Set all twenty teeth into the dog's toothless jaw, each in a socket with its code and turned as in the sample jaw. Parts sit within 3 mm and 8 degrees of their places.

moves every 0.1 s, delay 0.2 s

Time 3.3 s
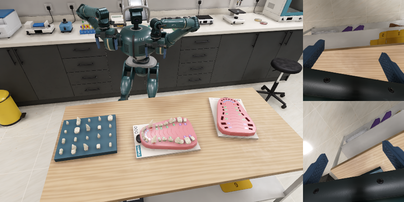C541 R429638541500600501599500483110e384596599 L509651538500600500599500484110e574609575

hold
R500497500 L500497500
R500490500e500491500 L500490500e500491500
R500482500e500482500 L500482500e500482500
R500475500e500477500 L500475500e500476500
R500473500e501477500 L500473500e499476500
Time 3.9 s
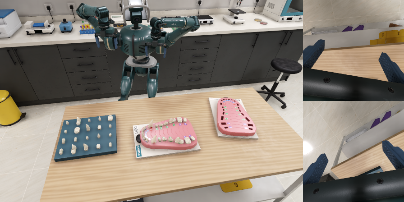C541 R429635541500600501599500483110e384594599 L509649537500600500599500484110e573608575

R500476500e501478500 L500476500e499477500
R500481500e500478500 L500480500e500479500
R500488500e498481500 L500488500e502482499
hold
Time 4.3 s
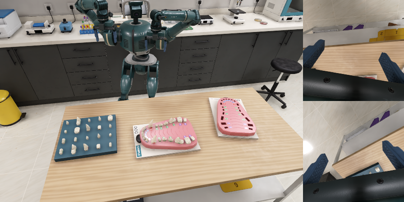C541 R429625541500600501599500483110e384585599 L509638537500600500599500484110e573598575

hold
hold
hold
hold
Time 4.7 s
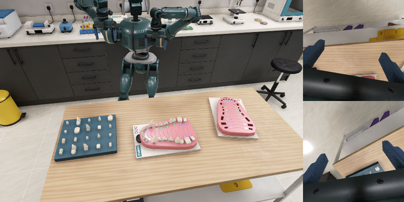C541 R429623541500600501598500483110e384580599 L509636537500600500599500484110e574593575

B500500501
B502500506
B504499514
B506499523
B508498531
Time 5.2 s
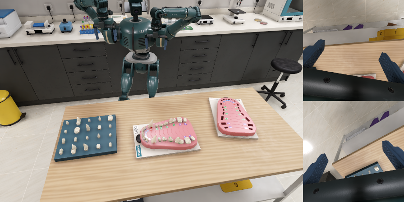C541 R430623540500600501599500484110e384580598 L510636538500600500599500485110e574593575

B511498538
B513498546
B515498552
B516497558
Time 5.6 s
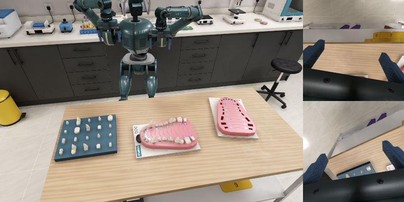C541 R437623534500600501600500492110e386580588 L516636538500600500600500493110e577593581

B518497564
B519497569
B521497574
B522497579
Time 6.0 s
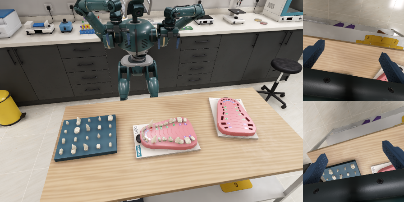C541 R454623522500600501599500511110e393580568 L532636540500600500599500512110e583593592

B523497582
B524497585
B524497586
B524497587
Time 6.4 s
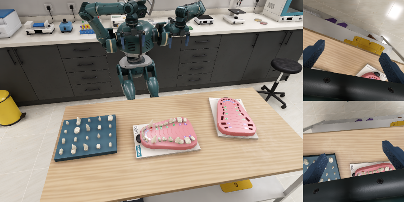C541 R475623512500600501595500530110e408580543 L547636546500600500595500531110e588593609

B524497587
B524497587
B524497587
B524497585
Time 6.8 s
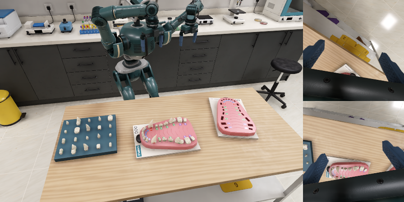C541 R507623507499600501583500555110e431580520 L567636559500600500583500556110e588593628

B523497580
B522497578
B520497574
B519497569
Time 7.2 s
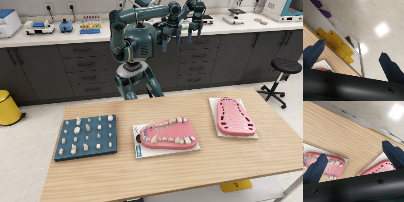C541 R535623509499600501567500574110e458580503 L580636574500600500567500575110e584593647

B518497563
B516498557
B514498551
B512498544
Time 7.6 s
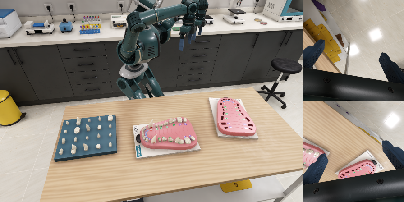C541 R556623515499600500552500586110e482580495 L588636588500600500551500586110e577593661

B510498536
B508499529
B506499521
B503499513
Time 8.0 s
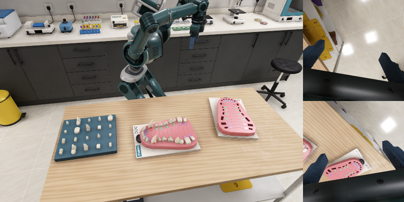C541 R568623522499600500541500591110e499580492 L591636598500600500540500592110e571593669

hold
hold
hold
L500500500
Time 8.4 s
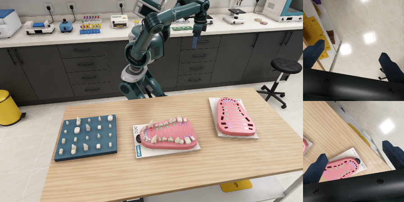C541 R571623524499600500538500593110e505580492 L592636601500600500537500593110e569593672

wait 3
R500500499
R500501497501501500500
R500502494503502500500
R500503491505503500500e501510485
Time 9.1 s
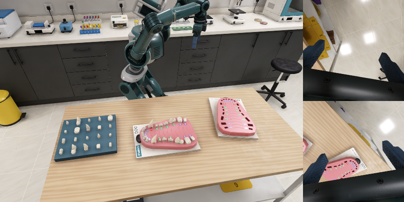C541 R571623524499600500538500592110e505580492 L592636601500600500537500593110e569593672

R501504487506504501500e501514480
R501505483507506501500e500517477
R500506480509507500500e497519475
R499508476510508500500e495524471
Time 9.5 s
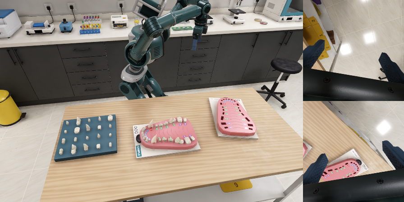C541 R571624519499600507543494590110e505584487 L592636601500600500537500593110e569593672

R498511471511510501500e494527470
R497514467512512502500e491531468
R495516462512513502500e487535468
R492519458512515502500e483539468
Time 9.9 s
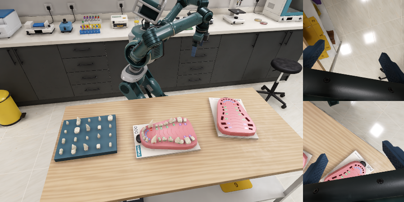C541 R571628509500597522554481582110e503593475 L592636601500600500537500593110e569593672

R489522454512518503500e479541470
R485525451512520503500e474543472
R480529448512521504500e469544476
R474532447511523505500e463542481
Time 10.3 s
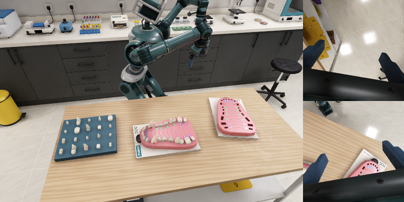C541 R567636491504592539572471563110e496608462 L592636601500600500537500593110e569593672

R468535446511525506500e460542485
R462535446509526507500e454538491
R455536446508528508500e452534496
R447535446507529509500e447531502
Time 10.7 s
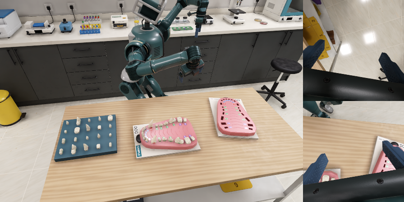C541 R557648472512586549588468535110e481626454 L592636601500600500537500593110e569593672

R440533448505530509500
R434530450503531510500
R429525454501531510500
R424521457500531510500e448509522 Le500500500
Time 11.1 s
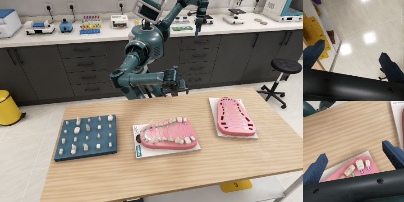C541 R536662450523583551597478492110e460639454 L592636601500600500537500593110e569593672

R422516463499531510500e450502525
R418512468498531511500e453498528
R417507474498530510500e457497530
R417503480497529510500e462495531
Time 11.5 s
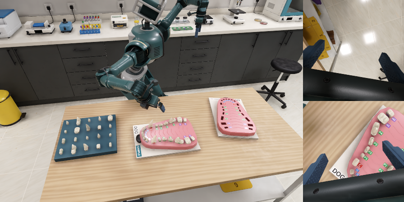C541 R501672431532587537583493445110e438643463 L592636601500600500537500593110e569593672

R420500487497527511500e467492533
R425496493497525510500
R430493497497523509500
R436490501497521509500
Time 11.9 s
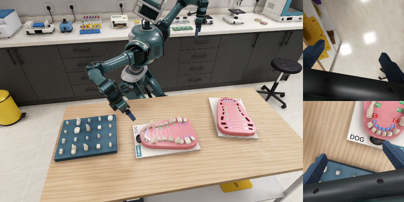C541 R467673423531593521555501417110e422641476 L592636601500600500537500593110e569593672

R443490504497518508500
R450489506497516507500
R459489507498513506500
R467491506498511505500
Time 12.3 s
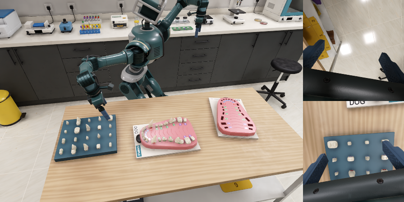C541 R441668424524597508529501404110e413637488 L592636601500600500537500593110e569593672

R475493505498508504500
R483495504499506503500
R492497502
hold
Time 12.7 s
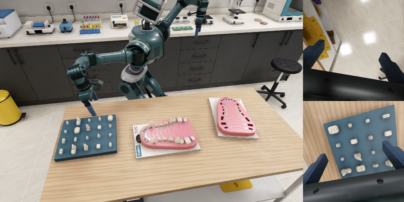C541 R428665427518598502514500401110e409634496 L592636601500600500537500593110e569593672

R500500500
hold
hold
R500510500500500498460
R500522500501499496460
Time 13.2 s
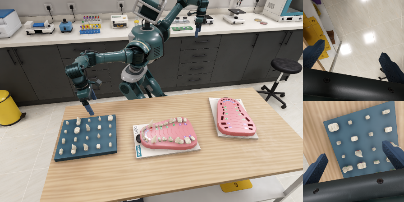C541 R427664427517598502513500401110e409633497 L592636601500600500537500593110e569593672

R500538501501498490460
R499548501502497485460
R499554502502498484460e498536504
R499554501502498487460e501534501
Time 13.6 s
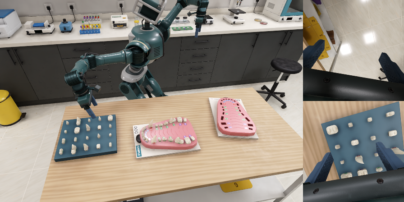C541 R427675427527596504515500401082e408638498 L592636601500600500537500593110e569593672

R500543501501499493467e502526499
R500529500e501514500
R500515500500500500500
hold
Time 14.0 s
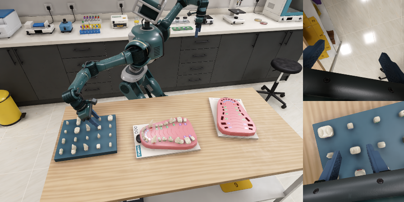C541 R427695428541591507517500401046e408651499 L592636601500600500537500593110e569593672

hold
hold
R501503500
R501507500
R501512500
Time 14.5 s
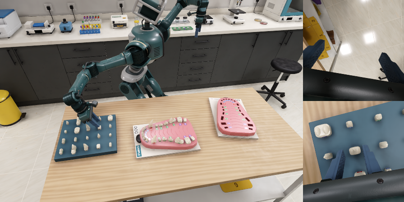C541 R427698428541591507517500401036e408653499 L592636601500600500537500593110e569594672

R500514499
R500514500
R500511500
R500507500
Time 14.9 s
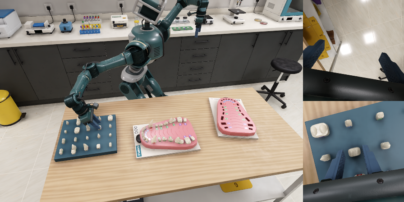C541 R427701428541591507517500401036e408654499 L592636601500600500537500593110e569594672

R500504500500500501464
R500502500
hold
hold
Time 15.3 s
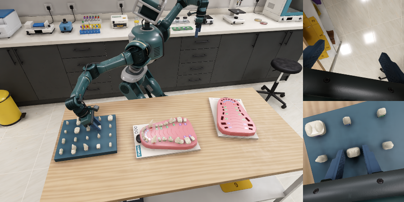C541 R427705428541591507517500401036e408655499 L592636601500600500537500593110e569594672

hold
hold
R500499500
R500491500
R501481500
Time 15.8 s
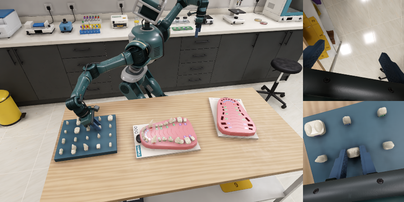C541 R427705428541591507517500401025e408655499 L592636601500600500537500593110e569594672

R504467500500501500500
R509456500500502500500e499487499
R523449500500505499500
R539448500500509499500
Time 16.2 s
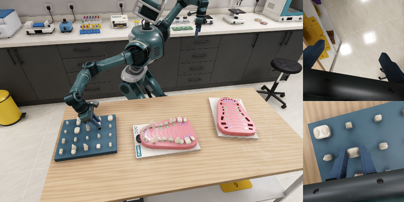C541 R428696428540591507516500401025e408652499 L592636601500600500537500593110e569594672

R554455500501513500500
R564464499500516499500
R568479499500517499500e505495489
R570491499500518499500e507499486
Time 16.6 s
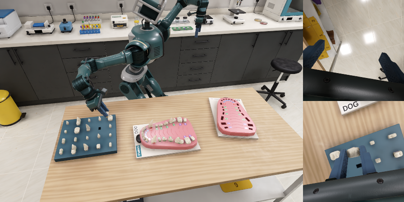C541 R446676427541591501502500400025e407646498 L592636601500600500537500593110e569593672

R570497498500518499500
R570499498500518499500
R570500499500518499500e518492471
R570500499500518499500
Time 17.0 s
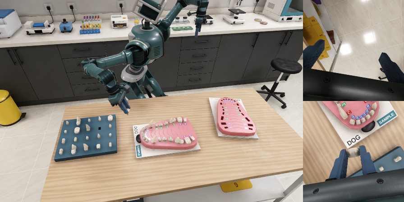C541 R471672427540591492480500402025e410643492 L592636601500600500537500593110e569593672

R570500499500518499500
R571500499500518499500
R570500499500517499500e545498458
R569500499500517499500e553505458
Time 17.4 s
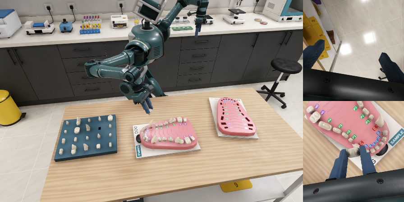C541 R503672427536591481453500412025e420639479 L592636601500600500537500593110e569593672

R570499499500518499500
R570499499500519499500
R570500499500518500500
R570500499500518500500
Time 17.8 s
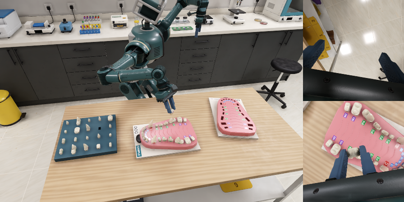C541 R532672426531591472433500426025e441639462 L592636601500600500537500593110e569593672

R571500500500518499500e580508487
R570500500500518499500e580502496
R570503500499517500500
R570508499499517500500
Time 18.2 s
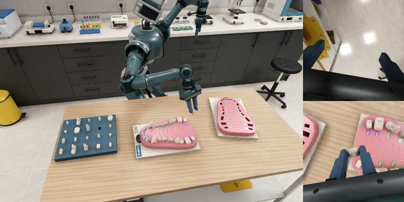C541 R561672425523591465416500445025e473644452 L592636601500600500537500593110e569593672

R567516499500517499500
R564523499500516499500
R554526499499513500500
R544526499499511500500
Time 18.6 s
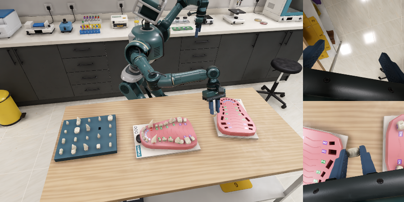C541 R589677425513591461405500468025e506644457 L592636601500600500537500593110e569594672

R532523498500508499500
R520519498500505499500
R510513498
R504507498499501500500
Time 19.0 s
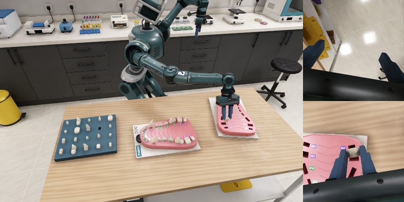C541 R606687425508591459402500482025e531645472 L592636601500600500537500593110e569594672

hold
hold
hold
hold
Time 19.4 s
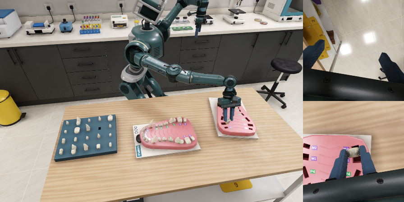C541 R608690425507591458401500483025e535645477 L592636601500600500537500593110e569594672

hold
hold
R500499499
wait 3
R500505498
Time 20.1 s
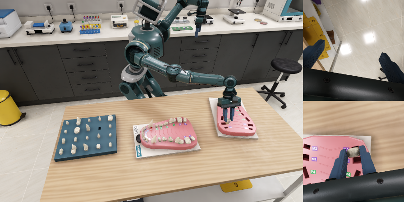C541 R608689424507591458401500483025e535645477 L592636601500600500537500593110e569594672

R500509496501500501500
R500512496
R501510498
R500511499
R500512500
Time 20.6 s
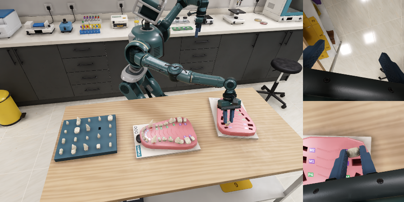C541 R608692423506591459401499483025e537645479 L592636601500600500537500593110e569594672

R500514500
R500514500
R500512501
R500509500
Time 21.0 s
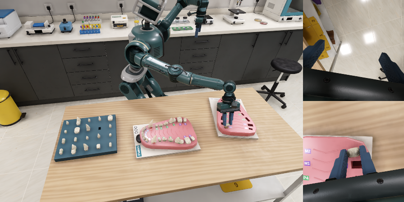C541 R608697423506591459401499483025e538647480 L592636601500600500537500593110e569594672

R500505500
hold
hold
R500502500500500500510
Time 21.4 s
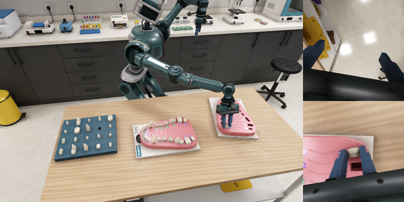C541 R608701423506591459401499483025e538649480 L592636601500600500537500593110e569594672

R500502500500500500508
hold
hold
R500499500
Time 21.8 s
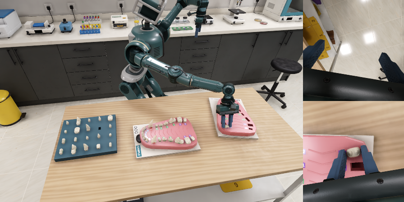C541 R608701423506591459401499483033e538649480 L592636601500600500537500593110e569594672

R500492500
R500482500
R499469500
R497462500
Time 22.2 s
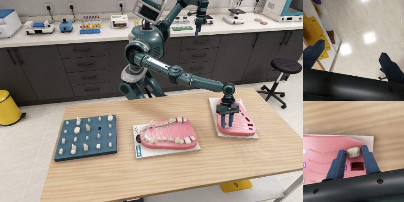C541 R608699423506591459401499483033e538649480 L592636601500600500537500593110e569594672

R489460499
R479466498
R465478495501500500500
R455489495502500500491
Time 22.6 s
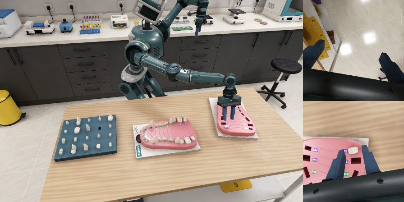C541 R605684423506591458401499483033e535643476 L592636601500600500537500593110e569594672

R444497494
R437500494
R431501494502500501500
R428501494
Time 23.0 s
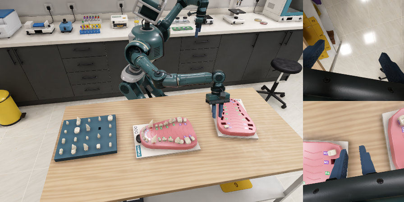C541 R586680421506591460401499483024e514644461 L592636601500600500537500593110e569594672

R430501494502500500500
R430501493502500500500
R430501493503500501500
R429501493
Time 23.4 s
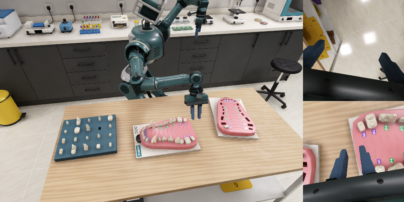C541 R557680419507592461401500483024e485646452 L592636601500600500537500593110e569594672

R430501494502500501500
R429500494502500500500
R431500494502500500500
R431500493502500501500
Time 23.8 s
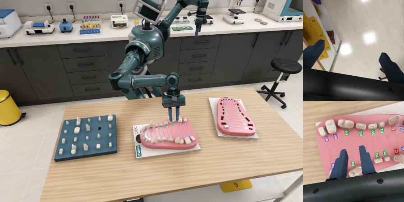C541 R531680417506593464402499483024e457643455 L592636601500600500537500593110e569594672

R432501494502500501500
R431500494e455491534
R430500494502500500500e459494536
R430501494502500500500e465498535
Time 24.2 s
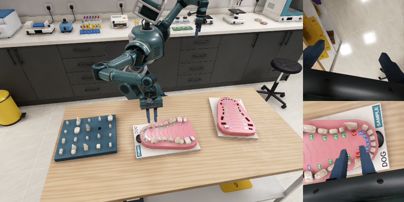C541 R503680414506594466402500483024e433636467 L592636601500600500537500593110e569594672

R429501493502501501500
R431500494502500501500
R431500494502500501500
R431500494e483502527
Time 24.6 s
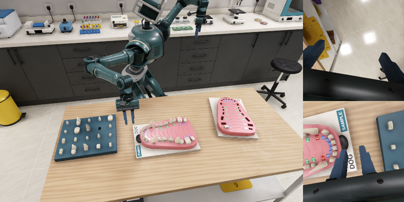C541 R470680412505595469401500483024e418635482 L592636601500600500537500593110e569593672

R431500494501500501500e487505522
R430500494502500501500e491507515
R431503494
R430508494502500500500
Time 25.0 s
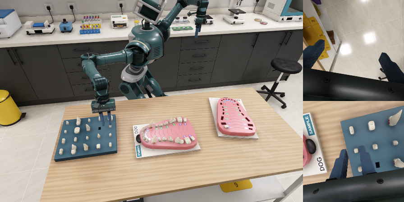C541 R441680409505596471402500483024e410635493 L592636601500600500537500593110e569593672

R433516494
R436523494501500501500e501511495
R448529495501500501500e502516494
R464531497
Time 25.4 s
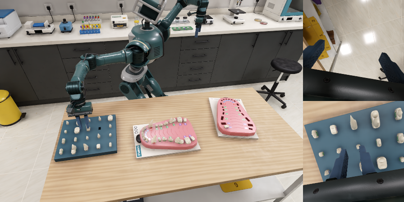C541 R413684407505596474401501483024e408637496 L592636601500600500537500593110e569593672

R479527498
R492520498500500501500
R498511499
R500505499
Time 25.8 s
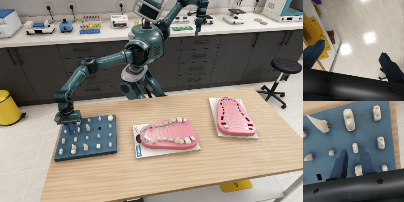C541 R399696406505597475401501483024e409644494 L592636601500600500537500593110e569592672

R500501500
hold
hold
hold
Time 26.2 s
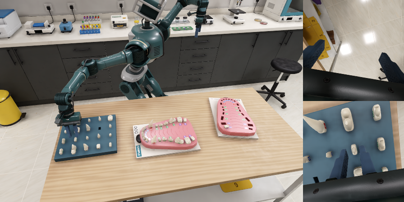C541 R399698406505597475401500483024e410645494 L592636601500600500537500593110e569592672

R500503501501500501500
R500507501
R500512501
R500515500
R500514500
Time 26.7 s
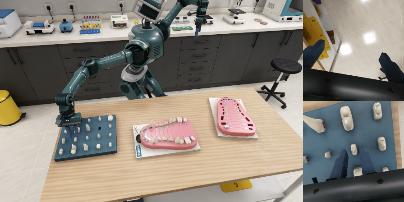C541 R399700406504597475401499483024e410645494 L592636601500600500537500593110e569592672

R500511500
R500507501
R500504500500500500476
R500502500
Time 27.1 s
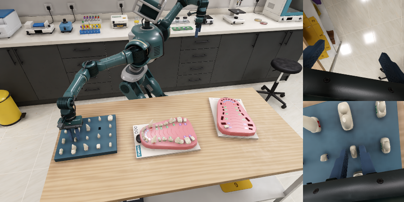C541 R399705406504597475401499483024e410647493 L592636601500600500537500593110e569592672

hold
hold
R500499500
R500491500
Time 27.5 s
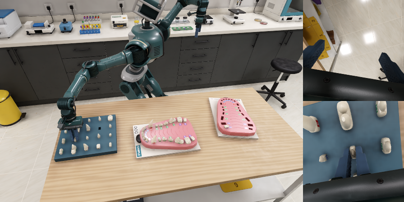C541 R399706406504597475401500483011e410648493 L592636601500600500537500593110e569592672

R501481500
R503468501
R509458503500501500500e497483503
R522450506
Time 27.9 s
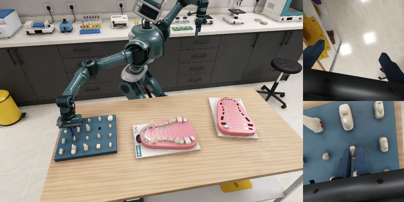C541 R399701406504597475401499483011e410646494 L592636601500600500537500593110e569592672

R537451509500502500500
R552459513
R561470515501502500500e498487508
R566483516500503499500
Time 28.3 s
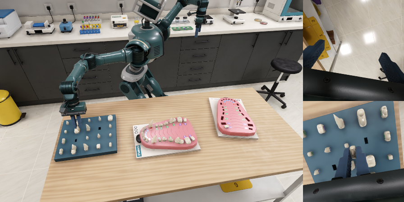C541 R410681409503597475401499485011e408637497 L592636601500600500537500593110e569592672

R567494516500503499500
R568499517500503499500
R569501517e507494487
R568501516500502499500e510497481
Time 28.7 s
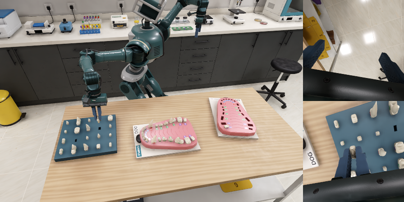C541 R437675416502597475401499489011e408632499 L592636601500600500537500593110e569592672

R569501517501503499500e514497475
R569500517501503500500e518497470
R567500517500503500500e523499466
R568500516500503499500e527502463
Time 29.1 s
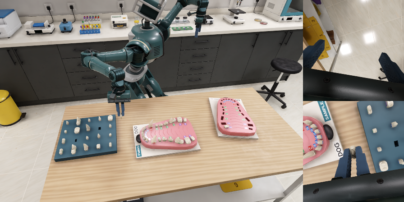C541 R465675423501597475400499493011e412630492 L592636601500600500537500593110e569592672

R567501517500503499500e534505460
R567501517500503499500
R567500517500503499500
R567500517500503500500
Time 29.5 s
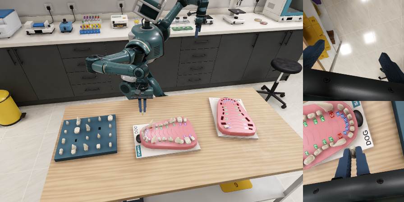C541 R493675430500597475400499497011e423630476 L592636601500600500537500593110e569592672

R568500517500503500500
R568501517500503499500
R567500517500503499500
R567500517500503500500e575523484
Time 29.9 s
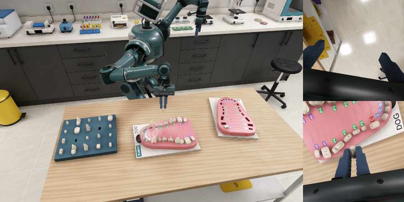C541 R521675437499597475400499501011e445637459 L592636601500600500537500593110e569592672

R568500517500502500500e576517492
R568501518500502500500e571504499
R569500519500502499500e566490504
R568499518500502499500e562479510 Le499501500
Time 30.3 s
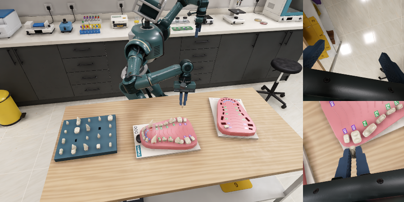C541 R545675442498597475400499505011e476646452 L592636601500600500537500593110e569592672

R568500517500503499500e562481516 Le499500500
R568504516500503499500e564489523
R568509517500502499500
R567518517499502499500
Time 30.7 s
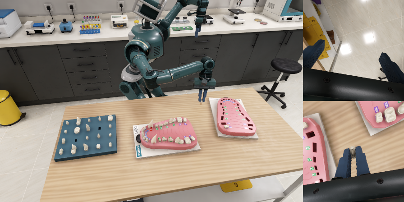C541 R573675450497597475400499509011e503641456 L592636601500600500537500593110e569592672

R565525517499502499500
R558532515500502499500
R547532511
R529526506500501499500
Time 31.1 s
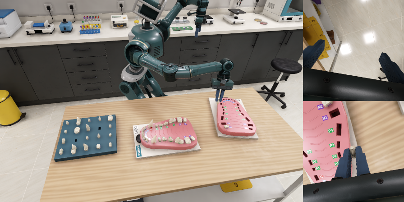C541 R601682457496597475401499513011e529640471 L592636601500600500537500593110e569593672

R516519503
R506510500
hold
hold
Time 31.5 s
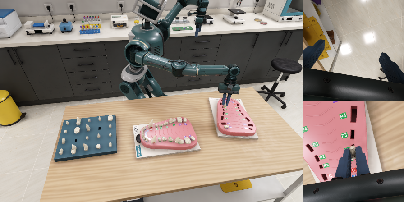C541 R615692460496597475401500515011e543642486 L592636601500600500537500593110e569593672

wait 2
R500504500
R501507500500500501500
R501510500
R501511501
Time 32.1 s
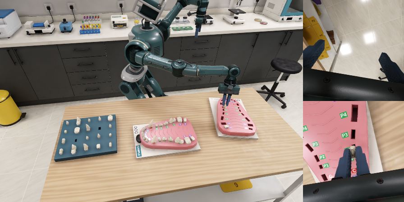C541 R615693460496597475401500514011e543643487 L592636601500600500537500593110e569593672

R500513500
R500513499
R500512499
R500510500
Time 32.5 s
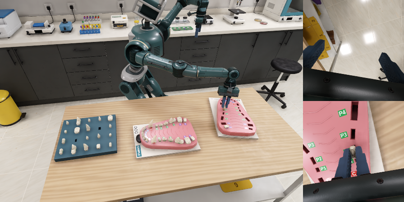C541 R615698460495597475401499514011e544645489 L592636601500600500537500593110e569593672

R500506500
hold
hold
R500503500500500500510
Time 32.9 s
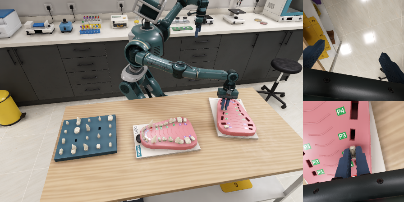C541 R615701460495597474401499514011e544647489 L592636601500600500537500593110e569593672

R500503500500500500508
hold
hold
R500499500
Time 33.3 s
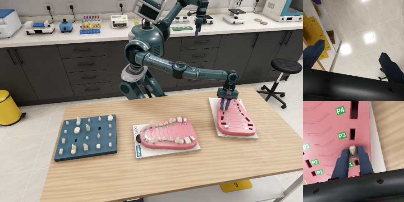C541 R615702460496597474401499514019e544647489 L592636601500600500537500593110e569593672

R500492500
R500482499
R499469500
R497462500
R490461498500499500500
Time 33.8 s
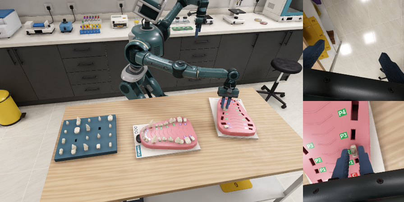C541 R615697460496597474401499514019e544645488 L592636601500600500537500593110e569593672

R480466496
R465477493501499500500
R455488491501498500505
R445497489501498500500
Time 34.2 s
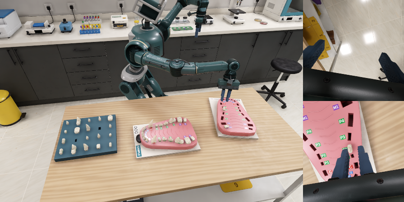C541 R611684459496597474401499513019e540639482 L592636601500600500537500593110e569593672

R438500489501498500500
R433501488501498500500
R431501488501498501500
R431501488501497501500
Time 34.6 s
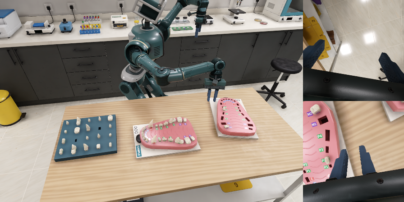C541 R586680455497597475401500510024e518641463 L592636601500600500537500593110e569593672

R431501488501497501500
R431501487501498500500
R431501487502498501500
R432501487502497501500
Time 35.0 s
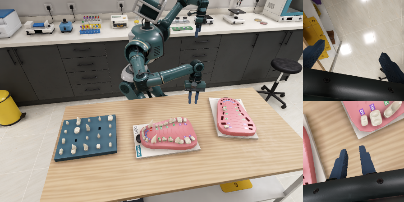C541 R558680450498597476400500506024e490643453 L592636601500600500537500593110e569593672

R431501488501497501500
R430501488501497500500
R430500487501498500500
R432500487501498501500
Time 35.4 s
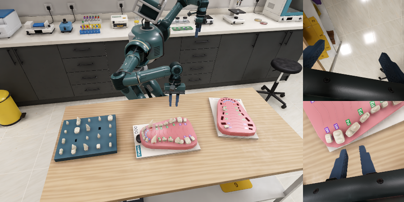C541 R529680445499597477400500503024e460642454 L592636601500600500537500593110e569593672

R431500488501497501500e438494539
R431501488501497501500e443497544
R431501488501498500500e451501546
R430500487501498501500e458502547
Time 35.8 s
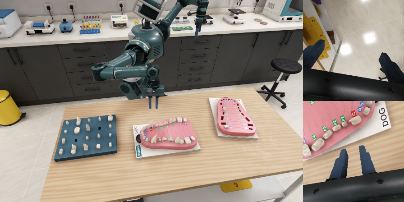C541 R501680440500598479400500499024e432638468 L592636601500600500537500593110e569592672

R432500488500497500500e464503548
R431500488500497501500e471504545
R430500488500497501500e477503542
R431500487501498501500e483505535
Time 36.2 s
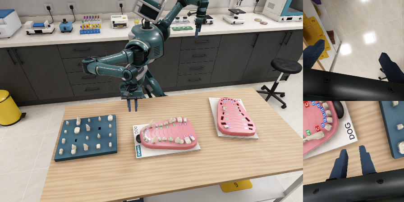C541 R472681435501598479400500495024e413639487 L592636601500600500537500593110e569592672

R431500488501498500500
R432500488501497500500
R431500488501497501500e494501518
R432500488500497501500e496503511
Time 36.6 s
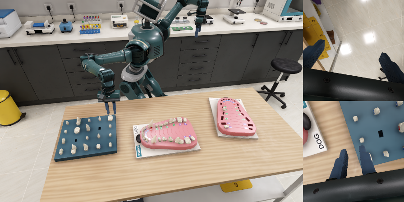C541 R448680431502598481400500492024e406641503 L592636601500600500537500593110e569592672

R433500488500497501500e498502504
R432502488500497501500
R433506487501497500500
R434515487
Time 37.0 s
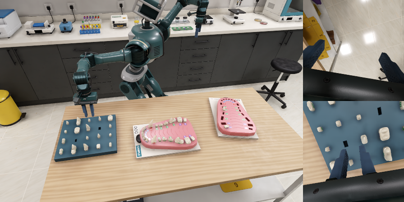C541 R419680426502598482401500488024e404642509 L592636601500600500537500593110e569592672

R438523488500498501500
R449529490500498501500
R464530492500498501500
R479527494e506513486
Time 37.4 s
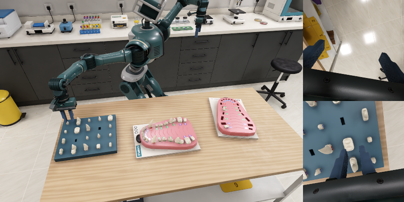C541 R388687421503598483401501485024e405642504 L592636601500600500537500593110e569592672

R491520497e503511494
R499512498e501508497
hold
hold
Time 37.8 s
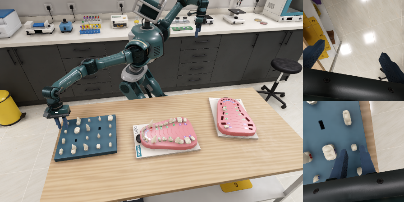C541 R381697420503599483401501483024e408646498 L592636601500600500537500593110e569592672

hold
R500501500
R500504501500500501500
R500507501
R501512501
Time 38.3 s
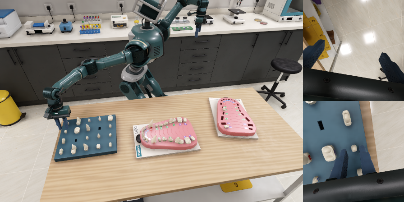C541 R381698420503599483401500483024e408647498 L592636601500600500537500593110e569592672

R501515500
R500515500
R500511500
R500507500
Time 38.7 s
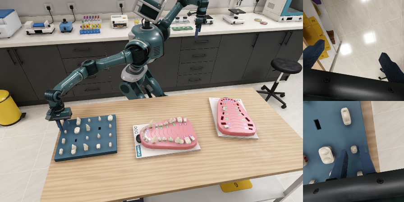C541 R381701420502599483401499483024e407649499 L592636601500600500537500593110e569592672

R500504500
hold
R500501500
R500500500501500500476
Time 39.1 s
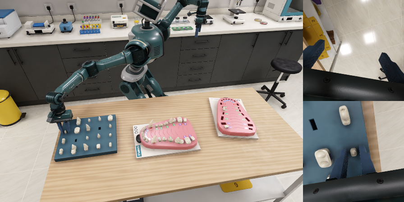C541 R381706420502599483401499483024e408651499 L592636601500600500537500593110e569592672

hold
hold
hold
hold
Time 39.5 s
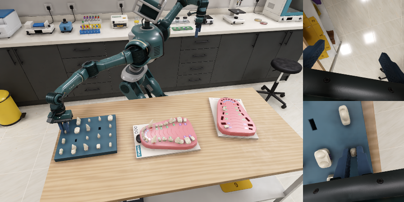C541 R381706420502599484401499483012e408651498 L592636601500600500537500593110e569592672

hold
hold
hold
R500500501
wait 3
R500492500
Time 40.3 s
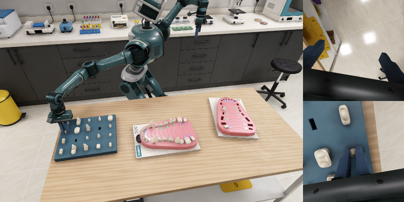C541 R381706420502599484401499483011e408651499 L592636601500600500537500593110e569592672

R500481500
R503467501
R509457502
R522451505e494480512
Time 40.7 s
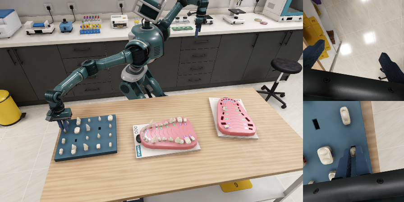C541 R381701420502599484401499483011e408649499 L592636601500600500537500593110e569592672

R537451507500501500500e494483515
R551460510
R561470512500502500500
R567484514500502499500
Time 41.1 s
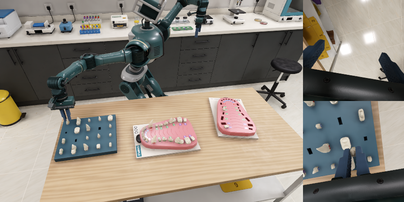C541 R392681422501599484401499484011e405641503 L592636601500600500537500593110e569592672

R568494514500502499500e498502506
R567500513500502499500
R568501513500502499500
R568501514500502499500
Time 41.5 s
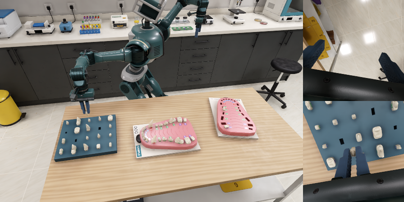C541 R419675428500599483401498487011e404638509 L592636601500600500537500593110e569592672

R568501514500502499500e506498483
R568500513500502499500e508499477
R568500513501502499500e511498471
R568500513501502499500e516495465
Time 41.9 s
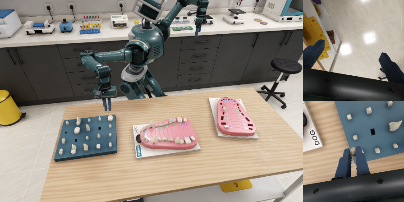C541 R447676433500598483401498490011e405637505 L592636601500600500537500593110e569592672

R567501513e521495461
R568500513500502499500e526498457
R568500514
R568500514500502499500
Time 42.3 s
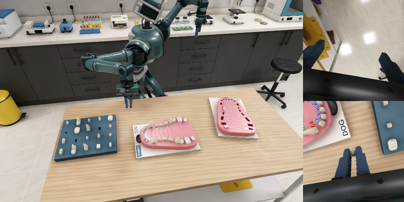C541 R474676439500599483400499492011e411635491 L592636601500600500537500593110e569592672

R567501514500502499500
R566500513500502499500
R566500513500502499500
R567500513500503500500
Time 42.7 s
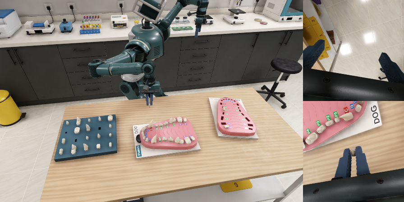C541 R502676444500599483400499495011e427635472 L592636601500600500537500593110e569592672

R567500514
R567500514500502499500
R568500514500502499500e573513485
R567500514500502499500e571508493
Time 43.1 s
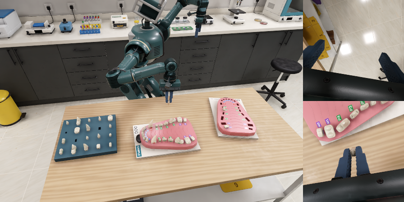C541 R530676450499599483400499498011e454640456 L592636601500600500537500593110e569592672

R567500514500501500500e568501499
R567501515500501500500e566494505
R567499514500502499500e563488511 Le500500501
R567499514500502499500e560484517
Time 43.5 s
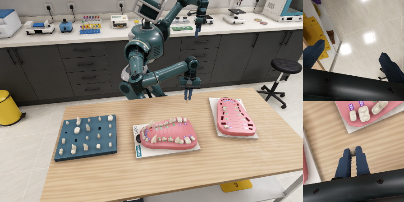C541 R557676455498599483400499501011e484644452 L592636601500600500537500593110e569592672

R566501513499502499500e558485522
R566504513
R567509513500501499500
R564518513500502499500
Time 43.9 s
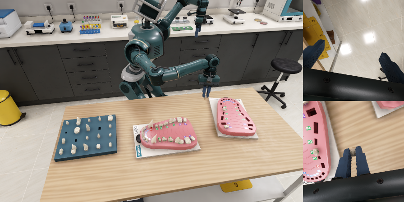C541 R585676461498598483400499505011e510638459 L592636601500600500537500593110e569592672

R556525511
R544530508
R531531505500500499500
R517527502
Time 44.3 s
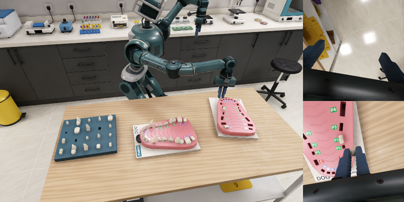C541 R610684466498599483400499507011e534638475 L592636601500600500537500593110e569592672

R507520500
R502510499
hold
hold
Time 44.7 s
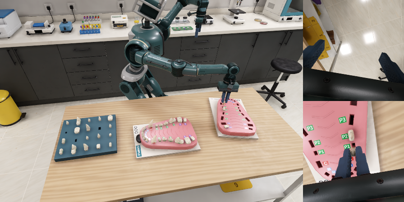C541 R616693467499598483400500507011e542642485 L592636601500600500537500593110e569592672

hold
R500503498500501501500
R500506498
R500510499
R500511499
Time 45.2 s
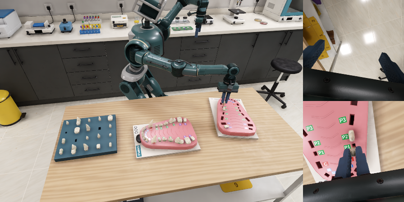C541 R616694467498598483400500507011e543642486 L592636601500600500537500593110e569592672

R500513499
R500513499
R500512500
R500509500
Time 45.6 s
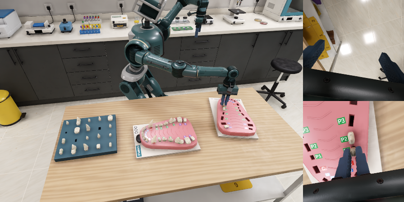C541 R616698466498598483400499508011e543644487 L592636601500600500537500593110e569592672

R500505500
hold
hold
R500503500500500500510
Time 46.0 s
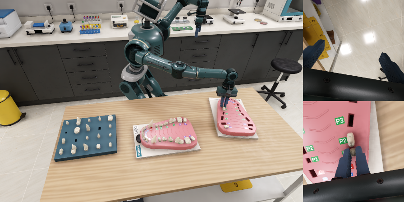C541 R616702466498598483400499508011e543646487 L592636601500600500537500593110e569592672

R500503500500500500508
hold
hold
R500500499
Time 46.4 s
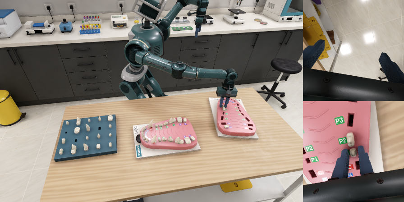C541 R616702466498598483400499508019e543646487 L592636601500600500537500593110e569592672

R500493499
R500483499
R500469500
R497462500500501500500
R489460497500504500500
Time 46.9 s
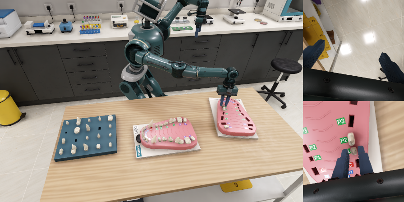C541 R616698466498598483400499508019e543644486 L592636601500600500537500593110e569592672

R479466494500509500500
R463478489500516500500
R449489485500521500505
R439497481501525500500
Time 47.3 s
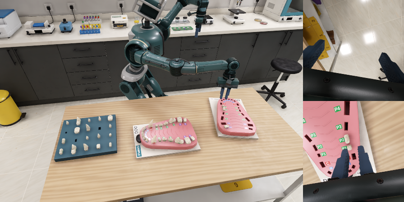C541 R610682465497598483401500517019e539638481 L592636601500600500537500593110e569592672

R434499481501527500500
R431500480500528501500e442499466
R432501481500528501500e441496472
R432501481501528501500
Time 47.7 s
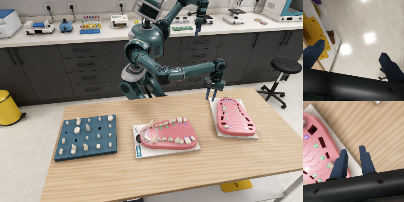C541 R585681457492598485413500550024e519639463 L592636601500600500537500593110e569592672

R432501481501528500500
R433502480501528501500
R433501480501529501500
R433501481501528501500
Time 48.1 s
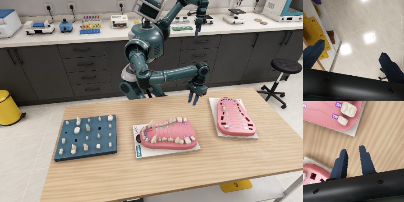C541 R557681450486598489439500580024e494639453 L592636601500600500537500593110e569592672

R432501480500528500500
R433500480500528500500
R433500481500528501500e443503513
R432500481501528501500e445503517
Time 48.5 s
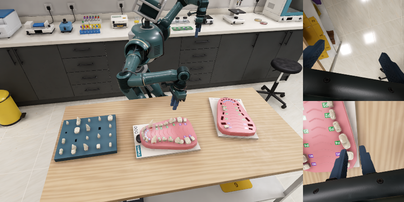C541 R529681442483598495476500597024e468640453 L592636601500600500537500593110e569592672

R432500480500528500500e447502520
R433500481500527500500
R433501481500527500500e457494526
R434501481501527500500e463484526
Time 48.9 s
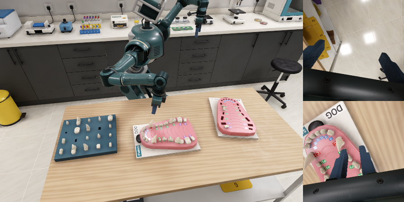C541 R501681434483598503516500599024e445641460 L592636601500600500537500593110e569592672

R432500481500528501500e466474528
R432500481500528501500e473464528
R433500481500528500500e482460525
R434499480500527500500e489468520
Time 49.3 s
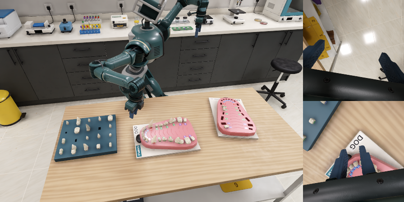C541 R473681426485598510553500585024e428635471 L592636601500600500537500593110e569592672

R434499480499527500500e492485513
R433504480499527500500
R434510481500527500500
R437518482500526500500
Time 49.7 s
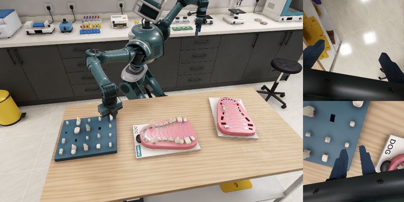C541 R449680419489598514579500562024e423623479 L592636601500600500537500593110e569592672

R443525484500524501500
R455530487500518501500
R470531491500512501500
R486526495500506500500
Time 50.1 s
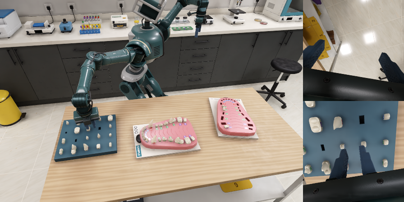C541 R422687412495598517596500528024e423626477 L592636601500600500537500593110e569592672

R496518498e502511496
R500509499e500507499
R500503500500500501500
hold
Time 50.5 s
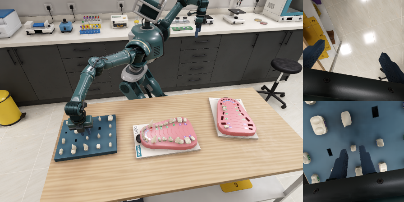C541 R414697410497598517599500517024e426632474 L592636601500600500537500593110e569592672

hold
R500503498
R499506497
R500512498
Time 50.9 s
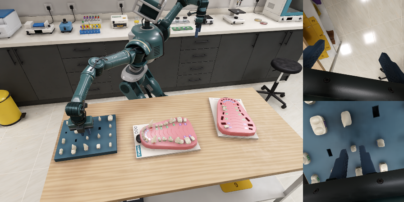C541 R414698410497598517599500517024e425632474 L592636601500600500537500593110e569592672

R500516499
R500515499
R500512500
R500508500
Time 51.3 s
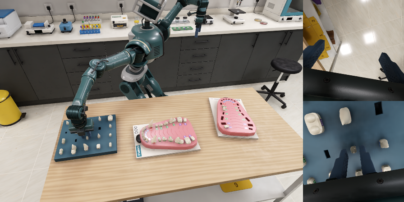C541 R414703409497598517599500517024e427634472 L592636601500600500537500593110e569592672

R500505500
hold
hold
R501500500500500500476
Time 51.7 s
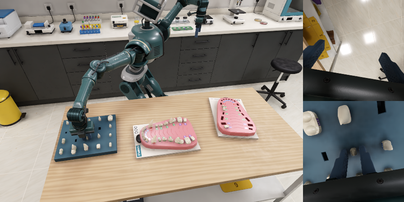C541 R414706409497598517599500517024e427636472 L592636601500600500537500593110e569592672

hold
hold
hold
hold
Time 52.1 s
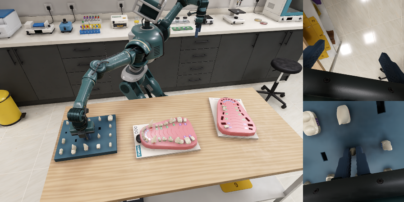C541 R414706409497598517599500517012e427636472 L592636601500600500537500593110e569592672

hold
R500491500
R500480500
R503467502500498500500
R508457504500495500500e493483509
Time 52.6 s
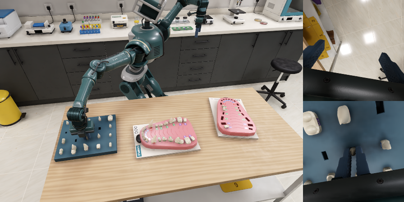C541 R414704409497598517599500517011e427635472 L592636601500600500537500593110e569592672

R521451508500487500500
R534452513500479500500
R549459519501470501500
R559469522501464500500
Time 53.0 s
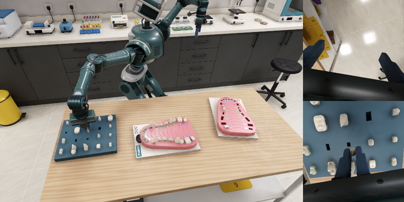C541 R420686411494598516596501529011e424628476 L592636601500600500537500593110e569592672

R565483523501461500500e498482511
R565495524500461499500
R566500525501460499500
R566501524501460499500
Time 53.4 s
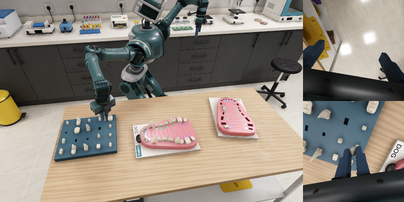C541 R444675419486598512570501572011e422618482 L592636601500600500537500593110e569592672

R566501524501460499500
R566501524500460499500e513510482
R566501524500460500500e518516476
R566501524500461500500
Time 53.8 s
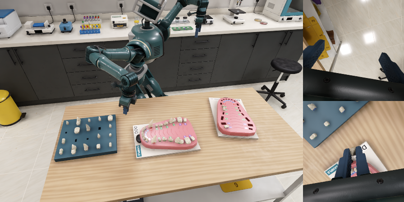C541 R467675428482598505527500596011e425617479 L592636601500600500537500593110e569592672

R564501524501462500500
R564500524501461499500
R565500524500460499500
R564500523500462499500
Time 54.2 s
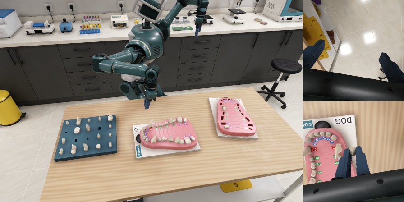C541 R497675439483598494465500594011e434624468 L592636601500600500537500593110e569592672

R558500521500465500500
R551501519500469500500e552538482
R550501519500470500500e549523488
R557500521500466500500e555512492
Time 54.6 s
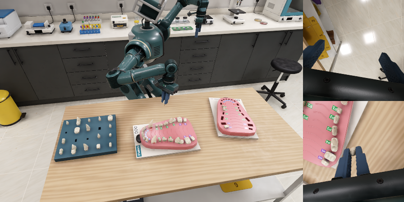C541 R522675448488598486422499563011e454640456 L592636601500600500537500593110e569592672

R562499522500463500500e555501495
R565500524500461499500e555493499
R566499524500460499500e551486502
R566499524500460499500e551488506
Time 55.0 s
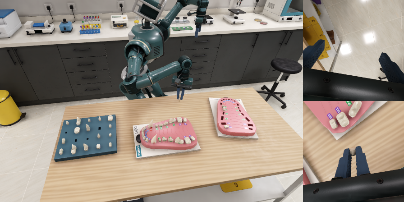C541 R546676457496598483402499518011e476647452 L592636601500600500537500593110e569592672

R564500523500461499500e550493510
R565501524500461499500e550498514
R565501524500461499500
R564501523500461499500
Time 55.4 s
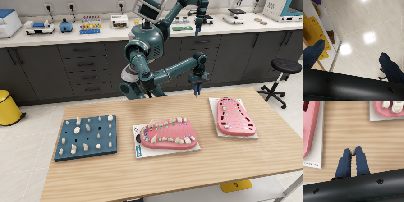C541 R573675466506599484408499462011e498643455 L592636601500600500537500593110e569593672

R565503524500460499500
R565507524500460499500
R564513523501461499500
R561521521501464499500
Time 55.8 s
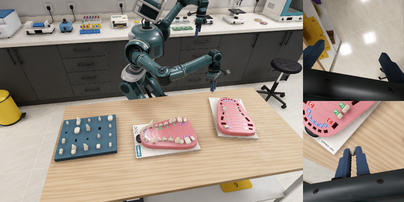C541 R600676476513599489442499418011e519641464 L592636601500600500537500593110e569592672

R554529519500468499500
R540533514500476499500
R525531508500485499500
R511525502501493499500
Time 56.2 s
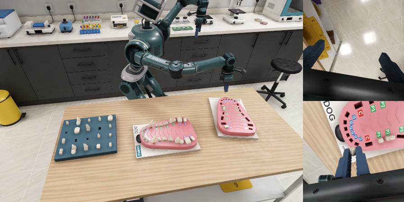C541 R623684485517599497488499401011e538641480 L592636601500600500537500593110e569592672

R503518500
R500508499
hold
hold
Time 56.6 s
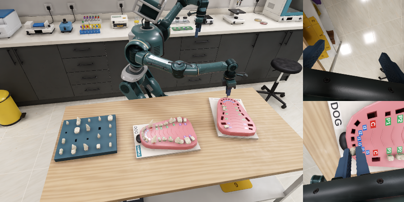C541 R628692486518598499498500400011e543645487 L592636601500600500537500593110e569592672

R500505500500500501500
R500510500
R500513500499500501500
R500512500
R500512500
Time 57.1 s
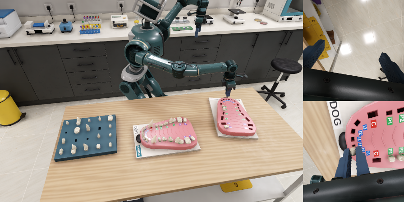C541 R628695486517599500498500400011e544646488 L592636601500600500537500593110e569592672

R500514500
R500513500
R500509500
R500504500
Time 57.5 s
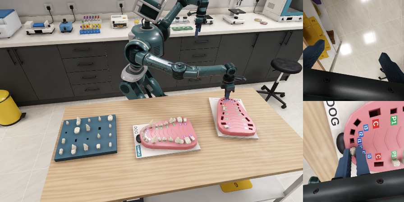C541 R628700486516599499498499400011e544648488 L592636601500600500537500593110e569592672

hold
hold
R500504500500500501510
R500504500500500501508
hold
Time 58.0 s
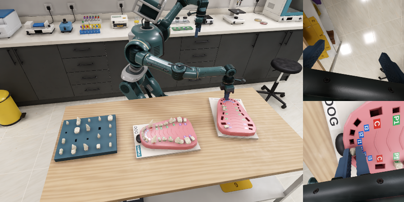C541 R628702486517599499498499400011e544649488 L592636601500600500537500593110e569592672

R500502501
R500498501
R500491501
R500483500
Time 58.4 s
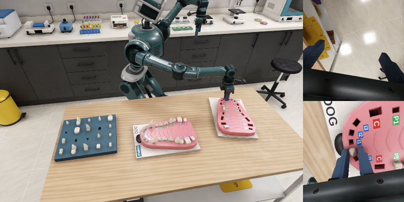C541 R628702486516599498498499400018e544649489 L592636601500600500537500593110e569592672

R499478499500501499500
R494482498500504500500
R485489497500508500500
R472496494500515500500
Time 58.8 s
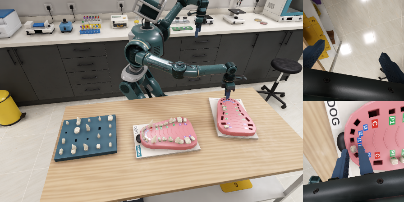C541 R628697486516599499497499400019e544646488 L592636601500600500537500593110e569592672

R457500490500522500500
R445500488501528500506
R437500487501532500500
R434500486500535500500
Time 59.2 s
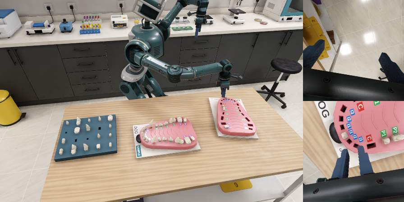C541 R620694485516599496482499402019e534647476 L592636601500600500537500593110e569592672

R433501486500535500500
R433500486501535500500
R433500486501535501500
R433500486501535501500
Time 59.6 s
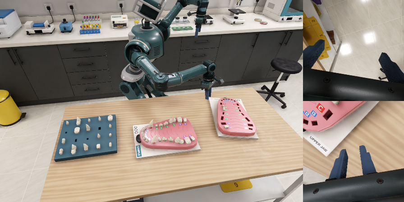C541 R590694479513598488435499424025e513650460 L592636601500600500537500593110e569592672

R432501486501536501500
R432501486501536500500
R432500486500536500500
R433500486500535501500
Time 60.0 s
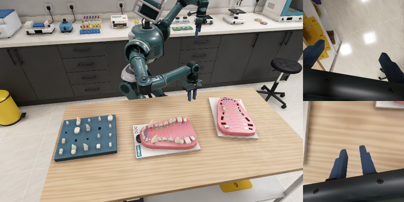C541 R566693474507598484409500458025e491649453 L592636601500600500537500593110e569592672

R433500486501535501500
R433500486501535501500
R433500486500535500500
R432500486500535500500
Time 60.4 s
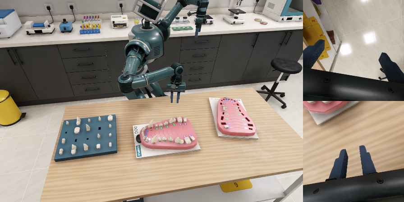C541 R534693468498598482401500514025e465645453 L592636601500600500537500593110e569592672

R433500486501535500500e436479534
R433500486501535501500
R433500486500535501500
R433500486500534501500
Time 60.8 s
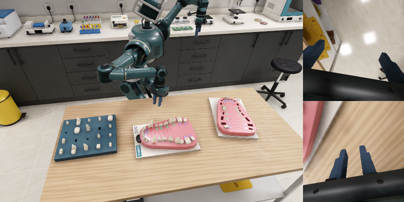C541 R507693462490598486420500560025e437635464 L592636601500600500537500593110e569592672

R431500486500535500500e457486552
R432499486500535500500e464491551
R433499487500534500500e473493547
R433500486500535500500e479495542
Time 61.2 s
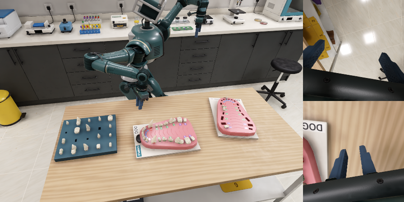C541 R479693456484598493459500591025e417628484 L592636601500600500537500593110e569592672

R433500486500534500500e485495536
R432500486500535501500e489498529
R433499487500535501500e492500523
R442499488500530501500e491521516
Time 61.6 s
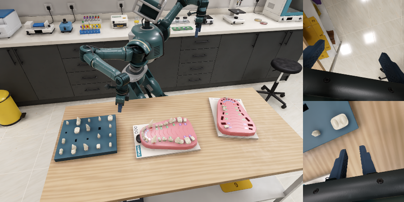C541 R451693451483599501508500600025e408626502 L592636601500600500537500593110e569592672

R458499491500521500500e491552509
R474500494500513500500e495570503 Le500500500
R480500496500510501500e501560499
R482500496500510501500e504538497
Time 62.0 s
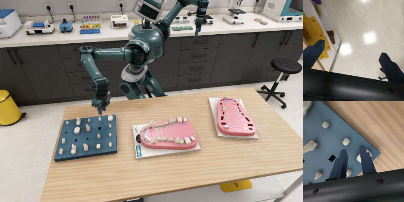C541 R428693446485598508548500588025e404635509 L592636601500600500537500593110e569593672

R482500496500510501500e503520498
R481499496500510501500e502509498
R469500494500516500500e499491499
R451500489500525500500e497470498
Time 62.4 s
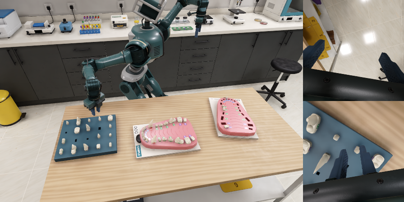C541 R420693445486598511560500580025e404653509 L592636601500600500537500593110e569592672

R438500487500532500500e498457494
R434499486499534500500e503468485
R439499487499532500500
R449500489500527500500
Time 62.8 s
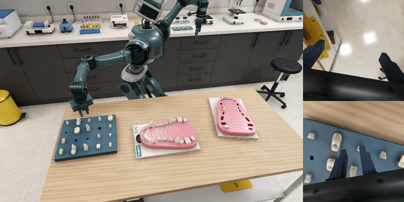C541 R401693441490598515583499556025e404644508 L592636601500600500537500593110e569592672

R464503492500519501500
R481506495500510501500
R492509498499504501500
R497510499
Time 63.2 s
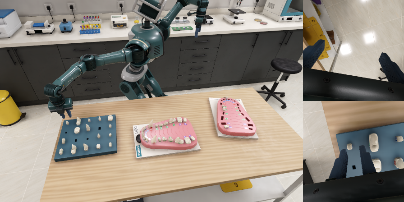C541 R380693437497598518598500520025e408640498 L592636601500600500537500593110e569592672

R499508500
hold
hold
hold
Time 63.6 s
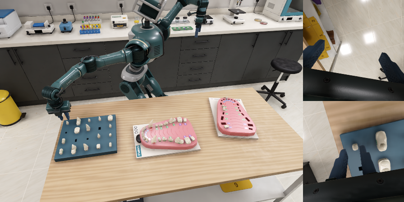C541 R377696437497599517599501516025e408641497 L592636601500600500537500593110e569592672

R502502498501500500500
R503506497
R503513497
R501518499
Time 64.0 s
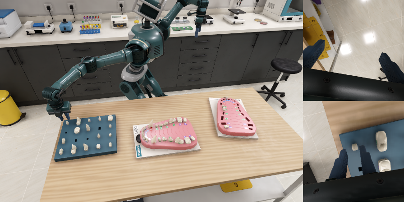C541 R378697436497598518599501517025e408642496 L592636601500600500537500593110e569592672

R500518500
R500514500
R500509500
R500505500
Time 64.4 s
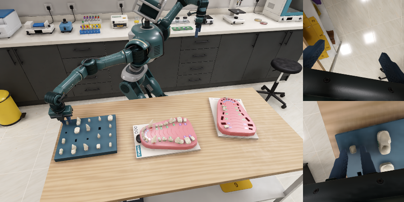C541 R378704436497598518599500516025e409645495 L592636601500600500537500593110e569592672

R500503500
hold
hold
R500499500500500500475
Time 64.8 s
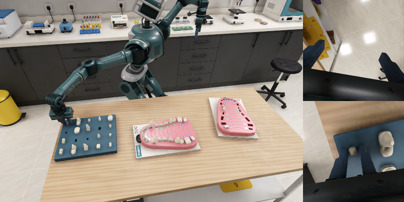C541 R378706436497598518599500517025e409646495 L592636601500600500537500593110e569592672

hold
hold
hold
hold
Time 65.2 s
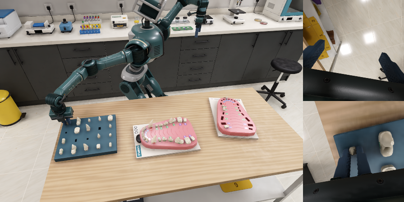C541 R378706436497598518599500517013e409646495 L592636601500600500537500593110e569592672

hold
R500492500
R500483500
R500472500e499489502
R501465500500499500500
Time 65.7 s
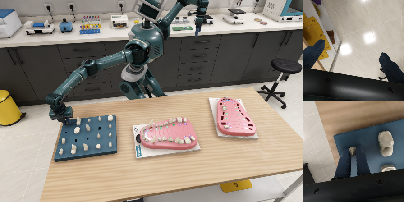C541 R378706436497598518599500517012e409645495 L592636601500600500537500593110e569592672

R503466501500498500500
R508472502500495500500
R522485504500487500500
R537494507500479500500
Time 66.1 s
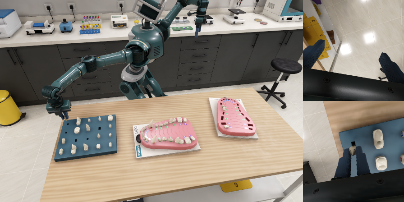C541 R379692436496598517598501518012e408639496 L592636601500600500537500593110e569592672

R551498511500471500500
R560499513500466499500e492492524
R566500513501462499500
R569501514501461499500e497502510
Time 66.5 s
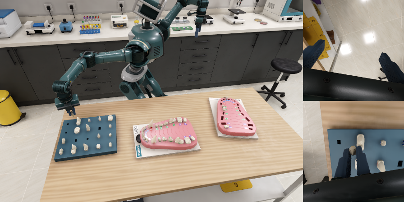C541 R393688438491598516590501544012e405637504 L592636601500600500537500593110e569592672

R570501514501461500500e499509502
R568500514500462499500e501508496
R569500514500461499500e503503490
R569500514500461499500e506502482
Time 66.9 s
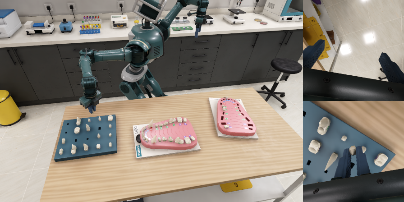C541 R420688444484598510554500584012e404636509 L592636601500600500537500593110e569592672

R569500513501461500500e508501475
R569501513501461499500e512503468
R570501514501461499500e518503461
R569499513500461499500e523494458
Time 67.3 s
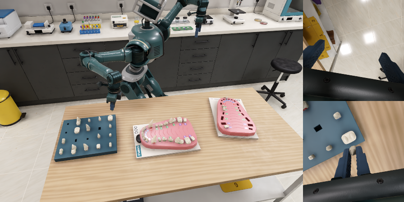C541 R445688449482598502509500600012e406637503 L592636601500600500537500593110e569592672

R569500513500461499500e529488455
R569500514500461499500e536494452
R569501514500461499500e541503451
R568500514500461499500e549509452
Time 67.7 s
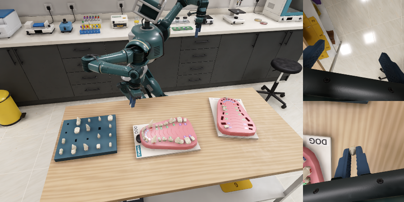C541 R476688455484598492449499586012e415635486 L592636601500600500537500593110e569592672

R569500514500462499500e554510455
R568499514500462499500
R568500514500462500500
R567499514500462499500
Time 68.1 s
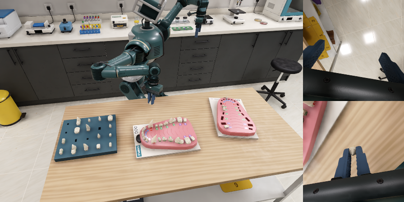C541 R504688461492598485411499546012e434637466 L592636601500600500537500593110e569592672

R567500514500462499500e563510479
R568500514500461499500e563505485
R568499514499462499500e561503492
R568499513499462499500e562505498
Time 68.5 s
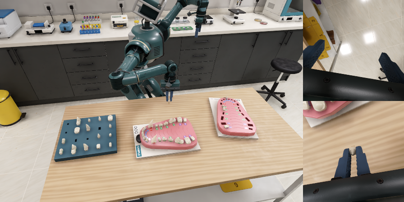C541 R529688466500599484400499499012e461642454 L592636601500600500537500593110e569592672

R568500514500461499500
R567500513500462499500
R567500513500462499500
R568499514500462499500
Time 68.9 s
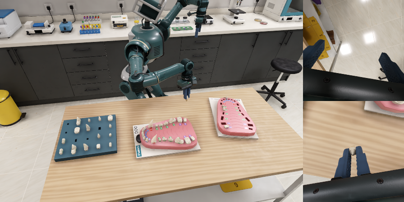C541 R557688472508599486415499447012e486644452 L592636601500600500537500593110e569592672

R568499513499461499500
R568499513499461499500
R567500512500462499500
R565501512500464499500
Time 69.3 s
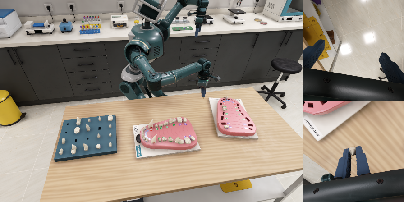C541 R588688478515599494463500407012e510646459 L592636601500600500537500593110e569592672

R557505510499468499500
R546510508499474499500
R529512504500483499500
R516511501500491499500
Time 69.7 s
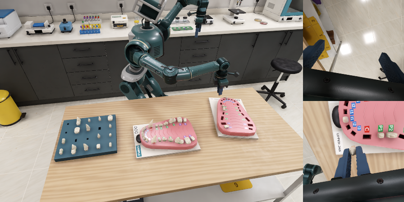C541 R615689484516599503514501401012e532644473 L592636601500600500537500593110e569592672

R506507498
hold
hold
hold
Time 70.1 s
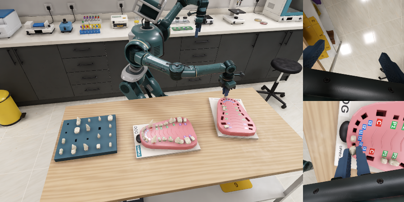C541 R623693485516599506530501405012e540645482 L592636601500600500537500593110e569592672

R499500500500500500500
R499501500
R500504500499500500500
R500508500
R500511501
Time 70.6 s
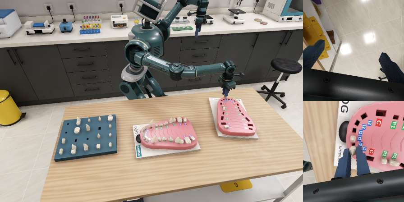C541 R623693485516598506530500405012e539645481 L592636601500600500537500593110e569592672

R499512500
R500513500
R500514499
R500512500
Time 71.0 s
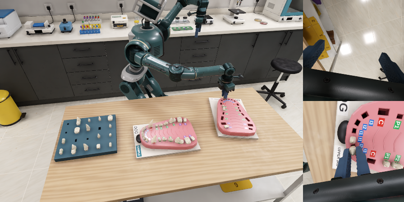C541 R623698485516599505530500405012e539647481 L592636601500600500537500593110e569592672

R500509500
hold
hold
hold
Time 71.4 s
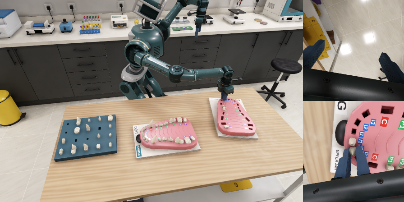C541 R623702485516599505530500405012e539649481 L592636601500600500537500593110e569592672

R500501499500500501500
R500501499500500501510
R500501500499500500508
R500501500
R500500500500500500500
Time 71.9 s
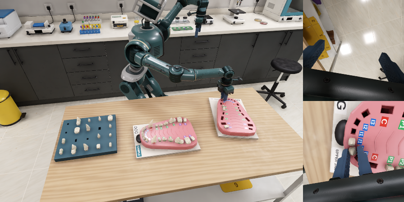C541 R623702485516599505530500405020e539649482 L592636601500600500537500593110e569592672

R500499500
R500492500
R500482501
R500469500
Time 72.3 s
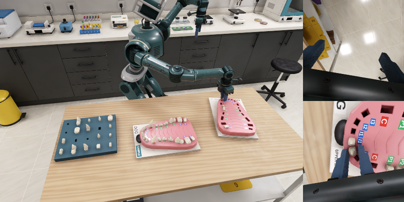C541 R623702485516599504530499405020e539649482 L592636601500600500537500593110e569592672

R498462499
R490461496500502500500
R479466492500505501500
R464477485500510501500
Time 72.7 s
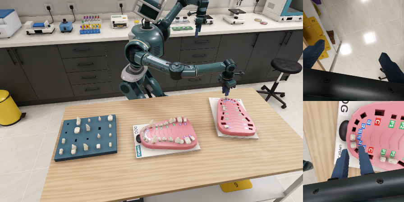C541 R623691485516599504530499405020e539644481 L592636601500600500537500593110e569592672

R451489480500513501506
R441497476500515502500
R437500475500516502500
R435501475500516502500
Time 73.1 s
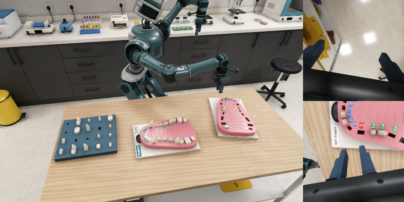C541 R606681479516599502516499401026e528641469 L592636601500600500537500593110e569592672

R435502475501516502500
R435501475501517502500
R435501474501517502500
R435501474501516502500
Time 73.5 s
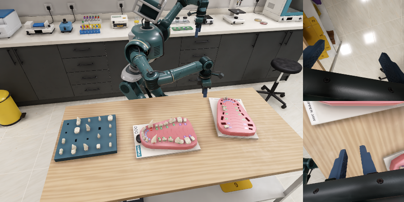C541 R580681469514599499493499400026e504643456 L592636601500600500537500593110e569592672

R435501474501516502500
R435501475501517503500
R434501475501517503500
R435501474501516502500
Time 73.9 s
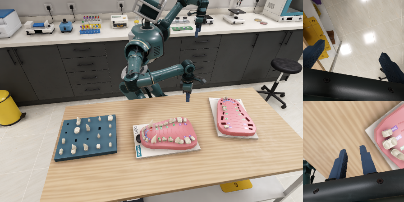C541 R553681458511599496470500405026e478643452 L592636601500600500537500593110e569592672

R435501474501516502500
R437500475501516502500
R436500475501517502500e447496525
R435500475501516502500e450499528
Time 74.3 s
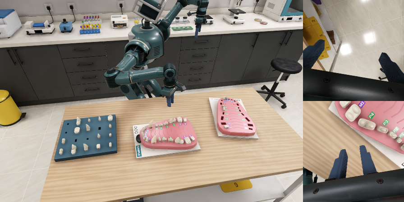C541 R526681448507600496448500414026e451640457 L592636601500600500537500593110e569592672

R436500475501516501500e457501529
R436500474501516501500
R436501475501516502500
R436501475501516502500
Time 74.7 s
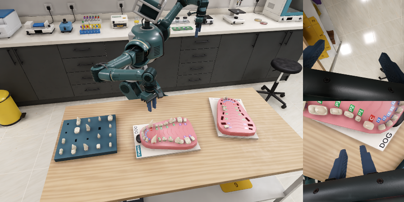C541 R499681438505600495430500429026e431639468 L592636601500600500537500593110e569592672

R436500475501516502500e478499524
R435500474502517501500e483500520
R437501475502517501500e487498517
R436503475501516501500e491498512
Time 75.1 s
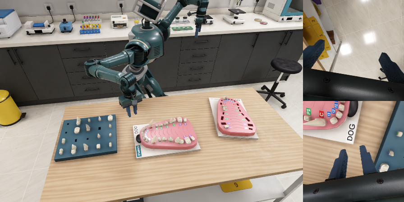C541 R473681427502600497415500447026e419638480 L592636601500600500537500593110e569592672

R437507476501516501500e493500510
R440515477501515501500e497501504
R444524478501514501500e500503499
R458528483501511501500e502506496
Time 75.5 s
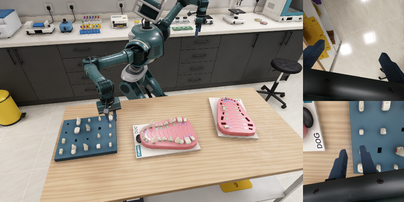C541 R446683417501600499405501469026e415638485 L592636601500600500537500593110e569592672

R472529488500507501500e502507496
R487524493500504501500
R496517497
R500509499
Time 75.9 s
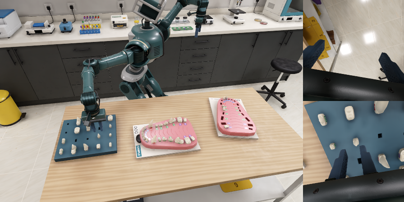C541 R430694411500600500402500482026e415640485 L592636601500600500537500593110e569592672

hold
hold
hold
R500503500
R500508500
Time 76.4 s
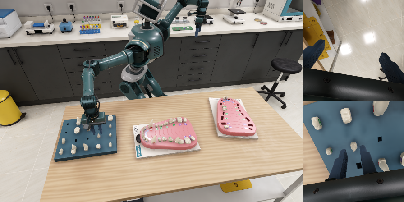C541 R429697411500600500401500483026e415641484 L592636601500600500537500593110e569592672

R500514500
R500517500
R500516500
R500513500
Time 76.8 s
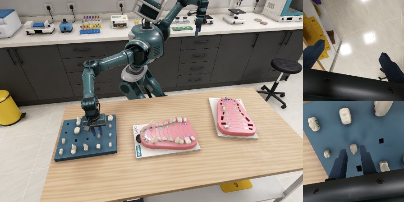C541 R429701411500600500401500483026e415642484 L592636601500600500537500593110e569592672

R500508500
R500505500500500500474
hold
hold
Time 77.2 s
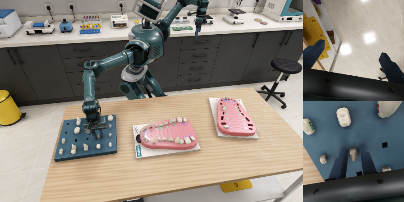C541 R429706411500600500401500483026e416643484 L592636601500600500537500593110e569592672

hold
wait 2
R500499500
R500491500e500501499
R500481501
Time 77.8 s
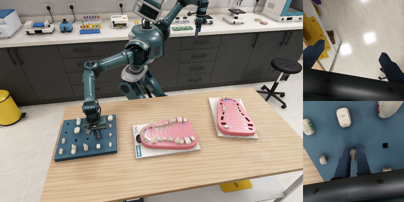C541 R429707411500600500401500483013e416643484 L592636601500600500537500593110e569592672

R503468502
R508457504500501501500
R522451509501503500500e500486501
R536451515501505500500e501491499
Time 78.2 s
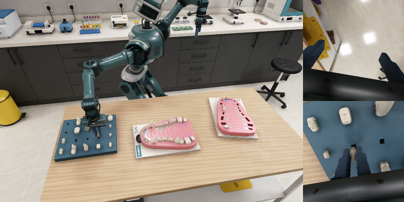C541 R430699411500600500401500483013e415641485 L592636601500600500537500593110e569592672

R549458519500507500500e502489498
R559468523500509500500e504482497
R565483525501509499500e507485493
R566495525501509499500e511494487
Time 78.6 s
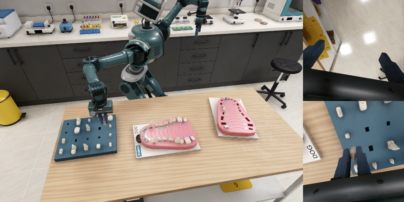C541 R440682415499600500401499488013e415636485 L592636601500600500537500593110e569592672

R567500525501509499500e514501482
R566501525500510499500
R566500525500510499500
R566500526500510499500
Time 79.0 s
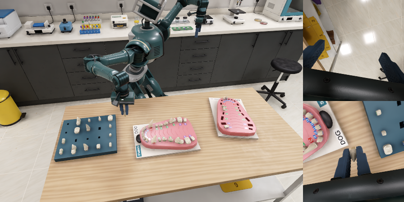C541 R470676426499600500400499503013e419632480 L592636601500600500537500593110e569592672

R565500525501509500500
R566500525501509500500e542513467
R566500525500510499500
R566500525500510499500
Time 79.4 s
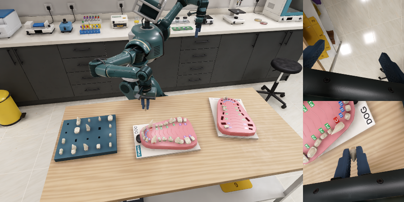C541 R497675437499600500401499516013e431633469 L592636601500600500537500593110e569592672

R565500525500510499500
R566500525500510499500
R565499525500510499500e566513484
R565499525501509500500e569510491
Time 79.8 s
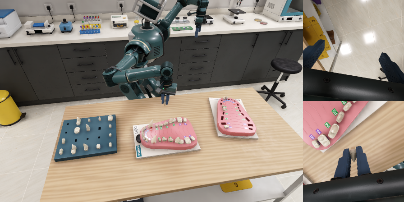C541 R524675447499600500404500529013e453640456 L592636601500600500537500593110e569592672

R565500525500509500500e569506497
R565501526500509499500e566501503
R566500526500509499500e563492508
R566499526500509499500e562486513
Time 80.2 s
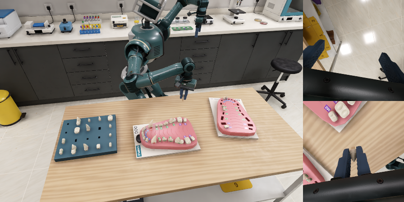C541 R551675457499600500409499542013e481644452 L592636601500600500537500593110e569592672

R566500525500509499500e561484519 Le500498501
R565501525500510499500
R565504525500510499500
R565509525500509499500
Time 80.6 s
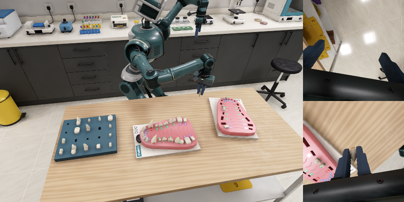C541 R575675467499600500415500552013e507640457 L592636601500600500537500593110e569592672

R563518524500508499500
R557526521500508499500
R545531516500507500500
R530531510
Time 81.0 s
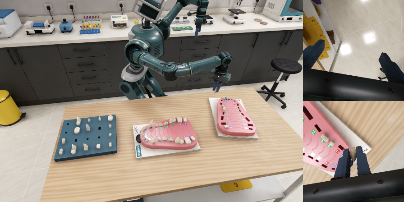C541 R605679478500600500423500564013e532638473 L592636601500600500537500593110e569592672

R515526504499502499500
R506519500
R501509499
hold
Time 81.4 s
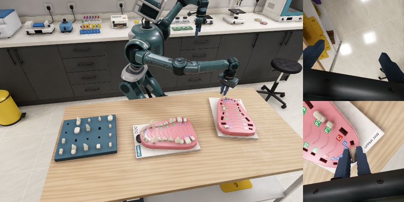C541 R619690483499600499428500570013e544641488 L592636601500600500537500593110e569592672

R500501500
hold
R500501500
R500505499501500500500
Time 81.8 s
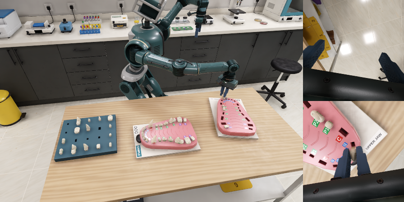C541 R619693483500600499428501570013e544642488 L592636601500600500537500593110e569592672

R501509498501500501500
R501512499
R501512500
R500513499
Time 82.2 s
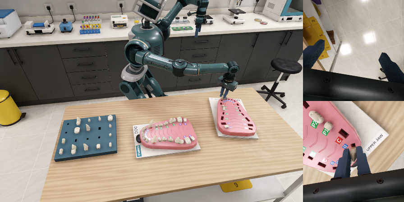C541 R619695483499600500428499570013e544643489 L592636601500600500537500593110e569592672

R500513499
R500512500
R500510500
hold
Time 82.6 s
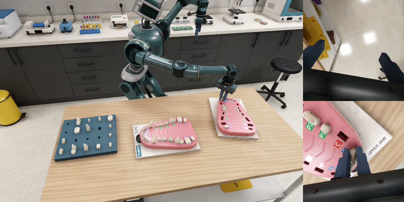C541 R619701483499600500428499570013e545646489 L592636601500600500537500593110e569592672

hold
hold
R500502500500500500510
R500502500500500500508
hold
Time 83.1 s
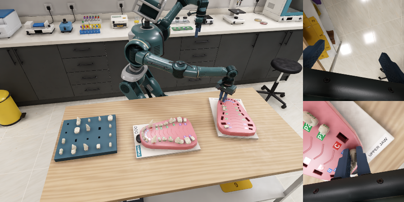C541 R619702483500600500428500570013e545647489 L592636601500600500537500593110e569592672

hold
R500496500
R500488500
R500475500
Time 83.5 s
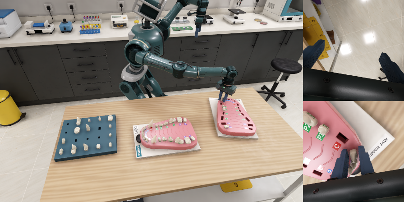C541 R619702483500600500428500570021e545647489 L592636601500600500537500593110e569592672

R499464500
R494458498500499500500
R486458494500498501500
R473466487499497502500
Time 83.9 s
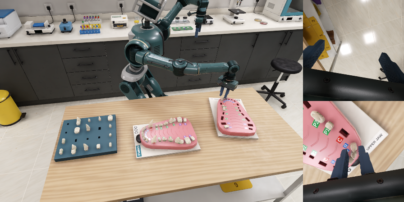C541 R619694483500600500428500570021e545642489 L592636601500600500537500593110e569592672

R459479482498495502500
R447490477497494502505
R440497475496493503500
R437500474496493504500
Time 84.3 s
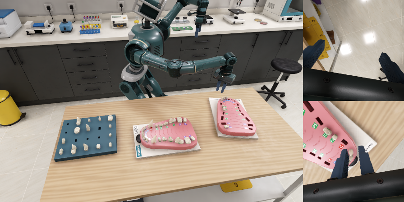C541 R606679477498600498424500565021e536637478 L592636601500600500537500593110e569592672

R435501473496493504500e441498465
R435501472496493503500e440493471
R436501473497492503500
R435502473497492504500
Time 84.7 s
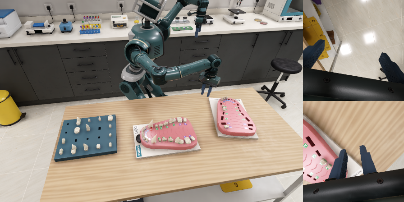C541 R580679466494599491418500558026e514638460 L592636601500600500537500593110e569592672

R435500473496492503500
R435501473496493503500
R436501472496493503500
R436501472495493503500
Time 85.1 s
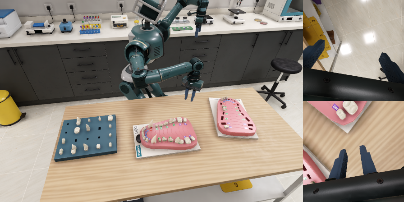C541 R553679455492599485412500548026e488638453 L592636601500600500537500593110e569593672

R435501473495492503500
R435500473496492503500
R436500473496493502500
R436500473495493502500e439501527
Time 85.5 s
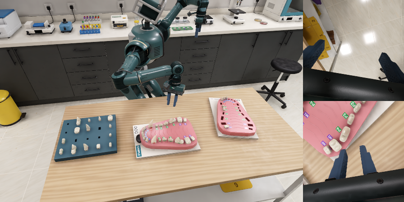C541 R526679444491597478408500538026e461641454 L592636601500600500537500593110e569593672

R435501473495493502500
R436500473495493502500
R436500473495493502500
R436500473495493502500e456505541
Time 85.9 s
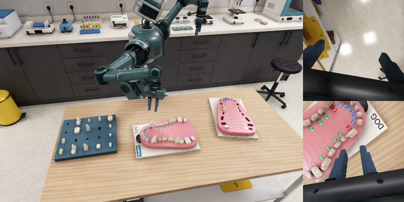C541 R500679433491595471404500529026e436642465 L592636601500600500537500593110e569592672

R436500474495492501500e463507541
R435500473495492501500e470507539
R436500474495493501500e475506537
R435500473495493501500e481510532
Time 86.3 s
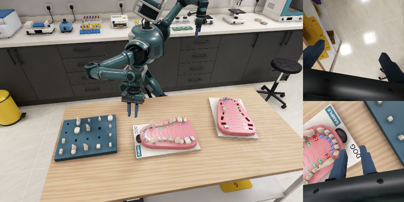C541 R473679422494593464402500518026e418644481 L592636601500600500537500593110e569592672

R436501474495492501500e486514527
R437500474495492501500e490511521
R436500473495493501500e493507516
R437500474495493501500e497506508
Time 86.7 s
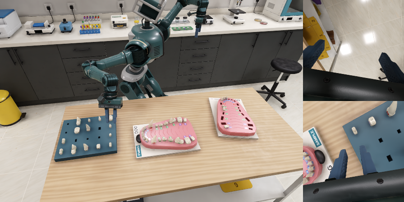C541 R447679411497590457400501507026e409648495 L592636601500600500537500593110e569592672

R435500473494492501500e499506504
R436503473494492500500e502506497
R436507473495492500500e506506489
R440513474495493500500
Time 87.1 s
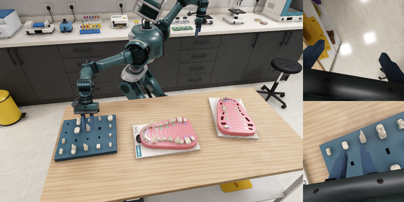C541 R420679400502587451400500497026e408650499 L592636601500600500537500593110e569592672

R447520476495493500500
R454525479496494500500
R465529483497496500500
R476529488498497500500
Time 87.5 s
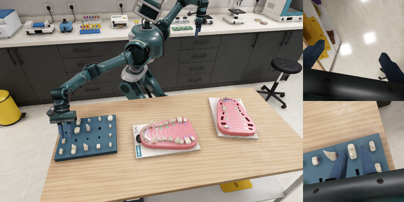C541 R395686391508584446401501487026e411653493 L592636601500600500537500593110e569592672

R488524492
R497516496
R501508499
hold
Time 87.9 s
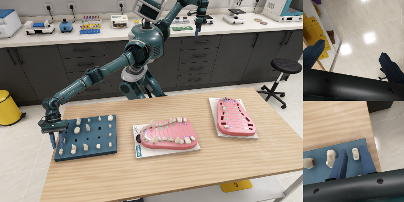C541 R386696386510582444401501483026e418653483 L592636601500600500537500593110e569592672

hold
hold
R500502499500500501500
R500506499
R500511500
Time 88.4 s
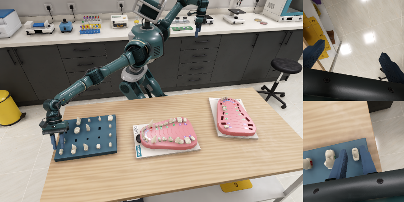C541 R386698386510582444401500483026e418654483 L592636601500600500537500593110e569592672

R500514500
R500513500
R500510500
R500507500500500501500
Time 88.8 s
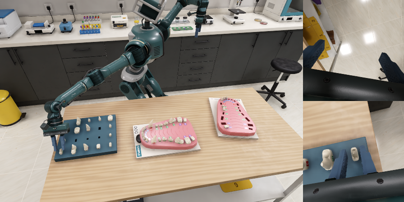C541 R386702386509582444401499483026e419656482 L592636601500600500537500593110e569592672

R500504500500500501474
R500501500
hold
hold
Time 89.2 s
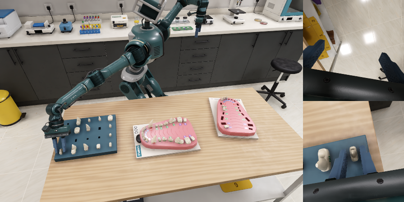C541 R386705386508582444401498483022e419658482 L592636601500600500537500593110e569592672

R500499500
R500491500
R501481501
R502467504
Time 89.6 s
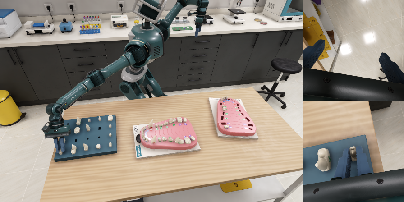C541 R386705386508583444401498483013e419658482 L592636601500600500537500593110e569592672

R505456509
R511450518499500499500
R517450527
R518456529e481492535
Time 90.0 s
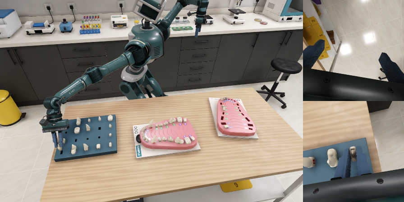C541 R387693388508583444401498483013e415653486 L592636601500600500537500593110e569592672

R517463526e487493527
R511477517500500499500
R505490508
R501498501
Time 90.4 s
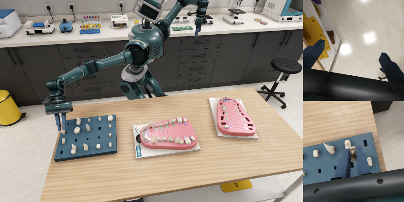C541 R394674399509582443401499483013e407649500 L592636601500600500537500593110e569592672

hold
R500500500
hold
R500500500
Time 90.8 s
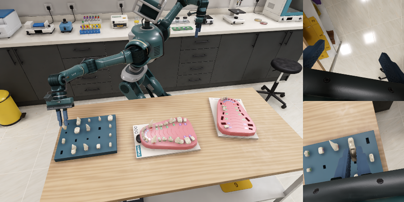C541 R395671401509582443401500484013e406648502 L592636601500600500537500593110e569592672

B505503499
B515508497
B528515495
B539521492
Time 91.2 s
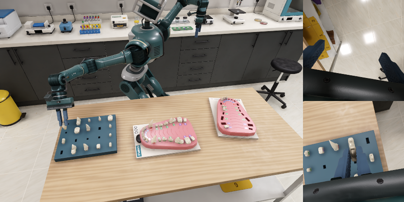C541 R396672401509582443401500484013e407648502 L592636601500600500537500593110e570592672

B548526490
B554529489
B557530489
B556530490
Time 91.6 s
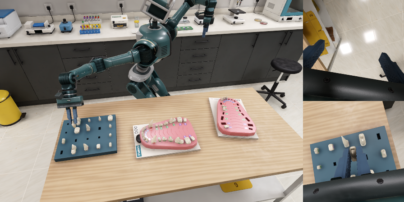C541 R408671405508582443401500486013e421648506 L609636600500600500539500592110e588592672

B552528490
B545524491
B536519493
B524513496
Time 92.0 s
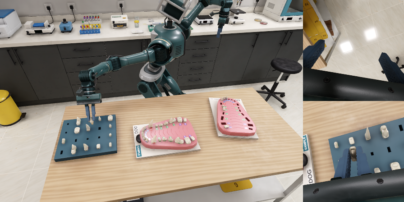C541 R429671410506582443401500489013e445648510 L636636599500600500542500591110e617592672

B511506498
hold
hold
hold
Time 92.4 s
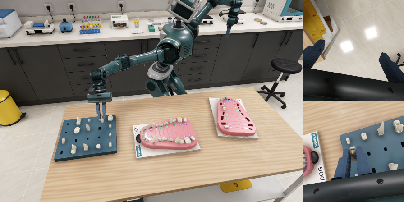C541 R440671412505582443400499490013e457648512 L649636598500600500543500590110e631592671

hold
hold
hold
R503500501
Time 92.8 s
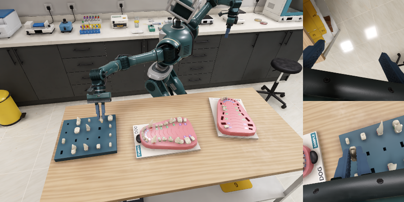C541 R439671412505582443400500490013e456648512 L648636598500600500543500590110e630592671

R509500502
R523500504
R537500507500499500500
R552499510500498500500
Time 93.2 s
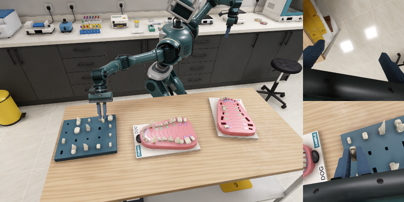C541 R441671412505582443400500490013e456648513 L648636598500600500543500590110e630592671

R561499512e498506511
R566499512500498500500
R568500512
R569500513501498499500
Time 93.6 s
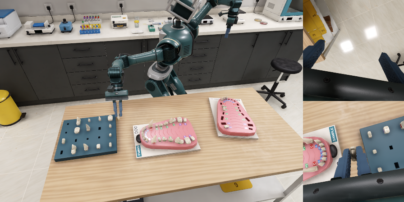C541 R464671417506582443401499489013e455650519 L648636598500600500543500590110e630592671

R568500513501498499500e502498490
R569500512500497499500e504497483
R569500512e507495476
R568500512500498500500e508491472
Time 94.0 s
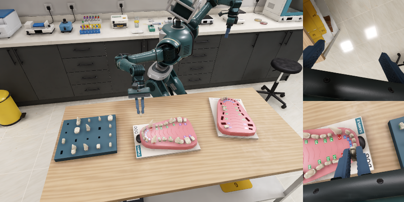C541 R492671422508582443401500486013e455649518 L648636598500600500543500590110e630592671

R568499512500498500500e511491466
R568501513501498500500e516493459
R568500512501498499500
R569500512500498499500
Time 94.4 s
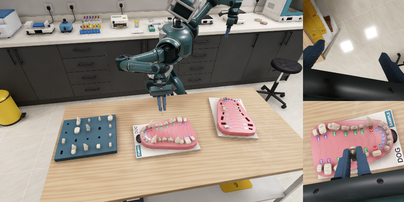C541 R520671427509582443401499483013e458646506 L648636598500600500543500590110e630592671

R569499513
R569500513500498500500
R568500512
R568500512500498499500
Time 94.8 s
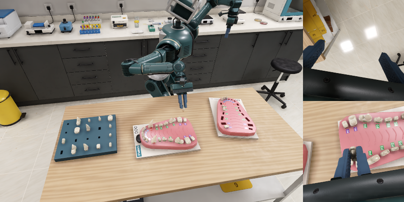C541 R548671432511582444402500481013e469642486 L648636598500600500543500590110e630593671

R569499513500498499500
R569500514
R569500514500498500500e569500473
R568500513500497500500e568497480 Le500497501
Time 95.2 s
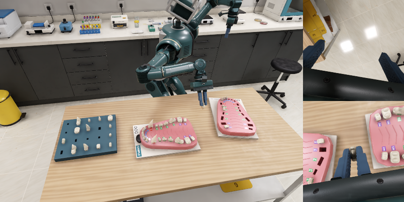C541 R576671437512582444402500478013e492641467 L648636598500600500543500590110e630593671

R568500513e567498487
R569503513500498499500e569499494
R569508514500498499500
R568516513500498499500
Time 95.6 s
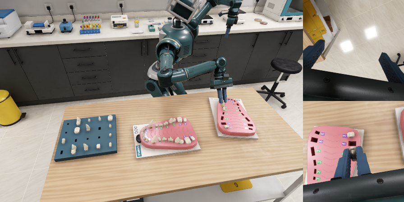C541 R605672442513582444403499476013e522640458 L648636598500600500543500590110e630592671

R565525513500498500500
R557530511500498500500
R547530509500498499500
R530524505
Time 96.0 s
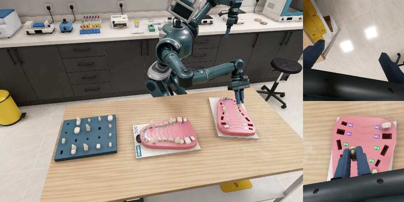C541 R632679448514582445403499474013e549642460 L648636598500600500543500590110e630592671

R516517503
R505509501
R501504500500499500500
hold
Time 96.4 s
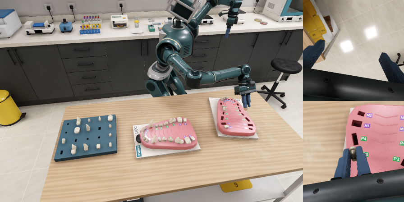C541 R643688450516582445404500473013e561646464 L648636598500600500543500590110e630592671

hold
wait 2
R497505499500501501500
R496510499
R496513499500501501500
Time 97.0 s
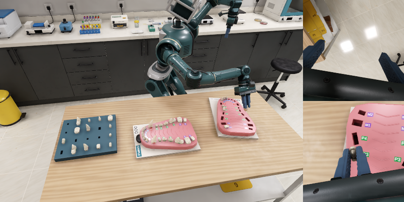C541 R643689450516582445404500472013e561646464 L648636598500600500543500590110e630592671

R498512500500500501500
R499512500
R500513500
R500513500
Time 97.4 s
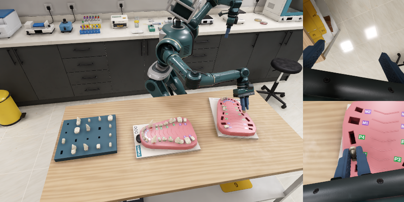C541 R642693449514582445404499473013e561648464 L648636598500600500543500590110e630592671

R500513500
R500512500
R499510500
R499505500
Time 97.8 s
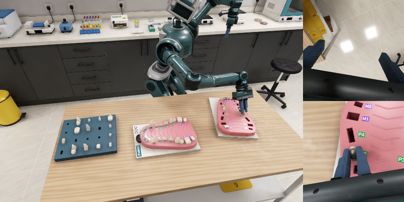C541 R642698449514582445404499473013e561650464 L648636598500600500543500590110e630592671

hold
hold
R499501500500500500510
R499501500500500500508
hold
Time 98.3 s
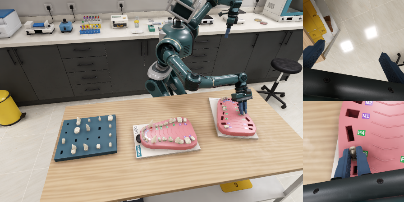C541 R642701449514582445404499473013e561651464 L648636598500600500543500590110e630592671

hold
R501495500
R500487500
R500476500e502488499
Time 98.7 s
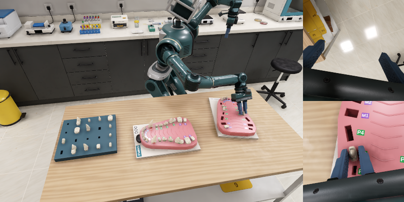C541 R642701449514582445404499473021e560651464 L648636598500600500543500590110e630592671

R499465500e500481498
R494461499500501501500e496481497
R485462497500504500500e492486496
R471472493500507500500e480490492
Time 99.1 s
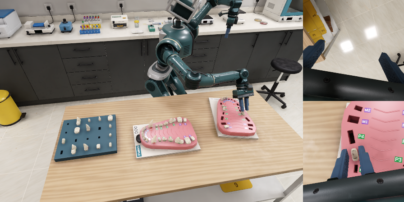C541 R642692449514582445404499473021e560647464 L648636598500600500543500590110e630592671

R456484488499510500500
R444494485499513500515
R438499484499515500500
R435500483499515500500
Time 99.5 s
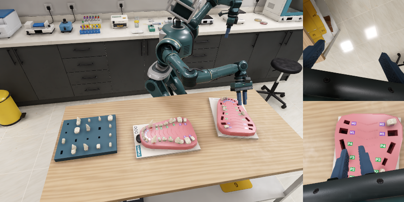C541 R630680447509582443402499482021e553642461 L648636598500600500543500590110e630592671

R434501483499515500500
R434501483500515500500
R434501482500515500500
R434500482499515501500
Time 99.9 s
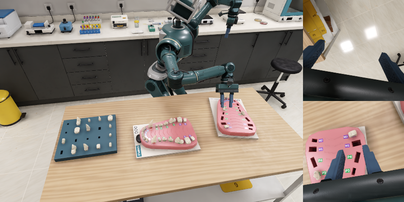C541 R604680440498581441400499502036e532643457 L648636598500600500543500590110e630592671

R434500483499516501500
R435501484499516500500
R434501483499515500500
R433500483499515500500
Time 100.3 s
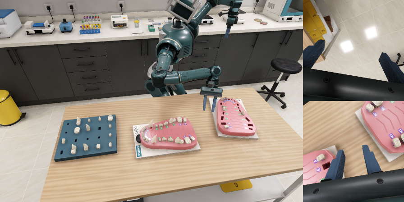C541 R577680433485580442403499524036e510642460 L648636598500600500543500590110e630592671

R434499483500515501500e457496522
R434500483500515501500e459499524
R435500483499515501500
R434500483499516500500
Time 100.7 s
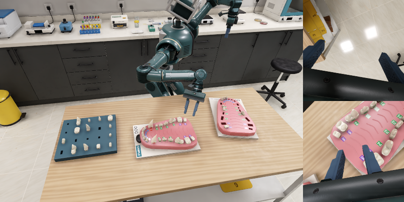C541 R549680426473580446410500544036e490640468 L648636598500600500543500590110e630592671

R434500483499515500500
R435500483499515501500e476499523
R434500483499515501500e479501522
R435500483499515501500
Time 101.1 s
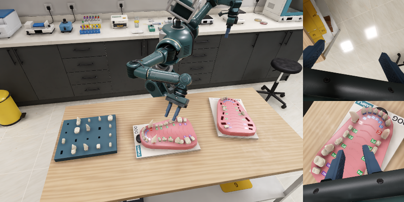C541 R522680419462579452422500563036e476639479 L648636598500600500543500590110e630592671

R434500483499515501500
R434500484500515501500
R435500484500515500500e494499508
R435500483499515500500e497501504
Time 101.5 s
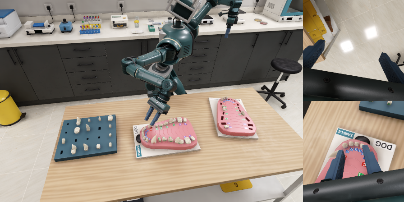C541 R498680413452578460435500576036e469638487 L648636598500600500543500590110e630592671

R434500483499515501500e501502498
R435502483500515501500e505500494
R435505483500515501500e509502489
R438512483499514501500
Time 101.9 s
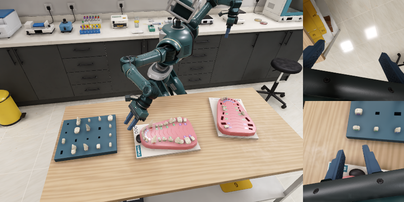C541 R471680406445578471454500589036e467638489 L648636598500600500543500590110e630592671

R443520484499513501500
R452527486500511501500
R465530489500508501500
R479527492499505501500
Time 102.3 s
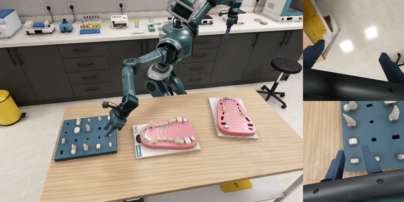C541 R441684399438577485476500597036e473639483 L648636598500600500543500590110e630592671

R491520496
R499513498
R501506499
hold
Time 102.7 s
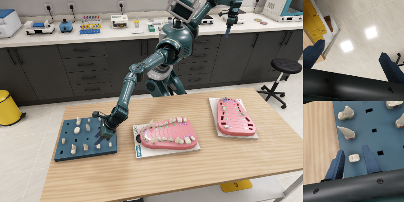C541 R430695396436576490484500599036e481643475 L648636598500600500543500590110e630592671

R501500499
hold
hold
hold
R502503498501500500500
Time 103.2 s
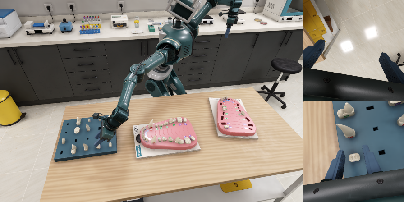C541 R430696396436576489484500599036e481644474 L648636598500600500543500590110e630592671

R503506496502500500500
R503512496
R501516499
R500516500
R500512500500499500500
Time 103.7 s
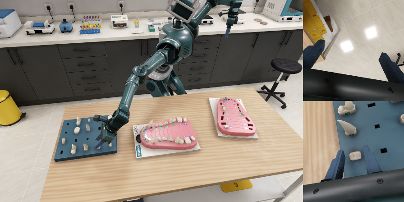C541 R431698395436576491484499599036e485645472 L648636598500600500543500590110e630592671

R501507500
R500505501500500500464
hold
hold
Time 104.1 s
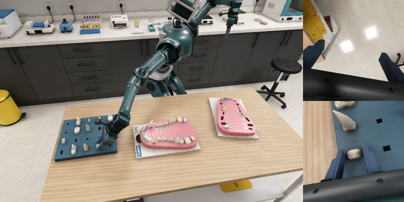C541 R431704395436576490483498599036e486647471 L648636598500600500543500590110e630592671

hold
R499498500
R500491500
R501482500
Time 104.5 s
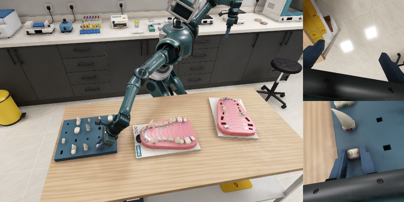C541 R431705395436576490483499599025e486647471 L648636598500600500543500590110e630592671

R503471501
R506461501500499500500e485488510
R518454503500497500500e480489515
R532451504500495500500e479487518 Le500498501
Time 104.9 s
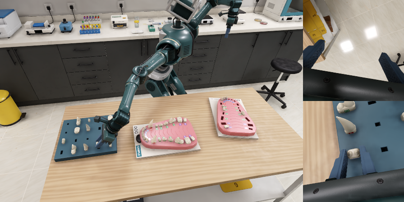C541 R431698395436577490483499599025e484644472 L648636598500600500543500590110e630592671

R548456506500493500500e482488517
R559466508500491500500
R567480508500490500500
R569492509500490500500
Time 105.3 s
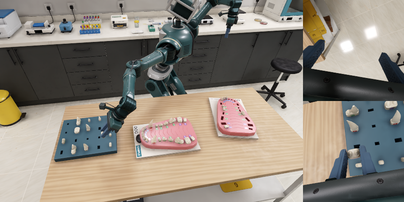C541 R444679396437577486477499597025e476639479 L648636598500600500543500590110e630592671

R568499508500490500500
R569501509500490500500e507505492
R569501509501491499500
R570501508501490499500
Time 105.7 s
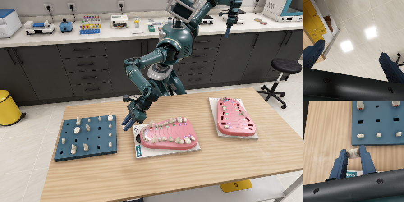C541 R468674399439576478464499593025e474637481 L648636598500600500543500590110e630592671

R569501508501490499500
R568501509500490499500
R568500509500490500500
R569500508500490500500
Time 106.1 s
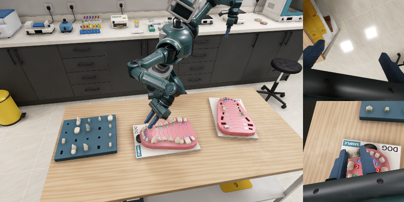C541 R496674403443577469451499587025e480638475 L648636598500600500543500590110e630592671

R569500508500490500500
R568500508500490499500
R568500508500490499500
R567500508500490500500
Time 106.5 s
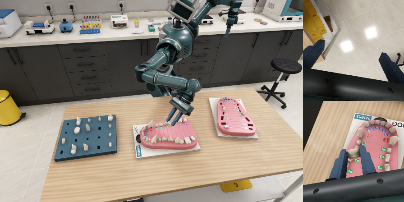C541 R528674406449577461438499579025e492640467 L648636598500600500543500590110e630592671

R568500509500490500500
R567500509500490500500e548502488 Le500500500
R567499508500490500500
R568498508499490499500
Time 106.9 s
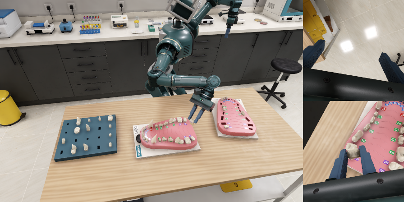C541 R556674410456577454428499569025e510642460 L648636598500600500543500590110e630592671

R568500509500489499500
R568500509500489499500
R568500508500490500500
R568500508499490500500e554490510 Le500500500
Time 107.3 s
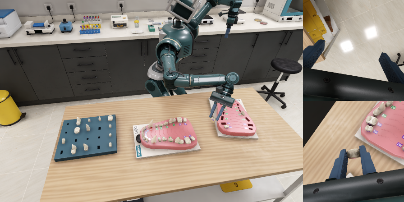C541 R584673413463577448418500558025e532643457 L648636598500600500543500590110e630592671

R568503509499490500500e555490515
R567506509499489499500e554495519
R565516508500490499500e553504524
R561524507500491499500e551506528
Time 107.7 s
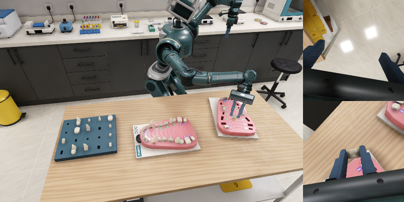C541 R612674417470577443411500546025e555640461 L648636598500600500543500590110e630592671

R548530506500492500500
R534531504499494500500
R518526501
R507520500
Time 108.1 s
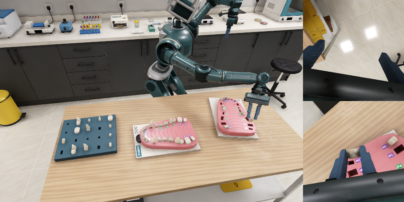C541 R635681420478577440406500535025e576642473 L648636598500600500543500590110e630592671

R501511499
hold
hold
hold
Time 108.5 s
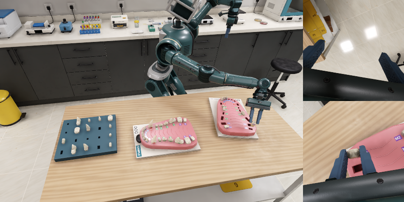C541 R642690420480577439405500532025e581646477 L648636598500600500543500590110e630592671

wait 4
R500504499
R500509498500499501500
R500513499
R500513500
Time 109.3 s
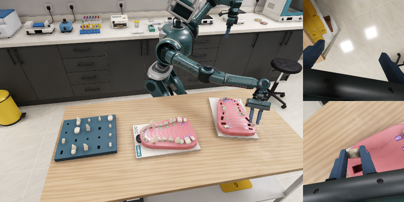C541 R642691420480577439405500532025e581646477 L648636598500600500543500590110e630592671

R500513500
R500513500
R500512500
R500510499
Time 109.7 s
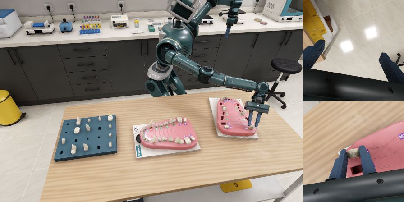C541 R642696420480576439405499531025e582649477 L648636598500600500543500590110e630592671

R500506499
hold
hold
hold
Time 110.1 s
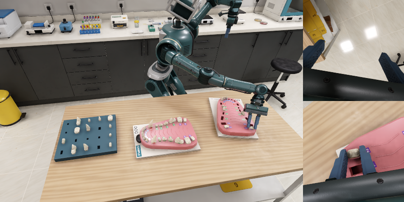C541 R642700420480576439405499531025e582650478 L648636598500600500543500590110e630592671

R499500500500500500510
R499500499500500500508
hold
hold
R501496501
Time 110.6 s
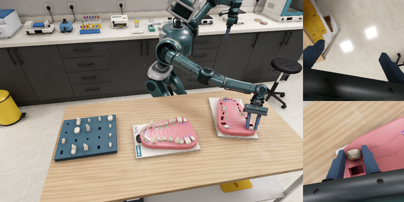C541 R641700419480576439405499531035e582651478 L648636598500600500543500590110e630592671

R501488501
R500476500
R499465500
R494460500501499500500
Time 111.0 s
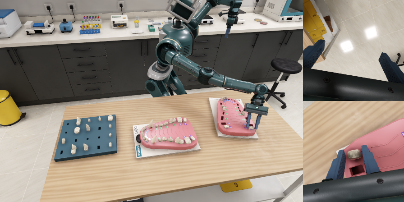C541 R642699420480576439405499531033e582650478 L648636598500600500543500590110e630592671

R485462502501496500500
R473472503502492500500
R462484503503489499500
R454493504503487499515
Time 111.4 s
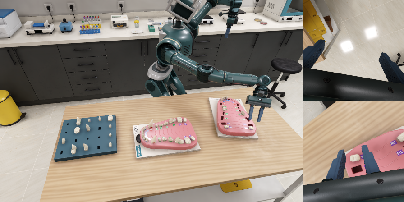C541 R639683420481577439404499528033e577643473 L648636598500600500543500590110e630592671

R446498506504485499500
R438500508505482500500
R433501508505481501500
R432502508505480501500
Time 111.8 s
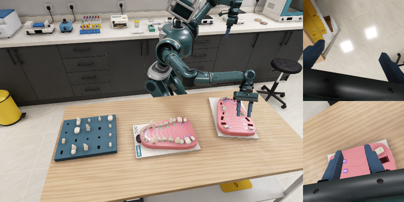C541 R624679422492579439401500513043e550642460 L648636598500600500543500590110e630592671

R431502508506480501500
R431501508506480501500
R431501508505480502500
R431501509505480502500
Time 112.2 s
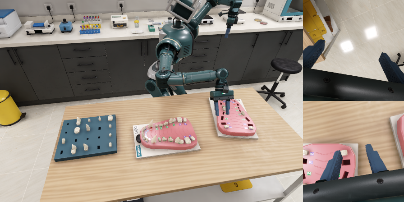C541 R594679426509584446402499482048e514642459 L648636598500600500543500590110e630592671

R432501509505481502500e431499544
R432501508505481503500
R433501508505480503500
R432501508504480504500e456504552
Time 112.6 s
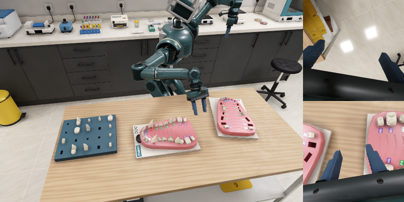C541 R565679429521588457410500456048e482640474 L648636598500600500543500590110e630592671

R431500508504480504500e465507549
R432501508504480504500e474507544
R432501508503480504500e481507539
R433501508503480504500e486506533
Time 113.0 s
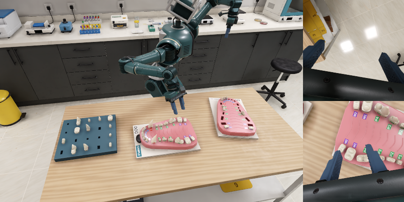C541 R537679433528591469426500433048e463642495 L648636598500600500543500590110e630592671

R433501508503480505500e489504529
R432501509503480505500e492501523
R433500509502480505500e494500519
R433500508502480506500e497498511
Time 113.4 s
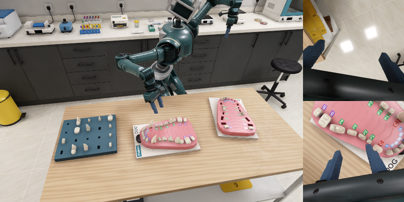C541 R509679437530594482448501415048e457644510 L648636598500600500543500590110e630591671

R432500508501479506500e498495508 Le501499500
R433502508501480506500e498492506
R432501509501480506500e499493502
R433500508500480506500
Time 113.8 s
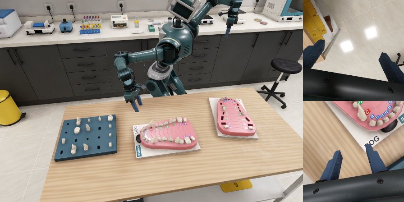C541 R481679440528596493474500403048e455644516 L648636598500600500543500590110e630591671

R436505507500481506500
R441510507500482506500
R454518505500486505500
R469526503499490503500
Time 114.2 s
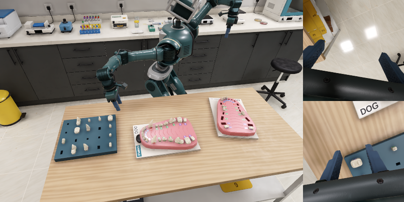C541 R453680444522598500501500400048e455640516 L648636598500600500543500590110e630592671

R483531500500494502500
R493530499
R499525499e501515500
R500518500
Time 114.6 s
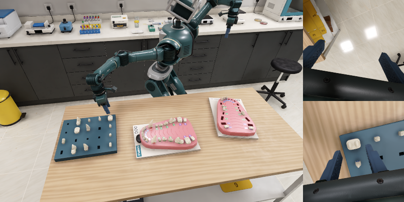C541 R439688446518598503516500401048e455642514 L648636598500600500543500590110e630592671

R501510500
hold
hold
hold
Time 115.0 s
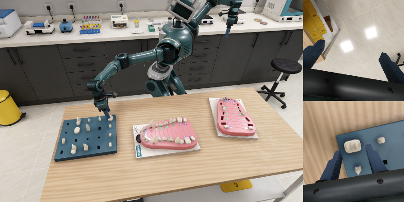C541 R439697446518598504517501401048e455646514 L648636598500600500543500590110e630592671

R500502501499500501500
R501506502499500502500
R501512502
R501516501
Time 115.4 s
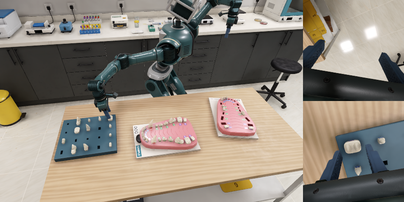C541 R439698446517598503517500401048e455647515 L648636598500600500543500590110e630592671

R500517500
R500513500
R500509500
R500505500500500500460
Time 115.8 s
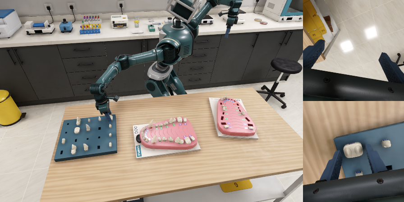C541 R439703446516599503517500401048e455649516 L648636598500600500543500590110e630592671

R500502500500500500460
R500500500500500500460
R500500500500500500462
R500498500
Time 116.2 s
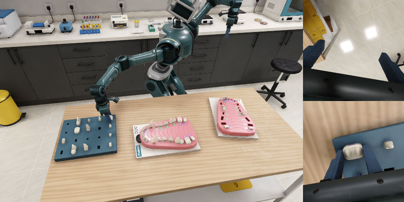C541 R439706446516599503517500401038e455650516 L648636598500600500543500590110e630592671

R500491500
R501481500
R504467500500501500500
R509456500500503500500e498481503
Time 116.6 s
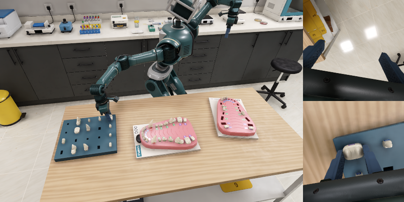C541 R439704446516599503517500401037e455650516 L648636598500600500543500590110e630592671

R522449499500507500500e498482505
R537447497500511500500
R551454496500515499500
R561464495500517499500
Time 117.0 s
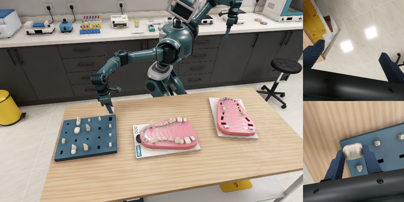C541 R446685446515599501510500401037e455643517 L648636598500600500543500590110e630592671

R566479494500519499500
R568491493500520499500e502498492
R568498493500520499500e503503487
R568500493500520499500
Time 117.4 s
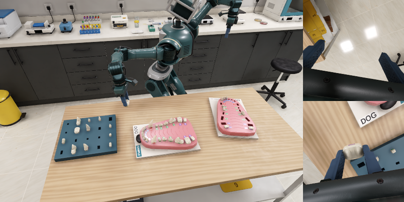C541 R471672444515599497485499401037e454636518 L648636598500600500543500590110e630592671

R568500493499520499500
R569501494499520499500
R567500494500520498500e513495468
R568500493500520498500e518496461
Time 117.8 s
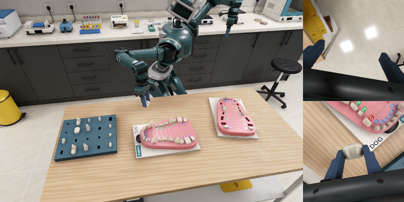C541 R499672441514599492458499409037e456635511 L648636598500600500543500590110e630592671

R568500493500520499500
R568500494500520499500
R567500494500520499500
R568500494500521499500e541505451
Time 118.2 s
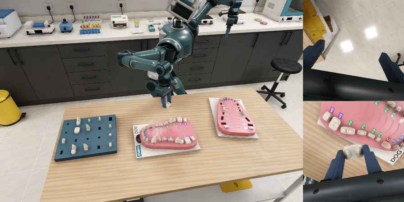C541 R527673438512599489434499424037e463632496 L648636598500600500543500590110e630592671

R568500494500521499500e548512451
R567500493499520499500
R566500494500520499500
R567501494500520499500
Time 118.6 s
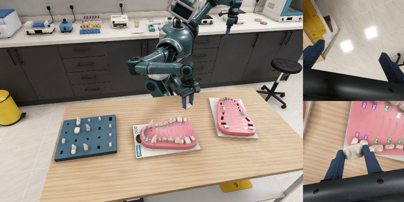C541 R554673436508599485416499446037e480634476 L648636598500600500543500590110e630592671

R568507494500520499500
R568514494500520500500
R564523495500519500500
R559529495499517500500
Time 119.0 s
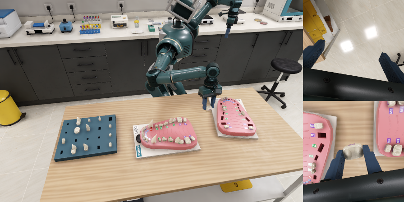C541 R582674433504599483404500472037e507642461 L648636598500600500543500590110e630592671

R545533496499513499500
R531532497499509499500
R515526498500505499500
R506517499
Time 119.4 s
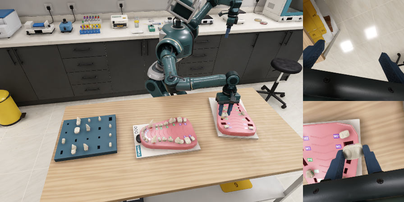C541 R604686431500598482400499494037e532650458 L648636598500600500543500590110e630592671

R501509499
hold
hold
hold
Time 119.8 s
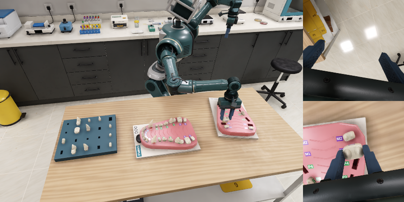C541 R607693431500598482400500497037e535653458 L648636598500600500543500590110e630592671

R500502502500500501500
R500504504
R501505504
R500505501
R500508500
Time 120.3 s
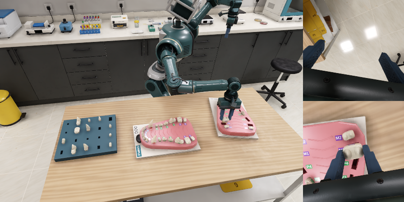C541 R607694432500598482400499497037e535653458 L648636598500600500543500590110e630592671

R500511500
R500513500
R500513500
R500512500
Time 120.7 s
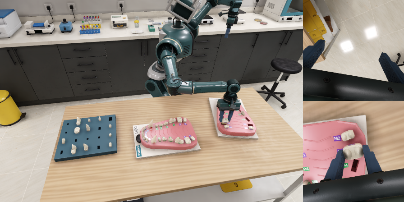C541 R607698432499598482400499497037e535654458 L648636598500600500543500590110e630592671

R500510500
hold
hold
hold
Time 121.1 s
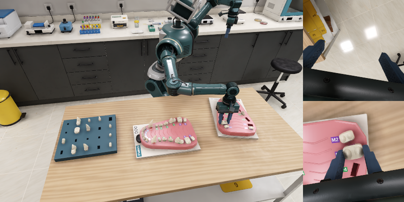C541 R607702432500598482400499497037e534655459 L648636598500600500543500590110e630592671

R500502500501500501510
R500502500501500500508
R500502500500500500500
hold
R500499500e500496499
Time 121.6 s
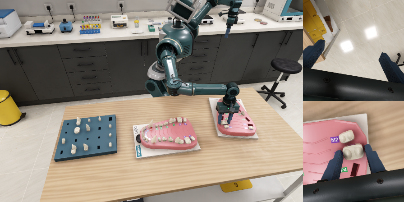C541 R607702432499599483400499497045e535656459 L648636598500600500543500590110e630592671

R500491500
R499481500
R499468500
R497460500
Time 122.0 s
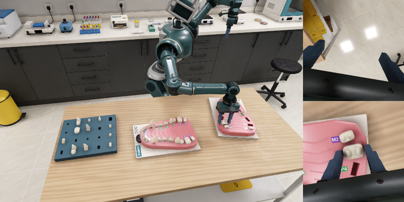C541 R607700432499598483400499497045e534654458 L648636598500600500543500590110e630592671

R490455498
R479457496
R463467492499499500500
R449480488498498500479
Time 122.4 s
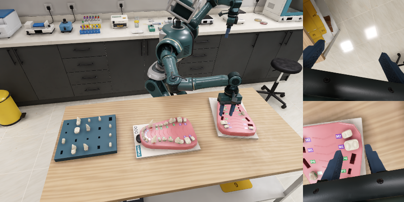C541 R604683431499598483400499497045e534650458 L648636598500600500543500590110e630592671

R438491486498498500500
R435497486498498500500
R434500486498499500500
R434500485498499500500
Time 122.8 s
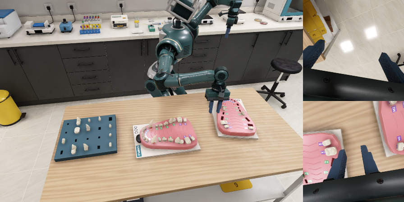C541 R582676427500598480400499495026e517645458 L648636598500600500543500590110e630592671

R434500485498498500500
R433500485498498500500
R433500486498498500500e454483533
R433500486498498500500e460489533
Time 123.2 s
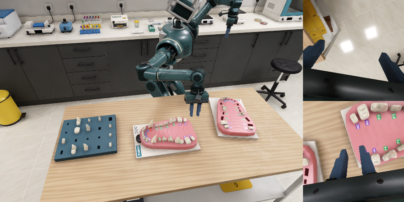C541 R555676421501597477400499492024e492637467 L648636598500600500543500590110e630592671

R434500485498499500500
R434500485498499500500
R433499485497499500500
R433500486497498500500
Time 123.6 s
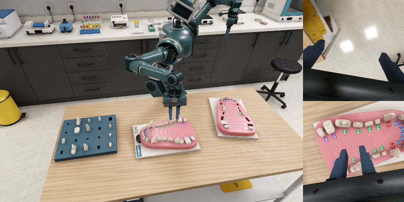C541 R527676415502597475400499490024e475631481 L648636598500600500543500590110e630592671

R433500486498498500500e484503521
R433500485498498500500e488506516
R435501485498498500500e492505511
R433502485498499500500e495506506
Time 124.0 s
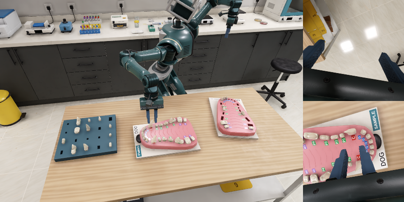C541 R499675409503596471401500487024e467630492 L648636598500600500543500590110e630592671

R433509486498499500500e497510503
R435517486498498500500e500513499
R437526486497498500500e503515493
R443532487e508516485
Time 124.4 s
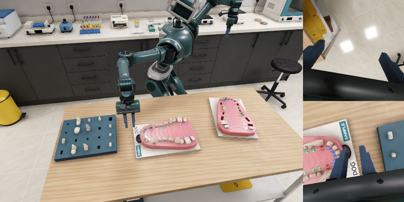C541 R472678403505595469401500485024e464633495 L648636598500600500543500590110e630592671

R456534489498499501500e510518484 Le500502499
R471532492
R485526496
R495518498
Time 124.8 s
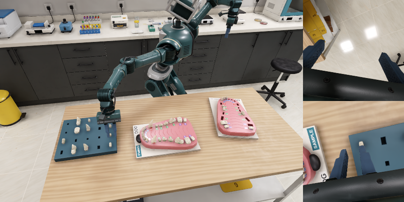C541 R450690398506594466401500483024e467640490 L648636598500600500543500590110e630592671

R500508499
R501502499500500500500
hold
hold
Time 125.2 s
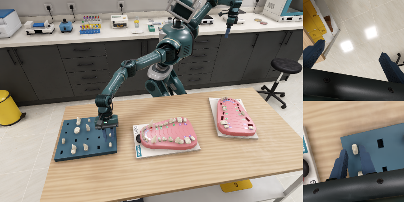C541 R448697398505594466401499483024e469643488 L648636598500600500543500590110e630592671

R500504500
R499508499501500501500
R499513499
R500516499
R500516500
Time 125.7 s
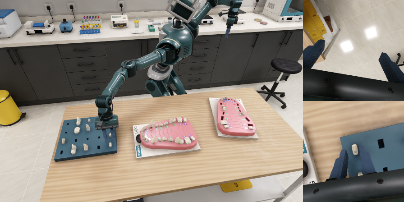C541 R447698398505594467401499483024e469644487 L648636598500600500543500590110e630592671

R500512500
R500508500
R500505500500500500476
hold
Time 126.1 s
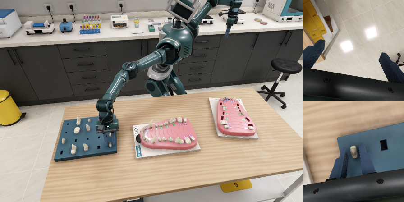C541 R447704397505594467401499483024e470647486 L648636598500600500543500590110e630592671

hold
hold
R500498500
R500491500
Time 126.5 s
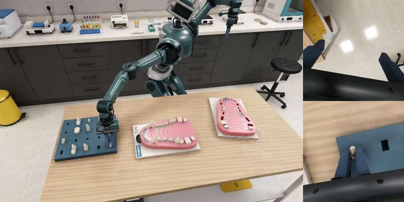C541 R447706397505594467401499483011e470647486 L648636598500600500543500590110e630592671

R500481501
R503467502
R509456503
R522450507e489479515
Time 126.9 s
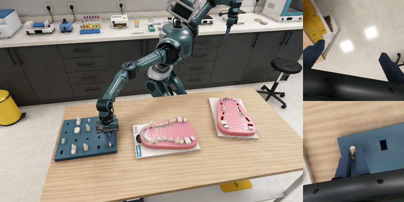C541 R447702397505594467401499483011e469645486 L648636598500600500543500590110e630592671

R536448512500501499500e487478519
R550454517e487479522
R560465519500501500500e490483519
R566479521500502500500e492488516
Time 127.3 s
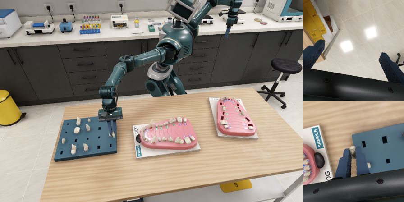C541 R456682400505594467401499484011e465636492 L648636598500600500543500590110e630592671

R568492522
R568499522500502499500
R568501521
R568501521501502499500e506495491
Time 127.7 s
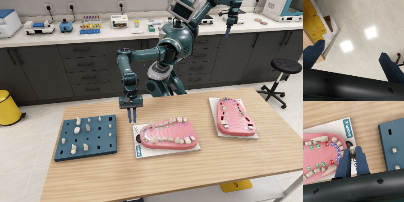C541 R482672408503594466401499486011e462630499 L648636598500600500543500590110e630592671

R568501522e509498485
R567500522500501499500e513498480
R566500521500501499500e516499476
R567500521500502499500e521502470
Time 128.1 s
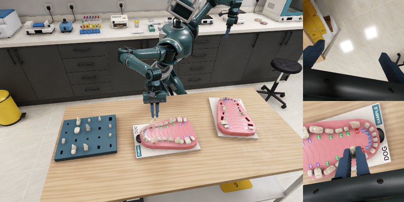C541 R510672417503594467401499489011e464628496 L648636598500600500543500590110e630592671

R566501521e528505465
R568501522500502500500e534509461
R567500522500502500500e541513459
R566500521500502499500e548520459
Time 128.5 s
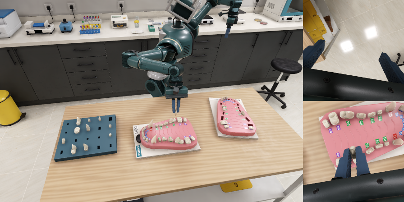C541 R537672426503594466400499491011e472628485 L648636598500600500543500590110e630592671

R566500521501502499500
R566500521
R566500521500502500500
R567500522
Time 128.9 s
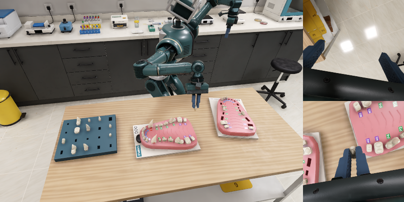C541 R565672435502594466400499493011e492636467 L648636598500600500543500590110e630592671

R567500522500502499500
R567500522e571508494
R567500522500501500500e564491499
R567499522500501500500e561479504
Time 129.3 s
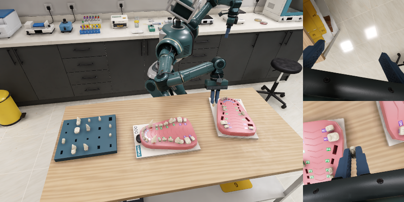C541 R592672444501594466400500496011e522648458 L648636598500600500543500590110e630592671

R566501522500501499500e559475510 Le501500500
R563507521500501499500e554477514 Le502499500
R558514518500501499500e551487518
R545523514500501499500
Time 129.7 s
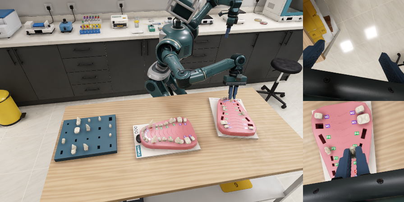C541 R620672452500594466400499498011e549641459 L648636598500600500543500590110e630592671

R530530510
R515535505
R506533501
R501526500
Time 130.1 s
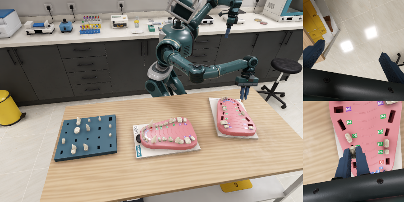C541 R639681459500594466400500500011e566640466 L648636598500600500543500590110e630593671

R500518500
R500509500
hold
hold
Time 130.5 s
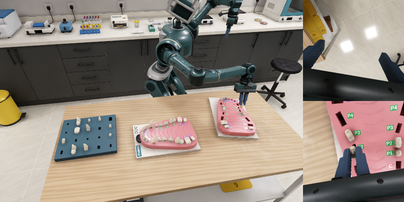C541 R640692459500594466400500500011e566644466 L648636598500600500543500590110e630593671

R500505499500501501500
R500510497
R500513498500500501500
R500513499
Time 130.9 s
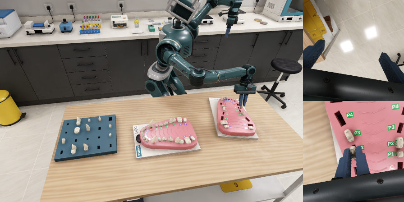C541 R640694459499594466400499501011e567645466 L648636598500600500543500590110e630593671

R500513500500500501500
R501513500
R500512500
R500510500
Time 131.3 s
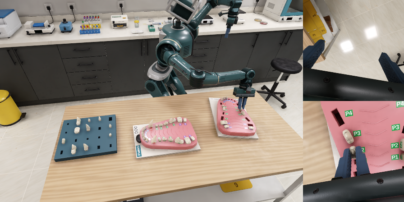C541 R641699458498594466400498501011e567647467 L648636598500600500543500590110e630593671

hold
R500503500
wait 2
R500503500500500500510
R500503500500500500508
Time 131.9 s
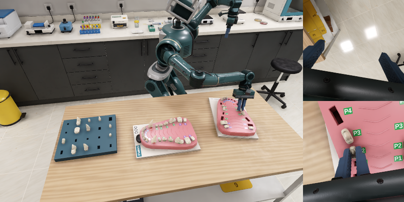C541 R641702458498594466400498501011e567649467 L648636598500600500543500590110e630593671

hold
hold
R500497499
R500489499
R500476499
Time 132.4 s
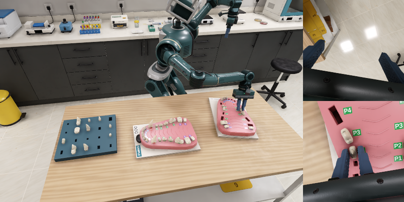C541 R640702458498594466400498501018e567649467 L648636598500600500543500590110e630593671

R499464500
R494458499
R485458497501500500500
R470466493501499500500
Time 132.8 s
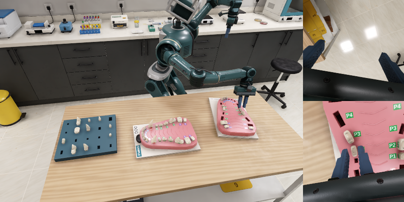C541 R640693458498594466400498501019e567645467 L648636598500600500543500590110e630593671

R454478489501499500500
R442490486501498500505
R436497485502498500500
R433500485
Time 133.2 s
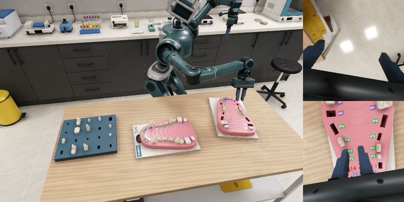C541 R632680456499594466400499500019e557640462 L648636598500600500543500590110e630593671

R432501484502499500500e431498496
R432501484502498501500
R432501484502498501500
R432501485502498501500
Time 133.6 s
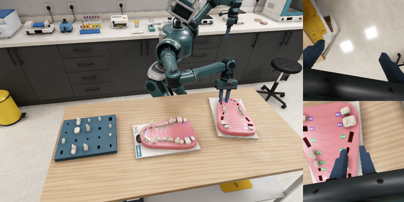C541 R606678450500595468400499498024e529641457 L648636598500600500543500590110e630593671

R431501484502499500500
R432500484502499500500
R433500484502499501500
R432500485502498501500e445502536
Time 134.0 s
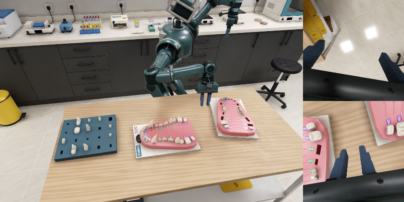C541 R574678443501596471400499495024e500640463 L648636598500600500543500590110e630593671

R431500484e451503540
R432500485502498500500e458504540
R432500484e465504540
R432500485502498501500e471504537
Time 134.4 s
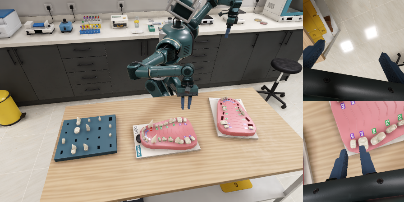C541 R549678438501596474400499492024e477641478 L648636598500600500543500590110e630593671

R432500484e477505533
R432500484501498501500
R433500485501498500500
R433500485502498501500
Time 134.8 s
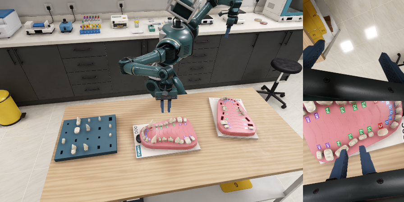C541 R521678431502597476401500490024e464643494 L648636598500600500543500590110e630592671

R432500485502498501500e494500512
R433500484e497501506
R432500484501498500500e499500502
R434503485501498501500e501496496
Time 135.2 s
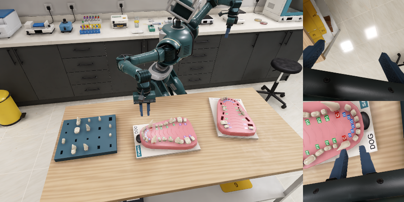C541 R490678424502598479401500487024e460643502 L648636598500600500543500590110e630593671

R434509485502498501500e505498489
R440517485
R449525487501499501500
R462531490
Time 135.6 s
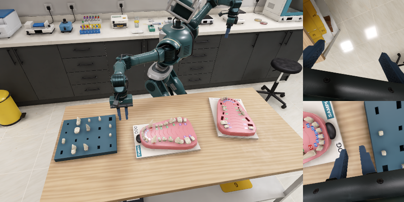C541 R462680418503598482401500485024e460642502 L648636598500600500543500590110e630593671

R479531493500499501500
R491528496
R498521498
R500513499
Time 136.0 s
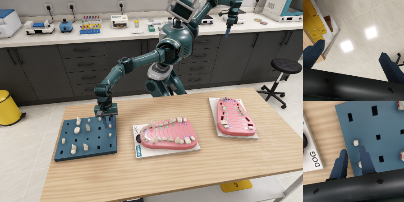C541 R445691415503598483401500484024e463645496 L648636598500600500543500590110e630593671

hold
hold
R501500500
hold
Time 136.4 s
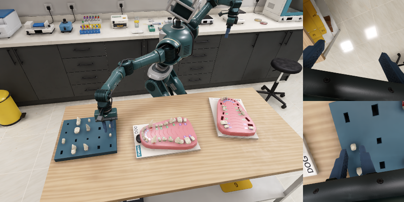C541 R444697414503598483401500483024e463647496 L648636598500600500543500590110e630593671

R500500500
R500502500
R501505500
R501510499501499501500
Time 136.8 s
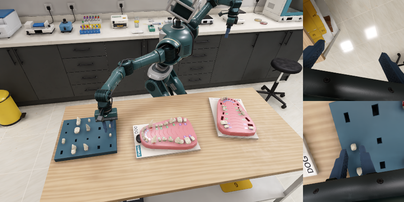C541 R444697414503598483401500483024e463647496 L648636598500600500543500590110e630593671

R501515499
R501516499
R500514501e501511502
R499510501e501509501
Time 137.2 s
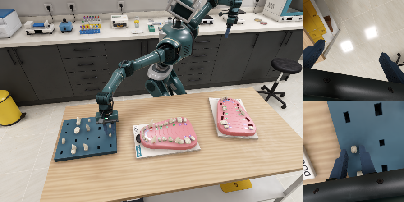C541 R445702414502599484402499482024e464648495 L648636598500600500543500590110e630593671

R499507500
R500503500500500500476
hold
R500500500
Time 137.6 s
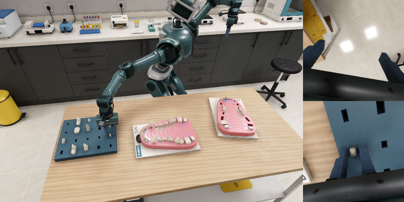C541 R445706414502599484402499483024e464651495 L648636598500600500543500590110e630592671

hold
hold
hold
R500495500
R500487500
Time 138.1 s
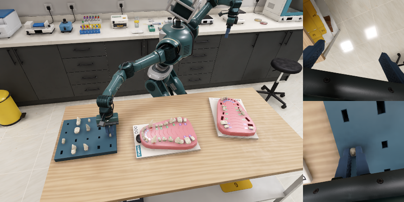C541 R445706414502599483402499483011e464651495 L648636598500600500543500590110e630592671

R500474500
R501462500
R506453502
R515449504500501500500
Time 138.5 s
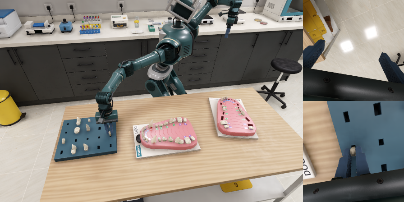C541 R445698414502599483402499483011e464649495 L648636598500600500543500590110e630592671

R529452508e494486509
R545459512500502500500
R557472515
R564487517500502499500
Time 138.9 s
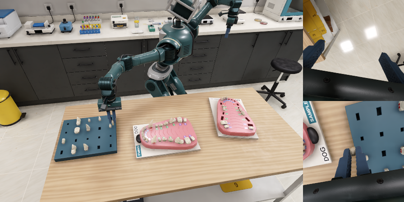C541 R453678416501599483401499484011e462641497 L648636598500600500543500590110e630592671

R568496518501503499500
R568500518501503499500e500505500
R569501518501503499500e504504492
R569501517e506502488
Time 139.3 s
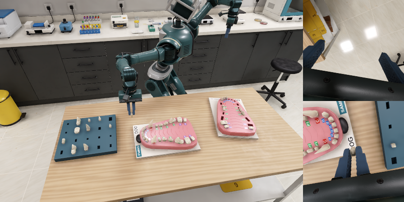C541 R480673423501599483401498487011e460639502 L648636598500600500543500590110e631592671

R569500517500502499500e509499483
R569500518500502499500e513500477
R569501518500503499500e517499473
R568501518e523497468
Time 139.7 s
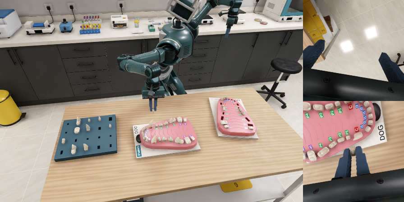C541 R508673430500599483400499491011e462640497 L648636598500600500543500590110e630593671

R569501518501502499500e528499464
R568499517500503499500
R567499517500503499500
R568500518500503500500
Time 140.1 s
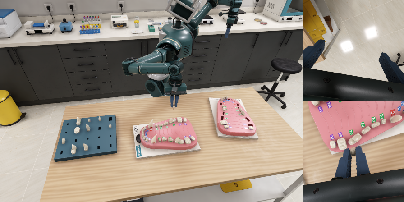C541 R536673437500599483400499494011e471639484 L648636598500600500543500590110e630593671

R568500518
R567500518500502499500
R567500517500503499500
R567500517500503499500
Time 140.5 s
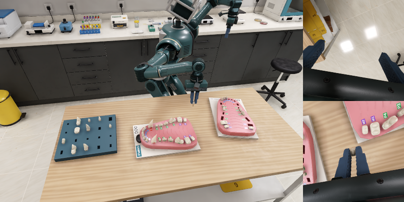C541 R564673445499598483400499497011e490639468 L648636598500600500543500590110e630592671

R569500518501502499500
R569499518500502499500e570502489
R568499518500502500500e570498496 Le499499500
R568500519500502500500e567492503 Le499500500
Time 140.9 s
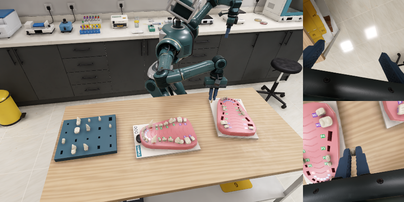C541 R592673452499599483400500501011e517642458 L648636598500600500543500590110e630592671

R567504518500502499500e565492509
R568509518500503499500e563496514
R562518516e555503517
R553527514500502499500e546506518
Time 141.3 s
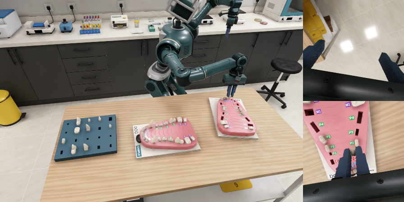C541 R620674459499599483400499505011e546639459 L648636598500600500543500590110e630593671

R538533509
R522533504
R510529501
R503522500
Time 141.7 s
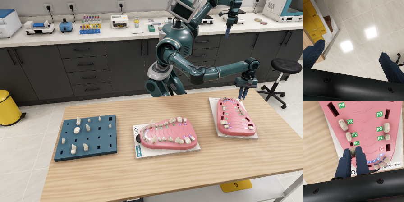C541 R640685464498599483400500508011e566641466 L648636598500600500543500590110e630592671

R500514500
hold
hold
R500500500
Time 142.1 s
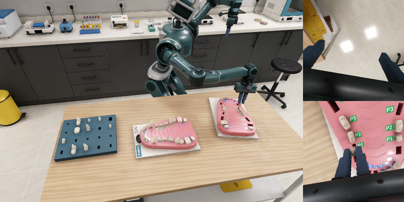C541 R641693465499599483400500507011e567646467 L648636598500600500543500590110e630592671

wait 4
R501500500
hold
hold
hold
R500503500499500501500
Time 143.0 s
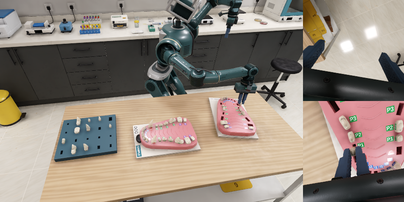C541 R641693465499599483400500507011e567646467 L648636598500600500543500590110e630592671

R500507500
R500511501
R500512500
R500513500500500501500
R500513500
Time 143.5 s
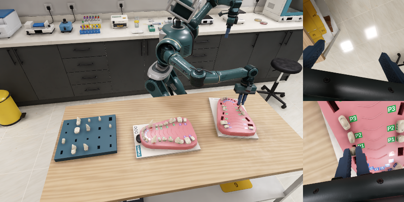C541 R641695465498598482400499507011e568647467 L648636598500600500543500590110e630592671

R500512500500500500500
R500510500
R500505500
R500502500
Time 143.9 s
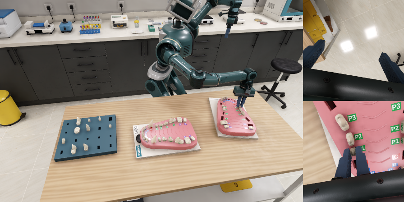C541 R641700465497598482400498507011e568649467 L648636598500600500543500590110e630592671

hold
hold
R500502500500500500510
R500502500500500500508
hold
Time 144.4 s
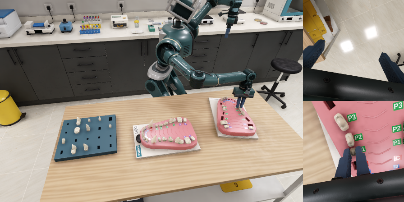C541 R641702465498598482400499508011e568649467 L648636598500600500543500590110e630592671

hold
R500495500
R500487500
R500475500
R499464500
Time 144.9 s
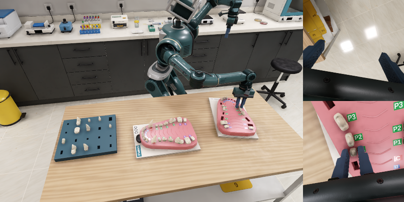C541 R641702465498598482400499507019e568649467 L648636598500600500543500590110e630592671

R493459499
R484459497501499500500
R470467494
R455479492501499500500
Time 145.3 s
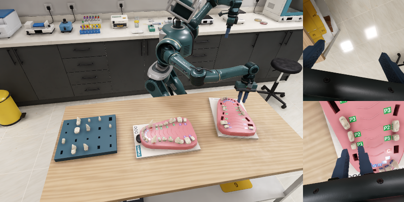C541 R640688465498598482400499507019e567644467 L648636598500600500543500590110e630592671

R442490490501498500506
R434496488502497500500
R431500487
R430501487502498501500
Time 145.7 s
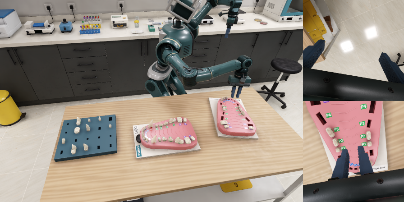C541 R623678462499599483400500505021e551641460 L648636598500600500543500590110e630592671

R431501488502498501500
R431501488502497501500
R430501487502497501500
R430500487502497501500
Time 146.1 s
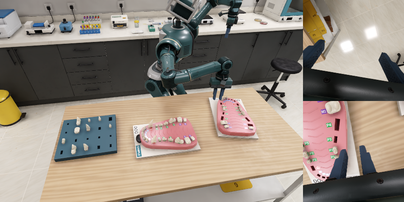C541 R595678457499599486400500502025e523642458 L648636598500600500543500590110e630592671

R430500487502498501500
R431501488502498500500e437497534
R432500488502498500500e443500539
R431500488502498500500e449502542
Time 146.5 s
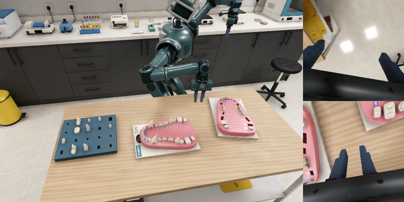C541 R566678452499599488400499498025e494640466 L648636598500600500543500590110e630592671

R431500488502498501500e456502543
R431501488502497501500e463495544
R431501487502497501500e468489544
R432499487501497501500e475492540
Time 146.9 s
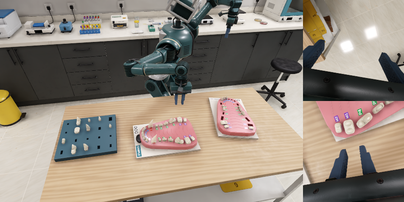C541 R538678447500600491400500495025e472640484 L648636598500600500543500590110e630592671

R432499488501498501500e481500534
R431500488501498501500
R431500488502497500500
R431500488502497500500
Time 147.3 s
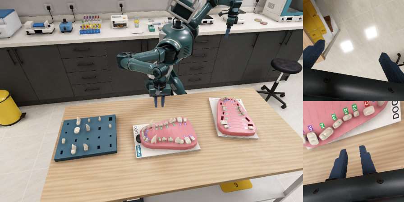C541 R509678442500600494400500491025e461638501 L648636598500600500543500590110e630593671

R432500488502497501500e496501510
R432500487
R432504487501498501500
R432510488501497501500
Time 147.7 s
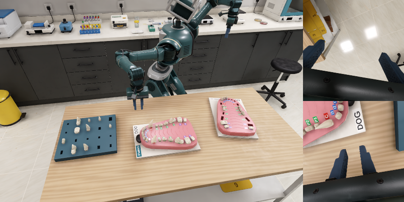C541 R481678437501600497401500488025e457638509 L648636598500600500543500590110e630592671

R438518489502497501500
R447527489e505510485
R462532491501498501500 Le500500500
R479533494
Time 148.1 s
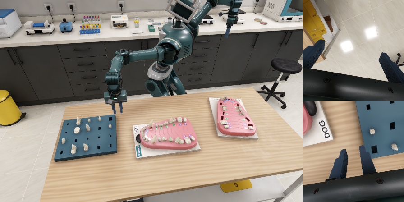C541 R453681433501600499401500485025e458637507 L648636598500600500543500590110e630592671

R491528496
R498520498
R501513499
hold
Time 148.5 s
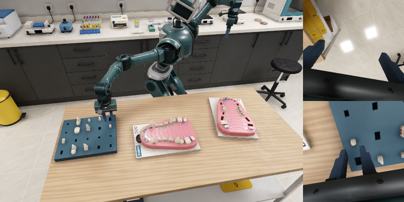C541 R442694430500600500401500483025e459643503 L648636598500600500543500590110e630592671

hold
R500500500
hold
R500502500
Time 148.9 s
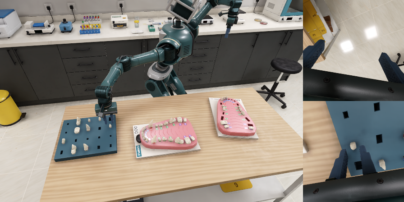C541 R442697430500600500401500483025e459644503 L648636598500600500543500590110e630592671

R501505499
R501510499501500501500
R501515499
R501517500
R500515500
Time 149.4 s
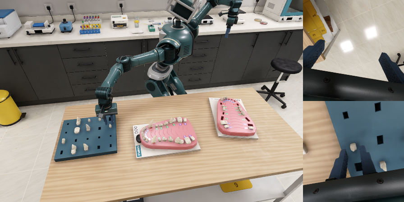C541 R442700430499600500401499483025e460645503 L648636598500600500543500590110e630592671

R500510500
R500506500
R500503500500500500475
hold
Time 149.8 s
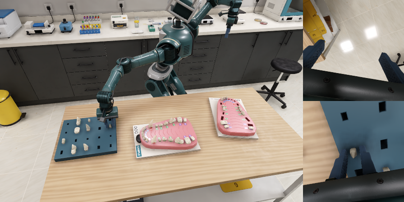C541 R442706430499600501401499483025e460647502 L648636598500600500543500590110e630592671

hold
hold
hold
hold
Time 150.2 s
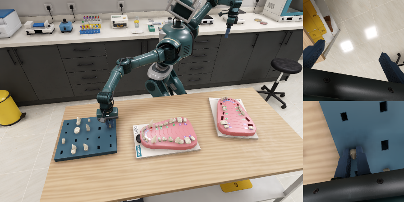C541 R442706430499600501401499483012e460648502 L648636598500600500543500590110e630592671

R500495500
R500487500
R500474500
R501461501
R507452502
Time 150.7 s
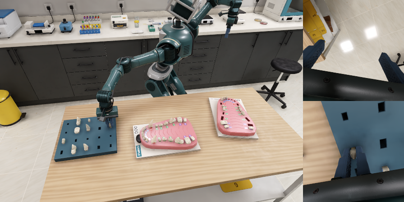C541 R442704430499600501401499483012e460647502 L648636598500600500543500590110e630592671

R515448505500498500500e498480507
R529451509500496500500e496484511
R544459513500494500500
R557472516500492499500
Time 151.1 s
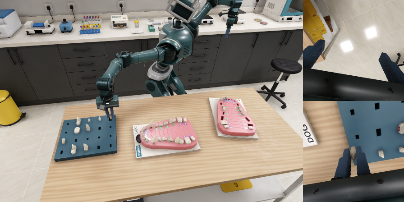C541 R446683431499600500402499481012e459638504 L648636598500600500543500590110e630592671

R564487519501491499500
R567496519501491499500
R569500519501490499500e500505500
R568501519500490499500e502506494
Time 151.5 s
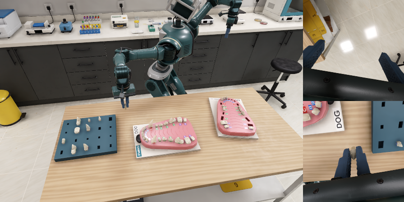C541 R470673438499600500405499470012e457634509 L648636598500600500543500590110e630592671

R568500519500491499500e504498490
R569500519500491499500e508487484
R569501520501491499500
R570501520501490499500
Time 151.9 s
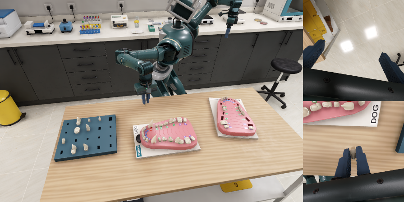C541 R497673445499600500409499458012e458635508 L648636598500600500543500590110e630592671

R569501519500490499500
R568501519500491499500
R569501519500491499500e532505454
R568500519500491499500e540509451
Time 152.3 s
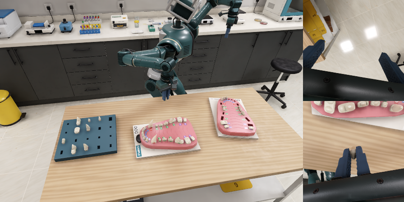C541 R525673453498600500416499446012e463631496 L648636598500600500543500590110e630592671

R569500519500490499500e548512450
R568500519501490499500
R567501519501491499500
R568501520500491499500
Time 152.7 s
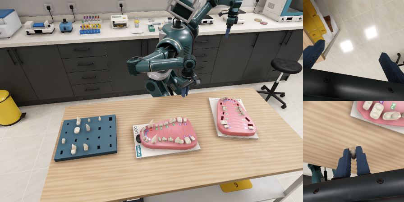C541 R554673461499600500424499435012e479634477 L648636598500600500543500590110e630592671

R567500520500491500500
R568500520500490500500e577516478 Le500500501
R569500519500490499500e575510487
R568503519500490499500e571499495
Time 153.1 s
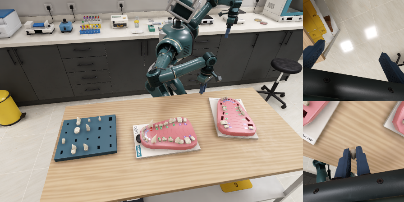C541 R581673469499600500433500426012e507642461 L648636598500600500543500590110e630592671

R568510520500491499500e565495501
R567518519499491499500e560493506
R567527519500490499500
R561531517500491499500
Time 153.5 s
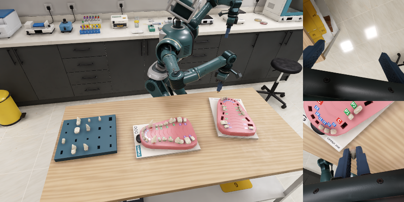C541 R609676477499600500444500417012e537643458 L648636598500600500543500590110e630592671

R553534514500493499500
R538530510500495499500
R522522505500497499500
R510514501500498499500
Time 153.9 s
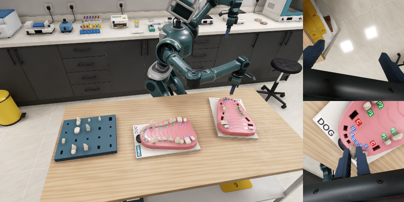C541 R633689484499600500453499411012e560645463 L648636598500600500543500590110e630592671

R503506500
hold
hold
hold
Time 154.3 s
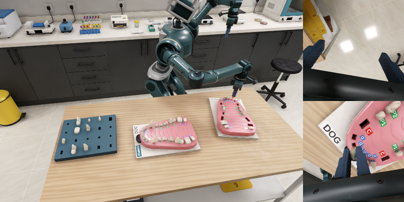C541 R637693485500600500456500410012e565648466 L648636598500600500543500590110e630592671

hold
R500504500
R500508500500500501500
R500511500
R500512500
R500513499
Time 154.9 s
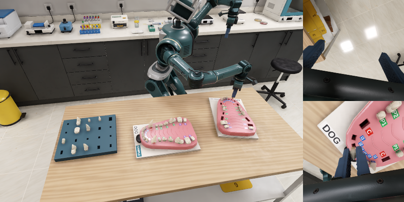C541 R637695485499600500456500410012e565649466 L648636598500600500543500590110e630592671

R499513499
R500512500
R500510500
R500505500
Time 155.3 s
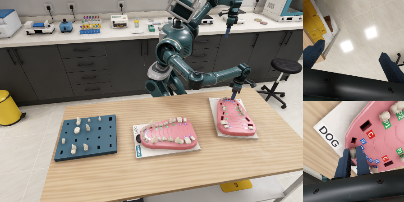C541 R637700485499600500456500410012e565651466 L648636598500600500543500590110e630592671

R500502499499500500500
hold
hold
R500502499500500500510
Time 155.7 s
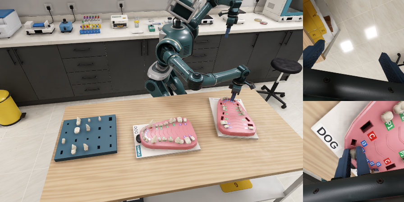C541 R637702485499600500456499410012e565652466 L648636598500600500543500590110e630592671

R500502499500500500508
R500501500
hold
R500499501
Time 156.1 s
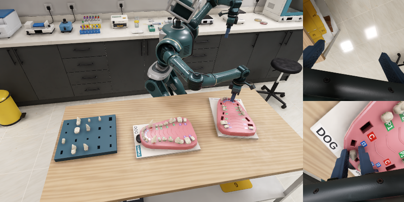C541 R637703484499600500456499410021e565652466 L648636598500600500543500590110e630593671

R500492500
R500484500
R500476500
R497475500500501500500
R489480498500506500500
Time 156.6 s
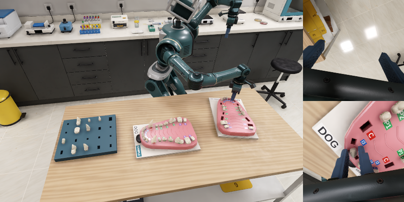C541 R637701484499600500456499410020e565650466 L648636598500600500543500590110e630592671

R478489495500512500500
R462496492500521500500
R448500490500529499506
R438501488499534498500
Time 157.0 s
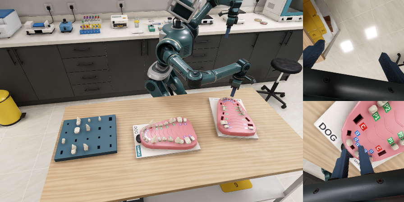C541 R634692484499600499451499413020e561647464 L648636598500600500543500590110e630592671

R433500486499537499500
R432500486499538499500
R431500487499538500500
R430501486499538500500
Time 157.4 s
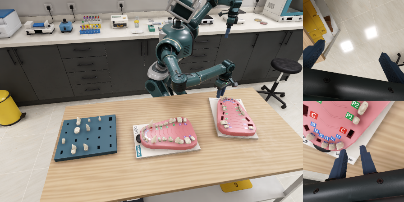C541 R608691479501600498416500446026e537647458 L648636598500600500543500590110e630592671

R431501486499538500500
R431501486499538500500
R432500487499538500500
R432500487499538501500e433483540
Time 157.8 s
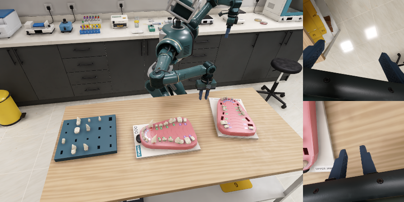C541 R580691473500600495400500498026e506643461 L648636598500600500543500590110e630593671

R431500486499538501500e440485547
R430500486499538501500e445488553
R430500486499538501500e451488557
R431500487499537502500e462489555
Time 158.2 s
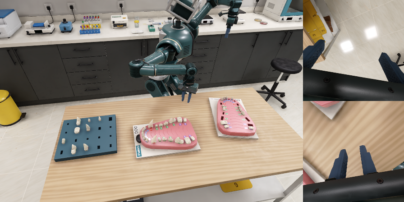C541 R555691469498600494410500544026e479635477 L648636598500600500543500590110e630593671

R432500486499537502500e469493553
R432500486499537502500
R431500486500537502500
R431500487500538502500e488495537
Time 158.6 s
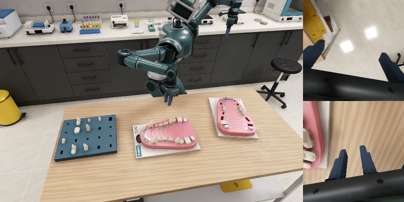C541 R523691463493600495452501588026e461631501 L648636598500600500543500590110e630592671

R433500487500537502500e492498529
R443500489500531502500e495499520
R454499491500524502500e495518512
R461499492500521501500e494550505
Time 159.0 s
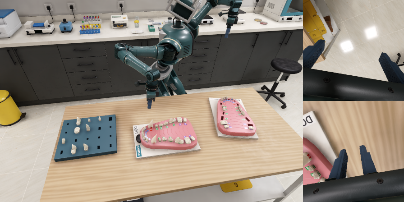C541 R495691457489599500504500600026e456630517 L648636598500600500543500590110e630592671

R457500491500524501500e499568500
R446501489501530501500e502543497
R437501488502535501500e500494498
R433500487501537502500e500474492
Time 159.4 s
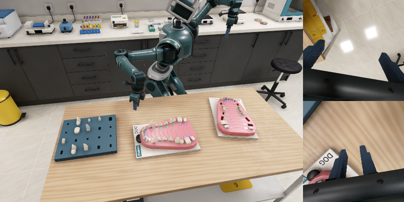C541 R476691454489599504538500593026e454646520 L648636598500600500543500590110e630593671

R432498486501537503500e502479486
R433500485501537502500e506490477
R439503486501534501500e508496471
R448506488501529501500e511499468
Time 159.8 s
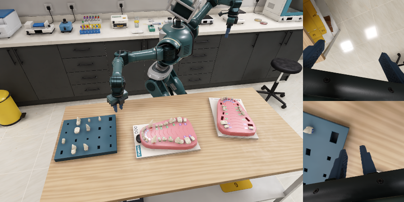C541 R449691449491599512579499561026e455642517 L648636598500600500543500590110e630592671

R459511491501522501500
R475512493500514501500
R488510495500507502500
R496505497
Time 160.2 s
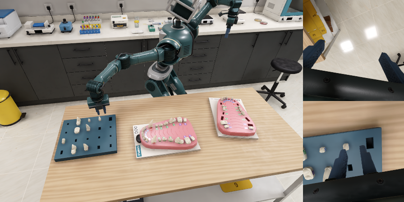C541 R427694445497599517597499523026e459642504 L648636598500600500543500590110e630592671

hold
hold
hold
hold
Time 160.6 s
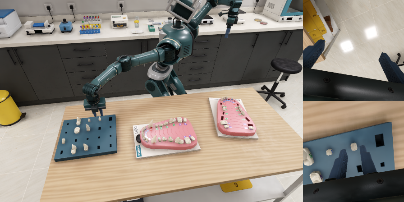C541 R424696444497598517599500517026e460643501 L648636598500600500543500590110e630592671

R500500499
hold
R500500499
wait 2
R501504499
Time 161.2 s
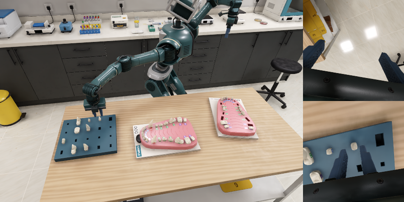C541 R424696444497598517599501517026e460643501 L648636598500600500543500590110e630592671

R501508499
R501514500
R500517500
R500517500
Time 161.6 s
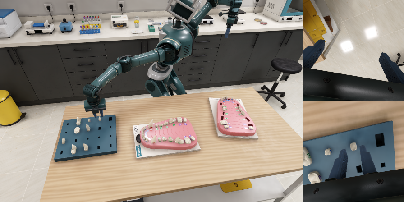C541 R424699443497598517599501517026e460644501 L648636598500600500543500590110e630592671

R500513500
R500508500
R499505500
hold
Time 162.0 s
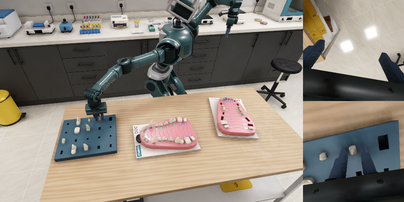C541 R424705443497598517599500517026e461647500 L648636598500600500543500590110e630592671

hold
hold
R501500500500500499474
hold
hold
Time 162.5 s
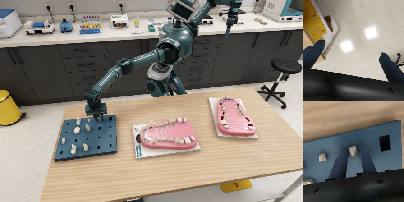C541 R424706443497598517599501517026e461647500 L648636598500600500543500590110e630592671

hold
hold
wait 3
R499492500
R499482500
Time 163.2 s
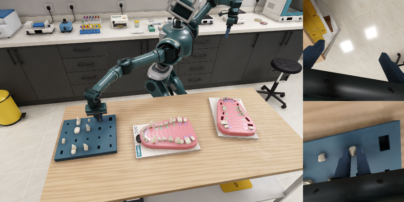C541 R424706443497598517599500517013e461647500 L648636598500600500543500590110e630592671

R500470500
R502463501500498500500
R509462502500492500500
R518467504500484500500e492487517
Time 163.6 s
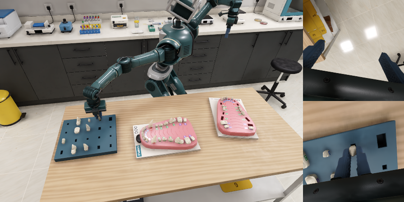C541 R424699443497599517599500517013e461644500 L648636598500600500543500590110e630592671

R530479506500473500500e490495527
R540490507500463500500e489498529
R549497509500456500500e490502530
R554499509500452500500e493501527
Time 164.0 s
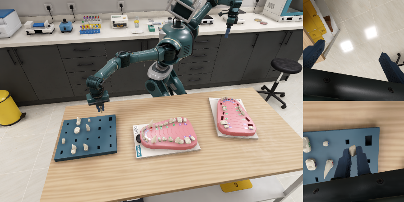C541 R431686445493599516592500538013e458638507 L648636598500600500543500590110e630592671

R554501510500452500500e495503522 Le499503500
R554500510500452500500e497521514 Le499500499
R554499510500451499500e500544506
R555502510501450499500e504552499
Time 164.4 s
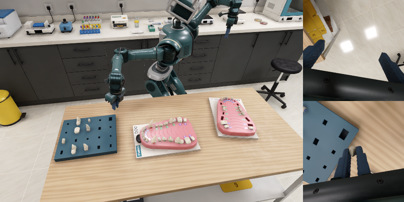C541 R452685448484598508550501587013e454638518 L648636598500600500543500590110e630593671

R556500509500450500500e505537497
R557499509500450501500e502510497
R556500509500450501500e498482499
R557500510501449500500e496468499
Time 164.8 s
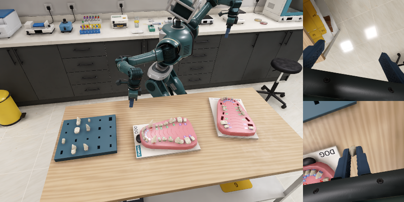C541 R475685452483598496481501598013e455655519 L648636598500600500543500590110e630592671

R557501510501449499500
R558501510500449499500
R558500509500449499500e506501478
R557500510500449500500e508504473
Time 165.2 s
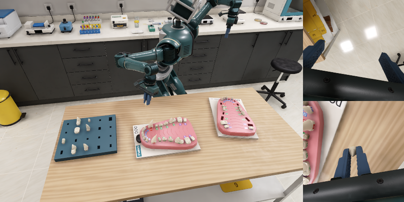C541 R498685457488598486421499561013e454647518 L648636598500600500543500590110e630592671

R557500510500449500500e511503468
R557500509500450500500e514500464
R557499509500450500500e520498459
R557499510500450500500e522498458
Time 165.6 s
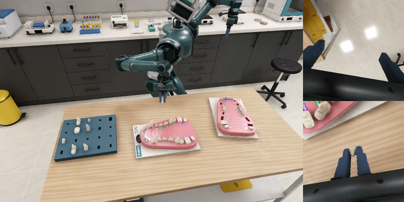C541 R522685461501598482400500492013e458647507 L648636598500600500543500590110e630592671

R557500511500449500500e528498456
R556500510500450500500
R557500510500449500500
R557499510500449500500
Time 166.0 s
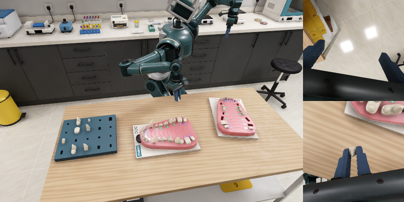C541 R545685465512598487430499428013e467646490 L648636598500600500543500590110e630592671

R557499510500449500500
R557499510500449499500
R556499511499450499500
R557499511499449499500
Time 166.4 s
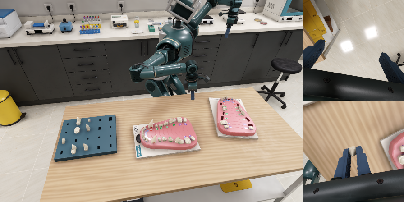C541 R569685469517599499496500400013e485642471 L648636598500600500543500590110e630592671

R557499511499449500500e565494479
R557500510499449500500e567493484
R557499510499449500500e569493490
R556500511499450500500e569495497
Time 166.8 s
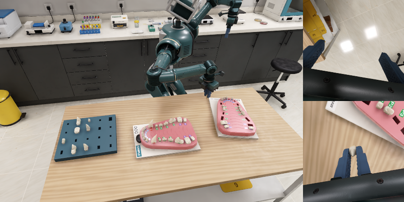C541 R592685473513598511563500422013e510640460 L648636598500600500543500590110e630592671

R556500511500449500500e571493504
R557500511499449500500e570492511
R554498510499451499500
R551499510499453499500
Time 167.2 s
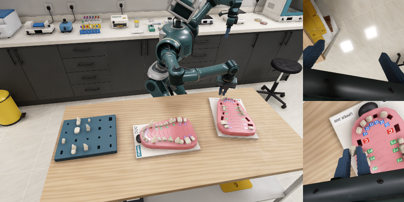C541 R615685477502598517599500484013e540637458 L648636598500600500543500590110e630592671

R541501508499462499500
R529503505499474500500
R516508502500485500500
R506515500
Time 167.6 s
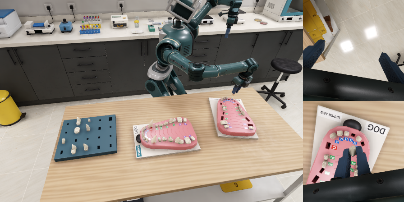C541 R636684481492599515588500547013e566636466 L648636598500600500543500590110e630592671

R501517499500498499500
R500515500
R500509500
R500504500
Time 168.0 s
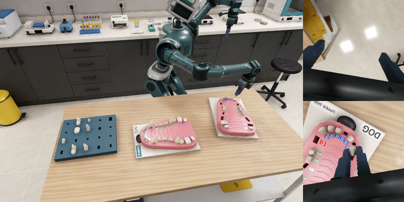C541 R640689482490598514581500558013e571638469 L648636598500600500543500590110e630592671

hold
hold
R500506499500501501500
R501512498
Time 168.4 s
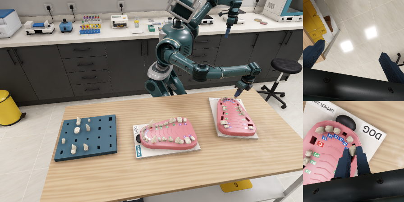C541 R640692482490599514581499559013e571639469 L648636598500600500543500590110e630592671

R501515498
R500513499
R500513500
R500513500
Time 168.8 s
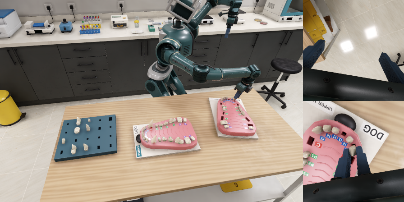C541 R640696481490598514581500558013e571641469 L648636598500600500543500590110e630592671

R500512500500500501500
R500509500
R500505500
R500502500
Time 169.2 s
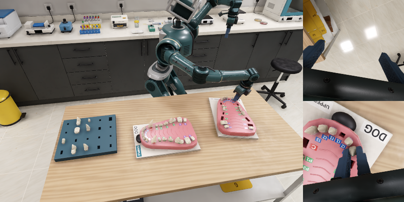C541 R640701481489598514581500558013e571643469 L648636598500600500543500590110e630592671

hold
hold
R500502500500500500510
R500502500500500500508
hold
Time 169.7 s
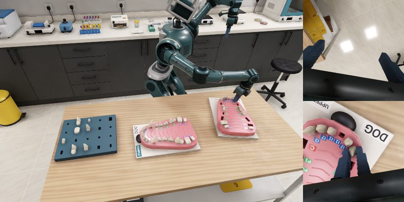C541 R640702481489598514581501558013e572643469 L648636598500600500543500590110e630592671

hold
R500496500
R500488500
R500476500
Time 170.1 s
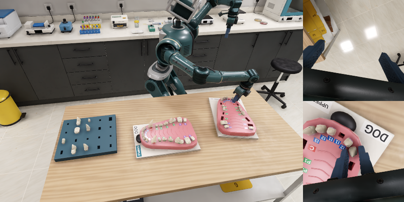C541 R640702481489598514581501558021e572644469 L648636598500600500543500590110e630592671

R499465500
R494460497500503500500
R486462492500507500500
R473470484500513500500e470485485
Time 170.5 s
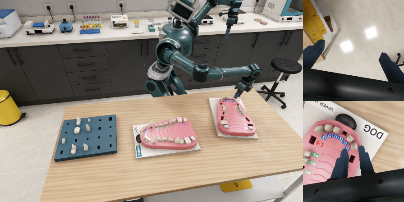C541 R640691481489598514581501558021e571640469 L648636598500600500543500590110e630592671

R458483476500519500500
R446494470500525500503
R440499469500528500500
R438500470500529500500
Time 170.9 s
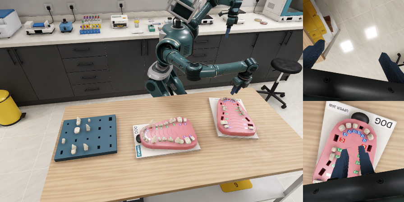C541 R627681474493599515592501539021e560634463 L648636598500600500543500590110e630592671

R438500471500529500500
R437500471500529500500
R437500473501529500500
R436500474501530501500
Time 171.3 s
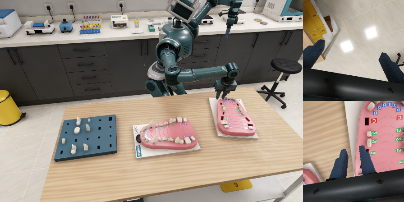C541 R602681461500599517600500499024e531637457 L648636598500600500543500590110e630592671

R436500476500529501500
R436501478500529501500
R436500480500529500500
R436500481500529500500e450512530
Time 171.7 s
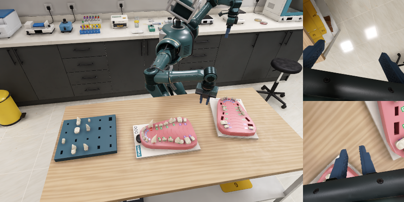C541 R578681452506599516592500462024e503640462 L648636598500600500543500590110e630592671

R434500482500529500500e455513532
R434501483500529500500e458513535
R435501485500529500500e462504536
R435501487500529501500e466498537
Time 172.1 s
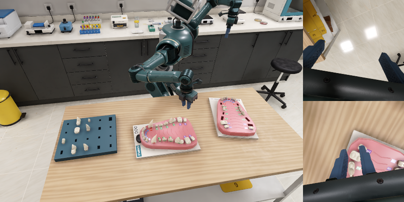C541 R548681444513598511565500424024e482645474 L648636598500600500543500590110e630593671

R434500489501529501500e468490539
R435499490500529500500e473490538
R434500491500529500500
R434499492500529500500
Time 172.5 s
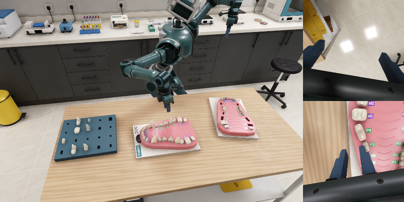C541 R521681438516598505528500404024e467644490 L648636598500600500543500590110e630592671

R434500494500529500500
R433500496500530500500e488501528
R432500497500529500500e491502523
R432501499500529501500e493501520
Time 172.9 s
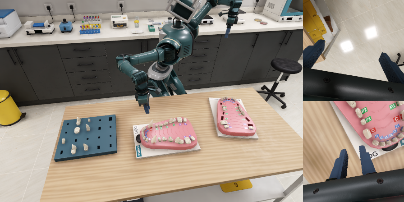C541 R494680436517598498486500401024e459643504 L648636598500600500543500590110e630592671

R433501500500529501500
R433501502500529500500
R431500503500530500500
R432502504500529500500e498498506
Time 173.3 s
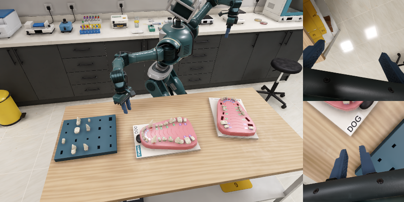C541 R466681435515598491447500415024e456643513 L648636598500600500543500590110e630592671

R432505506500529501500e500504499
R433512507500528500500e501506495
R432520508500529500500e503506492
R438527509500527501500
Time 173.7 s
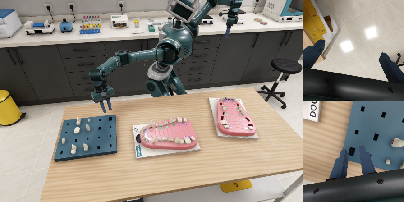C541 R437682438510598486417500445024e455642516 L648636598500600500543500590110e630592671

R447531508500522501500
R461528506500516501500
R477522503500510501500
R490513500
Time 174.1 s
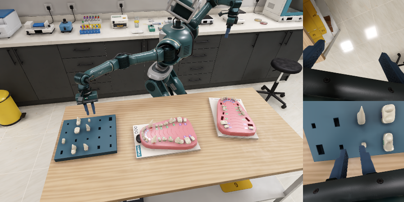C541 R413692442505598483403501477024e456644511 L648636598500600500543500590110e630592671

R497506499
R500501498500500500500
hold
hold
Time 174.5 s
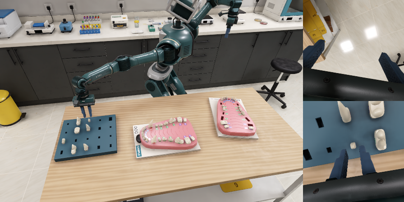C541 R408697442503598483401500483024e458646507 L648636598500600500543500590110e630592671

R500500500
R500501500
R501504498501500501500
R501509498
R501515498
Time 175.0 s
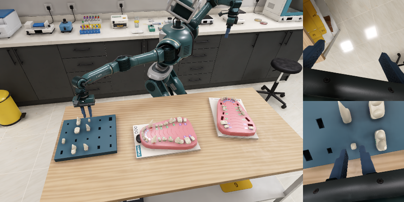C541 R408697442503598483401500484024e458646506 L648636598500600500543500590110e630592671

R500517500
R500514500
R500510500
R500506500
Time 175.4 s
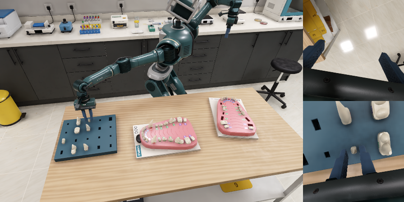C541 R409703441502599484401499483024e458649506 L648636598500600500543500590110e630592671

R500503499
R500501500
hold
hold
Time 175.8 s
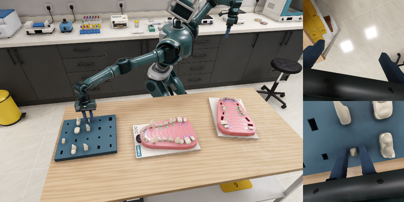C541 R409705441502599484401499483024e459650505 L648636598500600500543500590110e630592671

R500500500500500500476
hold
hold
hold
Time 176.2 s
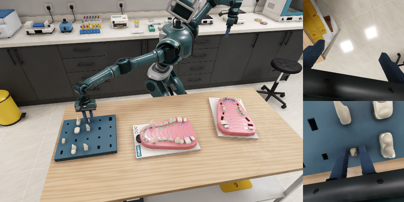C541 R409705441502599484401499483019e459650505 L648636598500600500543500590110e630592671

hold
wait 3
R500491500
R501481500
R503467500500499500500
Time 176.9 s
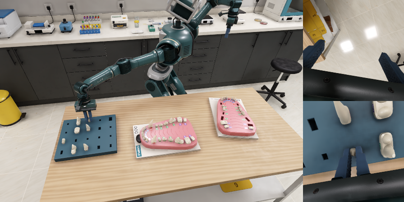C541 R409705441502599484401499483011e459650505 L648636598500600500543500590110e630592671

R509457499500498500500
R523451496500496500500
R539452494500494500500e493484519
R554459492500492500500e494490520
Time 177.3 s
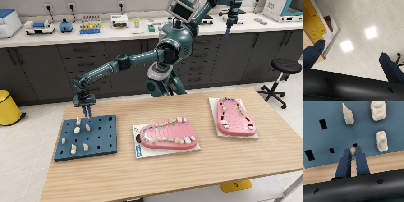C541 R410693441502599484402499482011e457644508 L648636598500600500543500590110e630592671

R563470492500490500500e495495515
R568485493500489499500e497502513
R570495494500489499500e498505507
R569501496500490499500e499507502
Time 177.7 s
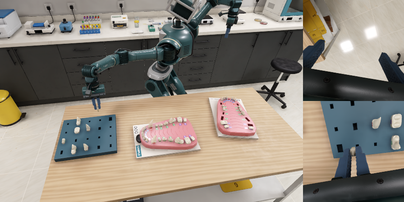C541 R427678439503599484404498474011e455639515 L648636598500600500543500590110e630592671

R569500497500489499500e500506497
R569501498500489498500
R570501499500489499500
R570501501500489499500
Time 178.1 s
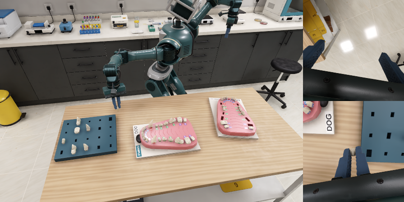C541 R459675436505599485409498458011e454641517 L648636598500600500543500590110e630592671

R569500503500489499500e505502482
R567500505500489499500e507503478
R567500506500489499500e509501475
R567500508500489499500e511498473
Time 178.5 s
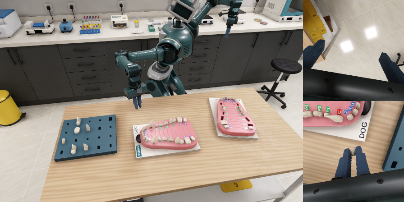C541 R487675437508599486417499444011e456641512 L648636598500600500543500590110e630592671

R565500509500490499500e513498471
R566500511500490500500e517499466
R565500513501489500500
R565500515501489499500
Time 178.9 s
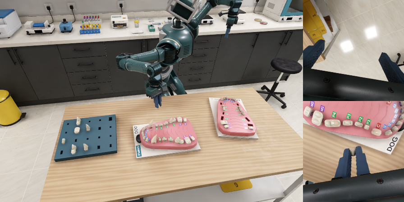C541 R515676440511599487427499432011e460641501 L648636598500600500543500590110e630592671

R565500516500489499500
R564500517500489499500
R564500519500489500500
R564500520500490499500
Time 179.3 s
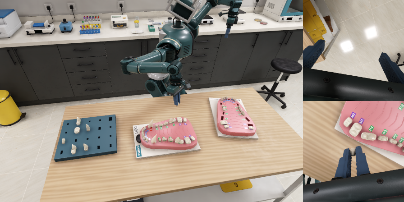C541 R542676446513599490438500421011e470639486 L648636598500600500543500590110e630592671

R564500522500490499500
R563500524500489499500
R563499525500489500500
R562500527500489500500
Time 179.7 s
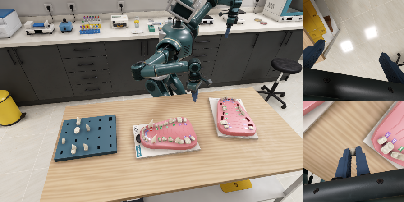C541 R565676453514599491449500414011e488639470 L648636598500600500543500590110e630592671

R562500529500489499500
R562500530500489499500e565501488 Le500501500
R562500532500489499500
R561503534500490499500
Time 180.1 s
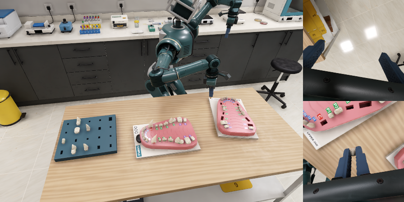C541 R594676465515599494465500406011e514641459 L648636598500600500543500590110e630592671

R559509535500490500500
R551518530500491500500
R541525525500492499500
R526530516500495499500
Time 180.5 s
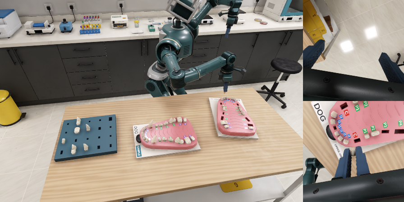C541 R616677477516599496478500403011e541642458 L648636598500600500543500590110e630592671

R514531508
R505525502
R501517501
R500509500
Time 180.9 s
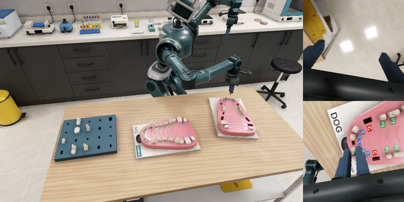C541 R632689486516599498487500401011e553646461 L648636598500600500543500590110e630592671

hold
hold
hold
R500503500500499500500
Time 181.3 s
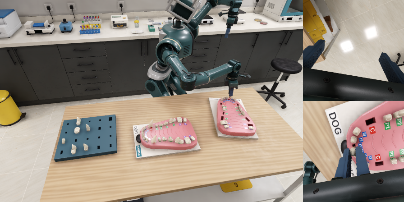C541 R632693486517599498487500401011e553648461 L648636598500600500543500590110e630592671

R500506500
R500510500
R500511500
R500513500
R500513500
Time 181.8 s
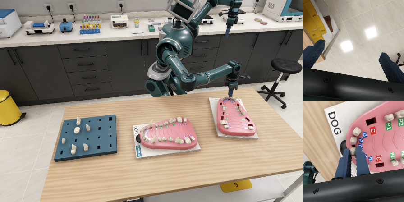C541 R632696486517599498488500401011e553649461 L648636598500600500543500590110e630592671

R500512500
R500509500
R500505500
hold
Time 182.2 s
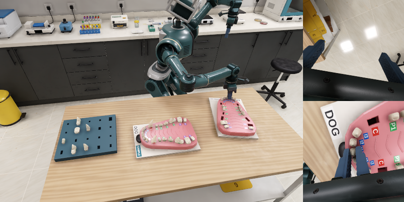C541 R632701486517599498488500401011e553651461 L648636598500600500543500590110e630592671

R499502500500500501500
hold
hold
R500502500500500500510
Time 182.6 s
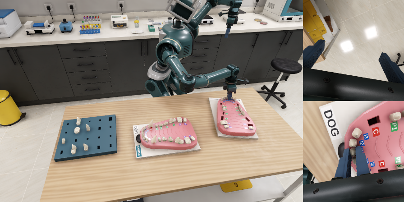C541 R632702486517599498488500401011e553652461 L648636598500600500543500590110e630592671

R500502500500500500508
hold
hold
R500498500
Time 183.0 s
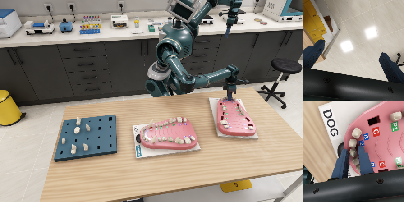C541 R632702486517599498488500401019e553652461 L648636598500600500543500590110e630592671

R500491500
R499482500
R499470500
R498462499e502481499
R491460494500501500500
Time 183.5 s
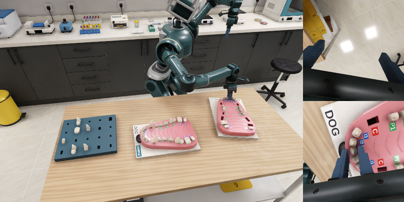C541 R632700486517599498488500401019e553650461 L648636598500600500543500590110e630592671

R481465486500503500500
R467477476500506499500
R456489468500508498511
R447497463499510497500
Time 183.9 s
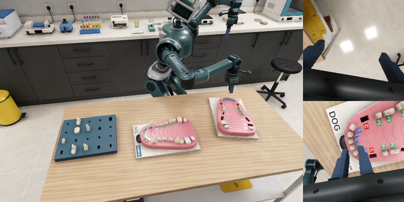C541 R629685485517599497487500401019e550644460 L648636598500600500543500590110e630592671

R443499462499511497500
R440500462499511497500
R440501463499511498500
R440500465499511498500
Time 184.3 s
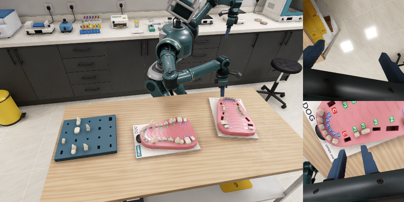C541 R608680470520598494473500404030e525643457 L648636598500600500543500590110e630592671

R440500467499510498500
R440500469499510497500
R439500470499511498500e443494534
R438500472499511498500e450498537
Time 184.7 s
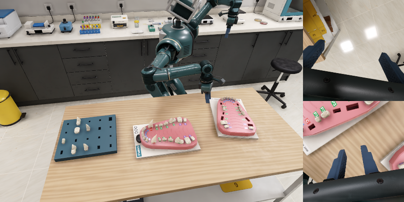C541 R583680455523597489458500409030e497640465 L648636598500600500543500590110e630592671

R438501473498511498500
R437501474498511498500
R437500476498511498500
R436500478498511498500e471501540
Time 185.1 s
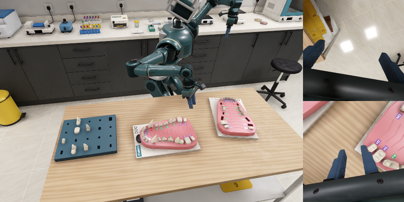C541 R561680445525596485446500416030e475638480 L648636598500600500543500590110e630592671

R435500479498511498500e476506537
R435500481498511498500
R435500482498511498500
R435501485498510499500
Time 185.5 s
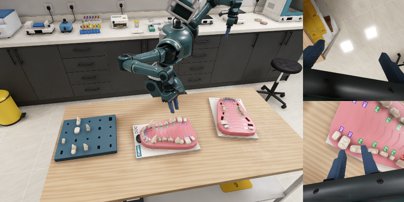C541 R531680434525594477432500426030e463639497 L648636598500600500543500590110e630592671

R434500486498511499500e490508525
R434500487498511498500
R434500488497511498500
R433500490497511499500
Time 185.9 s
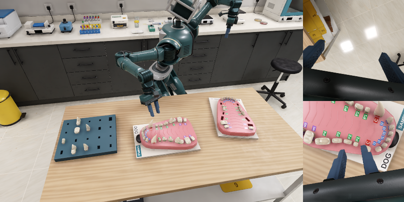C541 R504680428523593471422500437030e457640509 L648636598500600500543500590110e630592671

R433501492497511499500e496504513
R432501494497511499500e498507508
R433500495497511499500e499507506
R431500496497511499500
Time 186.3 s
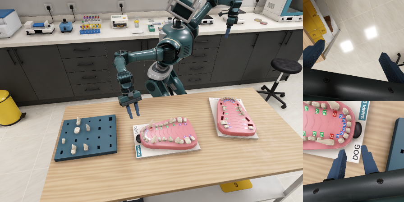C541 R480680424521591465414500449030e455643517 L648636598500600500543500590110e630593671

R430502498498511499500
R431500499497511499500
R431500500497511500500
R434501502497510500500
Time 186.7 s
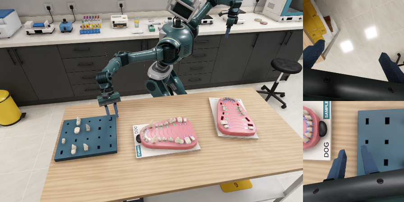C541 R448681422517589458407501464030e454644517 L648636598500600500543500590110e630592671

R439504503498509500500
R454510502498507500500
R469516501499505500500
R484517500499503501500
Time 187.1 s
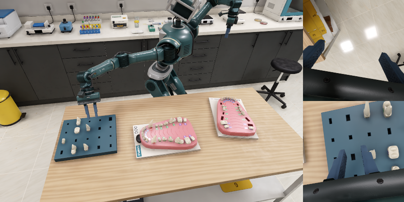C541 R420681423512587452402501478030e456643511 L648636598500600500543500590110e630592671

R494513499
R499507499
hold
hold
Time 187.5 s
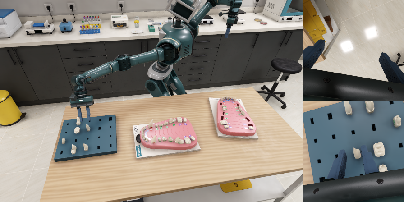C541 R412687424509586450402500483030e458645505 L648636598500600500543500590110e630592671

hold
R499502501501500500500
R499506502501501501500
R500513502
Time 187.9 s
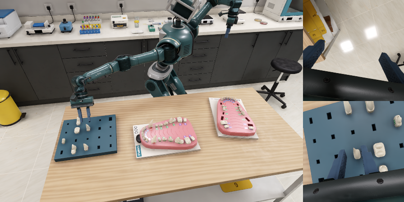C541 R412688423509586451402500483030e458645505 L648636598500600500543500590110e630592671

R500519502
R500523501
R500523500e502515497
R500522500501500500500e503514495
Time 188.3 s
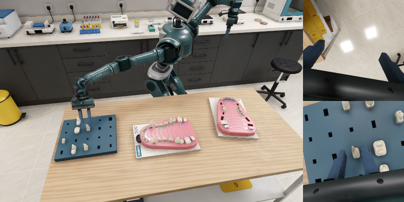C541 R412693424507587451401499484030e458647507 L648636598500600500543500590110e630592671

R500519500
R500514500
R500509500
R500506500
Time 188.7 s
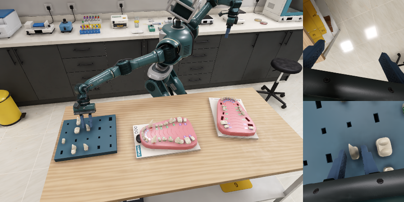C541 R412702424508587452401499483030e459653505 L648636598500600500543500590110e630592671

R499504500
hold
R500500500
hold
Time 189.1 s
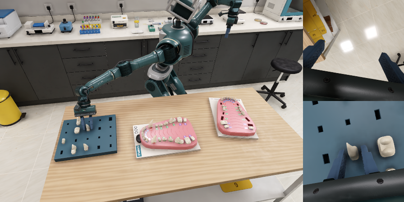C541 R411705424507587452401499483030e460654505 L648636598500600500543500590110e630592671

R500500500500500500470
hold
hold
hold
hold
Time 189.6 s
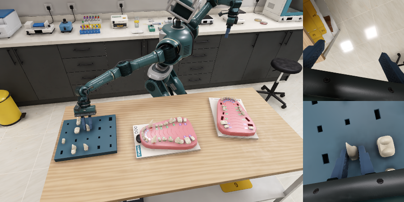C541 R411705424507587452401499483021e460654504 L648636598500600500543500590110e630592671

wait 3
R500491500
R501480500
R504466500
R509457498
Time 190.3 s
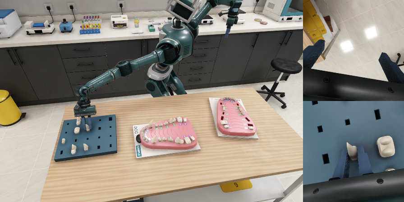C541 R411704424508587452401499483017e460653505 L648636598500600500543500590110e630592671

R522452494
R538451490
R553459488499501500500
R563469487e494490516
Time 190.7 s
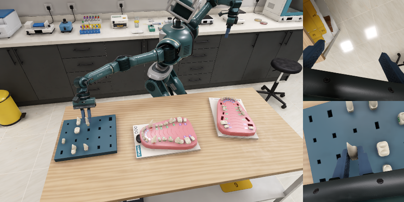C541 R414690424507587452401499484017e457646509 L648636598500600500543500590110e630592671

R568484487500501499500e497496509
R569494488500501499500
R569500490500502500500
R569500492
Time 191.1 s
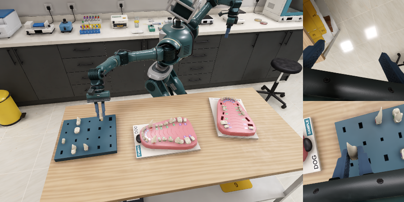C541 R440674418506587451401499485017e455641516 L648636598500600500543500590110e630592671

R568500494500501499500e503493490
R567500496500501499500e504495487
R568499498e505493485
R566499500500501499500e507493480
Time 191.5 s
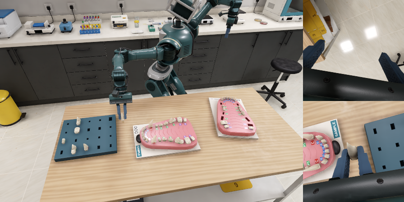C541 R468675415505587451401499487017e455638515 L648636598500600500543500590110e630592671

R566500502500502499500e509492477
R566499503e511493474
R565500505e514493471
R564500507500501499500e517496468
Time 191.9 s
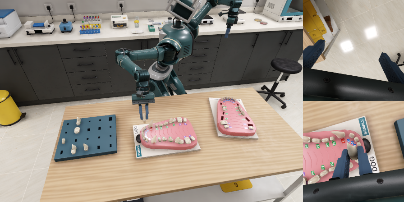C541 R496674414505587451401499489017e458635507 L648636598500600500543500590110e630592671

R564500509500502499500e521497465
R564499511e525499463
R564500513500501500500e529504461
R564500515500501500500
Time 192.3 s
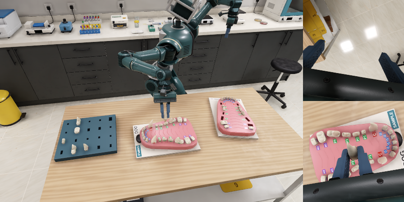C541 R523674417504587451400500491017e465632494 L648636598500600500543500590110e630592671

R563500516500501499500
R563500519500502499500
R561499520
R561500522500501500500
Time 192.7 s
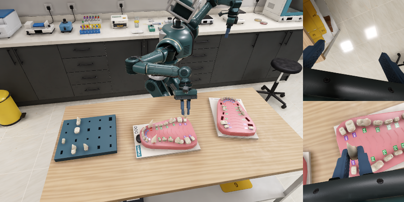C541 R550674423503587451400499493017e478634477 L648636598500600500543500590110e630592671

R562500524500501500500
R561500526500502500500
R560500528
R561500530500501499500e567511487
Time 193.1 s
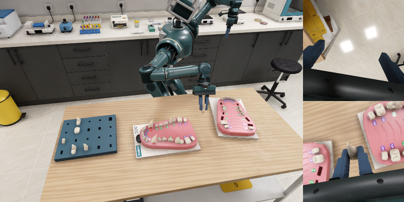C541 R575674432502587450400500495017e500640463 L648636598500600500543500590110e630592671

R561499531500501499500
R560499533e569501500
R560501536501501500500e566492505
R559501538e563480510 Le500499500
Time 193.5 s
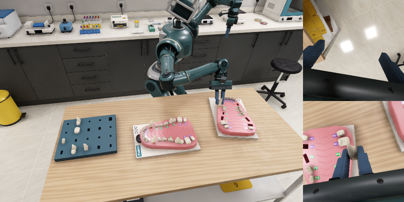C541 R600674444501587450400500497017e528646457 L648636598500600500543500590110e630592671

R558503540500501500500e560473516 Le500499499
R556508540e556472521
R550517536500501499500e550482523
R539524529e540497521
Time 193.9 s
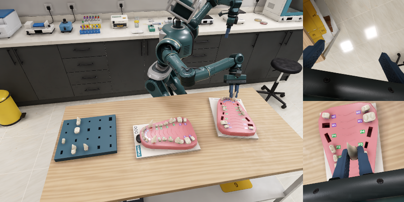C541 R621675457500587451400499499017e555639461 L648636598500600500543500590110e630592671

R525530520
R513531511
R505526504
R501517501
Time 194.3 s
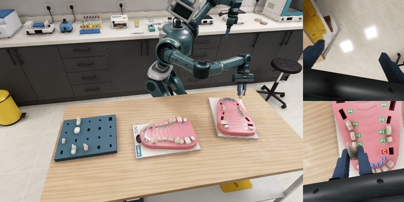C541 R641684471500587450400500500017e572636470 L648636598500600500543500590110e630592671

R500509501
hold
hold
hold
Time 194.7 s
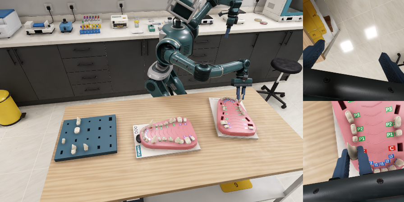C541 R642691472500587450400500500017e573640470 L648636598500600500543500590110e630592671

R500505500500501501500
R500510500500501502500
R500512500
R500512499
R499513499
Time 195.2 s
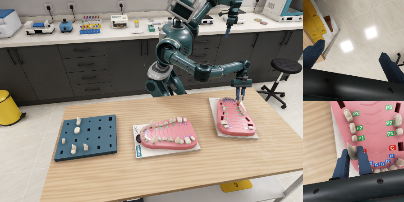C541 R642694472499587450400499501017e574641471 L648636598500600500543500590110e630592671

R500514500
R500512500
R500510500
hold
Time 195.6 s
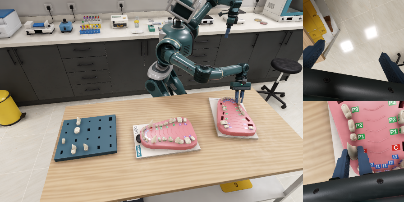C541 R642699472498587450400499501017e574643471 L648636598500600500543500590110e630592671

hold
hold
R500502500500500500510
R500502500500500500508
hold
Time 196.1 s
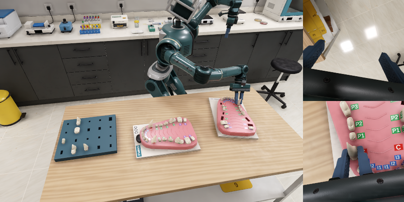C541 R642701472498587450400499501017e574644471 L648636598500600500543500590110e630592671

hold
R500496500
R500488500
R500475500
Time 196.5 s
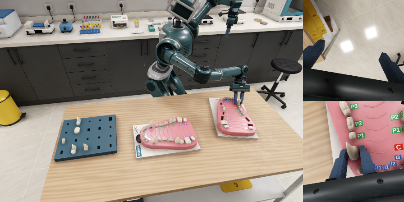C541 R642701472498587450400499501025e574644471 L648636598500600500543500590110e630592671

R500464500
R498458499
R495458497e495477498
R486467492500503500500e489475495
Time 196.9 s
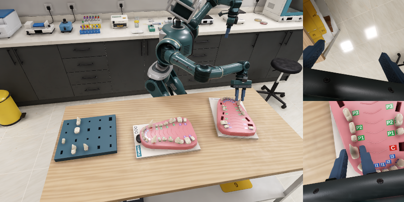C541 R642695472498587450400499501025e574640471 L648636598500600500543500590110e630592671

R473479485500505500500e478479489
R459490476499507500500e464483483
R447497470499509500500e454490480
R440499468500511501523
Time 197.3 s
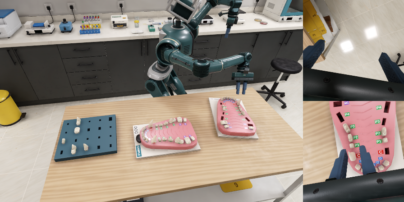C541 R636679469497587450400499504025e568631468 L648636598500600500543500590110e630592671

R438500468500511501500
R438500468499511500500
R437501469499511500500
R437500472499511501500
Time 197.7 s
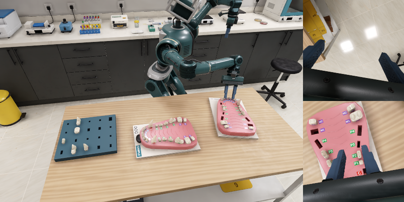C541 R613678456490586450402499518037e547630460 L648636598500600500543500590110e630592671

R437499473499511501500
R436500474499511501500
R435500475499511501500
R435500477499511501500
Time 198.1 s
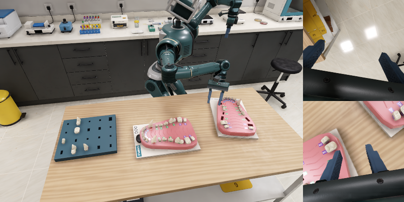C541 R587678445482586451406499533048e523635458 L648636598500600500543500590110e630592671

R436500478499511500500
R436500480499511500500
R436500481499511501500
R435501482500511501500
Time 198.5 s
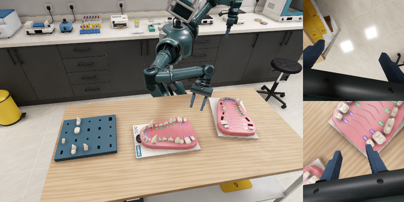C541 R560678435475585454412499547048e500641463 L648636598500600500543500590110e630592671

R434501484500511501500
R434500485499511501500e461495531
R435500487499510501500e463482533
R435499488499510501500e468472534 Le500499499
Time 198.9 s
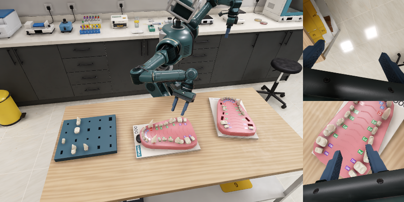C541 R533678428467585458420499561048e482647474 L648636598500600500543500590110e630592671

R433499488499511500500e472477534
R434499490499511501500
R434500492499511501500
R433501493499511501500
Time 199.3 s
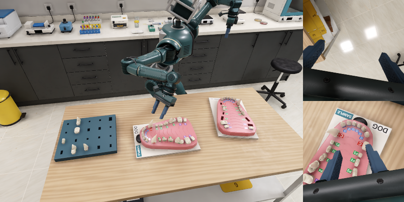C541 R505677422461584463431499572048e468638489 L648636598500600500543500590110e630592671

R433500494499511500500e487502523
R432500495500510500500e490503519
R433500497500510501500e492502516
R432500499500511501500e494500513
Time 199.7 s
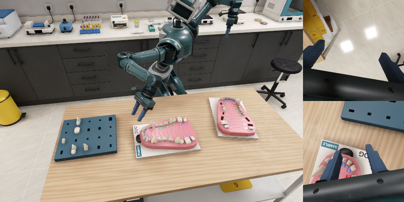C541 R477677419454583468443500582048e461637499 L648636598500600500543500590110e630592671

R432501500499511501500e496499509
R431501501499511501500e498499505
R432500502499510501500e499502501
R431502503500511501500
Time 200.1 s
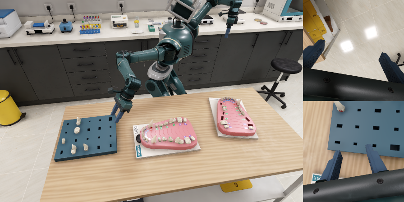C541 R449677419450583476456500590048e459637505 L648636598500600500543500590110e630592671

R432509504500511501500
R433518505500510501500
R436525506499509501500
R448530505499508501500
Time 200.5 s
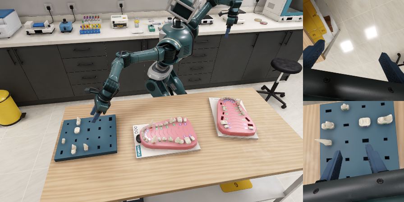C541 R420679420446582484471499596048e459637503 L648636598500600500543500590110e630592671

R462532503500506501500
R478528501500504500500
R491522500
R499513499
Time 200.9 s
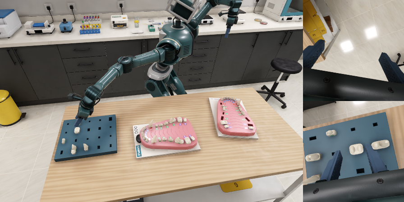C541 R398690423444582490482500598048e464643495 L648636598500600500543500590110e630592671

R501506498
hold
hold
hold
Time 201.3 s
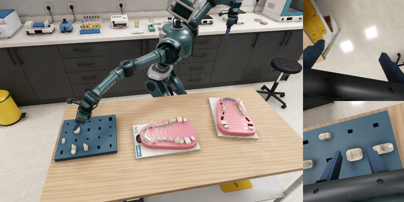C541 R395696423444582491484500599048e466646492 L648636598500600500543500590110e630592671

R500503499500499501500
R500507498
R500513498
R501516498
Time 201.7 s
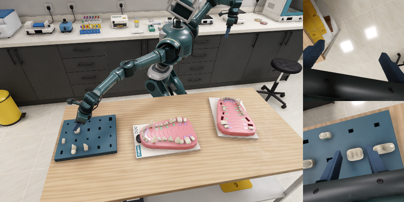C541 R395697423443582490483500599048e466646492 L648636598500600500543500590110e630592671

R501515500501500500500
R500512500
R500508500
R500504500
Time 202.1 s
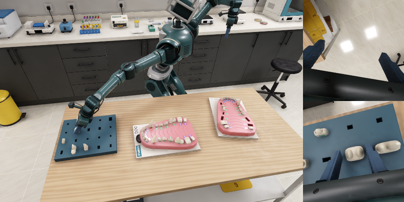C541 R395703422443582491483499599048e467649490 L648636598500600500543500590110e630592671

R500502501
R500501500
hold
R500500499500500500460
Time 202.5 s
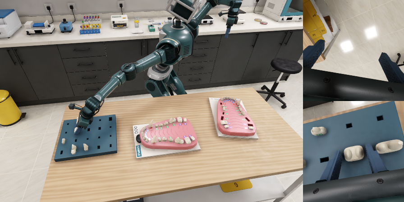C541 R395705422443582491483499599048e468650489 L648636598500600500543500590110e630592671

R500500500500500500460
R500500500500500500460
R500500500500500500462
hold
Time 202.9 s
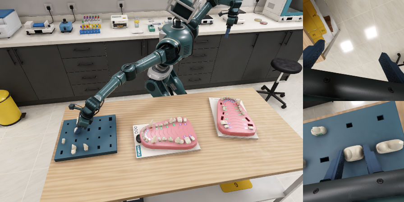C541 R395705422443582491483499599038e468650489 L648636598500600500543500590110e630592671

hold
R500491500
R501480500
R504466499e493486510
R509456497499499500500
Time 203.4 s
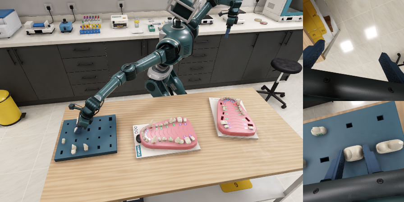C541 R395704422443582491483499599037e468650489 L648636598500600500543500590110e630592671

R521449493499497500500
R536448489500494500500
R552455485500492500500
R561466483500492500500e497483508
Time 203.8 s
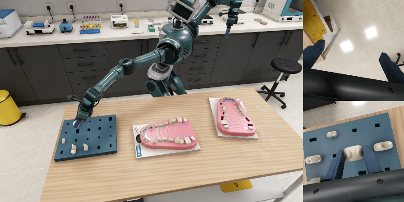C541 R398690421443582490482499598037e464642494 L648636598500600500543500590110e630592671

R567480482500491500500e499492502
R567492483500491500500e501498498
R567499484500490499500e503500493
R569502485500490499500e506499489
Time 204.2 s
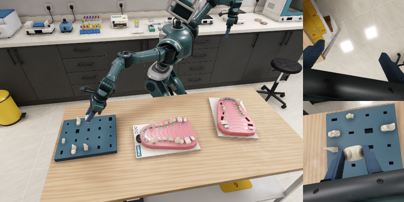C541 R423672414444581483470499595037e462634498 L648636598500600500543500590110e630592671

R568501487500491499500e507500489
R568500489500491500500e509501485
R567500490500491500500e511501483
R567501491501490500500e514501480
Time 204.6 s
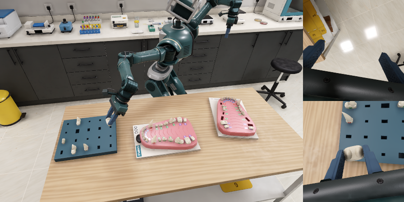C541 R451672408448582475457500590037e464634495 L648636598500600500543500590110e630592671

R567501493501490499500e515502480
R567500494500491499500e517503479
R566500495500491500500e521503476
R567500496500490500500e523503476
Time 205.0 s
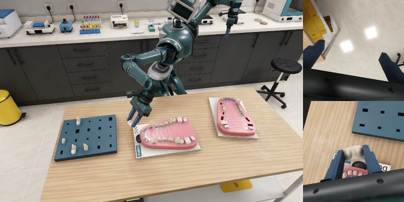C541 R479672404451582469445499583037e470634487 L648636598500600500543500590110e630592671

R567500498500490500500e525504476
R566500500500491500500e528508475
R566500501500491500500
R567500502500491499500
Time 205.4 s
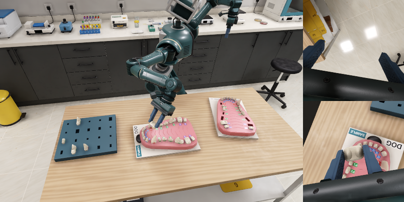C541 R507672403456582463434499575037e479636477 L648636598500600500543500590110e630592671

R566500504500491499500
R566500505500490500500
R566501506500490500500
R566500507500491500500
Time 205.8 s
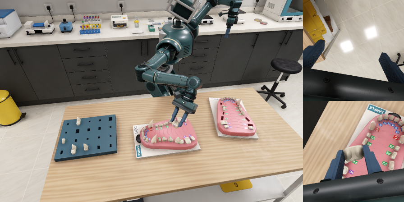C541 R535672404462582457425500566037e493639467 L648636598500600500543500590110e630592671

R567500508500491500500
R566500510500491500500
R567500512500490500500
R565500513499490500500
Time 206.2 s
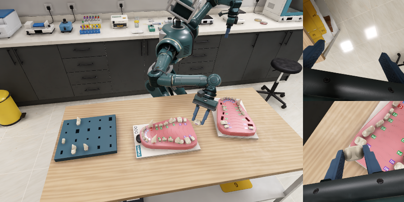C541 R562673406468582453417499555037e511642459 L648636598500600500543500590110e630592671

R566500515499490499500
R566500516500490499500e551499502
R566500517500491500500
R567501518500490500500
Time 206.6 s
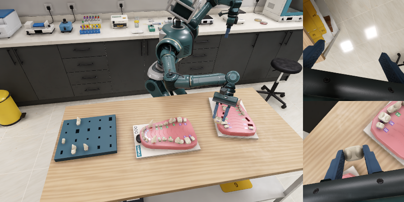C541 R590673412475582448410499543037e533645457 L648636598500600500543500590110e630592671

R567507520500490500500
R565514520500491499500
R563523521499491499500
R557530520499491500500
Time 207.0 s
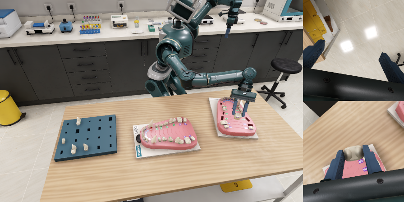C541 R614673418481582446405499532037e555644461 L648636598500600500543500590110e630592671

R544533516500493500500
R529532511500496499500
R515526505500498499500
R505519502
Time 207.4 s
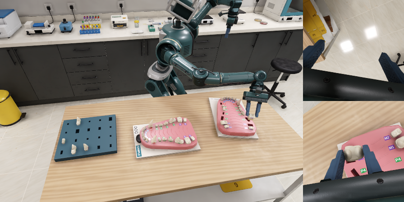C541 R639683426487582443402499520037e574647471 L648636598500600500543500590110e630592671

R500509500
hold
hold
R500500500
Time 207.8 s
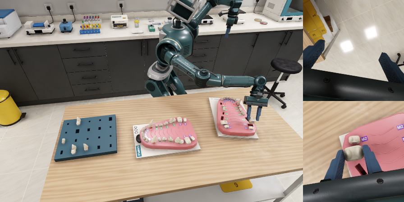C541 R644693428490582443402500518037e576651473 L648636598500600500543500590110e630592671

hold
R501501498
R501501496501500501500
R500502497
R500502499
R500506499
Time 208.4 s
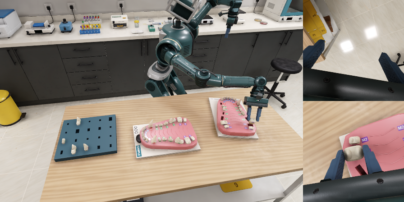C541 R644693428489582444402499518037e577651474 L648636598500600500543500590110e630592671

R500510499
R500513500
R500513500
R500512500
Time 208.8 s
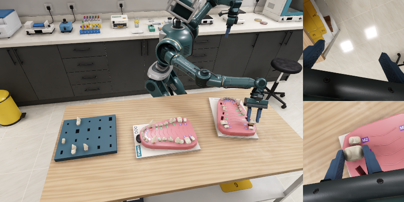C541 R645696427489582444402499518037e577652474 L648636598500600500543500590110e630592671

R500510500
hold
hold
hold
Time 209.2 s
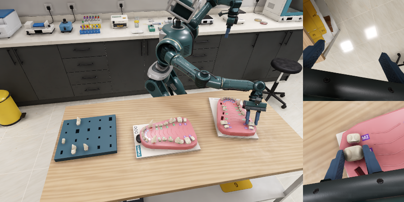C541 R644701427489582444402499518037e577654474 L648636598500600500543500590110e630592671

R500501500500500500510
R500501500500500500508
hold
hold
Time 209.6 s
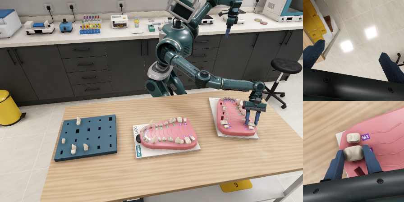C541 R644701427489582444402499518042e577654474 L648636598500600500543500590110e630592671

R500495500
R500487500
R499475500
R499465501
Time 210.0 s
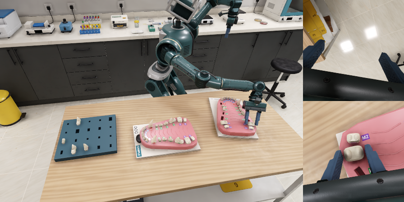C541 R645700427489582444402499518045e577654474 L648636598500600500543500590110e630592671

R495458504
R489459511
R481466517
R475479522500500499500e473491482
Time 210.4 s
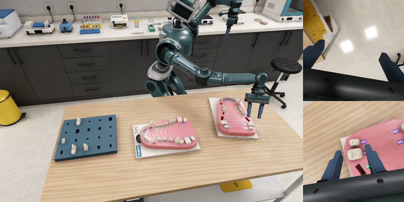C541 R643685429489582444402499518045e576648473 L648636598500600500543500590110e630592671

R476490521e476494485
R483497515e484498491
R492501508e492499496
hold
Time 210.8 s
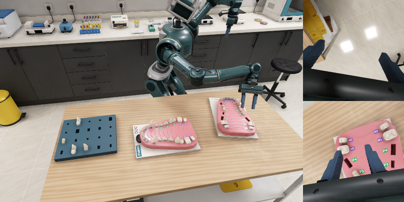C541 R635677436490582444402500517045e567644466 L648636598500600500543500590110e630592671

hold
hold
hold
hold
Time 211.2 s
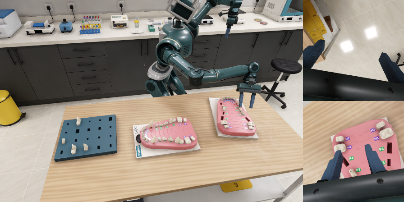C541 R633677438490582444402500518045e565644465 L648636598500600500543500590110e630592671

hold
R501501501
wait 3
B499499500
B494495498
B486489494
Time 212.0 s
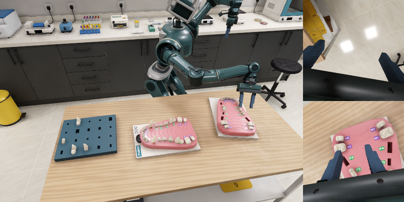C541 R633678438490582444402500518045e565644466 L648636598500600500543500590110e630592671

B476481489
B467474486
B462469484
B460468483
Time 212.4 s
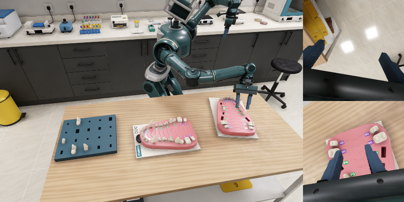C541 R625678436489582444402499519045e557644464 L642636595500600500545500590110e625592668

B462469484
B465472485
B473478488
B481485492
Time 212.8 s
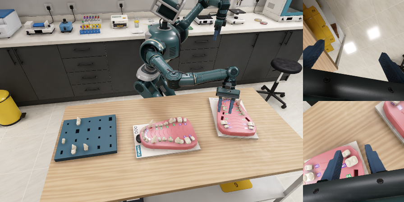C541 R597678427486582445403500524045e530644459 L621636586500600500549500587110e608592660

R501500501
hold
hold
hold
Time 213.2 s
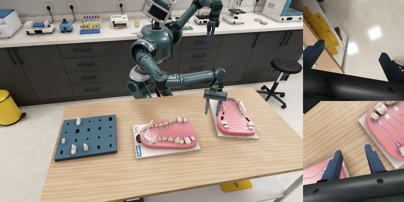C541 R581677423485582445403500526045e516644457 L610636582500600500551500586110e599592656

hold
hold
hold
R497500498
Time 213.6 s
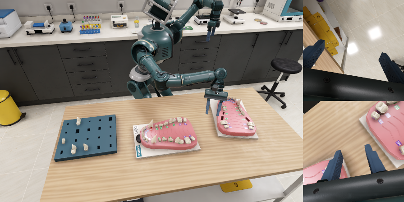C541 R582677424485582445403500526045e517644457 L611636582500600500551500586110e599592656

R491500495
R479500488501499500500
R466500481501497500481
R451500474501496499500
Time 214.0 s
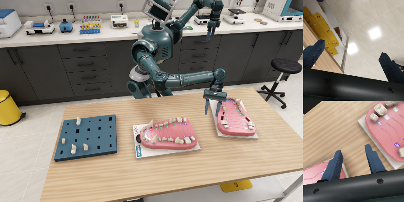C541 R580677423485582445403500526045e515644456 L611636582500600500551500586110e599592656

R442500470501496499500
R438500470502496500500
R436500471502496500500
R436500473501496500500
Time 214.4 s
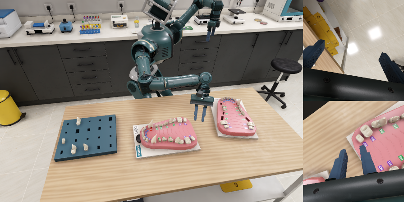C541 R559678412489583446402500521026e496645452 L611636582500600500551500586110e599592656

R436500476501496500500
R435500478502496500500
R435500479502496500500
R435500482501496500500
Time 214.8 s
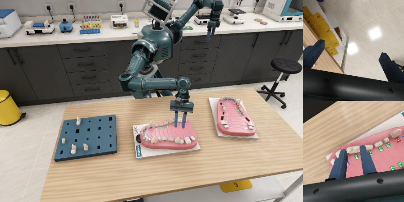C541 R533678401492585447401500515026e470643454 L611636582500600500551500586110e599592656

R435500484501496500500
R435500486502496500500
R435500487502496500500e461493527
R435501490502496500500e465496528
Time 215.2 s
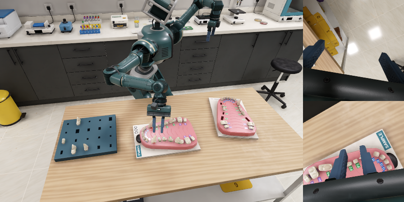C541 R506677394495586449400500509026e449640462 L611636582500600500551500586110e599592656

R434500492501496500500e467497530
R433500495501496500500e471497529
R434500497502496500500e475498528
R434500498502496500500e480499524
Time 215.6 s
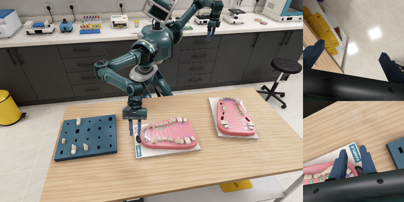C541 R479678390499587451400500503026e434637474 L611636582500600500551500586110e599592656

R434500500501496501500e482500524
R433501503501496501500e484502523
R433500504502496500500e488504518
R432500506502495500500e490505517
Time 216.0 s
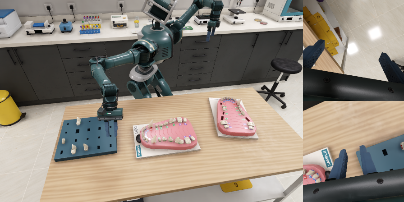C541 R451678390501588453400500497026e425637485 L611636582500600500551500586110e599592656

R433502509502495501500e492506514
R431504511502496501500e494505510 Le500501500
R432508512501496501500e496507506
R433516514501496501500
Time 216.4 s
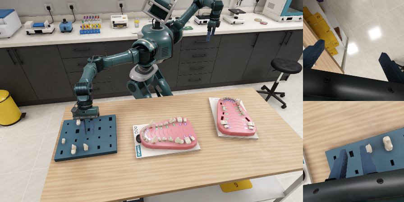C541 R423678393504589455400500491026e420639491 L611636582500600500551500586110e599591656

R434524516501496500500
R443530516502496500500
R454530514501497501500
R470524509501498501500
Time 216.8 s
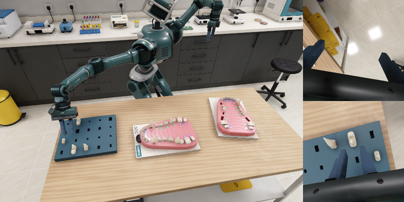C541 R395685399507590457401501485026e420642492 L611636582500600500551500586110e600591656

R483517505
R494508501
R498503500500500501500
hold
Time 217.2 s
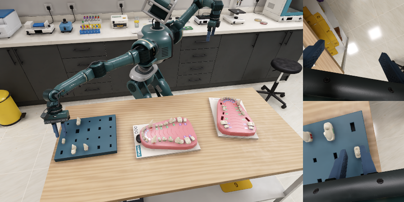C541 R385694403508591458402501483026e423645487 L611636582500600500551500586110e600591656

hold
hold
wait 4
R499502501501500501500
R498505502
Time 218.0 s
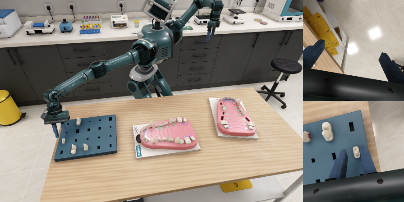C541 R384694403507591458402500483026e423646487 L611636582500600500551500586110e600591656

R499511501
R499515501
R499517501
R499516501
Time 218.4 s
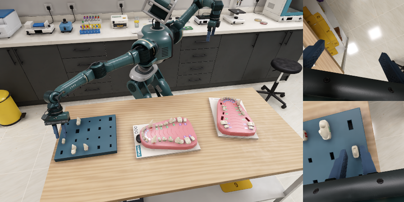C541 R384698403507591459402499483026e423646487 L611636582500600500551500586110e600591656

R500514500
R501510500
R500506500
R499503500
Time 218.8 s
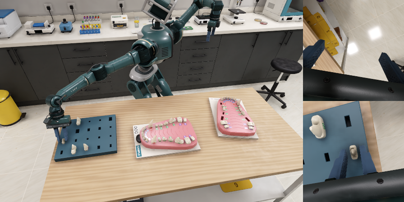C541 R384704403507591459402499483026e424650487 L611636582500600500551500586110e600591656

R500501500
hold
hold
R500500500500501500474
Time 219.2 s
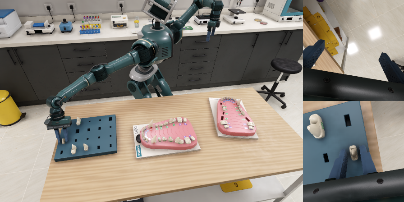C541 R384705403507591459402499483026e424650486 L611636582500600500551500586110e600591656

hold
hold
hold
hold
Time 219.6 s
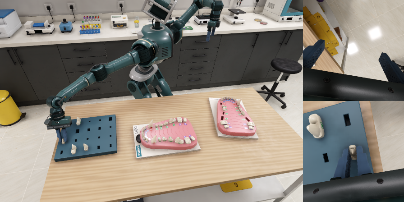C541 R383705403506591459401499484014e424650487 L611636582500600500551500586110e600591656

hold
R500491499
R501481500
R504467501
R508457502e491485513
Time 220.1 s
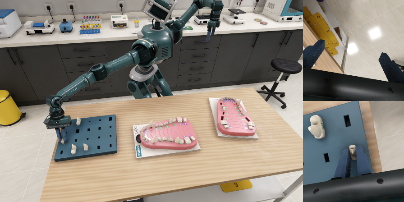C541 R383703403506591459401499484013e424650487 L611636582500600500551500586110e600591656

R521452505500501500500e485482523
R534452507500503500500e484482532
R549458511500504500500e484482533
R559468513500504500500e488485530
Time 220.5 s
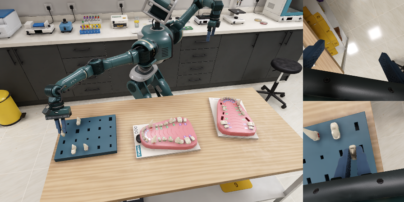C541 R390686405505591459401499485013e420643493 L611636582500600500551500586110e599592656

R566482515500504500500e491489525
R568493515500505499500e494495520
R568499514500505499500
R567501514500505499500
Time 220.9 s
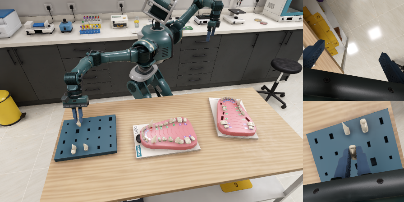C541 R414674410502591459400498491013e414637506 L611636582500600500551500586110e599592656

R568502515500505499500
R568501515500505499500e504494490
R567501514500505499500e506496483
R569500514500505499500
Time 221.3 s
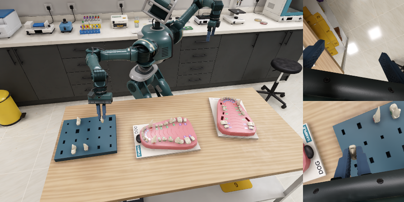C541 R442674416499591458400498498013e414633508 L611636582500600500551500586110e599591656

R568500514500505499500
R568500514501505499500
R567500514501505499500e522501457
R567501514500505499500e528505453
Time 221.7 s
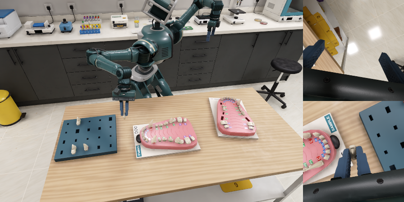C541 R470674422497591458400499505013e417631499 L611636582500600500551500586110e599592656

R566501514500505499500e536508450
R567500515500505500500e544514447
R567500515500505500500
R567500514500505499500
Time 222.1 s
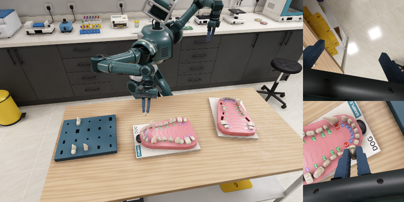C541 R498674428494591459401499512013e429632480 L611636582500600500551500586110e599592656

R567501514500505499500
R567500515500505500500
R567500515500505500500
R567500515500505499500e575509483
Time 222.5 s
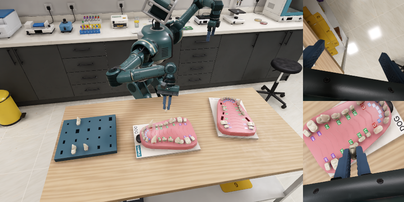C541 R522674433492591459402499519013e453640460 L611636582500600500551500586110e599592656

R568500515500504499500e572497491
R568499515500504500500e570488497
R567501516500504500500e566481504 Le500502499
R568501516500505499500e564474510 Le500503500
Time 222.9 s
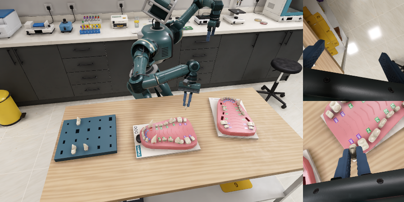C541 R553674439488591460404499527013e484645452 L611636582500600500551500586110e599591656

R567503516500505499500e562470517
R567508515500504499500e562472524
R567517514500504499500e562487530
R566525514500504499500e564503537
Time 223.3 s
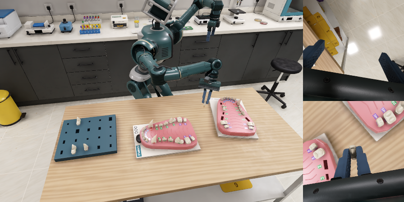C541 R581676446484591460406499534013e512635455 L611636582500600500551500586110e599592656

R558532513500504499500
R548533511500503499500
R531528507
R517521504
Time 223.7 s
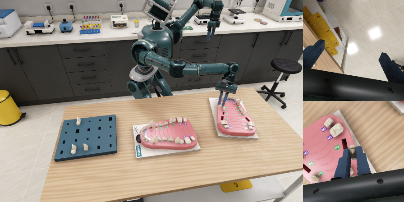C541 R606685451482590461409499540013e538634470 L611636582500600500551500586110e599592656

R507512501
R502505500
hold
hold
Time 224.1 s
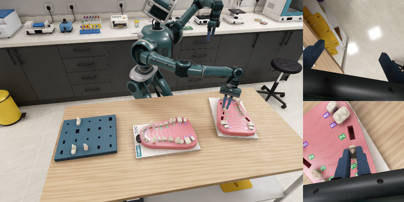C541 R612692452483590461409500541013e547639479 L611636582500600500551500586110e599592656

hold
R500505499501501501500
R501509499
R501512499
R500512500
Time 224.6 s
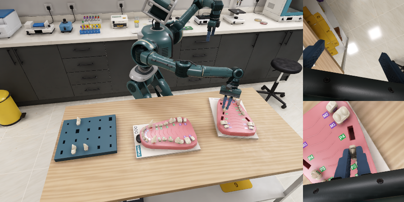C541 R612693452482591462409500541013e547639479 L611636582500600500551500586110e599592656

R500513500
R500513500
R500512500
R500509500
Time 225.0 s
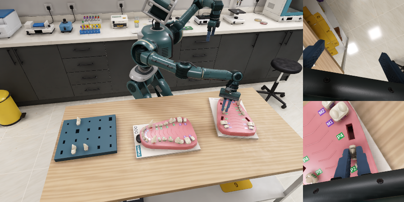C541 R613698452482591462409499541013e548642480 L611636582500600500551500586110e599592656

R500505500
hold
hold
R500503500501500500510
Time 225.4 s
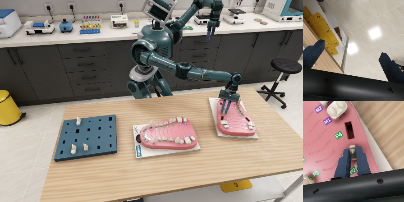C541 R613701452482590461409499542013e548643480 L611636582500600500551500586110e599592656

R500503500501500500508
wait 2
R500499500
R500492500
R500482500
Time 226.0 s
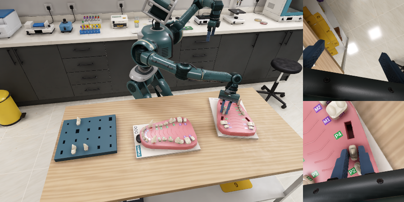C541 R613701452482591462409499542021e548644480 L611636582500600500551500586110e600592656

R499470500
R497462499
R490461497500499500500
R480465494500498500500
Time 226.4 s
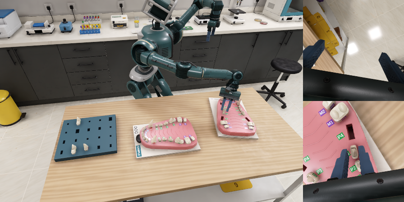C541 R613695452482591462409499541021e548640479 L611636582500600500551500586110e599592656

R463478488500497500500
R450489484500496500512
R440497481500496501500
R435499480500495501500
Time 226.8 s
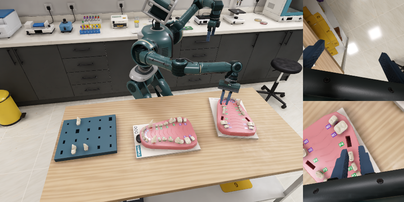C541 R604681450483591462408499539021e539633471 L611636582500600500551500586110e599592656

R433500480500495500500
R433500480500495500500
R433501480500495500500
R434501480500495501500
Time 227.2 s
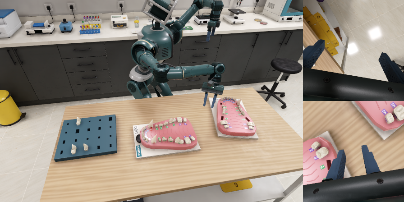C541 R579680442486591460405499532033e512633456 L611636582500600500551500586110e600592656

R433501480500495501500
R433500480500495501500
R434500480500495500500
R434500480500495500500
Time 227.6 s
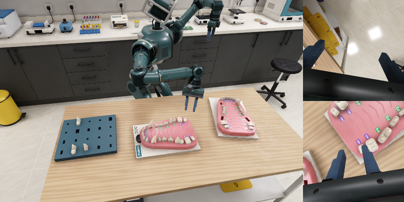C541 R551680434489591459403499525033e483636452 L611636582500600500551500586110e600592656

R433501480500495501500
R433501480500495501500
R434501480500495501500
R434500481500495500500e453515536
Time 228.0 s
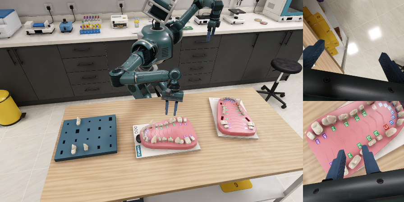C541 R524680426492591459402500518033e454640459 L611636582500600500551500586110e600592656

R434500481500495500500e459517537
R434500480500495500500e465518537
R434500481500495501500
R434500481500495501500
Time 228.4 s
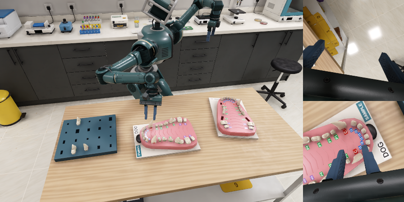C541 R496680418496591458401500510033e434647474 L611636582500600500551500586110e600592656

R434500481500494500500
R435500481500494500500e485508525
R434500481499495501500e490508519
R435500481499495501500e494505512
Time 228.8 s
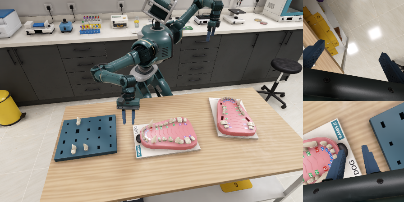C541 R469680410499591459400500503033e423651488 L611636582500600500551500586110e600592656

R435500480500495500500e496500508
R435501481500494500500e499498501
R434502481500494501500e502496495
R435504481500495501500e506495488
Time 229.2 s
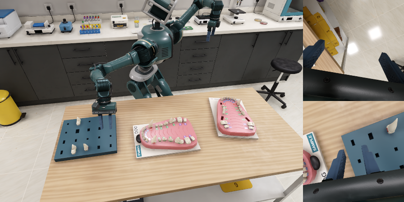C541 R445680403502591458400500496033e420653494 L611636582500600500551500586110e600592656

R439511481499495500500e509495482
R445519482499495500500e513496478
R457526486499496501500
R473527491
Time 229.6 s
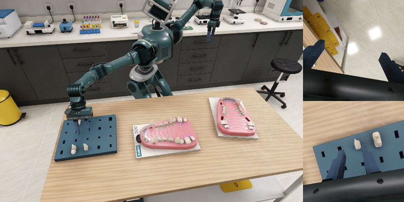C541 R415682395506591459401501488033e422651489 L611636582500600500551500586110e600592656

R486523495500499501500
R494516497
R499508498
hold
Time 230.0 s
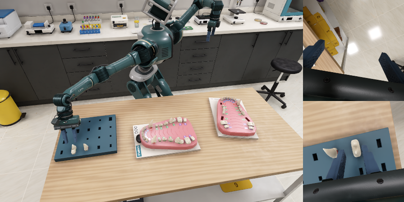C541 R401693391507591459401500484033e427651483 L611636582500600500551500586110e599592656

hold
hold
R501502498
R502505497501499501500
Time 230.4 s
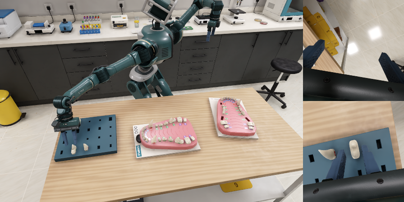C541 R401695391507591459401500484033e427651482 L611636582500600500551500586110e599592656

R502511497
R501516498
R500518499
R500516500
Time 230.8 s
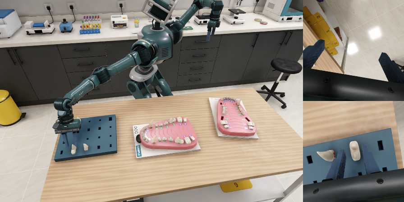C541 R402698390506591459402499483033e428652481 L611636582500600500551500586110e599592656

R500513500
R500510500
R500506500
R500503500
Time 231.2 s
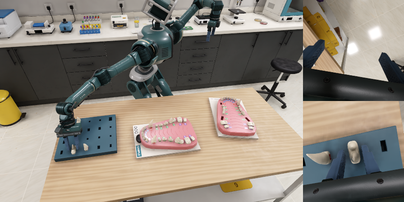C541 R402704390506591459402499483033e429654480 L611636582500600500551500586110e599592656

hold
hold
R500501500500500500467
hold
hold
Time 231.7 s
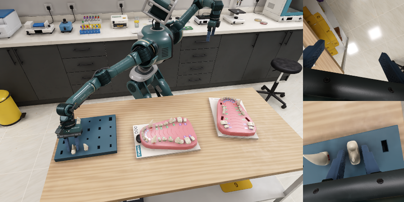C541 R402705390506591459402499483033e429655480 L611636582500600500551500586110e599592656

hold
hold
hold
hold
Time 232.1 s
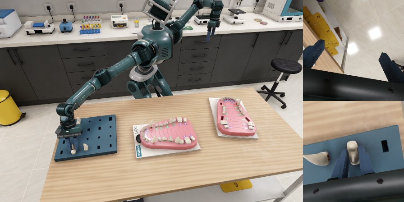C541 R402706390506591459402499483020e429655480 L611636582500600500551500586110e599592656

hold
R500491500
R500480500
R500466500
R501457500e499486499
R504451501
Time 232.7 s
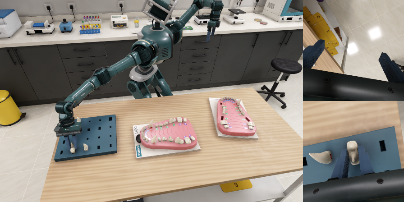C541 R401700390506591459401499483020e429653480 L611636582500600500551500586110e599592656

R509452502500501500500
R521459506500502500500
R535468509500503500500
R550483513500505500500
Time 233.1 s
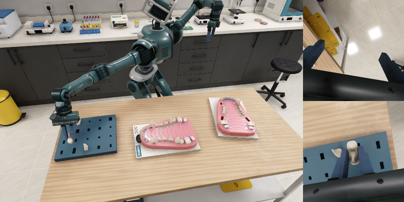C541 R404681390506591459401499484020e428647481 L611636582500600500551500586110e600592656

R560494515500505500500e489512519
R566500517500505499500
R568501517500505499500
R568501518500505499500
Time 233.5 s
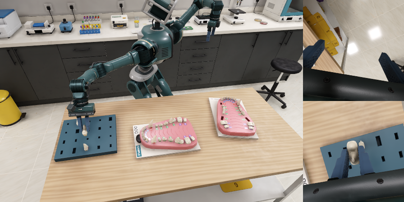C541 R422674395503591459401498489020e422648489 L611636582500600500551500586110e600592656

R568501518500505499500e503501495
R568501517501506499500e507499488
R567500516501506499500e511497482
R568500517501505499500e515495477
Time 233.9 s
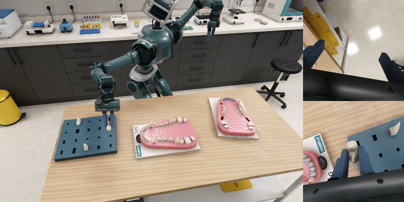C541 R453674403500591458400499498020e421649490 L611636582500600500551500586110e600592656

R567500517500505499500e519494474
R567501517500505500500e525492469
R566500516500505500500
R566500517500506499500
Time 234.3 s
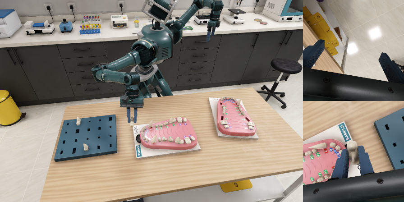C541 R481675410497591458400499506020e427647481 L611636582500600500551500586110e600592656

R566500517500506499500
R567500517500505499500
R567500517500505499500
R566499517500506499500
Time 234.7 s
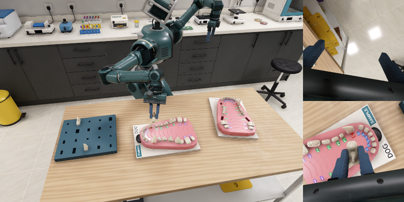C541 R508675417493591458401499514020e441643467 L611636582500600500551500586110e600592656

R567499518500506500500
R567500518500505500500
R567500517500505499500
R566500517500505499500e566492493
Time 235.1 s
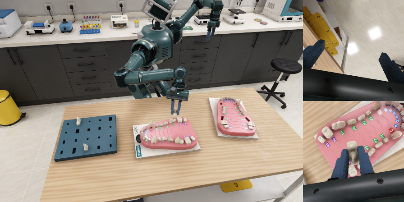C541 R536675424490591459402499522020e464638455 L611636582500600500551500586110e600592656

R567499518500505499500e569489500
R567499518500505500500e568492506
R566500517500505500500e569495513
R567504518500505499500
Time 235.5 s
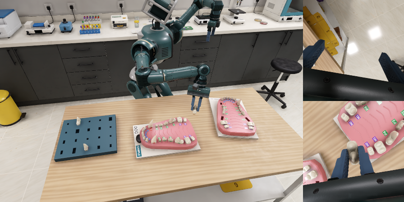C541 R563675431487591460404499529020e492635452 L611636582500600500551500586110e600592656

R565510517500505499500
R563517516500505499500
R558526515500504500500
R544530511499503500500
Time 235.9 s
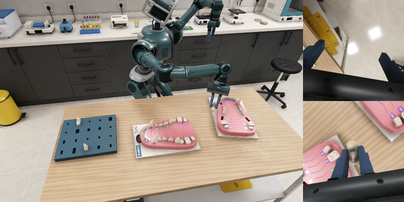C541 R591677438484591462407499537020e521634459 L611636582500600500551500586110e599593656

R530530508
R515524503499501499500
R506518500
R501509499
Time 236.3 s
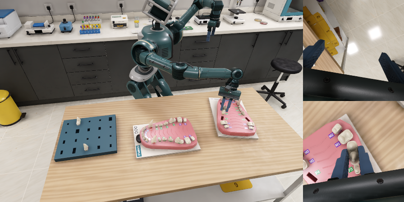C541 R607689442482591461409500541020e542639473 L611636582500600500551500586110e599593656

R500503500
hold
hold
R500503499501500501500
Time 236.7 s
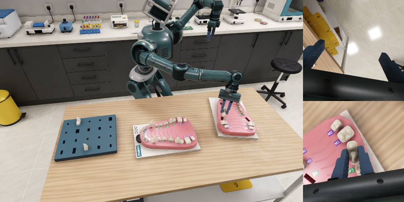C541 R608692442483590461409500541020e543641474 L611636582500600500551500586110e599593656

R500507499
R500511500
R499512500
R499513500
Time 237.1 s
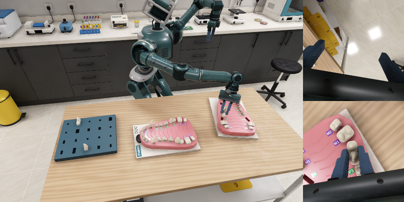C541 R608694442482591462409499541020e544642475 L611636582500600500551500586110e599593656

R500513500
R500512500
R500510500
R500505500
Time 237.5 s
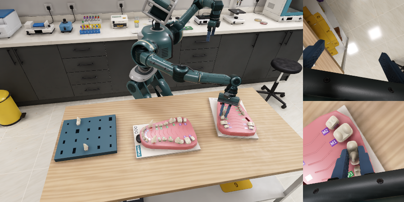C541 R608699442482591462409499541020e544644475 L611636582500600500551500586110e599593656

hold
hold
R500501500500500500510
R500501500500500500508
hold
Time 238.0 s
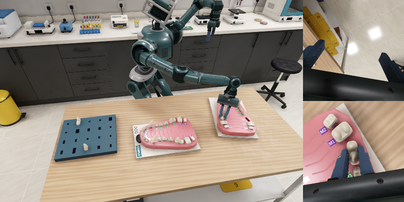C541 R608701442482591462409499541020e544645475 L611636582500600500551500586110e599593656

hold
R500498500
R500491500
R500482500
R499470500
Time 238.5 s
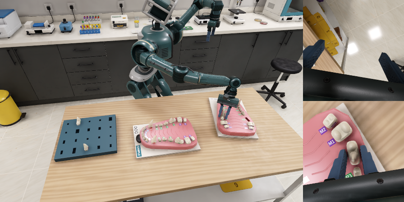C541 R608701442482591462409499541028e544645475 L611636582500600500551500586110e599593656

R497462499
R490459497501499500500
R479463495501498500500
R463475489501497500500
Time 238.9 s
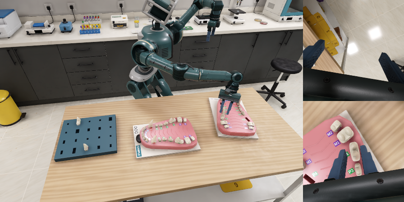C541 R607690442482591462409499541028e543640474 L611636582500600500551500586110e599593656

R450487486501495500503
R439495483501494499500
R435499483502494499500
R434500482502495500500
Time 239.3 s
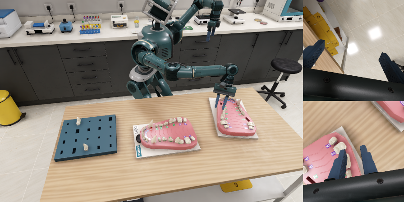C541 R594679438484591462407499537028e528635463 L611636582500600500551500586110e599593656

R435501482502495500500
R434501482502494500500
R433501482502494500500
R433500482502494500500
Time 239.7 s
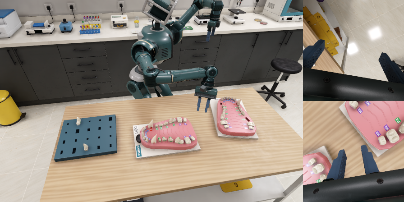C541 R570678432488592463405499530031e499636452 L611636582500600500551500586110e599593656

R434500482502495500500
R433500482502495500500
R433501482502494500500
R434501482501494500500
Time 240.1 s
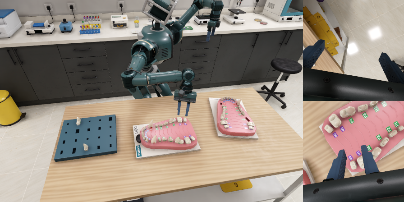C541 R540679424492593465402500521031e470639453 L611636582500600500551500586110e599593656

R434500482501494500500
R434500483502495500500
R434500483502495501500
R435501483502494501500
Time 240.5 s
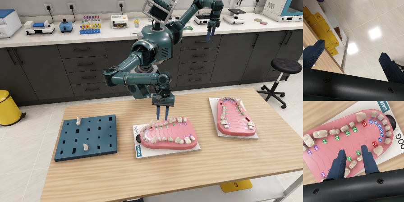C541 R512679417496594466401500512031e446642464 L611636582500600500551500586110e599593656

R434500482501494500500e471508529
R435500483501494500500e477509525
R435501483502494500500e481507523
R434501483502494501500e486504518
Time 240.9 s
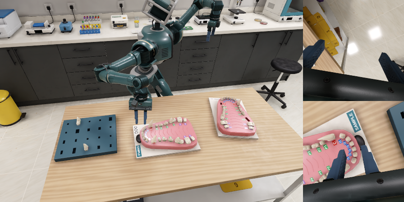C541 R485679410499595469400500504031e432644476 L611636582500600500551500586110e599592656

R434500482501494501500e490501513
R434500483501494501500e494501508
R435501483502494500500e498499503
R435504483502494500500e502497497
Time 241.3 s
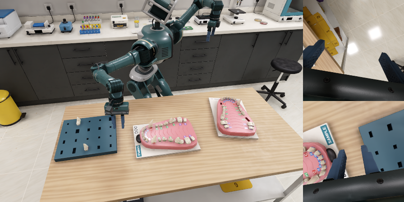C541 R457679403501596471400500496031e425646484 L611636582500600500551500586110e600592656

R437510483501494501500e505498493
R446516485501495501500e509500489
R455521488501496501500
R473519491500497501500
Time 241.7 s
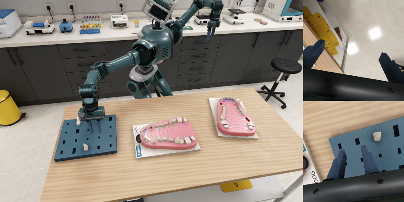C541 R431681396504596474401501487031e426645483 L611636582500600500551500586110e600592656

R485515495
R496507497
R499503499
hold
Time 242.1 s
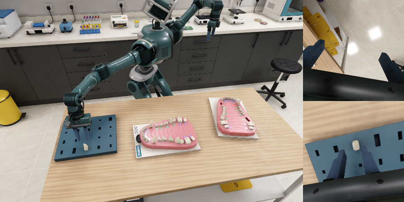C541 R417688392505597475401500483031e429646479 L611636582500600500551500586110e600592656

hold
R501506500
R501513501
R501518501501500501500
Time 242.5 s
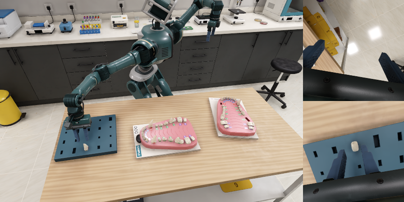C541 R417689392504597475401500483031e429646479 L611636582500600500551500586110e600592656

R500519500
R500520499
R500520500
R500519500
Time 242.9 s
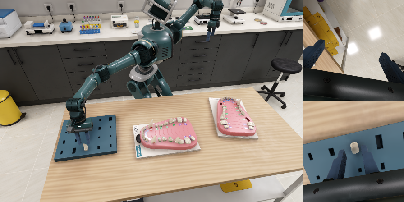C541 R417696392503597476401499483031e429647479 L611636582500600500551500586110e600592656

R500516500
R500512500
R500508500
R500505500
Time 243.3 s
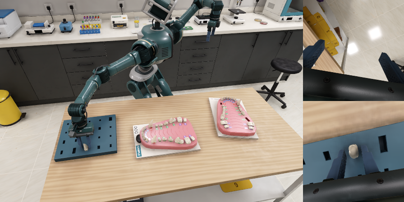C541 R417704392503597476401499483031e429649479 L611636582500600500551500586110e600592656

R500503500
hold
hold
R500500500500500500469
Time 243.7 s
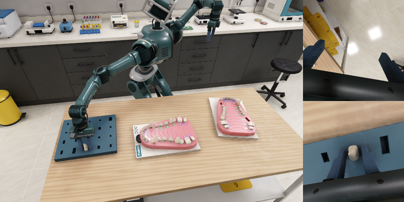C541 R417706392503597476401499483031e429650479 L611636582500600500551500586110e600592656

hold
hold
hold
hold
hold
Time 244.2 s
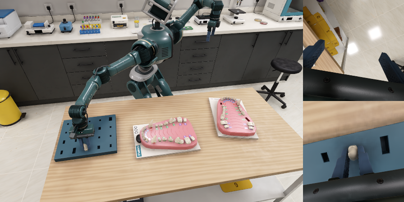C541 R417706392503597476401499483018e429650479 L611636582500600500551500586110e600592656

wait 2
R500491501
R500481501e498497503
R503467502e498495502
R508457503
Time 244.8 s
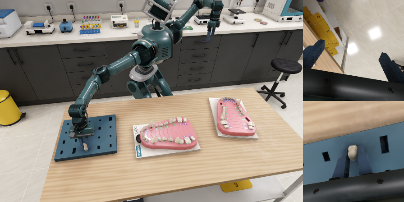C541 R417705392503597476401499483017e429650480 L611636582500600500551500586110e600592656

R521450509500501500500
R534452515500502500500
R548458521500502500500
R558469524500502499500e493502510
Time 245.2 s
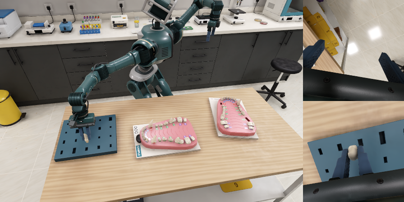C541 R423686395503597475401499484017e427646481 L611636582500600500551500586110e600592656

R563483526500503499500
R564494526501503499500
R565500527501503500500
R567502528501503499500e505502493
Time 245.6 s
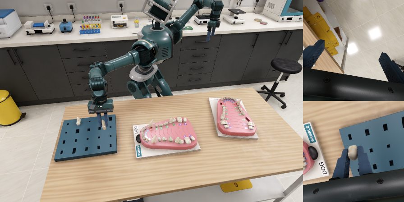C541 R446675405502597474401499488017e424646486 L611636582500600500551500586110e600592656

R566502528501503499500e508503489
R566501527501502499500e513498482
R565501527501502499500e515495480
R566501527500503499500e521497475
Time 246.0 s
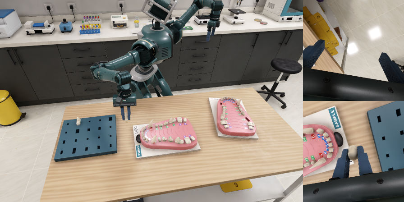C541 R473675416501597474400499492017e425646484 L611636582500600500551500586110e600592656

R566500527500503499500
R565500527501503500500
R565500527501503500500
R565500527500503499500
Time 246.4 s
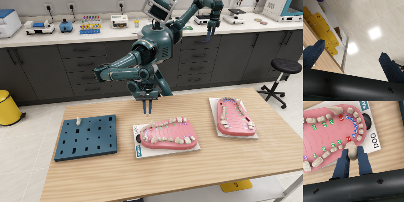C541 R500675427500597474400499496017e433644474 L611636582500600500551500586110e600592656

R565500527500502499500
R563500527500503499500
R564499527500503499500
R564499526500503499500
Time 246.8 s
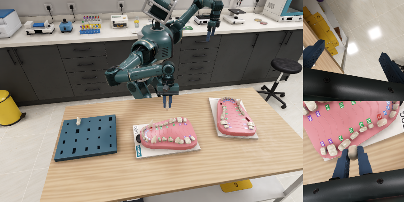C541 R526675438499597474400499500017e451640461 L611636582500600500551500586110e600592656

R564500527501503500500e566490487
R563500527501503500500e567490493
R564498527500503499500
R565500528500502499500
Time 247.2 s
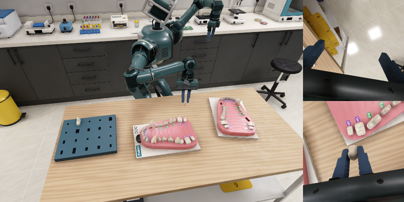C541 R553675449498597475400499505017e478637452 L611636582500600500551500586110e599592656

R564501527500502499500e565493511
R563501527500502499500e564486518
R564503527500503499500e563488524
R564508527500503499500
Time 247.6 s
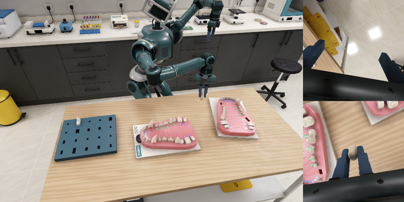C541 R576675459497597475400499508017e506634454 L611636582500600500551500586110e600592656

R561517525500502499500
R556525523500502500500
R543530517
R529530512499501499500
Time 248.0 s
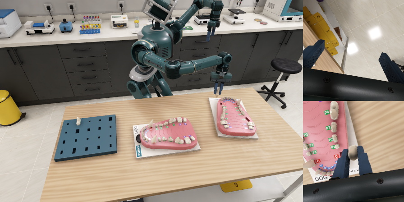C541 R605680471496597475401499513017e532632465 L611636582500600500551500586110e600592656

R515525505
R506518501
R501509499
hold
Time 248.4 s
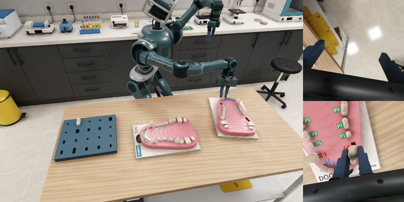C541 R615690475496597474401500514017e544637475 L611636582500600500551500586110e599592656

hold
hold
R500505499
R500510498501500501500
R500513498
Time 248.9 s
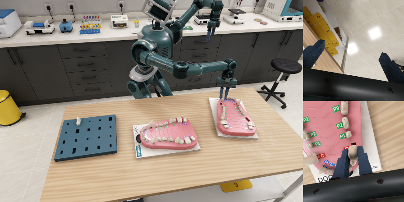C541 R616692475497597474401500514017e544639475 L611636582500600500551500586110e600592656

R500512499
R500513500
R500513500
R500512500
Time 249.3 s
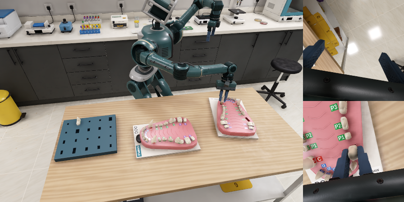C541 R616697475496597475401499514017e544641475 L611636582500600500551500586110e600592656

R500509500
R500505500
hold
hold
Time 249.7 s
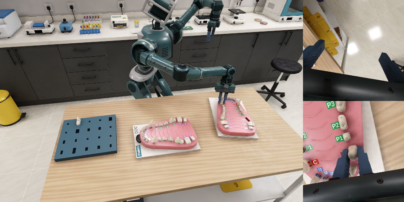C541 R616701475496597475401499514017e544643475 L611636582500600500551500586110e600592656

R500502500500500501510
R500502500500500501508
hold
hold
R500495500
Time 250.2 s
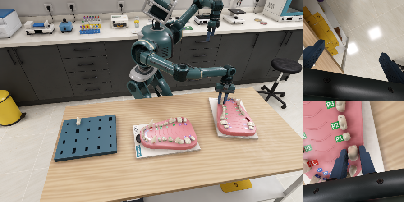C541 R616702475495597475401499514024e545643476 L611636582500600500551500586110e600592656

R500487500
R500476500
R500465500
R499460500
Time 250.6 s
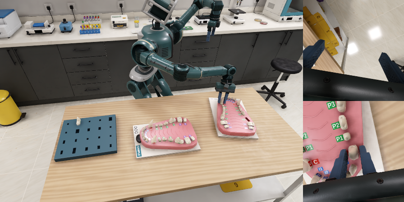C541 R616700475495597475401498514025e545642476 L611636582500600500551500586110e600592656

R499462500
R494472498
R486484494
R472493488501499499500
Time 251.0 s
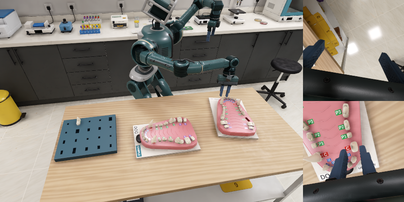C541 R616687474495597475401499514025e544635476 L611636582500600500551500586110e600592656

R457498482502498499500
R444500478502498500508
R438501478502498500500
R435501478502498500500
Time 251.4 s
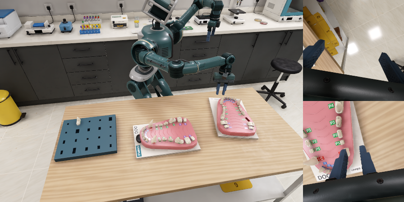C541 R605680470496597476401499513025e534633467 L611636582500600500551500586110e600592656

R434500478502497500500
R433500478503497501500
R433501480503497501500e428503489
R433501481502497500500e428504496
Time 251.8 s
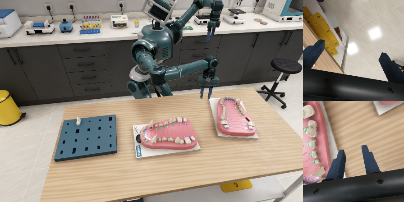C541 R579680461498598478400500509033e508635454 L611636582500600500551500586110e600592656

R432501482502497500500e428506503
R432501482503498501500e430506510
R433501483503498501500
R433500484502497501500
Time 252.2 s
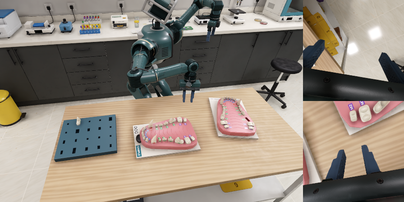C541 R551680454499598482400500505033e478637452 L611636582500600500551500586110e600592656

R432500485502497501500
R433500487502497501500
R433500488502498500500
R432500488502498500500
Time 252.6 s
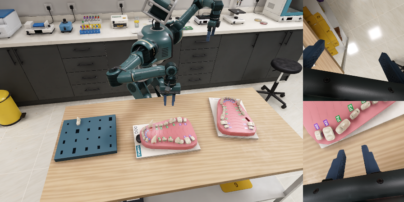C541 R523681447499599485400500501033e450641461 L611636582500600500551500586110e599592656

R432501489503497501500
R433501491503497501500e461500546
R433500492502497501500e467492546
R431499492502498501500
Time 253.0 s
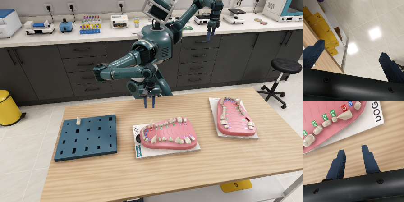C541 R496681443500599489400500497033e429644479 L611636582500600500551500586110e600592656

R432500493502497501500
R432500494502497500500
R432500495502497500500e487502533
R432500496502497501500e491502526
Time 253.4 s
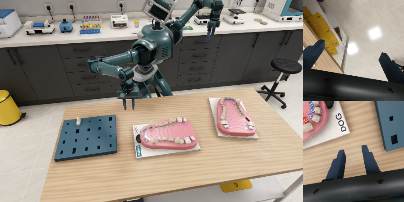C541 R468681440500600492400500493033e417642497 L611636582500600500551500586110e600592656

R432501497502497501500e494500520
R431502498502497501500e495498518
R431503499502497501500e497498513
R432509500502497501500e498499509
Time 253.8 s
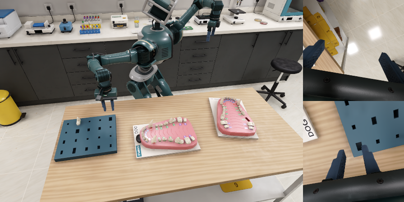C541 R439680438501600495401500489033e413643509 L611636582500600500551500586110e599592656

R432517501502497501500e499501504
R438524501502498501500e500505499 Le501502500
R447528501502498501500e502508495
R462527500501498501500
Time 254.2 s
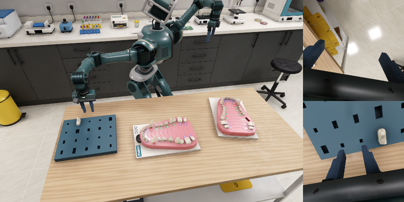C541 R411684438501600498401501486033e412642513 L611636582500600500551500586110e599592656

R478521499
R491513499500499501500
R498505499
hold
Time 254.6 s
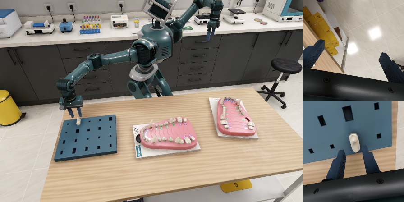C541 R394693439501600500401501484033e413645511 L611636582500600500551500586110e600591656

hold
R500500500
R500502500
R502506501
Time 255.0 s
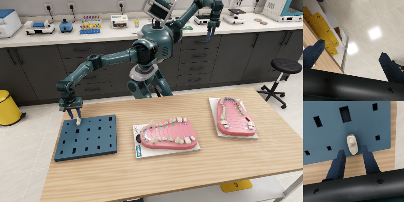C541 R393696439500600500401500483033e413646511 L611636582500600500551500586110e600591656

R502511501
R502515501
R500516500
R500515500
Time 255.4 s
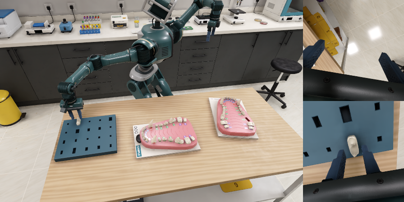C541 R393698439500600500401500483033e413647511 L611636582500600500551500586110e600591656

R500513500
R500511500
R500508500500500501500
R500505500
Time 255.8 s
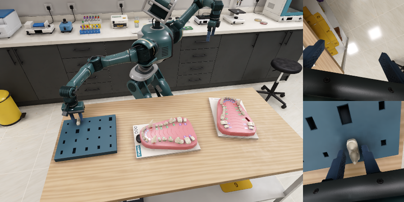C541 R394705439500600500401500483033e413649511 L611636582500600500551500586110e600591656

R500502500501500500467
hold
R500500500500500500500
hold
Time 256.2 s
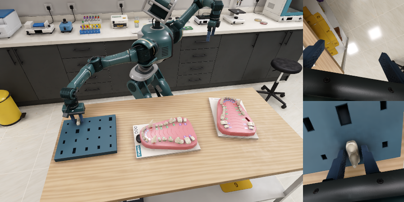C541 R393707439499600501401499483032e413650511 L611636582500600500551500586110e600591656

hold
hold
R500495500
R500487500
R502474501e499493502
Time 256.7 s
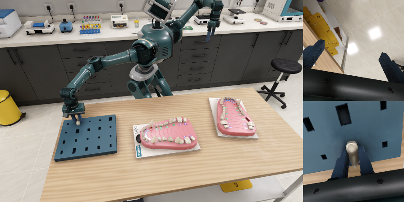C541 R393707439499600501401499483020e413650511 L611636582500600500551500586110e600591656

R504460503
R509451509
R516447516
R520449520499500499500e495484519
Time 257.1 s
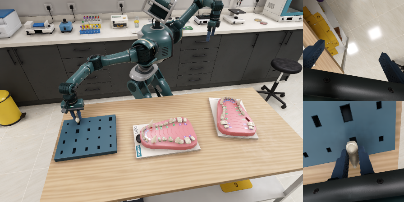C541 R394697439499600500401499483020e413646512 L611636582500600500551500586110e600591656

R519456519
R513469513
R507484506
R503494502
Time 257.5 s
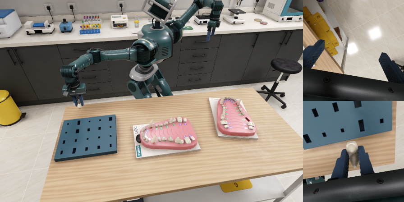C541 R401676446500600499401500483020e411639519 L611636582500600500551500586110e600591656

R500499500
hold
hold
hold
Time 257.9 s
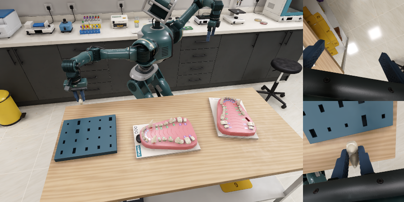C541 R403672448500600500401500483020e411637520 L611636582500600500551500586110e600591656

B503502504
B509506516
B517512534
B525518551
B531522562
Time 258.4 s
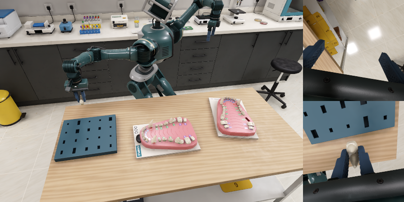C541 R406672446500600500402500482020e414637519 L612636584500600500550500587110e601591658

B534524568
B535524569
B532523563
B526519552
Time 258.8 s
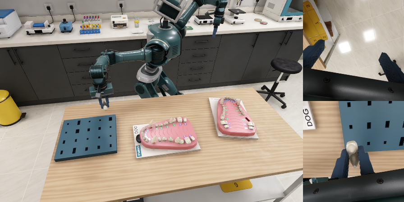C541 R445672433500600500406500465020e440637506 L626636603500600500534500594110e601591674

B518513537
B509506519
hold
hold
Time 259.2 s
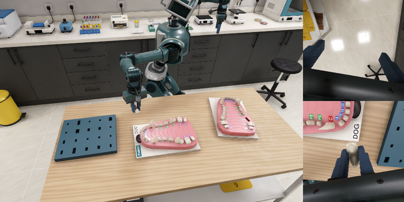C541 R484671427500600500413500451020e467637498 L636636623500600499519501598110e600591689

hold
hold
hold
hold
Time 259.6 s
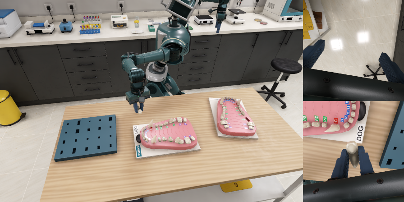C541 R485672427500600500413500451020e468637497 L635636623500600500519500598110e600591690

R503500500
R510500501
R524500502500501500500
R538500503500502500500
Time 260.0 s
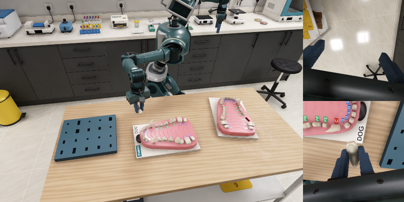C541 R486672427500600500413500451020e469637497 L636636624500600500519500598110e600591690

R553499504500503500500
R563499505500503500500e511490482
R569499505500503500500e515489477
R571500506501503499500
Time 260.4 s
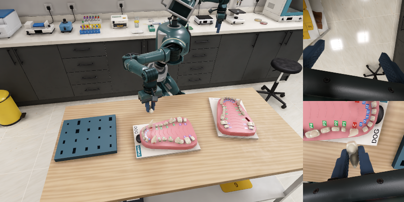C541 R504672428500600500412500453020e470637494 L636636624500600500519500598110e600591690

R570500505500503499500
R569500506500503499500e528484470
R570499506500503499500e533486468
R569499506500503500500e538495466
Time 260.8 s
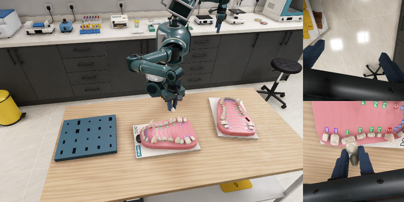C541 R529672430500600500410500457020e478633483 L636636624500600500519500598110e600591690

R570500505500503500500e544503464
R570500505500503499500e548508466
R570499506500503499500
R569500506500504499500
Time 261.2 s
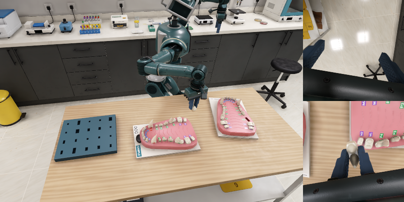C541 R561672433499600500408499461020e494630469 L636636624500600500519500598110e600591690

R569500506500504500500
R570500505500503500500
R570500506500503500500
R570501506500503499500
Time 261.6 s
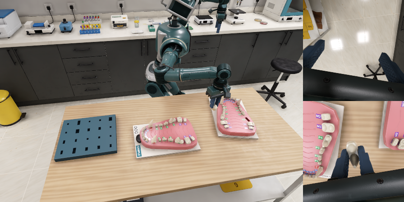C541 R590672435500600500406500466020e517635457 L636636624500600500519500598110e600591690

R570504506500503499500e571511502
R570509506500503500500
R566517506499503500500
R561526505
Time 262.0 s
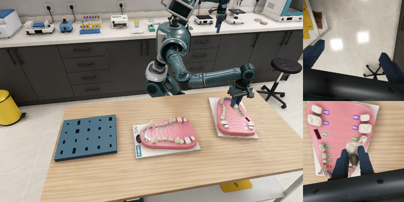C541 R619673437500600501405500470020e547643455 L636636624500600500519500598110e600591690

R547530503499501499500
R532530502500501499500
R515524500500501499500
R506518499
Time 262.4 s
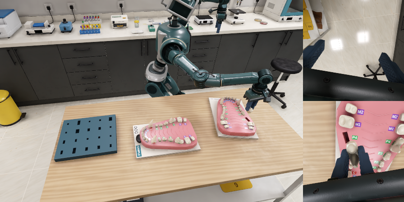C541 R641683439499600500404500473020e571645462 L636636624500600500519500598110e600591690

R501509499
R500503500
hold
hold
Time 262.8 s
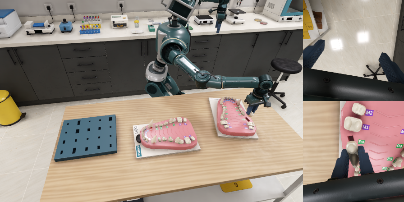C541 R644690439500600500404500473020e574647464 L636636624500600500519500598110e600591690

hold
hold
hold
R499500500
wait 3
R502505500499500501500
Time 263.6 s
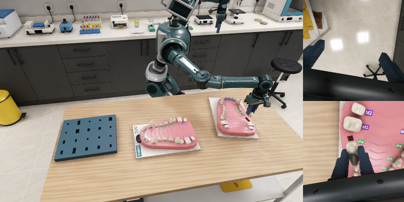C541 R644690439500600500404500473020e574647463 L636636624500600500519500598110e600591690

R503510501
R503513502
R502513501500499501500
R501513500
R500512500500500500500
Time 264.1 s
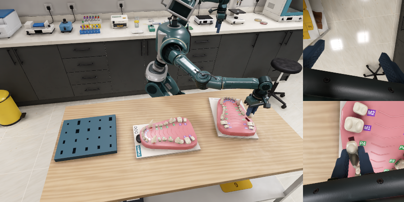C541 R645693439499600499404499473020e575648464 L636636624500600500519500598110e600591690

R499513500
R499513500
R500512499
R499512500
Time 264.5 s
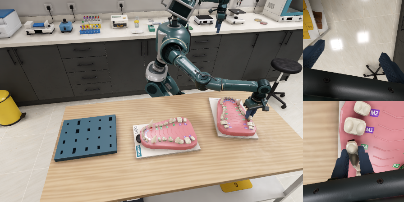C541 R645698440499600500404499473020e575650464 L636636624500600500519500598110e600591690

hold
hold
hold
R499501500500500501510
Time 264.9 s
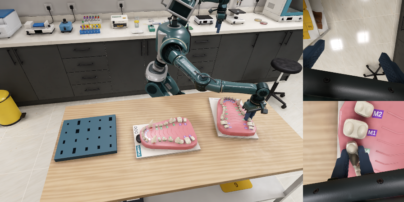C541 R645702439499600500404499473020e575652465 L636636624500600500519500598110e600591690

R499501500500500501508
hold
hold
R500495500
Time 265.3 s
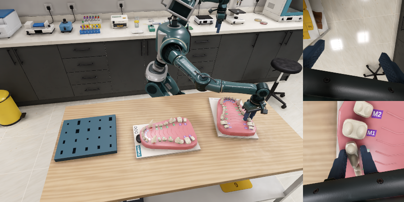C541 R645702439498600500404498473028e575652465 L636636624500600500519500598110e600591690

R500486500
R500472500500500499540
R499459501500500500540
R496447504500500500540
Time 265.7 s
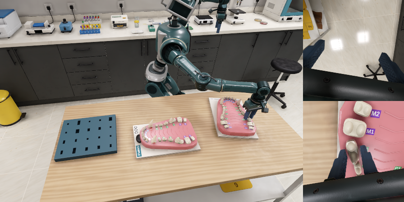C541 R645699439498600500404498473028e575651465 L636636624500600500519500598110e600591690

R490441510500500500540
R482441515500500499540
R476444520500500499540e478477489 Le500500500
R478456518500500500540e479474491
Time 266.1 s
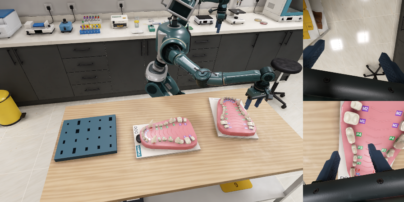C541 R642677442499600499404499473062e574644463 L636636624500600500519500598110e600591690

R485471513501500500535e486481495
R493485507e494489498
hold
hold
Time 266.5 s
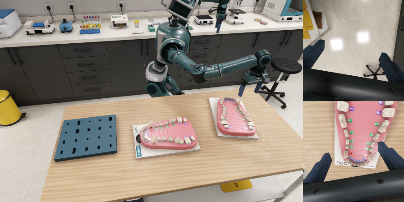C541 R634661448500600500404500473098e566635460 L636636624500600500519500598110e600591690

R500501500
hold
hold
hold
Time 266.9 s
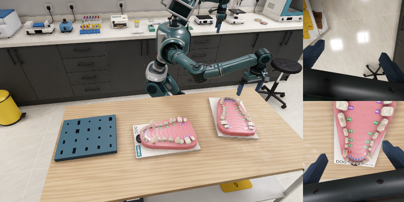C541 R634660449500600500404500473110e566634460 L636636624500600500519500598110e600591690

hold
hold
hold
hold
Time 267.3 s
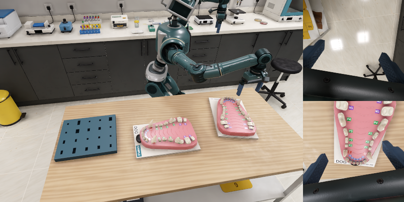C541 R634660449500600500404500473110e566634460 L636636624500600500519500598110e600591690

hold
hold
hold
hold
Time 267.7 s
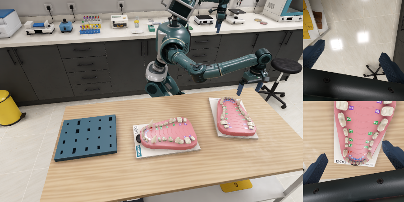C541 R634660449500600500404500473110e566634460 L636636624500600500519500598110e600591690

done
